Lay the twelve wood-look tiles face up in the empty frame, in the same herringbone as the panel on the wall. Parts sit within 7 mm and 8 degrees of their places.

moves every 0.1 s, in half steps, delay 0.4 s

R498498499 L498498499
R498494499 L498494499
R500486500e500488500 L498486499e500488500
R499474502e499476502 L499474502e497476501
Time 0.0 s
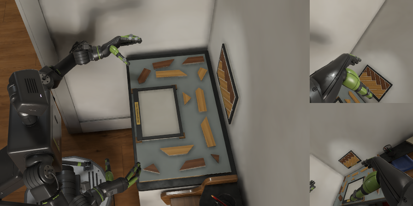C557 R467838402514520597599501485096t515488623i521606624m504606625r487607622l472604602e426904347 L473824527592514464461530413096t515512623i521394624m504394625r487393622l472396602e405880574

R499462502e499464502 L499462502e497464501
R497452501e501454498 L499454502e502456501
R498444499e505444493 L498444499e507448499
R498448499e504450495 L498448499e505452498
R498456499e500458500 L497456501e501458498
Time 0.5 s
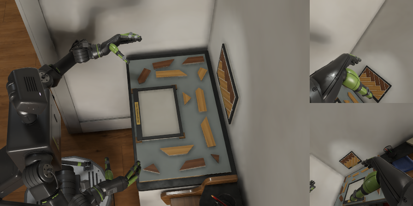C557 R467835402514520597599501485096t515488623i521606624m504606625r487607622l472604602e426901346 L473821527592514464461530413096t515512623i521394624m504394625r487393622l472396602e405877574

R497458501e499460502 L497458501e498460499
R497458501e499460502 L497458501e498458499
R497456501e500458500 L498456499e500458500
R498456499e500458500 L498456499e500458500
R498458499e500460500 L497458501e500460500
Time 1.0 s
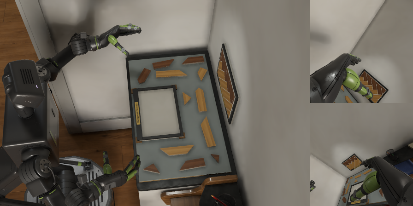C557 R467821402514520597599501485096t515488623i521606624m504606625r487607622l472604602e427888345 L473807527592515464461530413096t515512623i521394624m504394625r487393622l472396602e406864574

R497460501e500462500 L497460501e500462500
R497460501e500462500 L497460501e500462500
R497460501e499462502 L498460499e498462499
R498458499e499460502 L498458499e497460501
R498458499e499462502 L497460501e497460501
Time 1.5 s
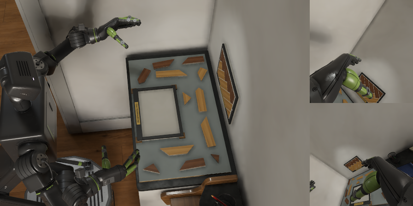C557 R467810402514520597599501485096t515488623i521606624m504606625r487607622l472604602e426876345 L473796527592515464461530413096t515512623i521394624m504394625r487393622l472396602e406853574

R497464501e496468505 L496464500e495464502
R496476500e495480507 L496476500e492474503
hold
hold
hold
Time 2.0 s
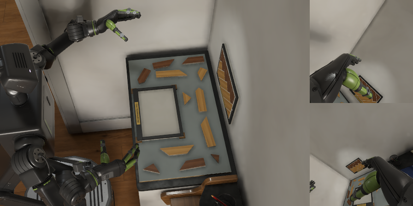C557 R468799402514520597599501485096t515488623i521606624m504606625r487607622l472604602e426866346 L473785527592515464461530413096t515512623i521394624m504394625r487393622l472396602e406842574

hold
hold
B501500499
B507498490
B519495474
B533491457
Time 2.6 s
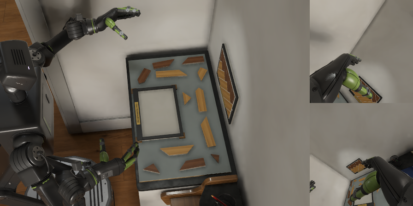C557 R467797402514520597599501485096t515488623i521606624m504606625r487607622l472604602e426863347 L473783527592515464461530413096t515512623i521394624m504394625r487393622l472396602e405839574

B543488445
B548486439
B547486438
B542488444
L484492499 B532491456
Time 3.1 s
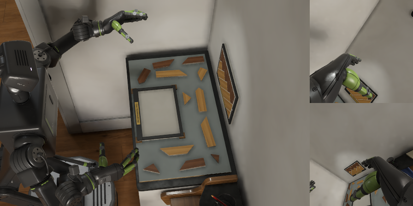C557 R468796397519520596598500480096t515488623i521606624m504606625r487607622l472604602e426863342 L480783522590514459457530415096t515512623i521394624m504394625r487393622l472396602e421839570

B520494473
hold
hold
hold
hold
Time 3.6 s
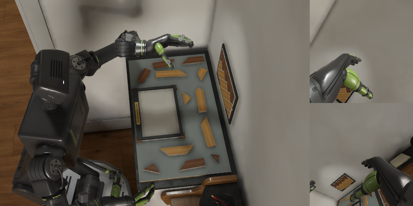C557 R482798368540520589591502458096t515488623i521606624m504606625r487607622l472604602e425863327 L523784487578515439438530427096t515512623i521394624m504394625r487393622l472396602e469839552

hold
hold
hold
hold
hold
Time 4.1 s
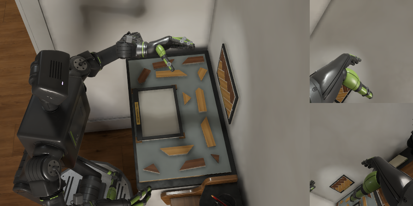C557 R480797367542520588590501457096t515488623i521606624m504606625r487607622l472604602e425863326 L522783486577514438437530428096t515512623i521394624m504394625r487393622l472396602e472839550

hold
hold
Lr500504501
Li501500500m501500500r500524499l501512505
Li502500500m502500500r501557481l505543504
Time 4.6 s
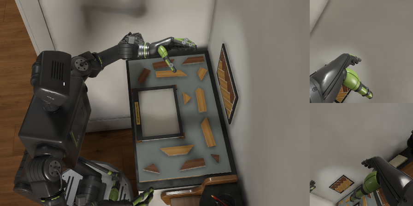C557 R481797367542520589590501457096t515488623i521606624m504606625r487607622l472604602e425863326 L524783485577515438437530428096t515512623i521394624m504394625r487393622l472396602e472839550

Li502500500r502558455l507562480
Lr503535451l505548456
Lr501510470l502519459
Lr501501490l500501478
Ll500498494
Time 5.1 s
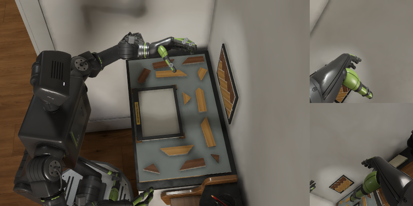C557 R481797367542520589590501457096t515488623i521606624m504606625r487607622l472604602e425863326 L524783485577515438437530428096t515512623i522395624m505394625r487425619l474415609e472839550

L498504502t500492501i500511501m500508500r500499496l501499496
L498522502504500502500t500488501i500515501m500512500r500499496
L499542506510498505500t500486501i500513500m500512500
L501564512523494510500t500488500i501511500m500512500
L502582520537492517500t500487500i501512500m500512500
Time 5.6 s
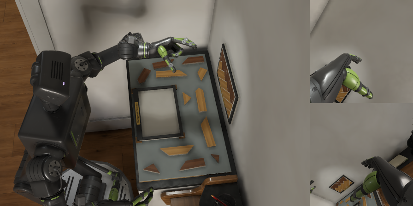C557 R481797367542520589590501457096t515488623i521606624m504606625r487607622l472604602e425863326 L524783485577515438437530428096t515512623i523394624m506394625r490461570l478461562e472839550

L506598529552490525500t500489500i500505500m500512500e452484544
L509610535563490532500t500495500i500505500m500505500e456474540
L511612539567492536500t500497500i500502500m500504500e467478529
L515612539567494538500t500496500i500504500r500500499e480488518
L516612542563498538500t500501500i500501500e485494509
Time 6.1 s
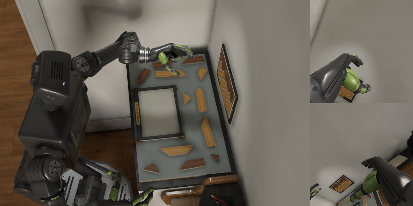C557 R481797367542520589590501457096t515488623i521606624m504606625r487607622l472604602e425863326 L524798487578530445437536431063t515493624i524416625m506413625r490460566l479461559e465842555

L516612542555500537500t500499500e485496511
L516614546547504538500e483498509
L516614548541506538500t500499500
L516614550531508537500
L516614548523512536500
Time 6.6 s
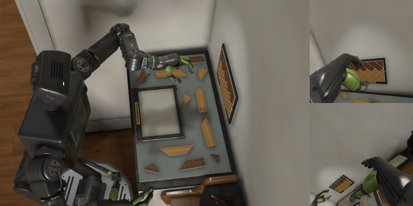C557 R481797367542520589590501457096t515488623i521606624m504606625r487607622l472604602e425863326 L528830499562577483426549454049t515485624i524422625m506421625r490460566l479461559e456837562

L516616550513514535500
L516614550505512533500
L514616549497512530500
L514614547492514527500
L510604541486512521500
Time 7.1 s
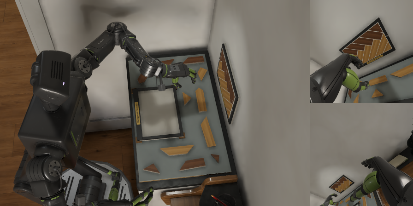C557 R481797367542520589590501457096t515488623i521606624m504606625r487607622l472604602e425863326 L532863513531595510409532475049t515485624i524421625m506421625r490460566l479461559e451838565

L507588531487508515500
L504570518491504509500e502510496
L501552510494504503500
L500532502
L498520500500500500500
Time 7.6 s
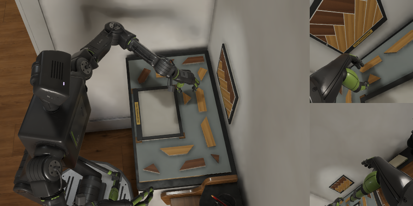C557 R481797367542520588590501457096t515488623i521606624m504606625r487607622l472604602e425863326 L535895526505600505401505487049t515485624i524421625m506421625r490460566l479461559e447840566

hold
hold
hold
hold
hold
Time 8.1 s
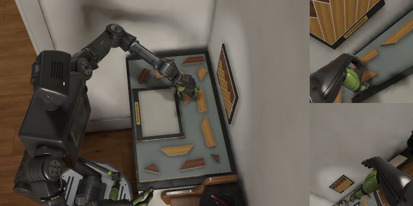C557 R481797367542520589590501457096t515488623i521606624m504606625r487607622l472604602e425863326 L536908529500600500401500490049t515485624i524421625m506421625r490460566l479461559e447843565

hold
hold
L498496500
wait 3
L498500500
L498504502
L498508502500498500500
L498510502
L498510500
L498510500
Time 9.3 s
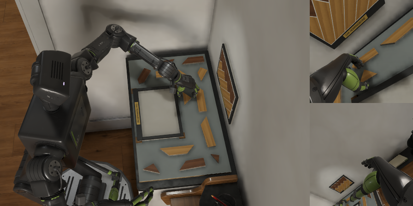C557 R481797367542520589590501457096t515488623i521606624m504606625r487607622l472604602e425863326 L536909529500600500401500489049t515485624i524421625m506421625r490460566l479461559e447843565

L498508500
L498506500
L498504500
L498504500
hold
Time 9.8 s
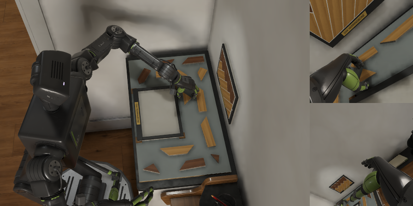C557 R481797367542520589590501457096t515488623i521606624m504606625r487607622l472604602e425863326 L536912529500600500401500489049t515485624i524421625m506421625r490460566l479461559e448844565

L498502500
L498502500
L498504500
L500502500
L500502500
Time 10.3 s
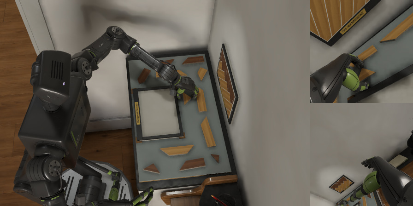C557 R481797367542520589590501457096t515488623i521606624m504606625r487607622l472604602e425863326 L536913529500600500401500489049t515485624i524421625m506421625r490460566l479461559e448845564

L498498500
Lm501499500
hold
hold
hold
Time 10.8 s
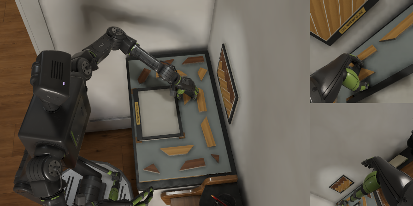C557 R481797367542520589590501457096t515488623i521606624m504606625r487607622l472604602e425863326 L536915529500600500401500489049t515485624i524421625m506421625r490460566l479461559e448846564

hold
Lt500495500i500505500m500505500
L498500500
Lt500495500i500505500m500505500
Lt500496500i500505500m500505500
Lt500496500i500505500m500505500
Lt500496500i500506500m500505500
Lt500495500i500506500m500505500
L498500500t500495500i500506500m500505500
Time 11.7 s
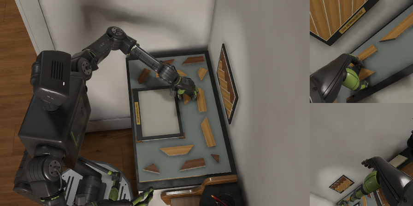C557 R481797367542520589590501457096t515488623i521606624m504606625r487607622l472604602e425863326 L536915529500600500401500489039t515480625i524426626m507426625r490460566l479461559e448846564

Lt500498499i499502499m500501499
Lt500493498i499504499m500502499r500500499l500500499
Lt501487497i499506498m499504498r500500497l500500497
Lt501486497i499507498m499505498
Li499508498m500506498r500500497l501500497
Lr500500497
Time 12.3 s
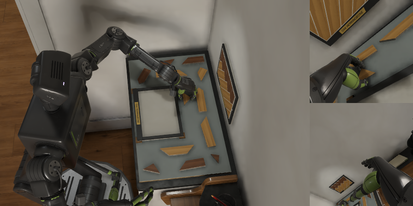C557 R481797367542520589590501457096t515488623i521606624m504606625r487607622l472604602e425863326 L536914529500600500401500489030t515477625i524431626m507433626r490460566l479461559e448846564

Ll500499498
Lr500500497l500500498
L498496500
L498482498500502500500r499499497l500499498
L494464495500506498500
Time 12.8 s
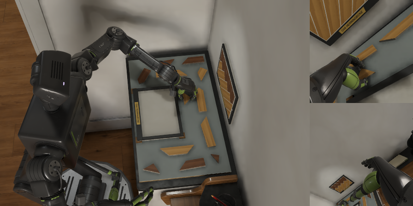C557 R481797367542520589590501457096t515488623i521606624m504606625r487607622l472604602e425863326 L536915529500600500401500489028t515475624i524431625m506433625r491460562l479461555e448846564

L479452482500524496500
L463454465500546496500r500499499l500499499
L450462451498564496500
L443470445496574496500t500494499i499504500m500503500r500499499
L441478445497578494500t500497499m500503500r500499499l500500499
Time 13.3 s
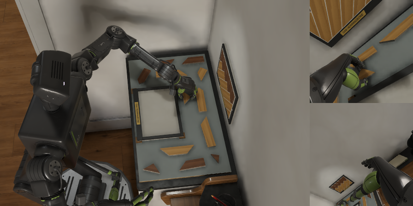C557 R481797367542520589590501457096t515488623i521606624m504606625r487607622l472604602e425863326 L536911529500600500400501491028t515475624i524432625m506433625r490459558l479459552e447844565

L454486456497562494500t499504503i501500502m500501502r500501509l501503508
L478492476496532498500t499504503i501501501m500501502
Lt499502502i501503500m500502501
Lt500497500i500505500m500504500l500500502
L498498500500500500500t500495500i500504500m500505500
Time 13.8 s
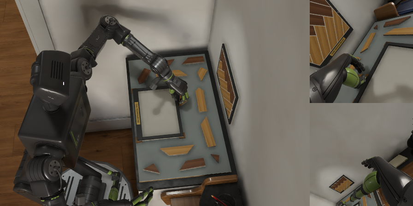C557 R481797367542520589590501457096t515488623i521606624m504606625r487607622l472604602e425863326 L523903516504600498412504547008t516462621i523440624m506439623r490458556l478458551e441833570

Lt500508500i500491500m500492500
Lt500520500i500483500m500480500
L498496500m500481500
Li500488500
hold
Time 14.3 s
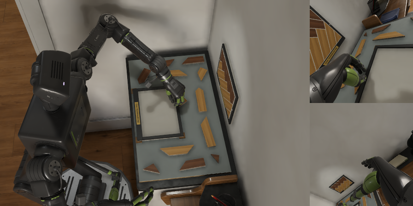C557 R481797367542520589590501457096t515488623i521606624m504606625r487607622l472604602e425863326 L520902513505600496419506559005t515463624i524444625m506443625r490459566l479461559e440832571

hold
hold
hold
hold
hold
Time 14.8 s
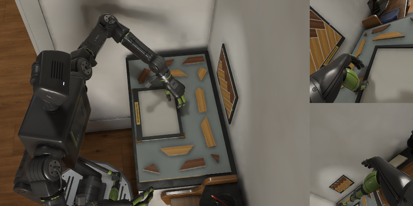C557 R481797367542520589590501457096t515488623i521606624m504606625r487607622l472604602e425863326 L520902513505600496419506559044t515483624i524424625m506423625r490459566l479461559e440832571

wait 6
L513504517498498496500
L527512536497494494500
L536518549495492492500
L538520551495494490500
L534516545495494492500
L527512534497494492500
L516506521499496494500
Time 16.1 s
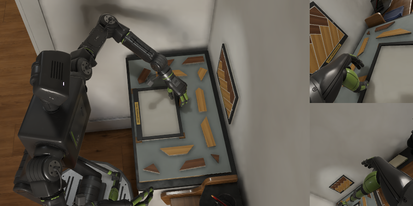C557 R481797367542520589590501457096t515488623i521606624m504606625r487607622l472604602e425863326 L523903517507600495418509557046t515484624i524423625m506423625r490459566l479461559e440832571

L507502513
hold
hold
hold
hold
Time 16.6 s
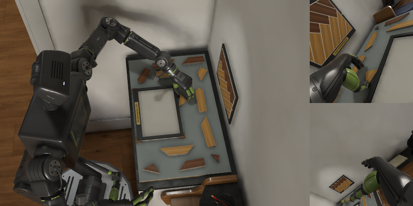C557 R481797367542520588590501457096t515488623i521606624m504606625r487607622l472604602e425863326 L532907527515599492417517553046t515484624i524423625m506423625r490459566l479461559e441835570

L498498500
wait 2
L500506500498500500500
L500516500
L498516500
L498510500
L498506500
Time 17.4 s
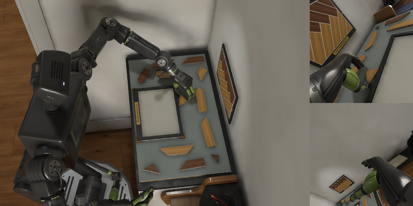C557 R481797367542520589590501457096t515488623i521606624m504606625r487607622l472604602e425863326 L533908528515599492417517552046t515484624i524423625m506423625r490459566l479461559e441835570

L500504498
L506502499
L512500499
L516500497
L518500496
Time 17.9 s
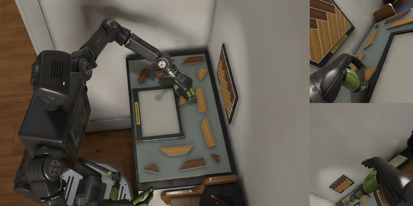C557 R481797367542520589590501457096t515488623i521606624m504606625r487607622l472604602e425863326 L533912528515598491417517552046t515484624i524423625m506423625r490459566l479461559e442838569

L519500494
L517500493
L512500495t499499501
L508500495
L502498498
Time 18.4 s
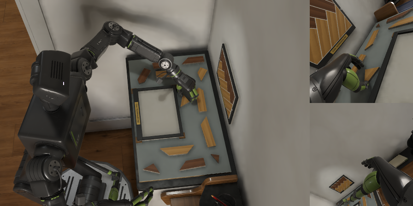C557 R481797367542520589590501457096t515488623i521606624m504606625r487607622l472604602e425863326 L537912527515599491417517552046t515484624i524423625m506423625r490459566l479461559e444840567

L498496500
L494488501t500498500
L490482501500500500500
L487486491505500508500
L484494479511500517500t500500499
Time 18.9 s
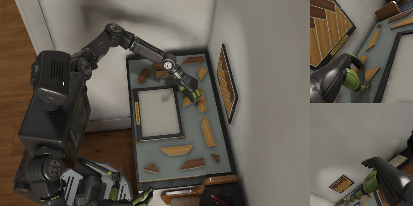C557 R481797367542520589590501457096t515488623i521606624m504606625r487607622l472604602e425863326 L539911527515599491416517552046t515484625i524423625m506423625r490459566l479461559e446842566

L486500477511498517500
L490500481509498515500
L493498489507500509500
L495498494504500504500
hold
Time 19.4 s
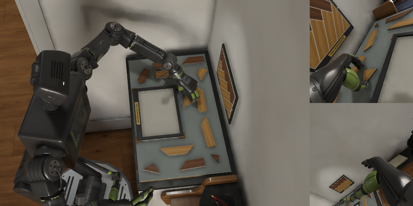C557 R481797367542520588590501457096t515488623i521606624m504606625r487607622l472604602e425863326 L537909524507600496415508553045t515483625i524423625m506423625r490459566l479461559e447840566

hold
L498496500500500500500
hold
hold
hold
L500498500500496500500
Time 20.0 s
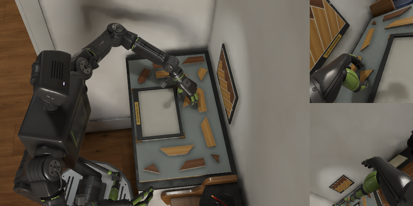C557 R481797367542520589590501457096t515488623i521606624m504606625r487607622l472604602e425863326 L535910522500600500415500552045t515483624i524423625m506423625r490459566l479461559e449841565

L502498502500488500500
L502500502500482500500
L502500502500482500500
L502498502500482500500
L502498502500480500500
L502500502502480500500
L502500502502482500500
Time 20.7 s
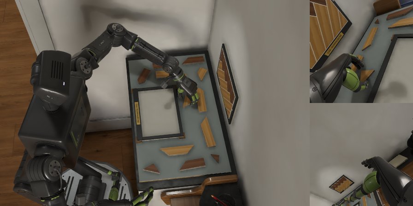C557 R481797367542520588590501457096t515488623i521606624m504606625r487607622l472604602e425863326 L536910523500600500412500547045t515483624i524423625m506423625r490459566l479461559e449841565

L502498502500482500500
L502498502500482500500
L502502502500486500500
L500506500500492500500
L498508500
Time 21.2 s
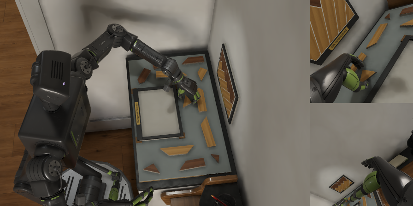C557 R481797367542520589590501457096t515488623i521606624m504606625r487607622l472604602e425863326 L537910523500600500404500529045t515483624i524423625m506423625r490459566l479461559e449842565

L498510500
L498510500
L498508500
L498494500
hold
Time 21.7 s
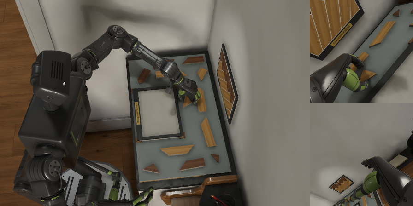C557 R481797367542520589590501457096t515488623i521606624m504606625r487607622l472604602e425863326 L537912524500600500402500519045t515483624i524423625m506423625r490459566l479461559e449844564

hold
hold
hold
hold
hold
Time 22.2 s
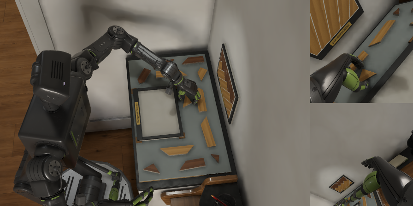C557 R481797367542520589590501457096t515488623i521606624m504606625r487607622l472604602e425863326 L537913524500600500402500519045t515483624i524423625m506423625r490459566l479461559e449844564

L498500500
L498502500
L498504500
L498504500
L498504500
L498504500
L498504500
L498504500
L498498500
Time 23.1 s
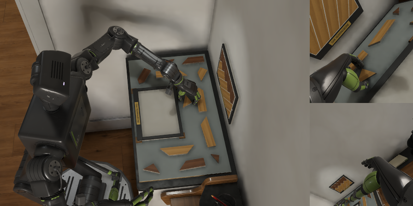C557 R481797367542520589590501457096t515488623i521606624m504606625r487607622l472604602e425863326 L537914524500600500402500519045t515483624i524423625m506423625r490459566l479461559e449844564

hold
hold
hold
hold
hold
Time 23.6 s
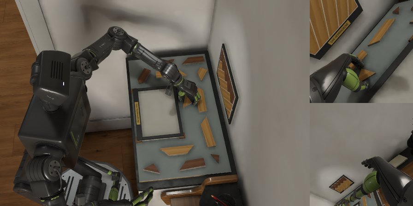C557 R481797367542520588590501457096t515488623i521606624m504606625r487607622l472604602e425863326 L537915524500600500402500519045t515483624i524423625m506423625r490459566l479461559e449845564

Lt500495500i500505500m500504500
L498500500
Li500505500m500505500
Lt500497500i500505500m500504500
Lt500497500i500505500m500504500
Lt500497500i500505500m500505500
Lt500496500i500506500m500504500
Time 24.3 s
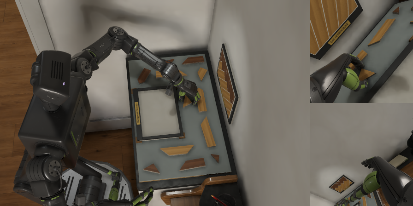C557 R481797367542520589590501457096t515488623i521606624m504606625r487607622l472604602e425863326 L538915524500600500402500519037t515479624i524427625m506427625r490459566l479461559e449845564

Lt500501500i500501500m500502500
Lt500496499i499503499
Lt501490498i499505499m500503499r500500498l500499498
Lt501486497i499507498m500505498r500500497l501500497
Lr500500497l501500497
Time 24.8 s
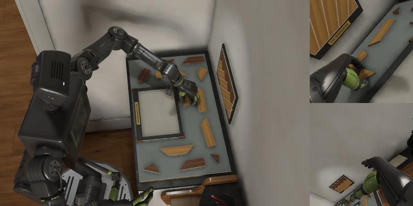C557 R481797367542520589590501457096t515488623i521606624m504606625r487607622l472604602e425863326 L538915524500600500402500519030t515477624i524431626m506432625r490459566l479461559e449845564

Li499508498m500506498r500500497l501500497
Lr500500497
L496496500r500500497l500500498
L496482500500502500500r500500497l500500498
L492464495500506498500
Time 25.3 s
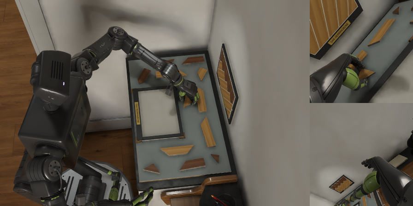C557 R481797367542520589590501457096t515488623i521606624m504606625r487607622l472604602e425863326 L538915524500600500402500519028t515475624i524431625m506433625r490459562l479461556e449845564

L478452480500524496500t501487497r500499498l500499498
L459452464498546496500
L444458451496564496500
L435468444495574494500r499499499l500499499
L431478440495578494500
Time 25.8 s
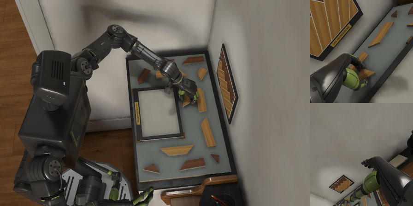C557 R481797367542520589590501457096t515488623i521606624m504606625r487607622l472604602e425863326 L536910523501600500403501523028t515476624i524432625m506433625r490460558l479461553e449843565

L431484440493580493500
L433488440492580495500r500499499l500499499
L433492438492580497500
L431496438490580499500
L431496438490582499500
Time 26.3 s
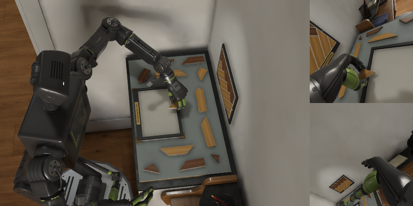C557 R481797367542520589590501457096t515488623i521606624m504606625r487607622l472604602e425863326 L520902509504600496435506576028t515476624i524432625m506433625r490458557l478459551e444835569

L433500438490580501500
L435504440492578503500
L439508444494572503500e546540460
L448510451494562503500
L459512462496550504500
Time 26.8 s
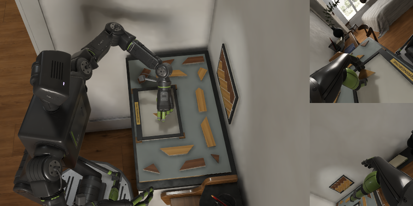C557 R481797367542520589590501457096t515488623i521606624m504606625r487607622l472604602e425863326 L502901492500599487504513599028t515476624i524432625m506433625r490457556l478458551e447841566

L468516473496536502500
L481516484498520500500
L491516493500510500500
hold
L498502502
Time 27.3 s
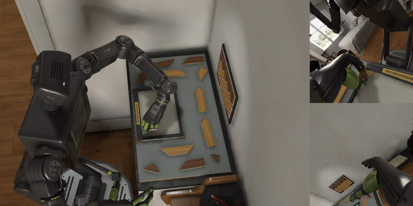C557 R481797367542520589590501457096t515488623i521606624m504606625r487607622l472604602e425863326 L488904479488598484557519580028t515476624i524432625m506433625r490457556l478458551e458851556

hold
hold
hold
L500504500500500502500
L500512498
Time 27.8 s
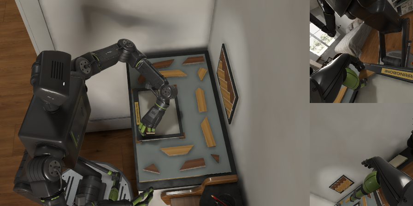C557 R481797367542520589590501457096t515488623i521606624m504606625r487607622l472604602e425863326 L487907477487598485562520576028t515476624i524432625m506433625r490457556l478458551e460854553

L498518498502500502500
L498518500
L498514500
L496506498
L496502498
L496500498
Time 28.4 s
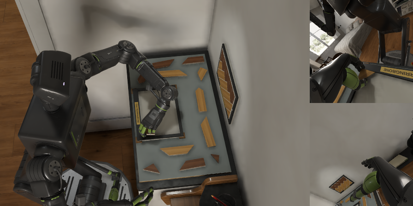C557 R481797367542520589590501457096t515488623i521606624m504606625r487607622l472604602e425863326 L487910477486598486562520576028t515476624i524432625m506433625r490457556l478458551e460855552

L496500500
hold
hold
hold
hold
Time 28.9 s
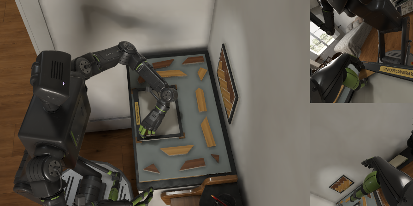C557 R481797367542520589590501457096t515488623i521606624m504606625r487607622l472604602e425863326 L487912477486598486562520576028t515475624i524432625m506433625r490457556l478458551e460856551

Lt501494499i499504499m500503499
L498498500t500501500i500501500m500501500
L498496500t500502500i500498500m500498500
L500494502t500504500i500496500m500496500
L500478500498498500500t500507500i500492500m500490500r500501502l500501501
L499462494498494496500i499493500r500503503l501503503
L500454472497482486500m500495500r500502506l500501504
L503456444496466478500t500501500r500501504l501501503
L505464414496450478500r500500503l501501505
L509476394496440480500r500500502e509510489
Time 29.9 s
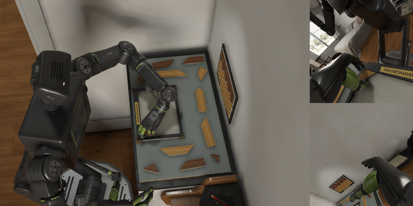C557 R481797367542520589590501457096t515488623i521606624m504606625r487607622l472604602e425863326 L486910477486598485561520576038t515480624i525427625m506428625r490458556l478458551e460856552

L512490385501436490500r500500502l500500504
L514500381506438503500r500500502l500500502
L518512389511444513500r500500502
L516524409516452519500r500500502
L512530437517464518500
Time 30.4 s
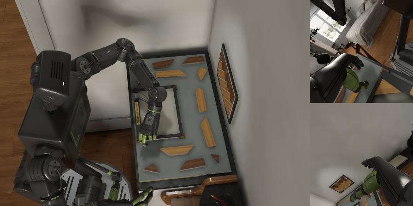C557 R481797367542520589590501457096t515488623i521606624m504606625r487607622l472604602e425863326 L489901459509598483534513593046t514484624i524422625m506423625r490460563l479461558e459854553

L505534460511478511500
L501530484506490505500
L500520498
L500510502
L498502500500500500500
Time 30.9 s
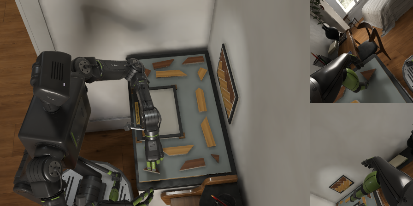C557 R481797366542520589590501457096t515488623i521606624m504606625r487607622l472604602e425863326 L493905434503600498487502599046t514484624i524422625m506423625r490460566l479461560e471866531

hold
hold
hold
hold
hold
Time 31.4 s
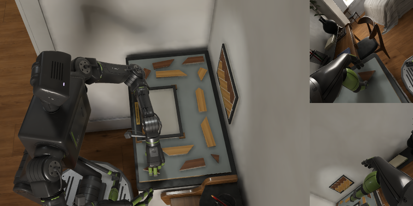C557 R481797367542520588590501457096t515488623i521606624m504606625r487607622l472604602e425863326 L494910432500600501483499598046t514484624i524422625m506423625r490460566l479461560e471869527

hold
L500498504
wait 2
L498500504
hold
L498498502
L498500502
L500504502
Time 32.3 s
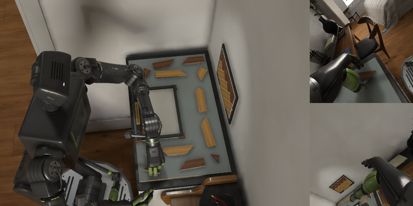C557 R481797367542520589590501457096t515488623i521606624m504606625r487607622l472604602e425863326 L494910432500600501483499598046t514484624i524422625m506423625r490460566l479461560e471869527

L500510502
L498510502500500498500
L498510504
L498510504
L498510502
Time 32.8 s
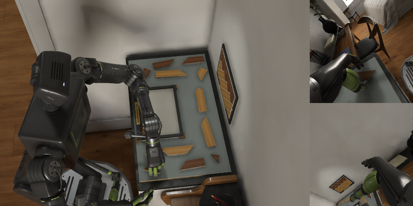C557 R481797367542520589590501457096t515488623i521606624m504606625r487607622l472604602e425863326 L494911432500600501483499598046t514484624i524422625m506423625r490460566l479461560e470869528

L498508500
L500504502
L500502502
L500502502
L498502502
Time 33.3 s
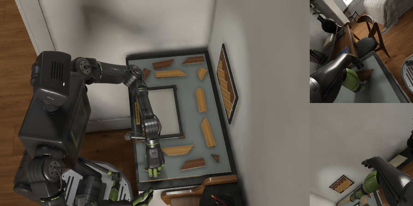C557 R481797367542520589590501457096t515488623i521606624m504606625r487607622l472604602e425863326 L494915432501600501483499598046t514484624i524422625m506423625r490460566l479461560e469870528

L498498502
Lt501500500
hold
hold
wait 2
Lt500495500i500505500m500505500
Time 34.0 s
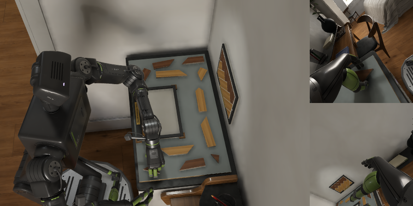C557 R481797367542520589590501457096t515488623i521606624m504606625r487607622l472604602e425863326 L494915432501600501483499598046t515484624i523423625m506423625r490460566l479461560e469870528

L498500502
Li500505500m500505500
Lt500496500i500505500m500505500
Li500505500m500505500
Lt500501500i500505500m499500500
Li500505500m500499500
Li500505500
Li500506500
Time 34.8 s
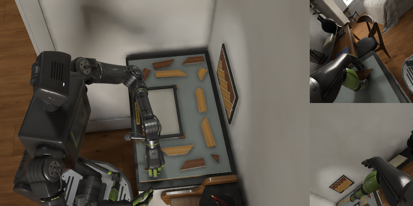C557 R481797367542520589590501457096t515488623i521606624m504606625r487607622l472604602e425863326 L494915432501600501483499598036t515480624i524428625m506429625r490460566l479461560e469870527

Li500506500
Li500506500
L500502504i500507500
Li500507499
Li500508499
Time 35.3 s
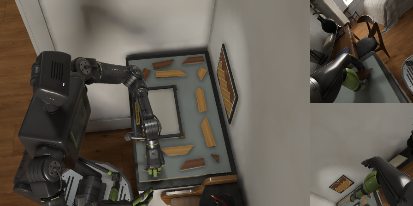C557 R481797367542520589590501457096t515488623i521606624m504606625r487607622l472604602e425863326 L494915432501600501483500598034t515480624i524435626m506429625r490460566l479461560e469870527

Lt500494499i499504498m500503499
Lt501488498i499504498m500505498r500499498l500499498
Lt501484497i498505498m500506498r500500497l501500497
Lt501487498r500500497l501499497
L500498504t501488498i498508498m500505499r500500497l501499497
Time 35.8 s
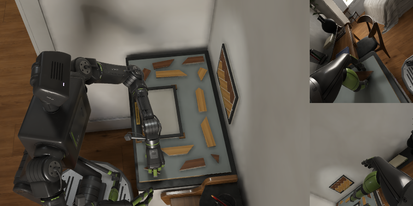C557 R481797367542520589590501457096t515488623i521606624m504606625r487607622l472604602e425863326 L494915432501600500483500598031t515482624i524442626m506429625r490460566l479461560e469870528

L501482506500502500500r500500497
L503464510500508500500r500500497l500500498
L512454527502528500500t501492499i499506498m499503500r500500497l500500498
L522456548504550500500l500500498
L530464567504568500500t501491498r500499497l500499498
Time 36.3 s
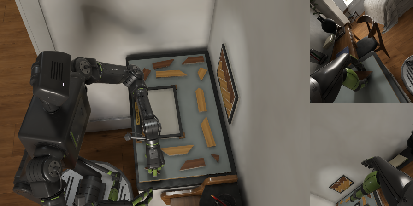C557 R481797367542520589590501457096t515488623i521606624m504606625r487607622l472604602e425863326 L494915432501600501483499598025t515477624i524442626m507432624r490460562l479460556e469870528

L536474575504580498500t501489498i499506498m500503499l500499498
L537480580504584498500t502488497i499507497m500504498
L537486580504586498500t502487497r500499499l500499499
L535492579504586498500
L537496582504586496500t501488498r499498499
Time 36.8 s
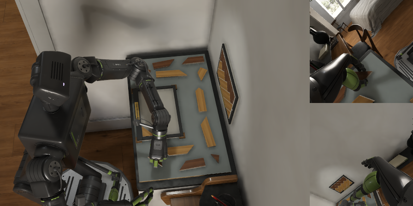C557 R481797367542520589590501457096t515488623i521606624m504606625r487607622l472604602e425863326 L497906439501600503509497600026t515478624i524442626m506432625r490460558l479460553e475860532

L537500582504584496500
L535504579504582496500
L532506575502578496500
L528510565502568496500e514468495
L522514552502554496500e514468497
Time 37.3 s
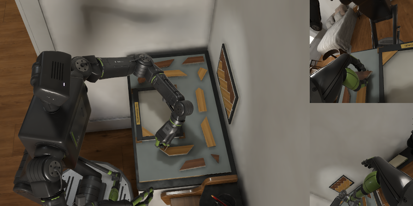C557 R481797367542520589590501457096t515488623i521606624m504606625r487607622l472604602e425863326 L509902463507600503582493557025t515477624i524442625m506432625r490458556l478458551e481852529

L517514540502540496500e510476499
L510516525502524498500t501490498i499506498m500503499e506486497
L503516512500510498500t501492498i499505498e504494496
L500510504500504498500e502500496
Li499505499e502498498
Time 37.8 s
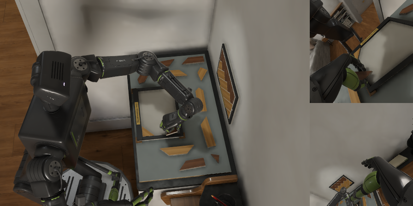C557 R481797367542520588590501457096t515488623i521606624m504606625r487607622l472604602e425863326 L517905480511599499599489496025t515477624i524442625m506432625r490457556l478458551e485845527

hold
hold
L498498502
hold
hold
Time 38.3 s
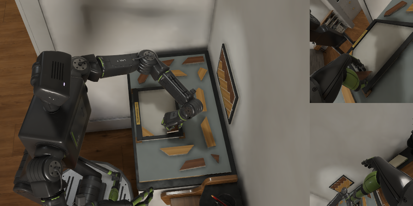C557 R481797367542520589590501457096t515488623i521606624m504606625r487607622l472604602e425863326 L519908483512599498598488484025t515478624i524442625m506432625r490457556l478458551e486843527

L502498504500502502500
L504502504502504502500
L502510502
L498518502
L500516500
L502508498
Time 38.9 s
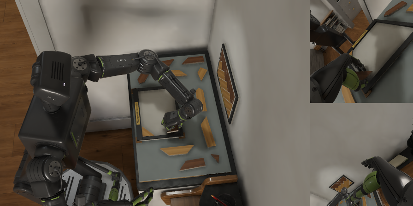C557 R481797367542520589590501457096t515488623i521606624m504606625r487607622l472604602e425863326 L519908484511599498598489483025t515478624i524442626m506432625r490457556l478458551e486843527

L502500498
L502500498
hold
hold
L498498502
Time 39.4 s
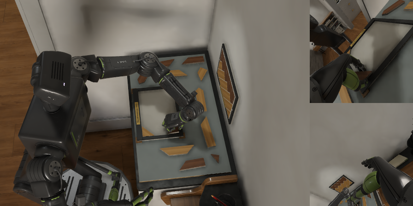C557 R481797367542520589590501457096t515488623i521606624m504606625r487607622l472604602e425863326 L520911484511599499598489482025t515478624i524442626m506432625r490457556l478458551e487844525

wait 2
Lt500496499i499503499m500501499
L498496502t500501500i500501500m500501500
Lt500502500i500498500m500498500
L498492500t500504500i500495500m500496500
L500476500500498500500t500505500i500488499m500494500r500501502l500501501
L502462498498492498500t500501500i500486499m500497500r501503503l501502505
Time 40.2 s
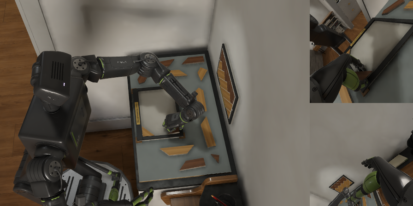C557 R481797367542520589590501457096t515488623i521606624m504606625r487607622l472604602e425863326 L520912483511599499598489482026t515478624i524442626m506432625r490457556l478458551e487844524

L509458493494472495500t500498501r500502506l500501503
L517462485491450491500r500501504l501501505
L526470480487432491500i500499500l501501504
L530478477483422490500t500499500m500500501r500500502l501501504
L532484477481420490500r500500502l500500502e481502534
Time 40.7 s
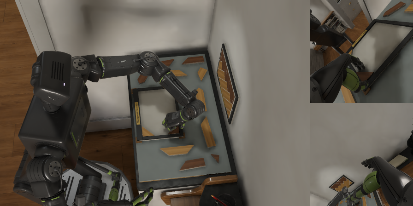C557 R481797367542520589590501457096t515488623i521606624m504606625r487607622l472604602e425863326 L521908483511599499598489483037t515483624i524433625m506427625r490458557l478459552e487843525

L530486475479418492500r500500502e479504536
L532488475478418496500r500500502l500500501e475510534
L532490475476420498500r500500502e475514530
L532492473476420498500r500500502e473516530
L532494473476418500500e475514528
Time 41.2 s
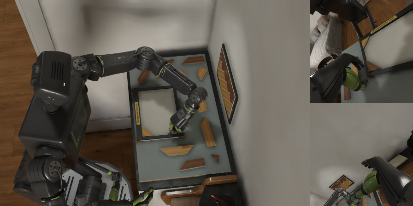C557 R481797367542520589590501457096t515488623i521606624m504606625r487607622l472604602e425863326 L528900477521598496587483546038t515480625i524426625m506427625r490460563l479461559e484842532

L532496473476418502500
L532498473478420502500
L532500473478422504500
L532500475479424506500
L530502475481424508500e499520488
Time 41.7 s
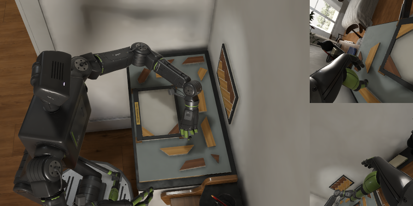C557 R481797367542520589590501457096t515488623i521606624m504606625r487607622l472604602e425863326 L538898470527596495529497596038t515480625i524426625m506427626r490460566l478461560e477846541

L530500473481428508500
L530502473483426509500
L532504473485422511500
L534506473487418513500
L536508473489416515500
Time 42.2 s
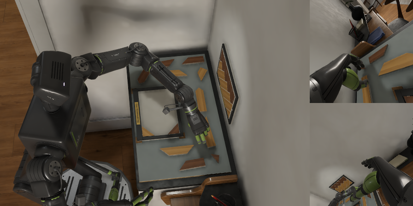C557 R481797367542520589590501457096t515488623i521606624m504606625r487607622l472604602e425863326 L547898463525597495457515589038t515480625i524426625m506427626r490460566l478461560e475849542

L538510473493416515500
L538514473495418516500
L534516473497422516500
L530520477501430516500
L524522482503444512500
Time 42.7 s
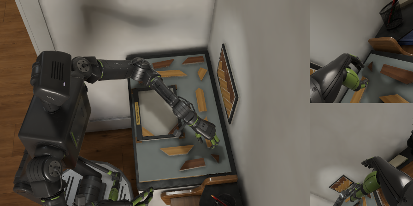C557 R481797367542520589590501457096t515488623i521606624m504606625r487607622l472604602e425863326 L557899456516599496408517535038t515480625i524426625m506427626r490460566l478461560e478860526

L515526487503458510500
L508526495503474506500
L502520498502488502500
L498512502
hold
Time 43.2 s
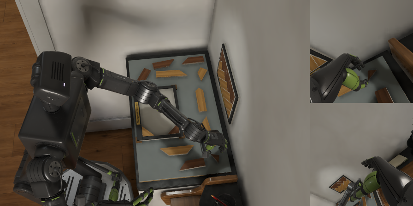C557 R481797366542520589590501457096t515488623i521606624m504606625r487607622l472604602e425863326 L566905449503600499405503469038t515480625i524426625m506427626r490460566l478461560e485861497

hold
hold
hold
L498500502
L500504502
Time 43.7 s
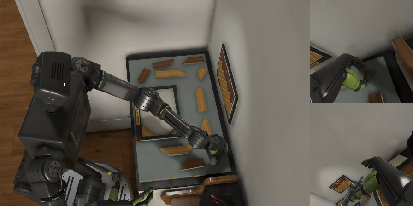C557 R481797367542520589590501457096t515488623i521606624m504606625r487607622l472604602e425863326 L567910448500600500409500458038t515480625i524426625m506427626r490460566l478461560e485859489

L500508504
L500508504500498500500
L498508504
L498508502
L498510502
L498508502
L498504502
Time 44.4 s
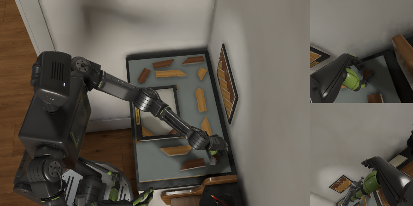C557 R481797367542520589590501457096t515488623i521606624m504606625r487607622l472604602e425863326 L567912448500600500410500457038t515480625i524426625m506427626r490460566l478461560e485860488

L500502502
L500502502
L498502502
L498498502m500499500
hold
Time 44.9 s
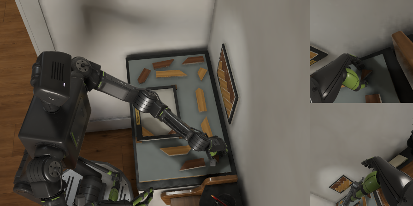C557 R481797367542520589590501457096t515488623i521606624m504606625r487607622l472604602e425863326 L567914448500600500410500457038t515480625i524426625m506427626r490460566l478461560e485860487

hold
hold
hold
hold
Lt500495500i500504500m500505500
L498500502
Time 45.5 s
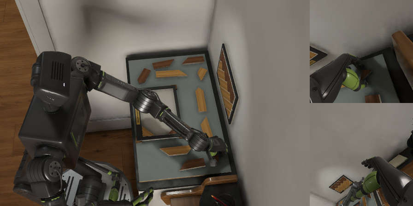C557 R481797367542520589590501457096t515488623i521606624m504606625r487607622l472604602e425863326 L567915448500600500410500457038t515480625i524426625m506427625r490460566l478461560e485860487

Lt500495500i500504500m500505500
Lt500495500i500504500m500505500
Lt500495500i500504500m500505500
Lt500494500i500504501m500505500
Lt500494500i500504501m500505500
Lt500493499i499505500m500505500
Lt500497499i499505499m500505500
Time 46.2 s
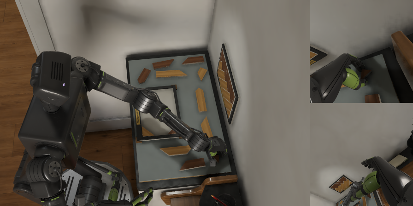C557 R481797367542520589590501457096t515488623i521606624m504606625r487607622l472604602e425863326 L567915448500600500410500457027t515475625i524432625m506434625r490460566l478461560e485860487

Li499502499m500505500
Lt501495499i499504499m500501499
Lt501489497i499506498m500502498r500500498l501500498
Lt502484496i499508498m500504498r500500497
Lt502484496i499509498m500505498r500500497l501500497
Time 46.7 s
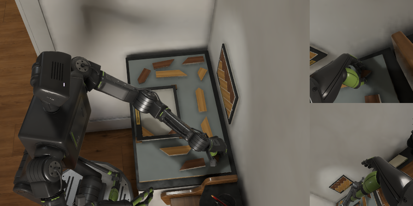C557 R481797367542520589590501457096t515488623i521606624m504606625r487607622l472604602e425863326 L567915448500600500410500457018t514472625i524436626m506441626r490460566l478461560e485860487

Lr500500497
Lr500500497l501500498
Lt502486496r500500497l500500498
hold
L498498502r500500497l500500498
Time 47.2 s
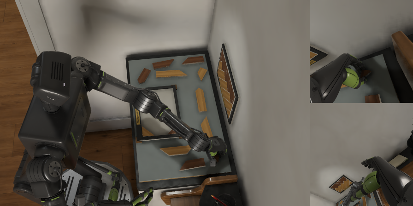C557 R481797367542520589590501457096t515488623i521606624m504606625r487607622l472604602e425863326 L567915448500600500410500457016t514470624i524436626m506442625r490460563l479461557e485860487

L496482504
L493462509500504500500r500499498l500499498
L481450530498520502500
L463450557498536504500
L444458586500552504500i498509497r500499499l500499499
L431466602499564506500
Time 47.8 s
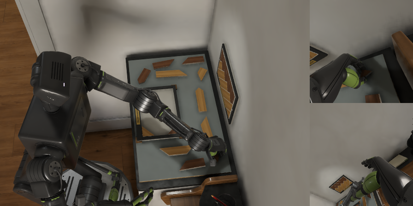C557 R481797367542520589590501457096t515488623i521606624m504606625r487607622l472604602e425863326 L567914448500600501410500457016t514470624i524436626m506442625r490460559l479461554e485860488

L424474608499570508500e448488660
L424480608499570508500r499499499l500499499
L425488606499570508500
L425490606501572506500
L424492608501572506500
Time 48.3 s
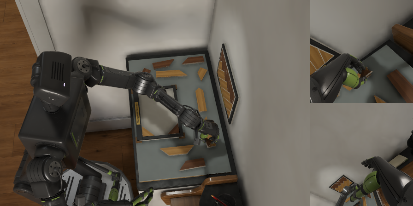C557 R481797367542520589590501457096t515488623i521606624m504606625r487607622l472604602e425863326 L558903462498600501401498486016t514470624i524436626m506442625r490459557l478459552e479864518

L424496608501570506500
L424500608503572506500
L424502608504572504500
L426504608504570504500
L427508604504568502500
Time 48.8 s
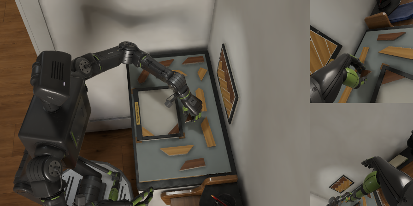C557 R481797367542520589590501457096t515488623i521606624m504606625r487607622l472604602e425863326 L536899493493600506417491555016t514470624i524436626m506442625r490458556l478458551e461853553

L432514594504562502500
L441518581504554502500
L454520564504542502500
L468522545504530500500
L480522524502516500500
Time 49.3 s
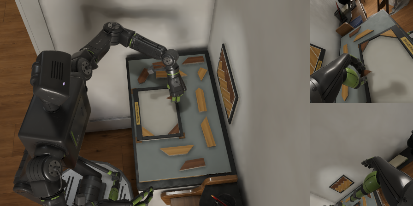C557 R481797367542520589590501457096t515488623i521606624m504606625r487607622l472604602e425863326 L516900522496599514468485593016t514470624i524436626m506442625r490458556l478458551e445839568

L489518509
L496510502502502500500
hold
L500498500500500500500
hold
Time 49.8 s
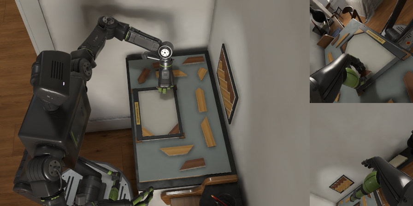C557 R481797367542520589590501457096t515488623i521606624m504606625r487607622l472604602e425863326 L505906537501598518501482598016t514470624i524436626m506442625r490458556l478458551e440834571

hold
L498496498
hold
hold
hold
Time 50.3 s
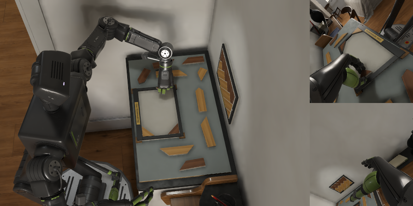C557 R481797367542520588590501457096t515488623i521606624m504606625r487607622l472604602e425863326 L505908538501598518502482598016t514470624i524436626m506442625r490458556l478458551e440835570

hold
hold
L496498498
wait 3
L498498500498498500500
L496502498498498498500
L496510498
L496516500
L498514502
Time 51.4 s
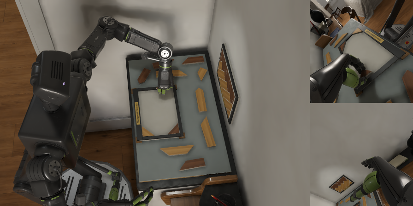C557 R481797367542520588590501457096t515488623i521606624m504606625r487607622l472604602e425863326 L505908537501598518502482598016t514470624i524436626m506442625r490458556l478458551e440835570

L500508502
hold
L498500500
hold
Lt503486496m499505497r500499500
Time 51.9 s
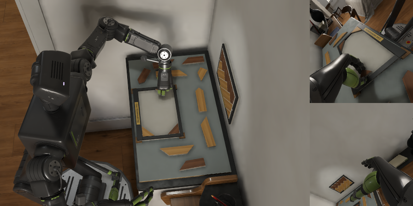C557 R481797367542520588590501457096t515488623i521606624m504606625r487607622l472604602e425863326 L505911538502599517501483599016t514470624i524436626m506442625r490458556l478458551e439836570

hold
L498498500
hold
hold
Lt501493499i499505499m500502500
L498496500t499500500i500501500m500500501
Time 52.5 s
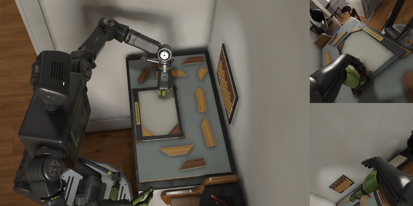C557 R481797367542520588590501457096t515488623i521606624m504606625r487607622l472604602e425863326 L505912538502598517501483598015t515470624i524436626m506442624r490457556l478458551e440836570

Lt500502500i500498500m500498500
L498492500t500504499i500496499m500496499
L498478500t501505499i499495499m500491499r500501502l500501501
L498462500t500503500i499497500m500491501r500502504l501502505
L498448500t500501500i500499500m501495501r500501503l500501503
L498444500i500501500r500501506l501501505
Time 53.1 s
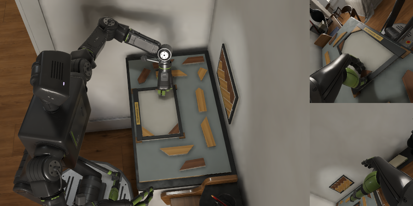C557 R481797367542520589590501457096t515488623i521606624m504606625r487607622l472604602e425863326 L505911538502598517501483599018t514472625i524435626m505442625r490457556l478458551e440836570

L498460498t500499500l501501504
Lr500501505
L498498500r500500502l500500502
Lr500500502l500500501
Lr500500501
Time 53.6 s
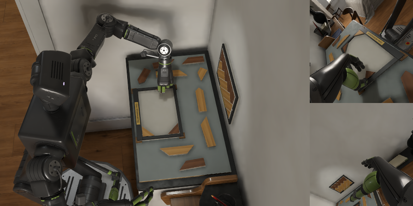C557 R481797367542520589590501457096t515488623i521606624m504606625r487607622l472604602e425863326 L505901538502598517501483599028t515475624i524431626m506432625r490459561l478460555e438831572

hold
Lt500501500i500498500
Lt500509502i499489502m499507496
Lt500522502i497479502m499519478
Lt500531499i493471499m499523460
Lt501526497i494477497m498513462
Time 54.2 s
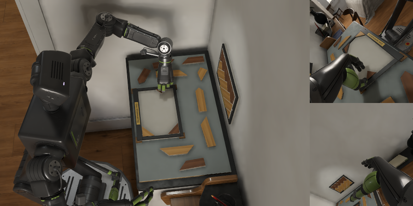C557 R481797367542520589590501457096t515488623i521606624m504606625r487607622l472604602e425863326 L505900538502599517501483599027t515475624i524432625m506432625r490460566l478461559e438831572

Lt500517497i495485496m501504475
hold
Li498497499m501500495
Li499497499
L504496502500496498500t500489502i499512501
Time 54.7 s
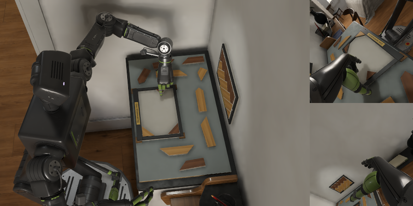C557 R481797367542520588590501457096t515488623i521606624m504606625r487607622l472604602e425863326 L505900538502599517501483599065t515507624i517398625m505456582r490460566l479461559e438831572

L511492507502490496500i500511501
L525490516503484494500t501487500i500512499
L538492523503476490500t500490495i500511489
L552496531505468486500t500491491i501513483
L563498538506462482500t500489484i500506489
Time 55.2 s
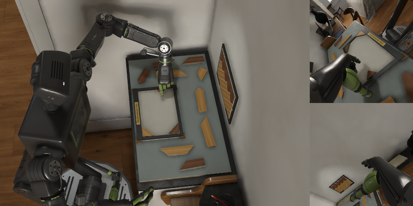C557 R481797367542520588590501457096t515488623i521606624m504606625r487607622l472604602e425863326 L505900538502598517499483598061t515506624i515404626m506456574r490460566l479461559e438831572

L569500542506458480500t500494489i500502493
L571502542506458482500t500495492
L571504542504458482500t500498501i501504498m500500499r500500499
L571506542502458480500t500499499i500500499m500501500r501500500
L569510542502458480500r500500501
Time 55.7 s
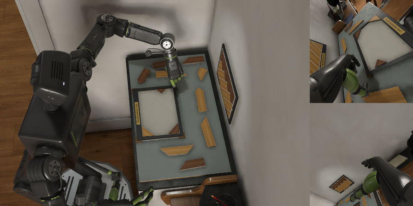C557 R481797367542520588590501457096t515488623i521606624m504606625r487607622l472604602e425863326 L519899547508597522469481593034t516487612i516420610m506456574r490460566l479461559e439832571

L569512540502458482500t500500498i500499500r500500501e525520484
L567514540502460482500e532524481
L569518542502460482500
L561526537501462484500m500499500
L554528531501468486500
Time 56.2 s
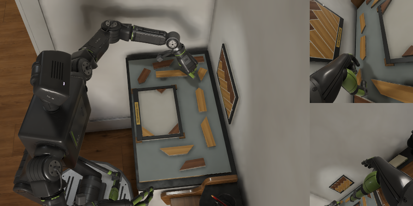C557 R481797367542520588590501457096t515488623i521606624m504606625r487607622l472604602e425863326 L539901559513595528433487573030t515485608i516421607m506457574r490460566l479461559e444839568

L538530521501478488500
L521532512501486492500
L509526507
L502518502
L498508500
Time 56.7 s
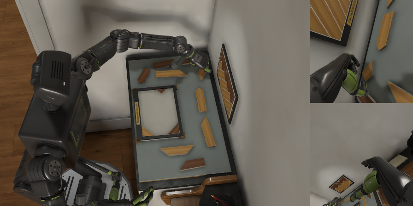C557 R481797367542520588590501457096t515488623i521606624m504606625r487607622l472604602e425863326 L555908569515593533412498547031t516485608i516422608m506456574r490460567l479461559e454847561

hold
L498498498
L498498498
hold
hold
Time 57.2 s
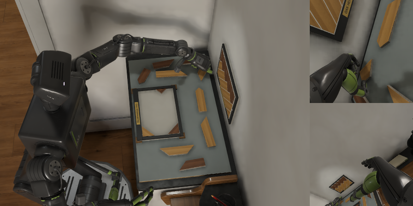C557 R481797367542520588590501457096t515488623i521606624m504606625r487607622l472604602e425863326 L558913571516593534410500543031t516485608i516422608m506456574r490460567l479461559e456851557

L498504498
L500510498500502500500
L500516498
L500518498
L498512498
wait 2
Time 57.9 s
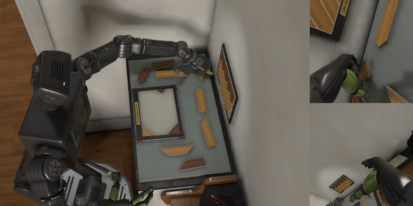C557 R481797367542520588590501457096t515488623i521606624m504606625r487607622l472604602e425863326 L558916570516593534410500544031t516485608i516422608m506456574r490460567l479461559e457851557

hold
Lt501497499i501505500
L498500500t501496499
Lt501496499i501505500
L498500498t500495500i500505500
Lt500496500i500505500
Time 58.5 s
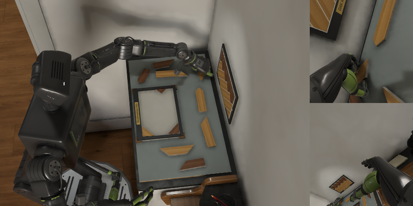C557 R481797367542520588590501457096t515488623i521606624m504606625r487607622l472604602e425863326 L558918570516593534410500544030t516485608i516422608m506456574r490460567l479461559e458853555

Lt500500499i500501500
Lt501498498i501504498m500500498r500500498l500500499
Lt500494498i501506497m500500497r500500497l500500497
Lt500493499i501507498m500500497r500500497l501500497
Li501509498m500500497r500500497
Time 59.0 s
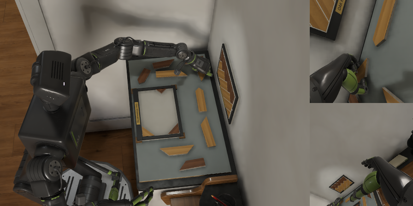C557 R481797367542520588590501457096t515488623i521606624m504606625r487607622l472604602e425863326 L558918570516593534410500544023t516480607i517428608m506456574r490460567l479461559e458853555

L498494500t500492498m500500497r500500497l501499498
L496478500t501495499i501506499m500500497r500500497l500499498
L492458497500504496500t500497499i500504499m500500497r500500497l500500498
L473444488499522490500m500500497r500500497l500500498
L450440474497542484500i501504498m500500497r500499498l500499498
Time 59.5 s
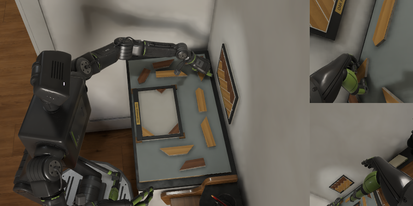C557 R481797367542520589590501457096t515488623i521606624m504606625r487607622l472604602e425863326 L558919570516593534410500544022t516479606i517429607m506456571r490460563l479461556e458853555

L429448464500558480500t500496499i501505498
L419460457502566478500i501506498m500499498r499499499l500499499
L416472454506568480500t500494498i501507498r499499498
L414480452512570483500i501508497m500499498e447450528
L410484450517572485500t500492498i501509497r500499499l500500499e468424525
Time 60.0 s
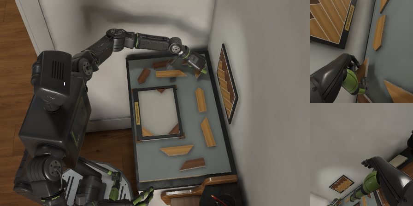C557 R481797367542520589590501457096t515488623i521606624m504606625r487607622l472604602e425863326 L551907566531591528422507562022t517479607i517429608m506456565r490459558l479459552e448848563

L403488443523576492500r500499499e494388520
L395496437526578498500e517376508
Re502500500 L391502438530580507500r500499499e514408499
L393508440529578515500
L404514448524570520500
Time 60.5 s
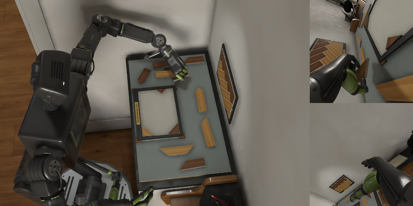C557 R481797367542520589590501457096t515488623i521606624m504606625r487607622l472604602e425863326 L529901552556582509477505597022t517479607i517429608m506455563r490458557l478458551e432833573

L419522457520560522500
L440528471516546519500
L461530483511530515500e472608502
L481526492505514508500e476596496
L492520497502504504500e484558495
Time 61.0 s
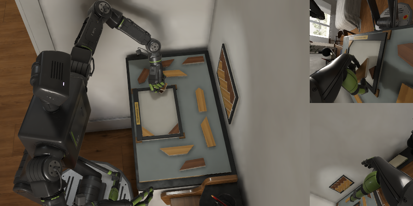C557 R481797367542520589590501457096t515488623i521606624m504606625r487607622l472604602e426863326 L502904536547588492545483588022t517479607i517429608m506455563r490457556l478458551e434813573

Lt500495498i501506498
L498502498t500497499i501504499
Lm500501501r500500501l501500501
Lm500501502
Lr500500501
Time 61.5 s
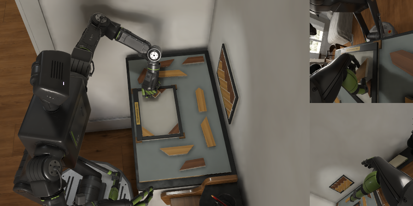C557 R481797367542520588590501457096t515488623i521606624m504606625r487607622l472604602e426863326 L495912533537592490562483576022t517479607i517429608m506455563r490457556l478458551e430833573

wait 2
L502498500
L504502502
L502510502
L500516502
L500512502
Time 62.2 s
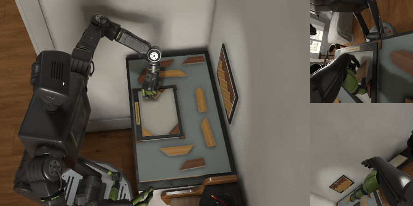C557 R481797367542520588590501457096t515488623i521606624m504606625r487607622l472604602e426863326 L495912532537592490562483576022t517479607i517429608m506456565r490457557l479458552e430834573

L502504500
L502502502
hold
hold
hold
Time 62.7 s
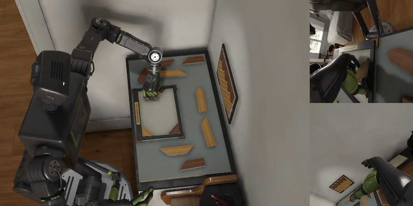C557 R481797367542520588590501457096t515488623i521606624m504606625r487607622l472604602e426863326 L496915533537592490562483576022t517479607i517429608m506456565r490457557l479458552e430839572

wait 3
Lt500499499i500502499
L500496500t500500499i500501500
L500494500t500502500i500498500
L498492500t499504501i500496500
L496478500500502500500t498507502i499493500m500500502r500500502l500501502
L496464504504506500500t499504501i499495500m500501505r500502504l500502503
L488458517516520501500m500500506r500500504l501503503
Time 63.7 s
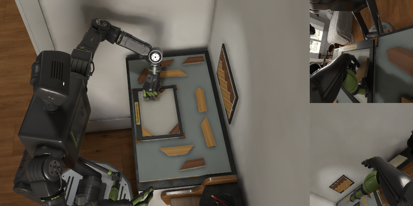C557 R481797367542520588590501457096t515488623i521606624m504606625r487607622l472604602e426863326 L496915534537592490562483576022t517479606i517428608m506456565r490457557l479458552e430839572

L481460532528536504500m500500506r500502505l501502503
L476470544536550507500m500500504r500501505l501501503
L472480550541558512500m500500503l500500502
L471490554541562516500
L471496556541564518500m500500501l500500501
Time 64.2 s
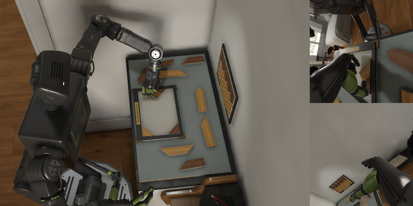C557 R481797367542520588590501457096t515488623i521606624m504606625r487607622l472604602e426863326 L495909535536593493567479571032t515485608i516421608m506456569r490459561l479461555e431833573

L469504554538564521500l500500501
L469510554536562525500
L474516548532558525500l500499501e513516493
L476522542526550524500e510512495
L481528530518538520500e508514495
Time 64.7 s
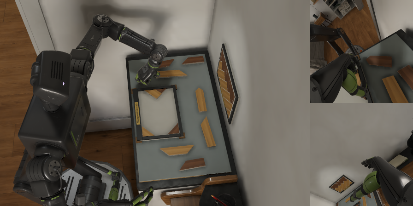C557 R481797367542520589590501457096t515488623i521606624m504606625r487607622l472604602e426863326 L488904550526596510595473517032t515485608i516421608m506456574r490460565l479462558e434835572

L486534519511526513500e506514495
L493528511507514507500e506512495
L496520504
hold
hold
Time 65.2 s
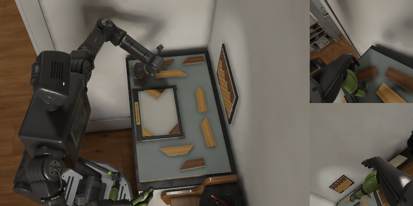C557 R481797367542520588590501457096t515488623i521606624m504606625r487607622l472604602e426863326 L481910563514596525594495466032t515485608i516421608m506456574r490460566l479461559e436839571

L498498500
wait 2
L500506500
L500512498498500500500
L498516498
L498514500
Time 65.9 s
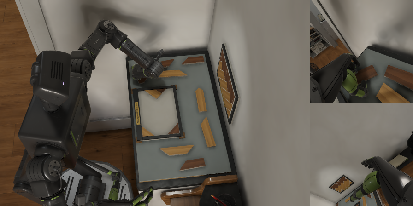C557 R481797367542520588590501457096t515488623i521606624m504606625r487607622l472604602e426863326 L480914564512595527592500460032t515485608i516421608m506456574r490460566l479461559e437841570

L498508500
hold
hold
L498500498t501496499i501505500
Lt501495498i500505499
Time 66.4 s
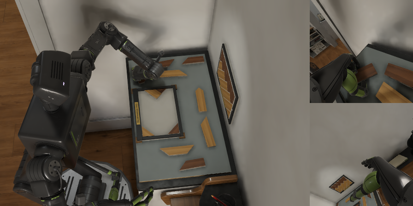C557 R481797367542520589590501457096t515488623i521606624m504606625r487607622l472604602e426863326 L480918564512596527592499460032t515485608i516421608m506456574r490460566l479461559e438843569

L500500500t501496499
L500500500t501495500i501505500
Li501505500
Lt500499500i500501500
Lt499499499i500502499m500500499
Lt500496498i501505498m500500497r500500497l500500498
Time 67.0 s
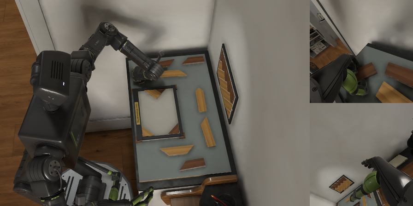C557 R481797367542520589590501457096t515488623i521606624m504606625r487607622l472604602e426863326 L480919564512596527592499460026t516482607i516425608m506456574r490460566l479461559e438843569

Lt500493498i501507497l501500497
Lm500500497r500500497
L498496500t501492498i501508498m500500497r500500497l501499498
L498478500500500498500m500500497r500500497l501500498
L500458498502494496500m500500497r500500497l500500498
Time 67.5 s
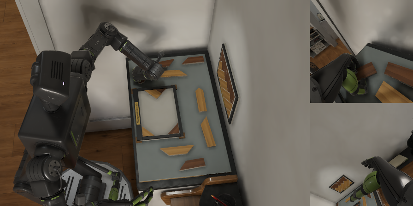C557 R481797367542520588590501457096t515488623i521606624m504606625r487607622l472604602e426863326 L481919564512596527592499460022t516479606i517428607m506456572r490459564l478461558e438843569

L509450489503474490500m500500497r500500497l500500498
L518450477506452482500e516492497
L525458470504432476500i501509497m500500497r500499498l500499498
L529468466502422474500
L531478465498418474500
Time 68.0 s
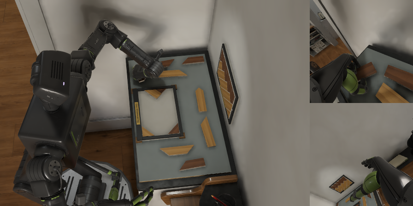C557 R481797367542520588590501457096t515488623i521606624m504606625r487607622l472604602e426863326 L481913564514595528593497464021t517479606i517428608m506456567r490460560l479460554e437841570

L531482465496416476500m500499498r499499499l500499499
L531486467492416477500
L531488467490414479500
L529490466488416481500r500499499
L529492466485416485500
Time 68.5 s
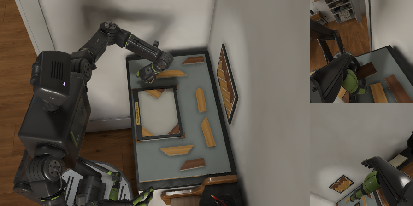C557 R481797367542520589590501457096t515488623i521606624m504606625r487607622l472604602e426863326 L488905557513592538595478521021t517479606i517428608m506456564r491459557l479459552e441842568

L529496466485414489500
L529498468485414491500
L529500468484414495500
L529502468484414501500e480502504
L527508468484414505500
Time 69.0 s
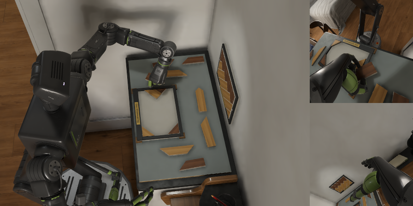C557 R481797367542520588590501457096t515488623i521606624m504606625r487607622l472604602e426863326 L497903546498595532539471588022t517479606i517428608m506455562r490458556l478459551e440842568

L527510470485416509500
L524512474487424513500
L520516476489434513500
L516520479491448511500
L509522485493462509500
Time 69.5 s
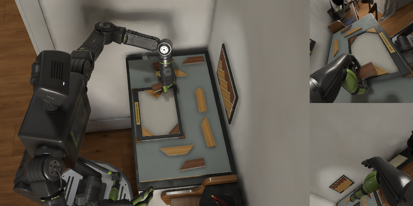C557 R481797367542520589590501457096t515488623i521606624m504606625r487607622l472604602e426863326 L505904537481598508462485591022t517479607i517428608m506455562r490457556l478459551e436842570

L505522492497478508500
L500518496500492504500
hold
hold
L498498500
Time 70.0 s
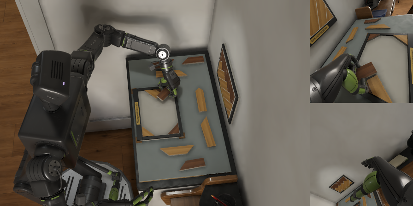C557 R481797367542520589590501457096t515488623i521606624m504606625r487607622l472604602e426863326 L509909531471595488425485564022t517479607i517428608m506455562r490457556l478459551e434846569

hold
hold
L498496500
hold
hold
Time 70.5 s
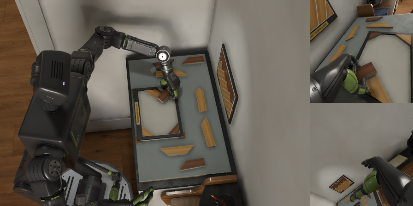C557 R481797367542520588590501457096t515488623i521606624m504606625r487607622l472604602e426863326 L509912531470595487423484562022t517479607i517428608m506455562r490457556l478459551e435848568

L498498500496500496500
L498502502495500494500
L496510504
L498518500498500498500
L498514500
L500506504
hold
L498498504
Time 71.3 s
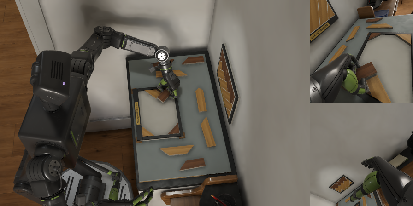C557 R481797367542520588590501457096t515488623i521606624m504606625r487607622l472604602e426863326 L509913531473595485423488562022t517479607i517428608m506455562r490457556l478459551e433848568

hold
hold
hold
hold
hold
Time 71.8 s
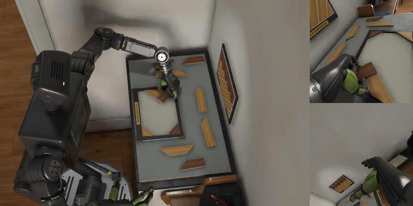C557 R481797367542520588590501457096t515488623i521606624m504606625r487607622l472604602e426863326 L510916532473595484423489562022t517479606i517428608m506455562r490457556l478459551e433850567

Lt500496499i501505499
Lt501500500i500501500
L500496500t500502500i500498500
L500492500t499504500i500496499
L500478498t497506502i499494500m500501503r500501502l500501502
L504464496500496498500t499504501m500501507r500503503l500501504
L527454494500484496500m500502507r500502506l500501503
L555452493501470494500m500500506r500501504l501501505
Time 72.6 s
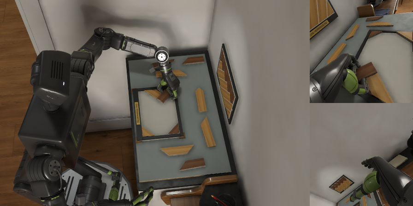C557 R481797367542520589590501457096t515488623i521606624m504606625r487607622l472604602e426863326 L510915532473595484423488562023t518480607i517427608m506455562r490457556l478459551e433850567

L583464489497458492500m500500505
L602478483495448490500r500500502l501501504
L610492481493442491500m500500502r500500502l500500502
L610504483491442493500r500500502l500500501
L598516484491450493500r500500502
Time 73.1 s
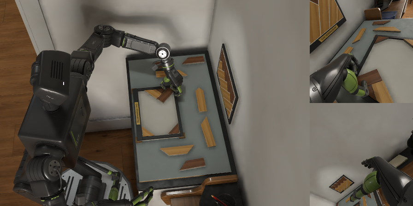C557 R481797367542520588590501457096t515488623i521606624m504606625r487607622l472604602e426863326 L516907531477596482416490553031t516485608i516421608m506457570r490460562l478460556e435847568

L579526487492458495500
L553534491494470497500
L533536495496480498500
L514530499
L504522500500496498500
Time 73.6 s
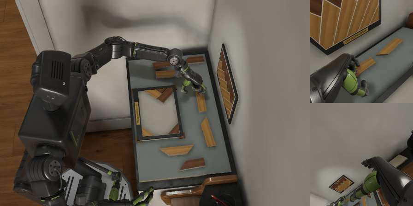C557 R481797367542520588590501457096t515488623i521606624m504606625r487607622l472604602e426863326 L545906526496595468400499507031t516485608i516421608m506457574r490460565l478461559e448858558

L498510500
hold
L498498500
hold
hold
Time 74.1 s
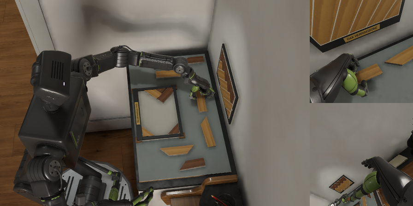C557 R481797367542520588590501457096t515488623i521606624m504606625r487607622l472604602e426863326 L554913525503593464400500491031t516485608i516421608m506457574r490460565l479461559e453864551

hold
L498504500
L496510500
L496516500
L498516500
L498510500
hold
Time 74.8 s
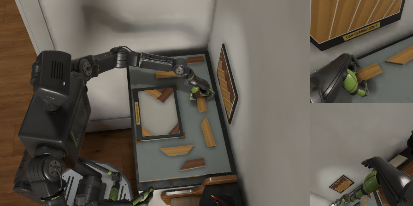C557 R481797367542520589590501457096t515488623i521606624m504606625r487607622l472604602e426863326 L554915525504593464400500490031t516485608i516421608m506457574r490460565l479461559e453864551

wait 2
L498498500t500495499i501505500
L498500500
hold
L498500500t501496500i501506500
hold
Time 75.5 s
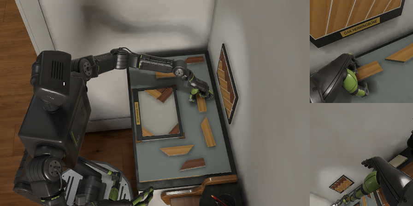C557 R481797367542520589590501457096t515488623i521606624m504606625r487607622l472604602e426863326 L554918525504593464400500490031t516485608i516421608m506457574r490460565l479461559e453866550

Lt500501500i500501499
Lt499499499i500503498m500500499
Lt500495498i501506497m500500497r500500497l501500497
Lt500493498i501507497
Lm500500497r500500497
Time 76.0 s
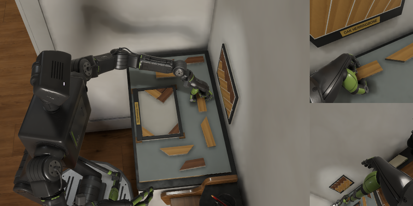C557 R481797367542520589590501457096t515488623i521606624m504606625r487607622l472604602e426863326 L554919525504593464400500490022t517480607i517428609m506457574r490460565l479461559e453866549

L498494500t500492498i501508498m500500497r500500497l501500498
L498478500m500500497l500500498
L490462499500498498500m500500497r500500497l500500498
L466452501500488496500t501492498m500500497r500499497l500500498
L434450500500478496500
L404458500501468494500m500500497r500499498l500499498
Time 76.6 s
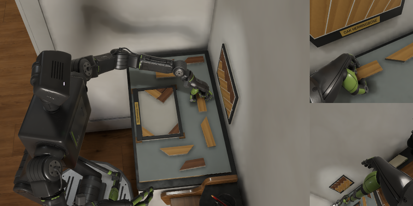C557 R481797367542520589590501457096t515488623i521606624m504606625r487607622l472604602e426863326 L554919525503593465400500490021t516479606i517429607m506457570r490460562l479461556e453866550

L386468496501462494500
L380478494503458492500
L380486496503458492500m500499499r499499499l500499499
L378494497503456492500
L376500499505454492500
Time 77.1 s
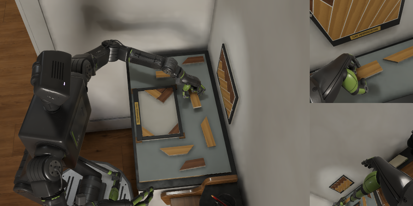C557 R481797367542520589590501457096t515488623i521606624m504606625r487607622l472604602e426863326 L541908525512594467403504475021t516479607i517429608m506456565r490460558l479460553e439861560

L384506500506458495500r500498499l500499499
L398512501504462496500e404536452
L420518501504470496500e424526455
L442524499504480498500e443520461
L466524499502488500500e466514471
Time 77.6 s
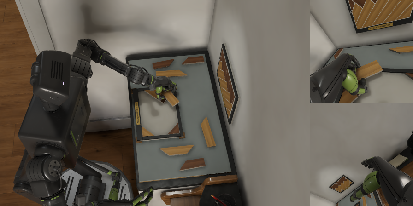C557 R481797367542520589590501457096t515488623i521606624m504606625r487607622l472604602e426863326 L510906524531592478421512440022t517479607i517429608m506456563r490459556l478459551e409865561

L486522501
L496514502500498502500
L498506500
hold
hold
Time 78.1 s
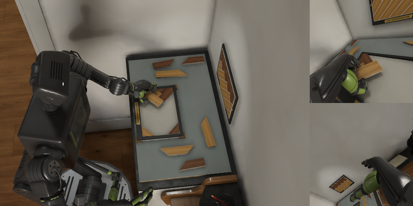C557 R481797367542520589590501457096t515488623i521606624m504606625r487607622l472604602e426863326 L490910525538592490438517423022t517479607i517429608m506456563r490457556l478458551e390871550

hold
hold
hold
L504500502
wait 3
L502500500
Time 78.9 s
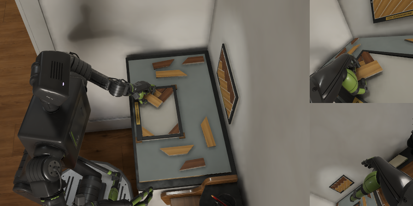C557 R481797367542520589590501457096t515488623i521606624m504606625r487607622l472604602e426863326 L490912525538592490439517423022t517479607i517429608m506456563r490457556l478458551e389872549

L502504498500502498500
L502512498
L500518500500500500500
L500514502
L497506506
L497502506
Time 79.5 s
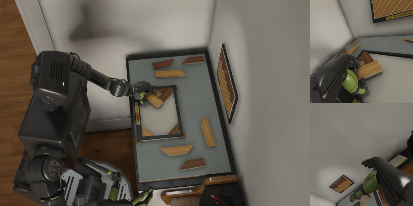C557 R481797367542520589590501457096t515488623i521606624m504606625r487607622l472604602e426863326 L491913525538592490438517423022t517479607i517429608m506456563r490457556l478458551e390872549

L497500506
hold
hold
hold
hold
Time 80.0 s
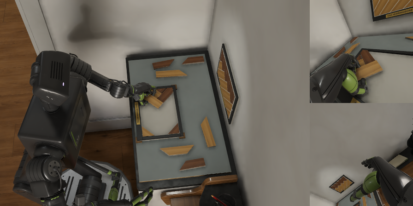C557 R481797367542520589590501457096t515488623i521606624m504606625r487607622l472604602e426863326 L491916525538592490438517423022t517479607i517429608m506456563r490457556l478458551e389872548

hold
L498500500
L498500498
L498500498
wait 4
Lt500496499i501504499
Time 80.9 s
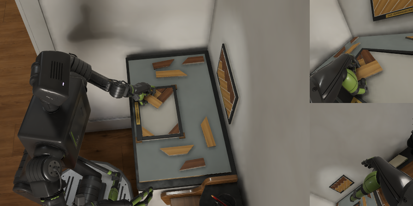C557 R481797367542520589590501457096t515488623i521606624m504606625r487607622l472604602e426863326 L490916525538592490438517423022t517479607i517429608m506456563r490457556l478458551e388872548

L500498500t500501500i500501500
Lt500502500i500498500
L500494500t499504500i499496500
L502478502t498506501i499493500m500501503r500501502l500501501
L505462506498498500500t499504501m500500506r500503503l501503503e511488517
L520454524498490502500m500501507r500501505l500501504e528492523
L542454546498484502500m500500506r500501504l500500505e548500520
L562462568496476502500m500500505l501501505e565508518
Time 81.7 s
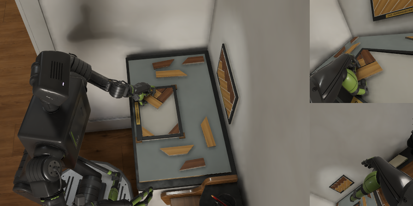C557 R481797367542520589590501457096t515488623i521606624m504606625r487607622l472604602e426863326 L490916525538592490438517423025t516481607i517426608m506456563r490457556l478458551e388872548

L575472583494470503500t500499499r500500502e579512515
L581480589494468503500m500500502r500500502l501501503e586514509
L582484591494468503500r500500502e588512504
L580492591494468501500r500500502e588508500
L581496589494466501500r500500502e591504496
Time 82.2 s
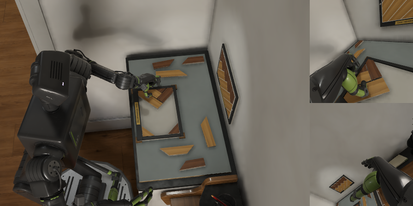C557 R481797367542520589590501457096t515488623i521606624m504606625r487607622l472604602e426863326 L498905535538592492447515416031t515485608i516421608m506456572r490459561l478460557e398871552

L581502589494466501500r500500502e593502490
L581504589496466500500e596496486
L581512589496468500500
L579516587496468500500
L570522576496472500500
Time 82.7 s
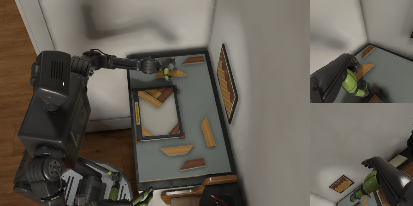C557 R481797367542520588590501457096t515488623i521606624m504606625r487607622l472604602e426863326 L520902559538593497475507403031t515484607i516421608m506457574r490459565l479461560e421874553

L559528563496476498500
L542534546498482498500
L526534528500488498500
L511528513
L502522502
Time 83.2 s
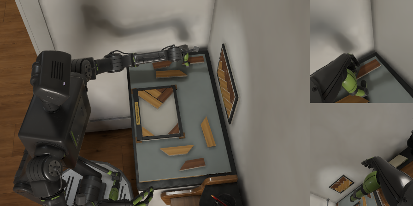C557 R481797367542520588590501457096t515488623i521606624m504606625r487607622l472604602e426863326 L542906583537593502504501400031t515484607i516421608m506456574r490459566l479461560e448871547

hold
L498502498
L498498500
hold
hold
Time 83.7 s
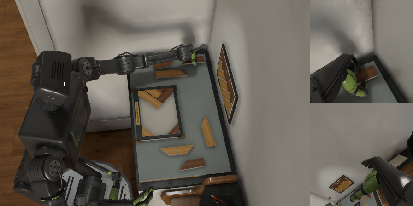C557 R481797367542520588590501457096t515488623i521606624m504606625r487607622l472604602e426863326 L548913591537593504514499401031t515484607i516421608m506456574r490459566l479461560e459868542

hold
hold
L496496500
hold
L496496498
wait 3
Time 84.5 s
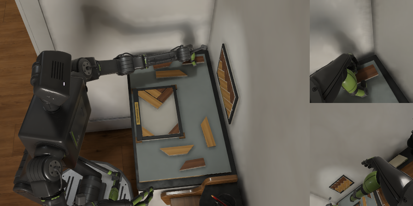C557 R481797367542520588590501457096t515488623i521606624m504606625r487607622l472604602e426863326 L548915591538593505514499401031t515484607i516421608m506456574r490459566l479461560e459869542

L498502500
L498510500
L500514498500500502500
L500514498
L498508500502500500500
hold
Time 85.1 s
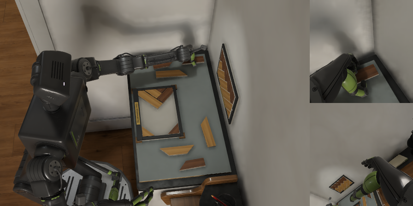C557 R481797367542520589590501457096t515488623i521606624m504606625r487607622l472604602e426863326 L548915591538593505514499401031t515484607i516421608m506456574r490459566l479461560e459869542

hold
hold
L498500500t501495500i501505500
hold
L498500498
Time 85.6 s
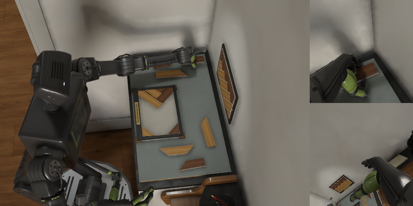C557 R481797367542520589590501457096t515488623i521606624m504606625r487607622l472604602e426863326 L548918591537593505514500401031t515484607i516421608m506456574r490459566l479461560e459869541

Lt500497500i500505500
Li500505500
L498498500t500502499i500501499
Lt500499499i500502499m500500499r500500499l500500499
Lt501495498i501505498m500500497r500500497l500500497
Lt500492498i501507497l501500497
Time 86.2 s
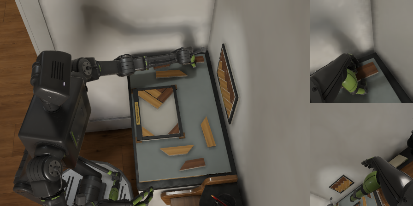C557 R481797367542520589590501457096t515488623i521606624m504606625r487607622l472604602e426863326 L548919591537593505514500401023t516480607i517426608m506456574r490459566l479461560e459869541

Li501506498m500500497r500500497
L498494500t500492498i501508498m500500497r500500497l501499497
L498478498t501492498m500500497
L495462494500506500500m500500497r500500497l500500498
L486452477498524500500m500500497l500500498
L474452456496544500500m500500497r500499497l500500498e426508548
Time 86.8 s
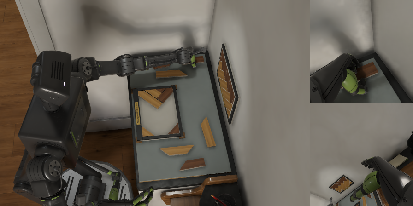C557 R481797367542520588590501457096t515488623i521606624m504606625r487607622l472604602e426863326 L548919591537593505514500401021t516479606i517429607m506456571r490460563l479461557e459869541

L464458433496564500500e407502556
L459466418494576501500m500499497l500499498e405490556
L457476414494580501500r499499499
L459482414494582501500
L459486414494582503500
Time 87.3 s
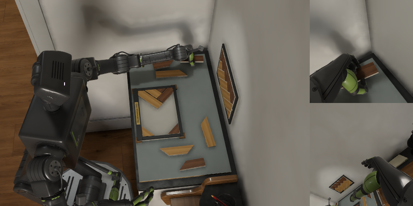C557 R481797367542520589590501457096t515488623i521606624m504606625r487607622l472604602e426863326 L546910585537593498497499400021t517479606i517428608m506456566r490459558l479460553e450870547

L459488414496582504500r500499499l500499500
L459492414496582504500
L459494414496582504500
L461496414496580504500
L459500412498580504500
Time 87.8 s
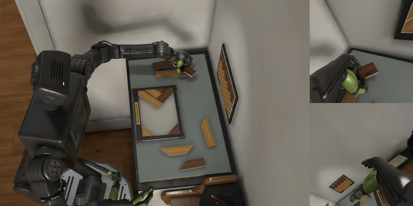C557 R481797367542520589590501457096t515488623i521606624m504606625r487607622l472604602e426863326 L534905562523593471431494427022t517479606i517428608m506455563r490458557l478459551e429865560

L461502414498580504500
L461504414500580504500
L465508421500574504500
L468512431500564504500
L475516446500550502500
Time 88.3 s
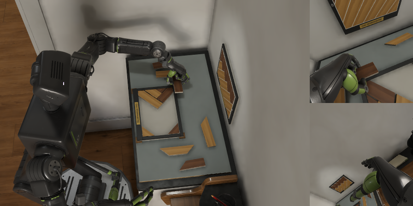C557 R481797367542520589590501457096t515488623i521606624m504606625r487607622l472604602e426863326 L524905541495593463401490487022t517479606i517428608m506455563r490457556l478458551e427857565

L481518460500536502500
L488518479500520502500
L495516492500508500500
L496510498
hold
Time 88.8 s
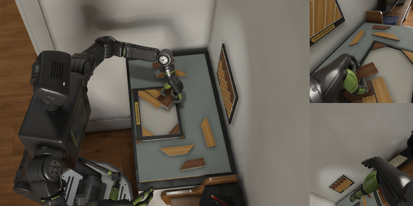C557 R481797367542520588590501457096t515488623i521606624m504606625r487607622l472604602e426863326 L513908519469592477417486554022t517479606i517428608m506455563r490457556l478458551e436860562

hold
hold
hold
L498498502498498500500
L498502504496498498500
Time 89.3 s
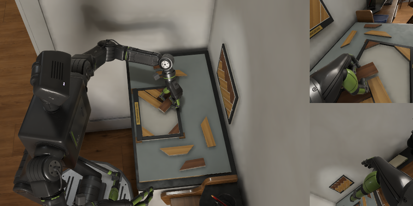C557 R481797367542520588590501457096t515488623i521606624m504606625r487607622l472604602e426863326 L512912517466592480422485561022t517479606i517428608m506455563r490457556l478458551e437862560

L498510504
L498518502
L498514502
L500506504
L499500506
L497498506
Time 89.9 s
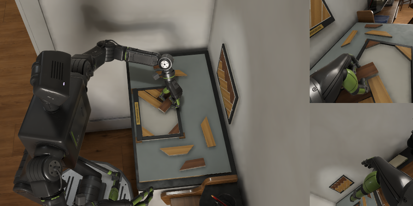C557 R481797367542520589590501457096t515488623i521606624m504606625r487607622l472604602e426863326 L512914517467592478422487561022t517479606i517428608m506455563r490457556l478458551e436863559

hold
hold
hold
hold
hold
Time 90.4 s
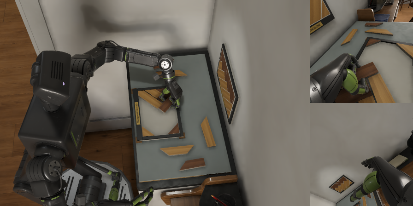C557 R481797367542520589590501457096t515488623i521606624m504606625r487607622l472604602e426863326 L512916518467592478422487561022t517479606i517428608m506455563r490457556l478458551e436864559

hold
hold
L498500498
Lt499493498i502509497
L498500500
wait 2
Lt499496499i500505498
L498498500t501500500i500501500
Lt500502500i500498500
L498494500t499504500i500496500
L498476498t497506502i499494500m500501503r500501502l500501501
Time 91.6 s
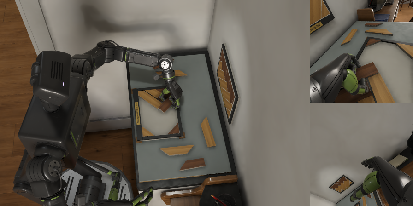C557 R481797367542520589590501457096t515488623i521606624m504606625r487607622l472604602e426863326 L512916518467592478422487561022t517479606i517428608m506455563r490457556l478458551e436864559

L501458490499502492500t499504501m500500506r500502504l500500503
L505452466498510472500m500500506r500501503l500501503
L507452438500518452500m500500506r500501506l501502506
L510460409506526436500m500501505r500501505
L514470387510534429500r500501505l500500503
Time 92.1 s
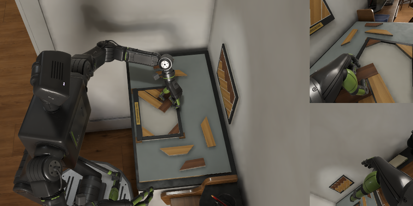C557 R481797367542520589590501457096t515488623i521606624m504606625r487607622l472604602e426863326 L512914518467592478422487561028t516483607i517424608m506456564r490458557l478459551e436863559

L517482373516540433500m500500502r500500502l500500502
L519492369521542444500r500500501e535554445
L522502367526542460500r500500501e562552429
L521510371530540477500e583542419
L518518385529536490500e590528415
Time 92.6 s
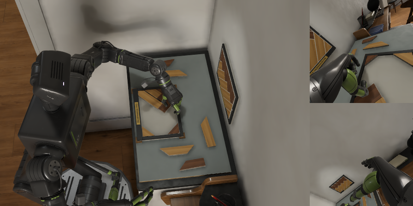C557 R481797367542520589590501457096t515488623i521606624m504606625r487607622l472604602e426863326 L516904499508598484437517576031t516485607i516421608m506457573r490460565l478461558e431866558

L514528403526532502500e581516419
L508534432519522508500
L504534458511514507500
L500530482
L498522496500502502500
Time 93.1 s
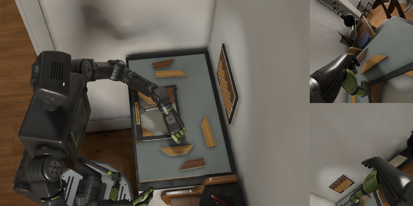C557 R481797367542520588590501457096t515488623i521606624m504606625r487607622l472604602e426863326 L523905465535594499476510596031t516485607i516421608m506456574r490460566l478461559e449878539

hold
hold
L500498502
hold
hold
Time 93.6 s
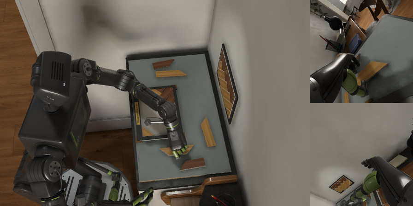C557 R481797367542520589590501457096t515488623i521606624m504606625r487607622l472604602e426863326 L525914455531595505488499599031t516485607i516421608m506456574r490460566l478461559e457880529

hold
hold
hold
L500498504
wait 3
L498504502500500498500
L498512504
L498518504
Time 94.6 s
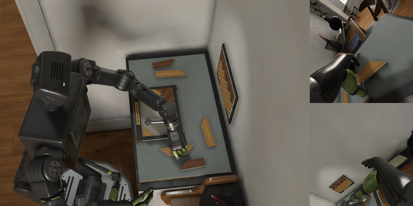C557 R481797367542520589590501457096t515488623i521606624m504606625r487607622l472604602e426863326 L525914455530595504488499599031t516485607i516421608m506456574r490460566l478461559e457880529

L500518502
L498512500
hold
hold
hold
Lt501496499i500505499
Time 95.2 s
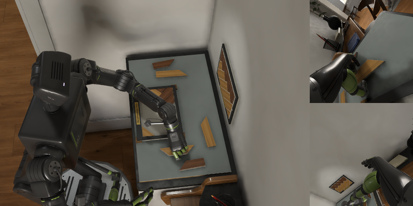C557 R481797367542520589590501457096t515488623i521606624m504606625r487607622l472604602e426863326 L525918455531595505488499599031t516485607i516421608m506456574r490460566l478461559e456880529

L500500502
L500502502t501496499i501505500
Lt501496500i501505500
Li500505500
Lt500501500i500501500
Lt499498499i500503499m500500499r500500498l501500499
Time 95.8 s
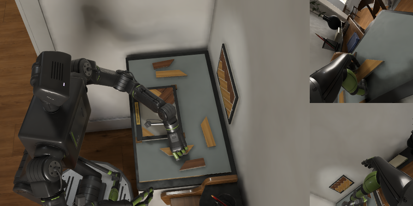C557 R481797367542520589590501457096t515488623i521606624m504606625r487607622l472604602e426863326 L525919455531595505488499599025t516481606i516426607m506456574r490460566l478461559e456881529

Lt500494498i501506497m500500497r500500497l501500497
Lt500492498i501507497r500500497
L498498502i501508498m500500497r500500497l501500497
L498496502t501492498m500500497r500500497
L498482502m500500497r500500497l501499498
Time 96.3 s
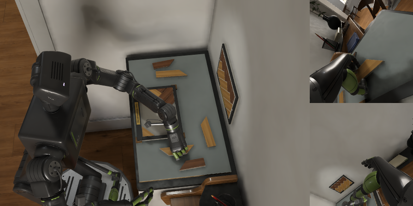C557 R481797367542520589590501457096t515488623i521606624m504606625r487607622l472604602e426863326 L525919455531595505488499599023t516481606i517428608m506456574r490460566l478461559e456881529

L494466505500502500500m500500497r500500497l500500498
L480454520496514500500
L462452539492528501500m500500497r500499497l500500498
L445460557490542503500
L430472570488552503500m500500497l500499498
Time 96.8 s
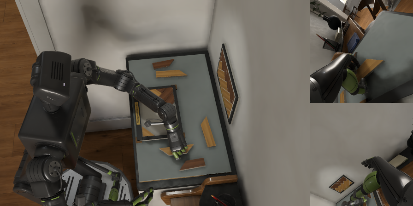C557 R481797367542520589590501457096t515488623i521606624m504606625r487607622l472604602e426863326 L525917455531595505488499599021t517479606i517429608m506456568r490460560l479460555e456881529

L423482578486556505500e460466567
L423492576485556507500m500499498r499499499l500499499
L432500568487552509500
L441506559491546507500
L454512546494536505500r500498499l500499500
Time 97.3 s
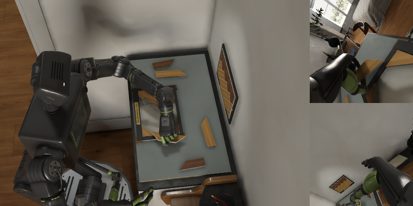C557 R481797367542520589590501457096t515488623i521606624m504606625r487607622l472604602e426863326 L511908468528595487522507597021t517479606i517428608m506456564r490459557l479460552e452873544

L467516531495526506500
L480518518498514504500
L489516507500506502500
hold
hold
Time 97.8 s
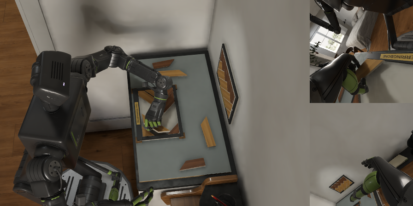C557 R481797367542520589590501457096t515488623i521606624m504606625r487607622l472604602e426863326 L495909482514594469558518579022t517479606i517428608m506455562r490458556l478459551e444867554

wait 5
L498498500
hold
L498498500
hold
hold
L498498502496500500500
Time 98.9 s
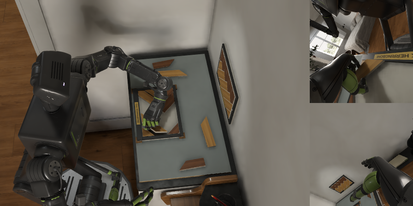C557 R481797367542520589590501457096t515488623i521606624m504606625r487607622l472604602e426863326 L494912484511594468561519577022t517479606i517428608m506455562r490457556l478458551e443867554

L500502502494500497500
L500512502
L498518500
L496514498t499493498i502509497
L494506495
L494500495
L494498495
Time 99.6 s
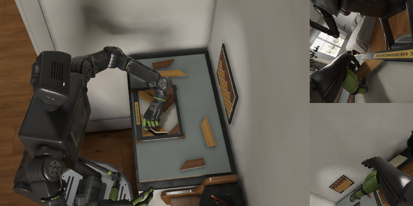C557 R481797367542520589590501457096t515488623i521606624m504606625r487607622l472604602e426863326 L494913484512593465561521576022t517479606i517428608m506455562r490457556l478458551e442868554

L496498498
hold
hold
hold
hold
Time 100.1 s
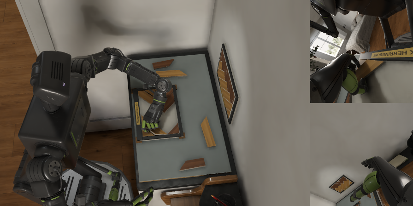C557 R481797367542520589590501457096t515488623i521606624m504606625r487607622l472604602e426863326 L493916483512593466562520576022t516479607i517429608m506455562r490457556l478458551e442869553

L498498502502498502500
L500498502504496502500
hold
hold
hold
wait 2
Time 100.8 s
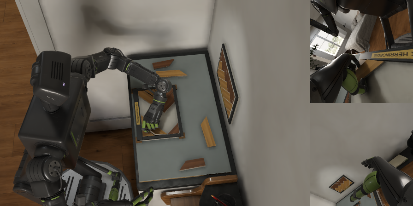C557 R481797367542520589590501457096t515488623i521606624m504606625r487607622l472604602e426863326 L493916483511594467560520578022t516479607i517429608m506455562r490457556l478458551e442869553

Lt500496499i500504499
L498496502t501500500i500501500
L498494502t500502500i500498500
L498492500t498504500i500496500
L498476502500498500500t498506501i499493499m500501503r500501502l500501501
L499462508500492502500t500504501i499495500m500501507r500503503l500500503
L504458522499472508500t501502500m500501508r500501505l500501504
L509462539499450512500m500500506r500501503l501503504
L511468553497432514500m500500505r500500502l501502505
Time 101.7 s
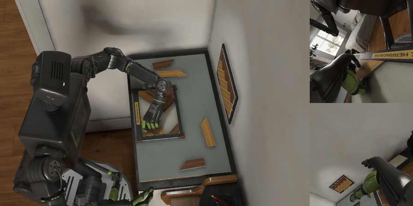C557 R481797367542520589590501457096t515488623i521606624m504606625r487607622l472604602e426863326 L493915483511594467560520578024t516480607i517427608m506455562r490457556l478458551e442869553

L515476562495422516500r500500502
L517482564495418516500r500500502
L517486562495420516500r500500502l501500502
L515488562493420513500r500500502e428462520
L515492564493418513500r500500502e425476510
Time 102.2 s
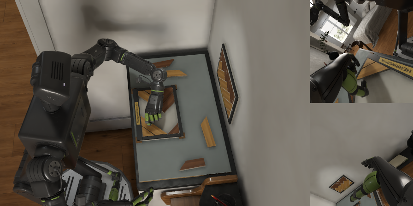C557 R481797367542520589590501457096t515488623i521606624m504606625r487607622l472604602e426863326 L495906491515595471529524593031t516485607i516421608m506457572r490459561l478461557e434860562

L513494563491420511500r500500502e433478506
L513494557491424509500e436504494
L513496557491426509500r500501501e428550472
L515498560489422507500e430582450
L517500562487418509500e440602431
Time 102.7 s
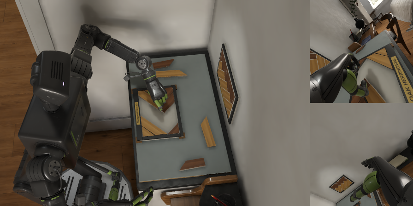C557 R481797367542520589590501457096t515488623i521606624m504606625r487607622l472604602e426863326 L500902508521595478454529584031t516485607i516421608m506457574r490459564l479461560e415846571

L517500564485416509500
L517502564485416507500
L517504562485416507500
L517506562483416507500
L517508562484416505500
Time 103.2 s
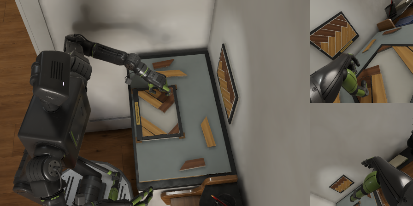C557 R481797367542520589590501457096t515488623i521606624m504606625r487607622l472604602e426863326 L504901525526595485409529528031t516485607i516421608m506457574r490460566l479461560e398860561

L517510560484418505500
L517512560482416502500
L517514560480416502500
L517516560480418502500e595526442
L517520556480422502500e594514456
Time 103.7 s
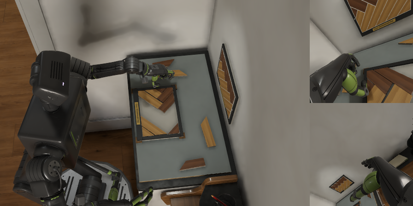C557 R481797367542520589590501457096t515488623i521606624m504606625r487607622l472604602e426863326 L509902543530595493416523451031t516485607i516421608m506457574r490460566l479461560e400885536

L516524550482430500500
L513528539486442501500
L510530527490458501500
L507528517494474499500
L503524508496488500500
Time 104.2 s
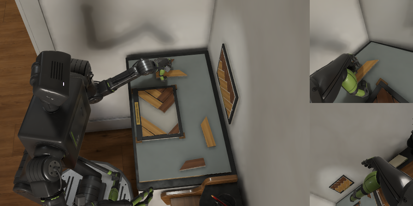C557 R481797367542520588590501457096t515488623i521606624m504606625r487607622l472604602e426863326 L512905558533595499467510406031t516485607i516421608m506457574r490460566l479461560e422895519

L500516502
L498506500500500500500
hold
hold
hold
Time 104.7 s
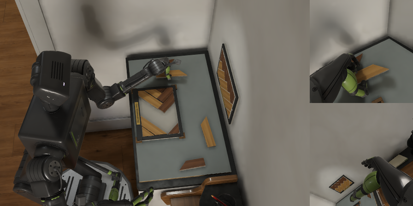C557 R481797367542520588590501457096t515488623i521606624m504606625r487607622l472604602e426863326 L515914567533594502508499400031t516485607i516421608m506457574r490460566l479461560e434895513

hold
L498504502
L498510502502500500500
L498514502
L498516500
L498510500
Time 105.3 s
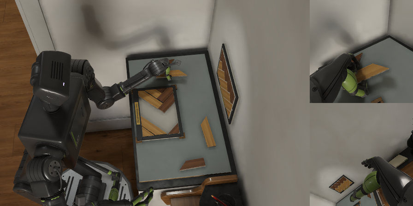C557 R481797367542520589590501457096t515488623i521606624m504606625r487607622l472604602e426863326 L515915567533594502508499400031t516485607i516421608m506457574r490460566l479461560e434895513

hold
hold
L500498502t500495499i500505499
L500500502
Li500505500
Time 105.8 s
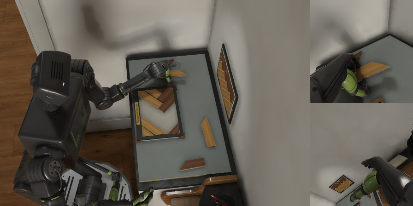C557 R481797367542520589590501457096t515488623i521606624m504606625r487607622l472604602e426863326 L515919567532595503508500400031t516485607i516421608m506457574r490460566l479461560e432896512

L498502500t501496500i501505500
Li501505500
Lt500501500i500501500
Lt500498499i500503499m500500499r500499499l500500498
Lt500494499i501506498m500500497r500500497l500500497
Lt500493498i501507497l501500497
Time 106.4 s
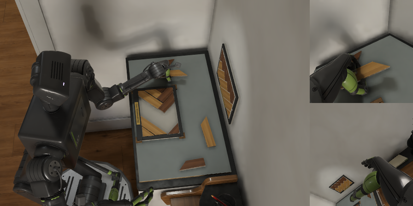C557 R481797367542520589590501457096t515488623i521606624m504606625r487607622l472604602e426863326 L515919567533595503508500400022t516480606i517428608m506457574r490460566l479461560e433896512

Lt500493499i501509498m500500497r500500497l501500497
L498496502t500492498m500500497r500500497
L498478500m500500497r500500497l500500498
L498460498500506498500m500500497r500500497l500500498
L493448489503526492500e470500521
L486448477505550488500m500500497r500499497l500499498e435502532
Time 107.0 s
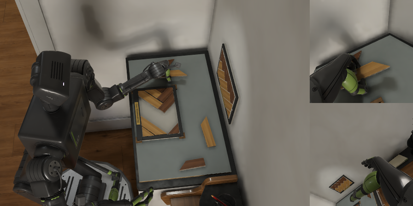C557 R481797367542520589590501457096t515488623i521606624m504606625r487607622l472604602e426863326 L515919567532595503508500400021t516479606i517429607m506457571r490460563l479461556e432896512

L481456466507570489500e410498542
L479466460511582489500m500500497l500499498e397486555
L480474456513586489500m500499498r499499499l500499499e396472567
L482480454515588493500
L482484456516586497500
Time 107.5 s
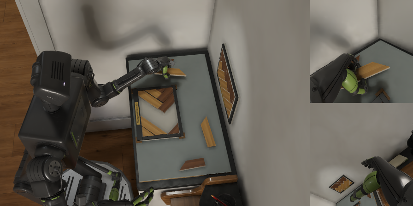C557 R481797367542520589590501457096t515488623i521606624m504606625r487607622l472604602e426863326 L514909563537593496483503402021t516479607i517429608m506456565r490460558l479460553e426896516

L482486456516586499500r500498499l500499499
L482490456518586502500
L482492456518586504500
L482492456519586508500
L484494456519586510500e532426571
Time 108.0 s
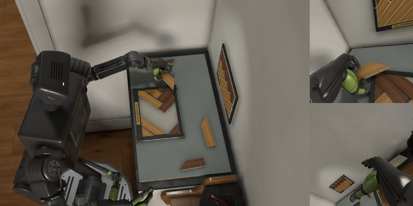C557 R481797367542520589590501457096t515488623i521606624m504606625r487607622l472604602e426863326 L509903552533592481423515438022t516479607i517429608m506455563r490459557l478459552e402887535

L484496456519586512500e549440556
L484498458519584512500
L484498456519584514500
L484498454519584516500
L484500458517580516500
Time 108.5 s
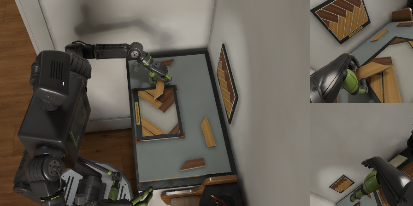C557 R481797367542520589590501457096t515488623i521606624m504606625r487607622l472604602e426863326 L503902538508598481404513524022t516479607i517429608m506455563r490457556l478458551e400865558

L483502460513576515500
L483502464511572515500e579488497
L483502466511570513500e571534474
L483504462509570513500e568550462
L482506458507576517500e576542456
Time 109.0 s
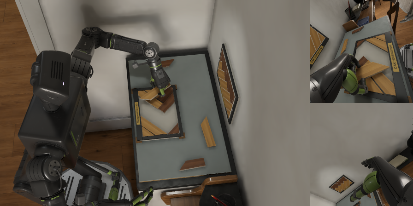C557 R481797367542520588590501457096t515488623i521606624m504606625r487607622l472604602e426863326 L498902527487599501448492585022t516479607i517429608m506455563r490457556l478458551e420850569

L482508456507578517500e576536452
L484512458505574514500e570522458
L485516465501564514500e561504467
L486520473499550512500e544498476
L488522481497536508500e530500483
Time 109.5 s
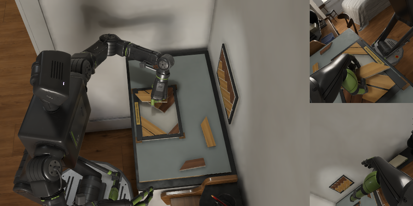C557 R481797367542520588590501457096t515488623i521606624m504606625r487607622l472604602e426863326 L493904518480596521516482597022t516479607i517429608m506455563r490457556l478458551e440856563

L493522489498518504500e515500491
L496516498e506498497
L498508500500500500500e502498500
hold
hold
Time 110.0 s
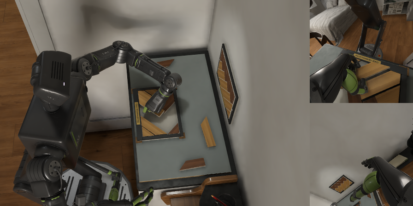C557 R481797367542520588590501457096t515488623i521606624m504606625r487607622l472604602e426863326 L490909511483594531560485579022t516479607i517429608m506455563r490457556l478458551e454858554

hold
hold
L500498502502498502500
L500502502504498504500
L500512502
L498518500
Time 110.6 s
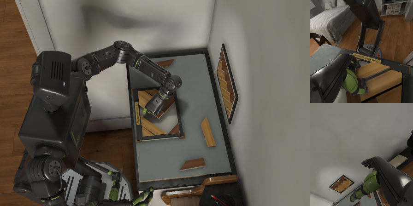C557 R481797367542520589590501457096t515488623i521606624m504606625r487607622l472604602e426863326 L490912511483594531562486577022t516479607i517429608m506455563r490457556l478458551e455858554

L498514502
L497506506
L495500506
L496500504
L498500502500498500500
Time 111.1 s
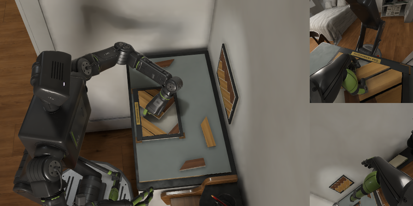C557 R481797367542520589590501457096t515488623i521606624m504606625r487607622l472604602e426863326 L490915511481593532561486578022t516479607i517429608m506455563r490457556l478458551e456859553

hold
L498500502500500500500
hold
hold
L498498502t501496499i501505498
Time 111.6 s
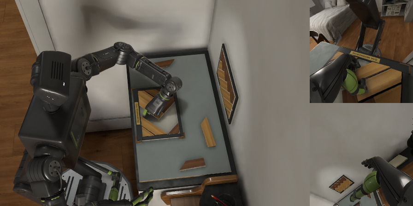C557 R481797367542520589590501457096t515488623i521606624m504606625r487607622l472604602e426863326 L490916512481593532561485578022t516479606i517429608m506455563r490457556l478458551e455859553

Lt501500500i500501500
L498496502t500502500i500498500
L498492500t499504500i500496500
L500478500500498498500t498507502i499492500m500501503r500501502l500501501
L506462499499494494500t499504501i499494500m500500506r500503503l501503503
L521456490496482480500t500502500i499497499m500501507r500501505l501502505
L536460481493466465500m500500506r500501503
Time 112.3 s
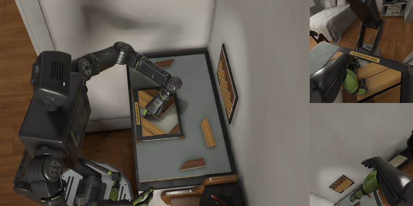C557 R481797367542520589590501457096t515488623i521606624m504606625r487607622l472604602e426863326 L489915512481593533561485578023t516480607i517427608m506455563r490457556l478458551e455859553

L550466476488452455500i500501500m500500505r500500502l500500502
L561472471482442450500r500500502l500499503
L565480470478436452500m500500502r500500502
L567484468472434455500r500500502l500500502
L569488466467432463500r500500502l500500501
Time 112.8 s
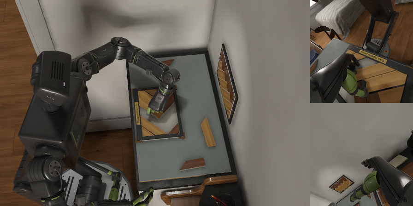C557 R481797367542520589590501457096t515488623i521606624m504606625r487607622l472604602e426863326 L496906509493596527542478588031t515485607i516421608m506456571r490459561l478461556e453855557

L571492466464430471500r500500502
L573494464460430476500r500500502l501500501
L573496464457430484500
L573500466457428492500r500501501
L575504466458428500500l500501500
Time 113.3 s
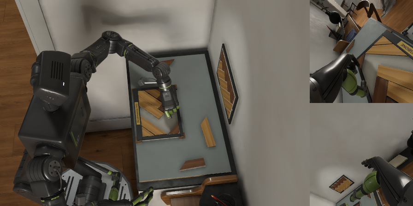C557 R481797367542520589590501457096t515488623i521606624m504606625r487607622l472604602e426863326 L516902500521597509477496597031t515485607i516422608m506456574r490459564l478460558e443852564

L575508464457428510500
L575510464458430518500
L573514466462432527500
L571520466463434533500
L563524467469440535500
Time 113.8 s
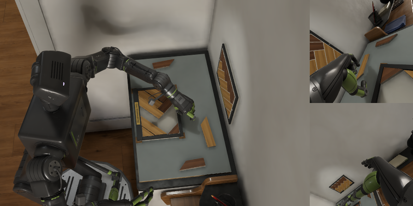C557 R481797367542520588590501457096t515488623i521606624m504606625r487607622l472604602e426863326 L536902490529595488424531557031t515485607i516422608m506456574r490460566l479461559e441868554

L553528472477450536500
L538532479483462531500
L525534486490474521500
L513528493495486512500
L502520498
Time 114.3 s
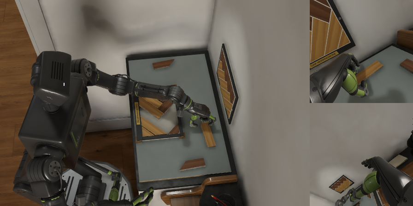C557 R481797367542520588590501457096t515488623i521606624m504606625r487607622l472604602e426863326 L555907480515594470401515495031t515485607i516422608m506456574r490460566l478461559e452885524

L498510502
hold
hold
hold
hold
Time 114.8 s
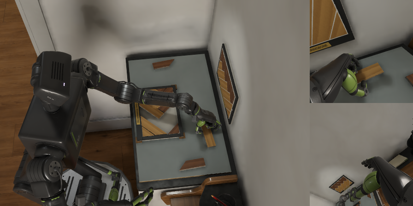C557 R481797367542520589590501457096t515488623i521606624m504606625r487607622l472604602e426863326 L559914478507593465402499478031t515485607i516422608m506456574r490460566l478461559e460884513

L498504500
L498510500502500500500
L498514502
L498514502
L498510502
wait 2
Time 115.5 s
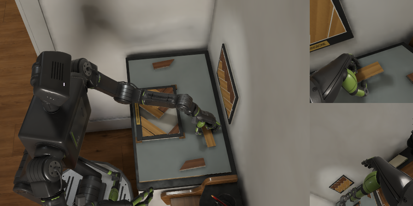C557 R481797367542520589590501457096t515488623i521606624m504606625r487607622l472604602e426863326 L559916477508594466402500478031t515485607i516422608m506456574r490460566l478461559e459885513

hold
Lt501495499i501504499
L500500502
Li501505500
L498500502t500496500i500505500
Lt500497500i500505500
Lt500501500i500501500
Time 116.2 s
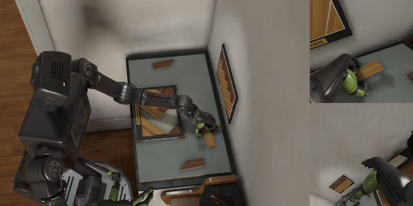C557 R481797367542520589590501457096t515488623i521606624m504606625r487607622l472604602e426863326 L559918478508594466402500478029t516484607i516423608m506456574r490460566l478461559e459885512

Lt500499499i500503499m500500499r500499499
Lt500495499i501506498m500500497r500500497l501499498
Lt500493498i501507497
Lm500500497r500500497l501499497
L500496500t501492498i501509497m500500497r500500497
L498482502m500500497r500500497l500500498
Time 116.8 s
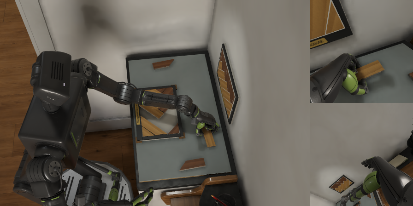C557 R481797367542520589590501457096t515488623i521606624m504606625r487607622l472604602e426863326 L559919478508594466402500478023t516480606i517428608m506456574r490460566l478461559e459885512

L492464503m500500497r500500497l500500498
L471452510500492498500m500500497l500500498
L444450515500484498500m500500497r500499497l500499498
L418456523500476500500
L399466529498470500500m500500497l500499498
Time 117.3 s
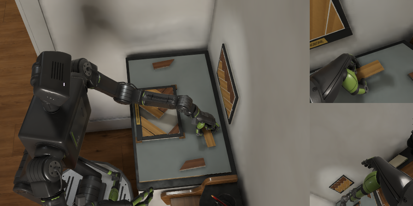C557 R481797367542520589590501457096t515488623i521606624m504606625r487607622l472604602e426863326 L559918478507594466402500478021t517479607i517429607m506456569r490460561l479460555e459885512

L391478533500468500500m500499498r499499499
L389486532500468500500
L389492530500468500500
L389496530500468500500m500499499r500499499
L387502530500468500500
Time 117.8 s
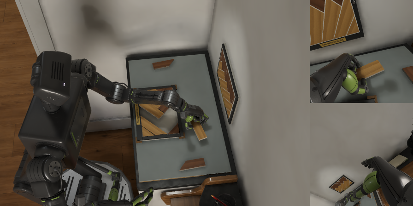C557 R481797367542520589590501457096t515488623i521606624m504606625r487607622l472604602e426863326 L543907482514594468408501462021t517479607i517429607m506456564r490459557l478459552e447890516

L389508530500468500500
L399512529500470500500
L416516525500474500500e408490494
L436522519502480500500e428486502
L457524512502488502500e451484512
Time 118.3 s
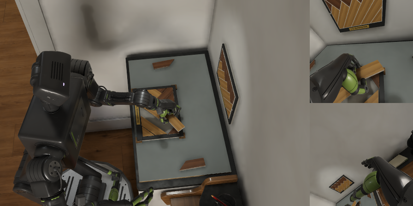C557 R481797367542520589590501457096t515488623i521606624m504606625r487607622l472604602e426863326 L514905490524593473423502436022t517479607i517429607m506455562r490458556l478459551e420896516

L477522508500494502500e471490512
L492518505e485496507
L498512502e494498501
Le498500500
hold
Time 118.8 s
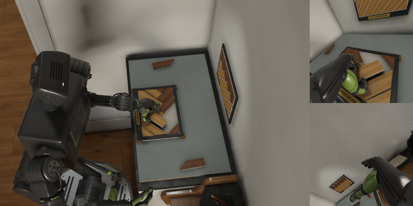C557 R481797367542520589590501457096t515488623i521606624m504606625r487607622l472604602e426863326 L493910496529593480438503422022t517479607i517429607m506455562r490458556l478459551e397894516

hold
hold
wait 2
L502498502
hold
hold
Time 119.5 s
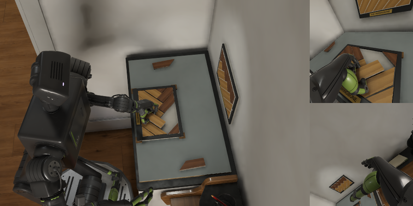C557 R481797367542520589590501457096t515488623i521606624m504606625r487607622l472604602e426863326 L492913496529594480438502421022t517479607i517429607m506455562r490458556l478459551e396893516

hold
L500498502496500504500
L500498504493500507500
L500496504491500509500
L500498502491502509500t499492497i501508498r500499499
L500504502
L500510502
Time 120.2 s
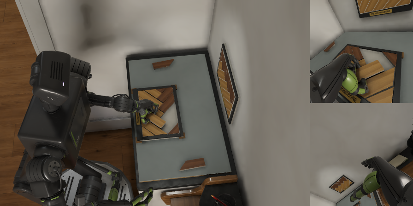C557 R481797367542520589590501457096t515488623i521606624m504606625r487607622l472604602e426863326 L493913497528594479439500421022t517479607i517429607m506455562r490458556l478459551e396893516

L500508502
L500504502
L502502504
L503502508
L503504506504500498500
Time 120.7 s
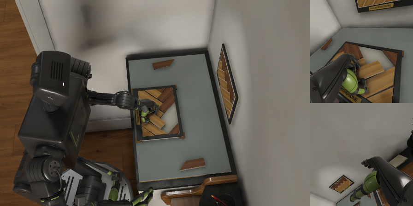C557 R481797367542520589590501457096t515488623i521606624m504606625r487607622l472604602e426863326 L493914497523594474438493422022t516479607i517428608m506455562r490457556l478459551e398894517

L502504504508500495500
L500504500511500493500
L498504498509500493500
L498504498505500494500
L496504498
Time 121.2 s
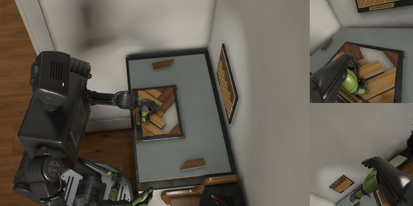C557 R481797367542520589590501457096t515488623i521606624m504606625r487607622l472604602e426863326 L493914497523594475438495422022t516479607i517428608m506455562r490457556l478459551e398894517

L496502498500500500500
L498502498
hold
hold
hold
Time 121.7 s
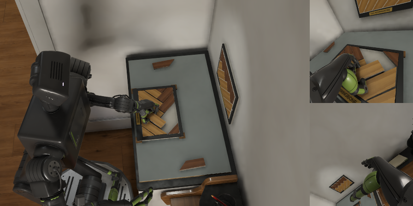C557 R481797367542520589590501457096t515488623i521606624m504606625r487607622l472604602e426863326 L493915498529594481438503422022t516479607i517428608m506455562r490457556l478459551e395893516

L500496500
L498492500
L498488498496498502500e508502501
L496488496494496503500
hold
L498498500498498500500
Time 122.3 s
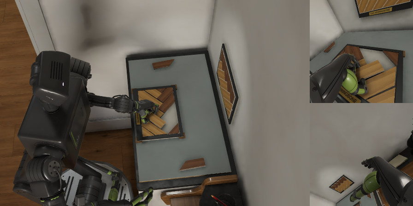C557 R481797367542520589590501457096t515488623i521606624m504606625r487607622l472604602e426863326 L493915497528594481438503422022t515479607i517428608m506455562r490457556l478459551e396893516

hold
L500498502
hold
hold
L500498502505500494500
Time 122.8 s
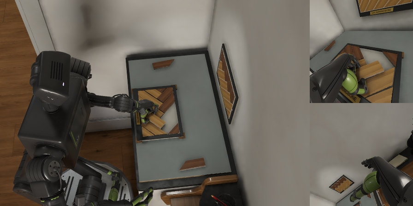C557 R481797367542520589590501457096t515488623i521606624m504606625r487607622l472604602e426863326 L492913496528594479440500420022t515479606i517428608m506455562r490457556l478459551e397894515

L500498502509500487500
L500498504509500485500
L500498502509502487500
L500504502505502490500
L500508502502500496500
L498506502
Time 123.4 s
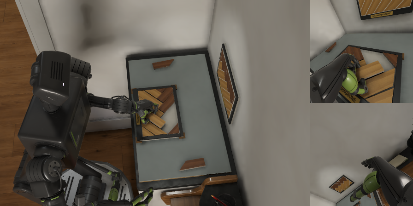C557 R481797367542520589590501457096t515488623i521606624m504606625r487607622l472604602e426863326 L493913497533593483440507420022t515479606i517428608m506455562r490457556l478459551e395893515

L498502500t502492498
L498500498
L498500498
L498498498
hold
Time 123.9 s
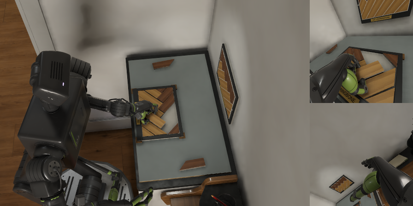C557 R481797367542520589590501457096t515488623i521606624m504606625r487607622l472604602e426863326 L493914497538591486440513421022t515479606i517428608m506455562r490457556l478459551e391892516

hold
hold
hold
L500500502498500504500
L500500502497502508500
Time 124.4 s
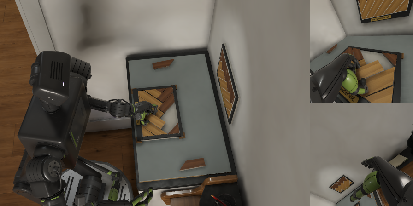C557 R481797367542520589590501457096t515488623i521606624m504606625r487607622l472604602e426863326 L492914496538591486440513421022t517479607i517429608m506455562r490457556l478459551e391892515

L500500502497502508500
L500500502497502506500
L500500502495502506500
L502500502492502505500
L502500504492500505500
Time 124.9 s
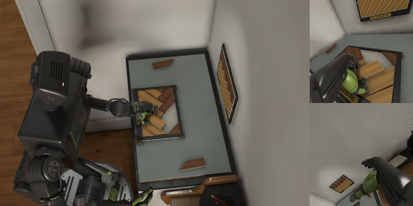C557 R481797367542520589590501457096t515488623i521606624m504606625r487607622l472604602e426863326 L492915496535593485439510421022t517479607i517429608m506455562r490457556l478459551e392892515

L500500504494500505500
L500500502496500504500
hold
hold
hold
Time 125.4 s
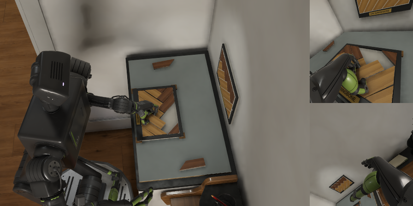C557 R481797367542520589590501457096t515488623i521606624m504606625r487607622l472604602e426863326 L492915496530593479438502422022t517479607i517429608m506455562r490457556l478459551e394893516

hold
hold
L502500502t499492497
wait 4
L502498504
hold
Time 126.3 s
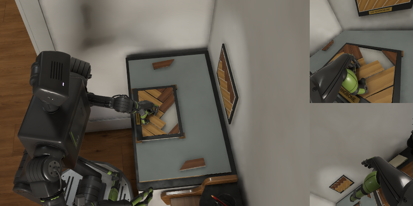C557 R481797367542520589590501457096t515488623i521606624m504606625r487607622l472604602e426863326 L493915496529593478438500422022t516479607i517429608m506455562r490457556l478459551e395893516

hold
hold
hold
L500498500500502500500
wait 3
Lt500496499i501505499
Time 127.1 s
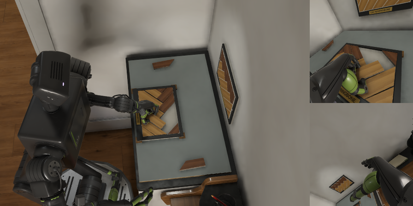C557 R481797367542520589590501457096t515488623i521606624m504606625r487607622l472604602e426863326 L493915497529593478438500422022t516479607i517429608m506455562r490457556l478459551e395893516

Lt500500499i500501500
L500496502t500502500i500498500
L500492502t498504500i499495500
L500478504t499506501i499492500m500501503r500501502l500501502e510502505
L499464508502498500500t500504501i499495500m500502507r500502506l500501504e520504504
L503454530509490507500m500502507r500502506l500501503e540510501
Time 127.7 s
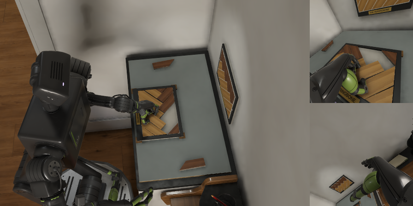C557 R481797367542520589590501457096t515488623i521606624m504606625r487607622l472604602e426863326 L493915496528593478437500422022t516479607i517429608m506455562r490457556l478459551e395893517

L509452559517480512500m500501507r500503504l501501505e560512501
L514458590521472514500m500500505r500501505e570510508
L517470608525466514500r500499503l501501504e569504516
L516478616523462512500r500499503l500500502
L518484620520460506500m500500501l500500501e543504492
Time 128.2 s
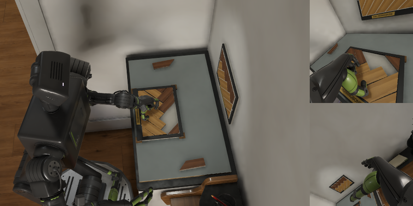C557 R481797367542520589590501457096t515488623i521606624m504606625r487607622l472604602e426863326 L493907501527595484441502419030t515485608i516422608m506457569r490459561l478460555e400894517

L517492622516460501500e531510467
L515500622510462497500e528504482
L515504624505462492500e527496508
L517508626499464488500e528494521
L517516624493466485500e530492519
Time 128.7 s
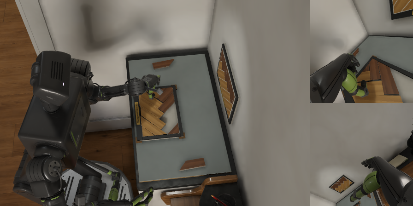C557 R481797367542520589590501457096t515488623i521606624m504606625r487607622l472604602e426863326 L498900532519598510471515406030t515485608i516422608m506457574r490460566l479461560e415895519

L515524622487466483500e532490519
L515530608484470481500e531490517
L512536589483476482500e527492514
L509540563487484487500e517496510
L505540539491490491500e506498503
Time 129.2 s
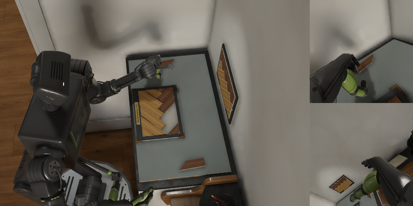C557 R481797367542520589590501457096t515488623i521606624m504606625r487607622l472604602e426863326 L502903565522596515505514401030t515485608i516422608m506457574r490460566l479461560e424895520

L500532518
L500522504500498498500
hold
hold
hold
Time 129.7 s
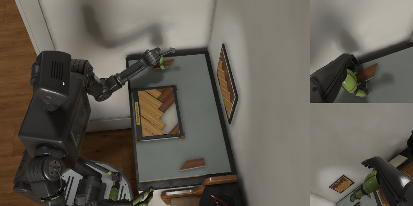C557 R481797367542520589590501457096t515488623i521606624m504606625r487607622l472604602e426863326 L505913583531595507523499403030t515485608i516422608m506457574r490460566l479461560e430893523

L498500500
hold
hold
hold
hold
hold
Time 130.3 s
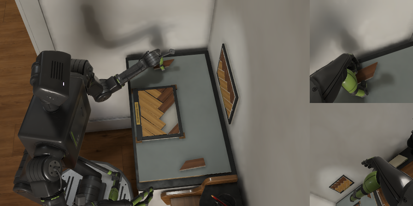C557 R481797367542520589590501457096t515488623i521606624m504606625r487607622l472604602e426863326 L505915583532595507523500403030t515485608i516422608m506457574r490460566l479461560e429893522

L498498500
hold
hold
L500504500
L500510500500498500500
L500514500
L500516500
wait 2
L498498502
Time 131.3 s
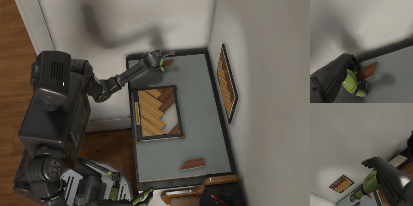C557 R481797367542520589590501457096t515488623i521606624m504606625r487607622l472604602e426863326 L505917583532595508524500403030t515485608i516422608m506457574r490460566l479461560e429893522

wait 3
L498500500t501496499i501504499
hold
L500502500
Lt501495499i501505500
Li500505500
L498498500t500498500i500505500
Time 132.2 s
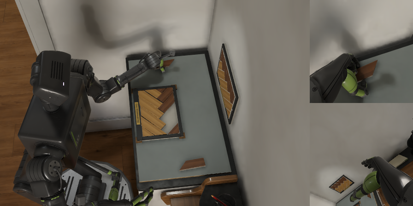C557 R481797367542520589590501457096t515488623i521606624m504606625r487607622l472604602e426863326 L505919583532595508524500403029t516484607i516423608m506457574r490460566l479461560e429894521

Li500502499
Lt500496499i501504498m500500497r500500497l500500498
Lt500493498i501507497l501500497
Lm500500497r500500497
L498496500t501492498i501509498m500500497r500500497l501499497
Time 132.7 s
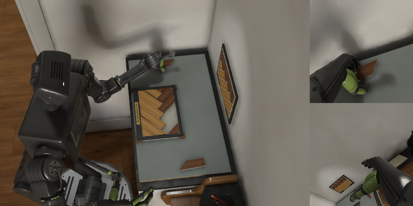C557 R481797367542520589590501457096t515488623i521606624m504606625r487607622l472604602e426863326 L506919583532595508524500403022t517480607i517428608m506457574r490460566l479461560e429894521

L498478498500502500500m500500497r500500497
L500460496500508500500m500500497r500500497l500500498
L501454484498530498500m500500497r500500497l500500498
L501460470498554500500e453496530
L501468460498572500500m500500497r500499498l500499498e436490541
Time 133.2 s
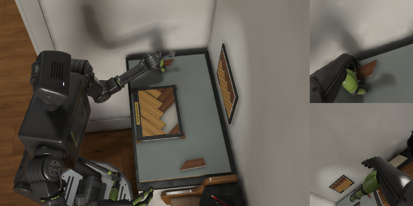C557 R481797367542520589590501457096t515488623i521606624m504606625r487607622l472604602e426863326 L506919583532595507524500403021t516479606i517429607m506457570r490460562l479460556e429894521

L504474456498582500500e434482546
L504478452498588500500
L506482450498590500500m500499498r499499499l500499499
L506486450498590500500
L506488450498588500500
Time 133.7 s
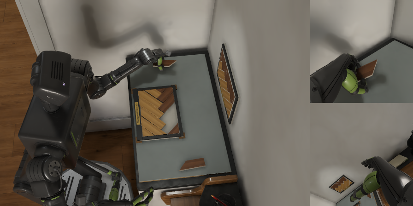C557 R481797367542520589590501457096t515488623i521606624m504606625r487607622l472604602e426863326 L506910576532595495488498401021t517479607i517429608m506457566r490460558l479460553e421892527

L506490450498588500500m500499500r500499499
L508490449498588502500
L508490449498590502500
L508492449498590502500e549466540
L507494448498588500500
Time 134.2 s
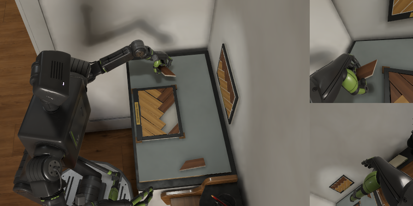C557 R481797367542520589590501457096t515488623i521606624m504606625r487607622l472604602e426863326 L507906562517595473419497441022t517479607i517429608m506456563r490459557l478458551e409884542

L507494448498588500500
L507492448500588502500
L507494448500588502500
L505494446500588500500
L505494446502588500500
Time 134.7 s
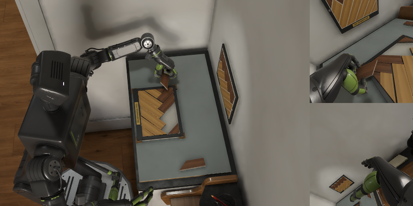C557 R481797367542520588590501457096t515488623i521606624m504606625r487607622l472604602e426863326 L508904548489594469402495520022t517479607i517429608m506455563r490458556l478458551e419873554

L505494446502588500500
L505496446500588500500e586472475
L505498446500588500500e582458481
L503498448502586498500e576456481
L501498448502588498500e573460472
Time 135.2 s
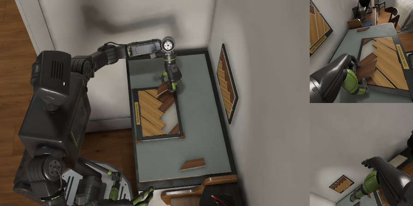C557 R481797367542520588590501457096t515488623i521606624m504606625r487607622l472604602e426863326 L509903536470594486442494581022t517479607i517429608m506455563r490458556l478458551e441866556

L501498448502588498500e569462466
L501500446500586500500e566464460
L501502446500586500500e562462457
L501502448502588498500e556460459
L500502450500588498500e552460456
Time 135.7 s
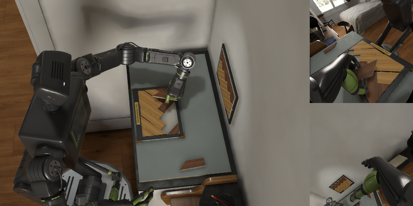C557 R481797367542520588590501457096t515488623i521606624m504606625r487607622l472604602e426863326 L511903523470594514521492598022t517479607i517429608m506455563r490458556l478458551e463856549

L500504450500588498500e548454456
L500506450500588498500e546448454
L498508452500588498500t499492498r500499499e542446453
L500508454500586500500e534458453
L499510460500576500500e524476460
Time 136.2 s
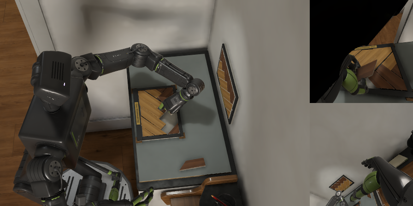C557 R481797367542520589590501457096t515488623i521606624m504606625r487607622l472604602e426863326 L513904508494594534590490543022t517479607i517429608m506455563r490458556l478458551e479846538

L499512464498568500500
L498514472498554498500
L500516480498540498500
L499516488500522500500
L498516496500510500500
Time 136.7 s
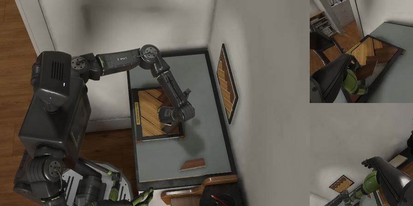C557 R481797367542520589590501457096t515488623i521606624m504606625r487607622l472604602e426863326 L515906495521594528593489466022t515479607i517429608m506455563r490457556l478458551e489834526

hold
L498502502
hold
hold
hold
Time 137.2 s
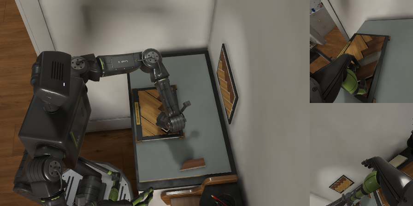C557 R481797367542520589590501457096t515488623i521606624m504606625r487607622l472604602e426863326 L516911489530594519577488438022t515479607i517429608m506455563r490457556l478458551e490835522

L498498500503498494500
L500498500503498488500
L500498500503498488500
L500498502503496490500
L498504500503498494500
L498508502
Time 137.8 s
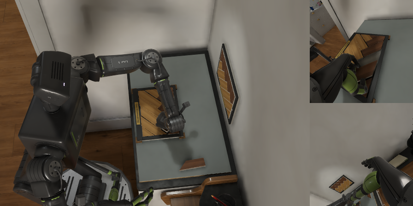C557 R481797367542520589590501457096t515488623i521606624m504606625r487607622l472604602e426863326 L516912489532593520577486438022t515479607i517429608m506455563r490457556l478458551e490836522

L498508502
L498506502
L496502502
L494500503
L496502504498500500500
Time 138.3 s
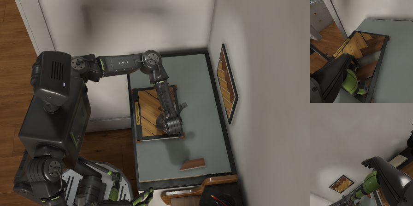C557 R481797367542520589590501457096t515488623i521606624m504606625r487607622l472604602e426863326 L516913489537590522577483439022t515479607i517429608m506455563r490457556l478458551e490837522

L498506504496500502500t502492497i502509496
L498506504494500503500
L498504502496500504500
L498500502498500502500
hold
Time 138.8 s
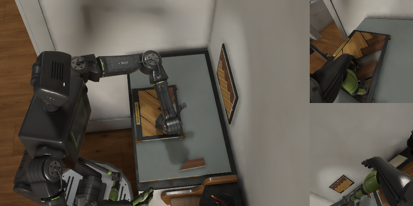C557 R481797367542520589590501457096t515488623i521606624m504606625r487607622l472604602e426863326 L516914489537590522577483439022t515479607i517429608m506455563r490457556l478458551e490837522

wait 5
L498498504
hold
hold
hold
Lt500496499i501504499
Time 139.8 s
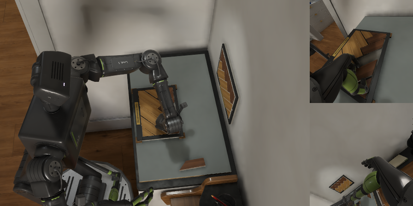C557 R481797367542520589590501457096t515488623i521606624m504606625r487607622l472604602e426863326 L516915489535592519578483440022t517479607i517429608m506455563r490457556l478458551e489838523

L498496502t499500500i500501500
Lt500502500i500498500
L500492500t499504500i499496500
L500476498498496500500t498507502i499493500m500501503r500501502l500501501
L503460494494492497500t499504501i499495500m500501507r500503503l500500503
L510456481483476492500m500502507r500502506l500501503
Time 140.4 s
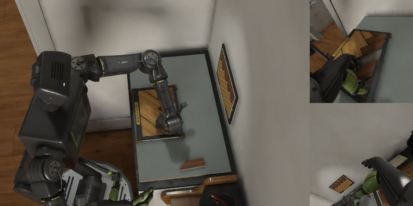C557 R481797367542520589590501457096t515488623i521606624m504606625r487607622l472604602e426863326 L515915490535592519578483440022t517479607i517428608m506455563r490457556l478458551e489838523

L517462463471456487500m500500506r500501504l501503504e497484516
L524470452463440489500m500500504l501502504e497490512
L529476444457430492500m500500503r500500502l501501503
L531482440454424496500m500500502r500500502
L531488440456422502500r500500502l500500502
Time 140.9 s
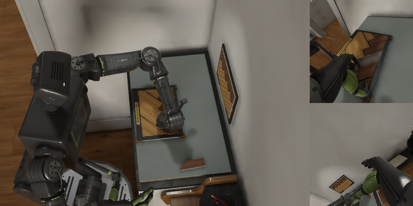C557 R481797367542520589590501457096t515488623i521606624m504606625r487607622l472604602e426863326 L517908487536592517582477448031t516485608i516422608m506456569r490460559l478459554e489835525

L531492440459422510500r500500502
L529496440462422517500r500500502
L529500440468422521500r500500502e501522484
L529502440473422528500
L531504440479422532500
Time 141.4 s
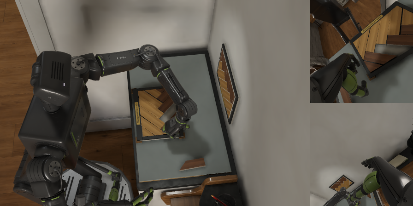C557 R481797367542520589590501457096t515488623i521606624m504606625r487607622l472604602e426863326 L525903472535594504592465519031t516485608i516422608m506456574r490460563l479461558e488836528

L529508444487422537500
L527512446494424542500
L525516446500428544500
L524520452505436541500
L520524460509444537500
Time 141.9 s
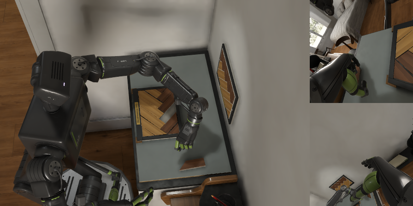C557 R481797367542520589590501457096t515488623i521606624m504606625r487607622l472604602e426863326 L533903455512599496556496583031t516485608i516422608m506456574r490460566l479461559e488843523

L513528471509458531500
L508530481508472523500
L505526490505484512500
L500520498
L498510502
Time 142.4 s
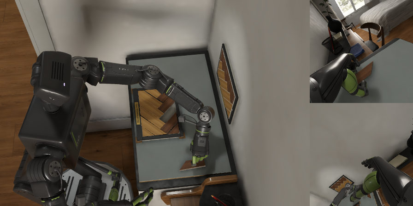C557 R481797367542520589590501457096t515488623i521606624m504606625r487607622l472604602e426863326 L539908441476597494494505600031t516485608i516422608m506456574r490460566l479461559e490848508

L498502502500500498500
hold
hold
hold
L500504502
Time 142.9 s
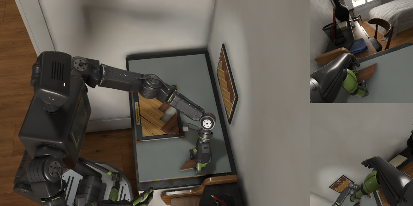C557 R481797367542520589590501457096t515488623i521606624m504606625r487607622l472604602e426863326 L540914438466594493479500598031t516485608i516422608m506456574r490460566l479461559e490850499

L502510502
L500514502
L498514502
L496508502
hold
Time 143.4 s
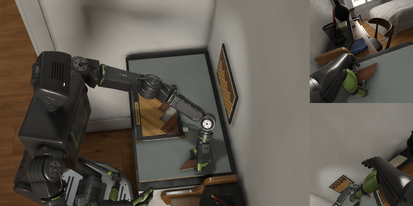C557 R481797367542520589590501457096t515488623i521606624m504606625r487607622l472604602e426863326 L540915438467594493479500598031t516485608i516422608m506456574r490460566l479461559e490850499

L498498502
hold
hold
hold
hold
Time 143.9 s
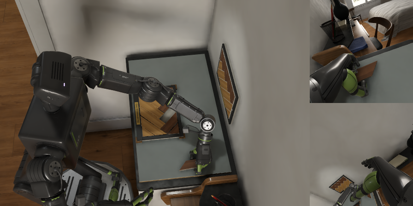C557 R481797367542520589590501457096t515488623i521606624m504606625r487607622l472604602e426863326 L540918438467594493479500598031t516485608i516422608m506456574r490460566l479461559e490851496

Lt501495498i500505499
L498500502
Li500505500
L496500502t500496500i500505500
Li500505500
Lt500501500i500501499
Lt500498500i500503499m500500499r500500499
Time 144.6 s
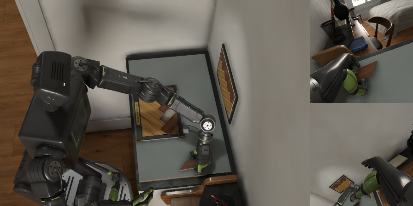C557 R481797367542520589590501457096t515488623i521606624m504606625r487607622l472604602e426863326 L541918438467594493479500598025t517481606i516426607m506456574r490460566l479461559e490851495

Lt500495499i501506498m500500497r500500497l501500498
Lt500493499i501507498
L498498504m500500497r500500497l501500497
L498496504t501492498i502509498m500500497r500500497
L498478504m500500497r500500497l501500497e507486513
L495460506498506498500i501509497m500500497r500500497
L488444523493522493500m500500497r500500497l500500498
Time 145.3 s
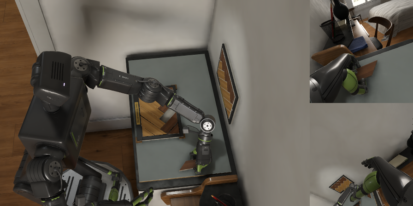C557 R481797367542520589590501457096t515488623i521606624m504606625r487607622l472604602e426863326 L540919438467594493479500598022t516479606i517429607m506456571r490460563l479461557e490851495

L478440544487542487500
L472448564484562481500m500500497r500499498l500499498
L467462573484576479500
L465472577490582477500
L463480577496582478500m500499498r499499499l500499499e504476526
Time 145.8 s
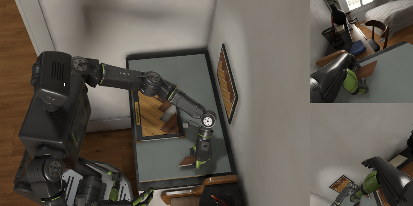C557 R481797367542520589590501457096t515488623i521606624m504606625r487607622l472604602e426863326 L539912440468595494487502599021t517479607i517429608m506456567r491460559l480461554e491848501

L463486579502582478500
L463488579506584480500
L463492579510584483500r500499499l500499499
L465496579513584485500e497476530
L465502579519584488500e495476530
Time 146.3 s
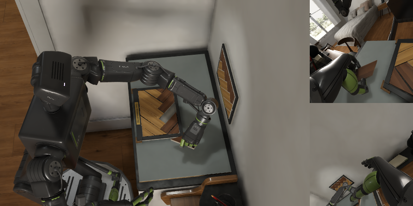C557 R481797367542520589590501457096t515488623i521606624m504606625r487607622l472604602e426863326 L531903461488599501559506581022t517479607i517429608m506456563r490459557l479460552e491844512

L465504579523584490500e493480530
L463508579525582494500e493478530
L465510579526580500500e496468526
L468516571526572504500e501468514
L473520562523562508500e501476506
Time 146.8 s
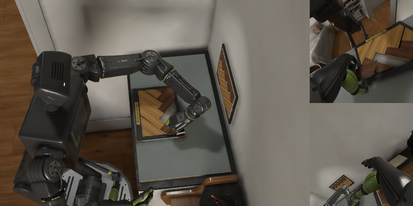C557 R481797367542520589590501457096t515488623i521606624m504606625r487607622l472604602e426863326 L523902482510598514598488515022t517479607i517429608m506455562r490458556l478458551e490838522

L480526550519548508500e500494502
L485528535515534507500e500508496
L490526519508518505500e500510496
L495520508
L498510502502502500500
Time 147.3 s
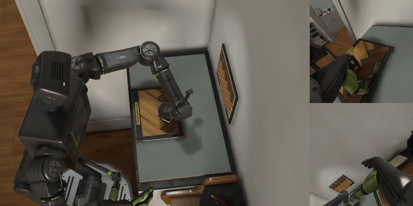C557 R481797367542520589590501457096t515488623i521606624m504606625r487607622l472604602e426863326 L515906501521594525586494450022t517479607i517429608m506455562r490458556l478458551e489831529

hold
hold
hold
hold
L498498500503500506500
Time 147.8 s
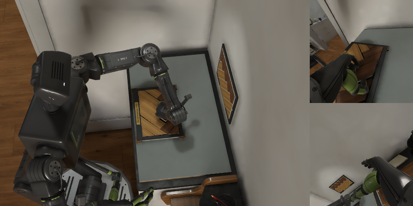C557 R481797367542520589590501457096t515488623i521606624m504606625r487607622l472604602e426863326 L514912505522594528579500439022t517479607i517429608m506455562r490458556l478458551e488833528

L498498500509500513500t499491497r500499500e513502469
L498498498513500515500e515496461
L498498498511500513500
L498504500507502509500
L498508500
L498506502500500500500
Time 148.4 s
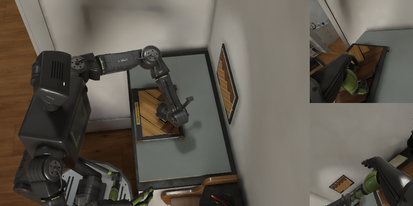C557 R481797367542520589590501457096t515488623i521606624m504606625r487607622l472604602e426863326 L513912505516593532579508439022t517479607i517429608m506455562r490457556l478458551e490833525

L500504500
L502502498498500498500
L504502496
L502502498495500494500e502492500
L500504500491500489500
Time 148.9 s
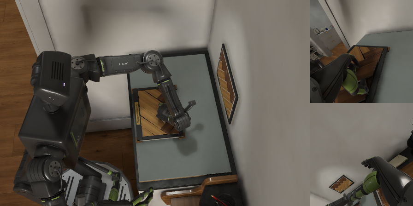C557 R481797367542520589590501457096t515488623i521606624m504606625r487607622l472604602e426863326 L513913504511593536578514439022t516479607i517429608m506455562r490457556l478458551e491834520

L498504504491500487500
L496502504491500487500
hold
L498500504
hold
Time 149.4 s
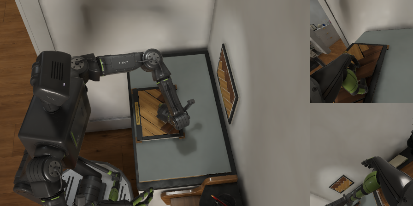C557 R481797367542520589590501457096t515488623i521606624m504606625r487607622l472604602e426863326 L514914504516593533579508439022t516478606i517428608m506455562r490457556l478458551e491833521

L498500502500500500500
hold
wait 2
Lt501496499i501505499
L498498502t500499500i500501500
L498496502t500502500i500498500
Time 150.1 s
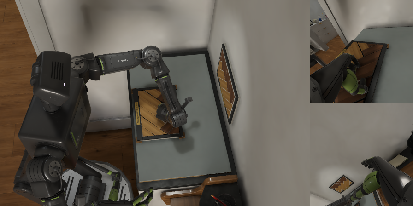C557 R481797367542520589590501457096t515488623i521606624m504606625r487607622l472604602e426863326 L514914504521593529579501439022t516479606i517428608m506455562r490457556l478458551e490832524

L498492502t498504500i500496499
L498476502t499505500i499494499m500501503r500501502l500501501
L496458502m500501507r500503503l500502505
L484436501m500502507r500502506l500501504
L468420499m500500506r500501504l501502504e494448526
L454416498m500500505l501501504e494436524
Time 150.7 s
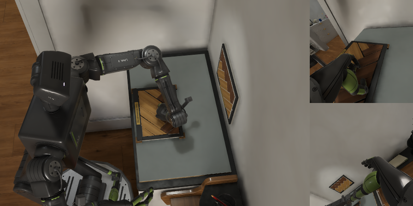C557 R481797367542520589590501457096t515488623i521606624m504606625r487607622l472604602e426863326 L514914504521593529579501439025t516481607i517426608m506455562r490457556l478458551e490831525

L446424497r500500502l501500504e490442521
L450438498m500500502r500500502e490452517
L462452499r500500502e493456507
L476466500r500500502l500500501e496468502
L488476501m500500501r500500502
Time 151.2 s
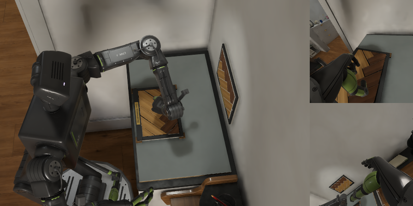C557 R481797367542520589590501457096t515488623i521606624m504606625r487607622l472604602e425863326 L508897503522593528579501438029t515484607i516422607m506457572r490460562l479461557e489820530

L494486501
hold
hold
hold
hold
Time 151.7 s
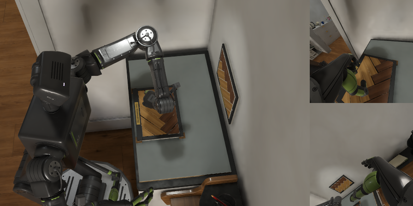C557 R481797367542520589590501457096t515488623i521606624m504606625r487607622l472604602e426863326 L499885503521593529579501439029t515484607i516422607m506457574r490460565l479461560e487810533

hold
hold
hold
hold
hold
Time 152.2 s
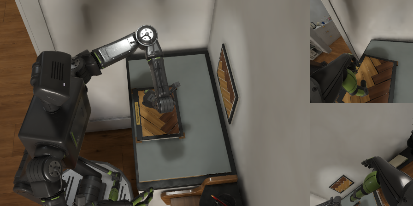C557 R481797367542520589590501457096t515488623i521606624m504606625r487607622l472604602e426863326 L499885502521593529579501439029t515484607i516422607m506457574r490460566l479461560e487810533

hold
hold
hold
hold
hold
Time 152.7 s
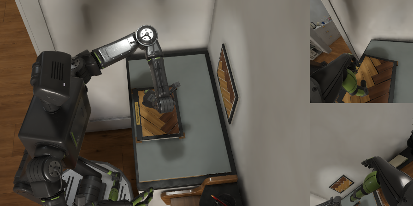C557 R481797367542520589590501457096t515488623i521606624m504606625r487607622l472604602e426863326 L499885502521593529579501439029t515484607i516422607m506457574r490460566l479461560e487810533

done
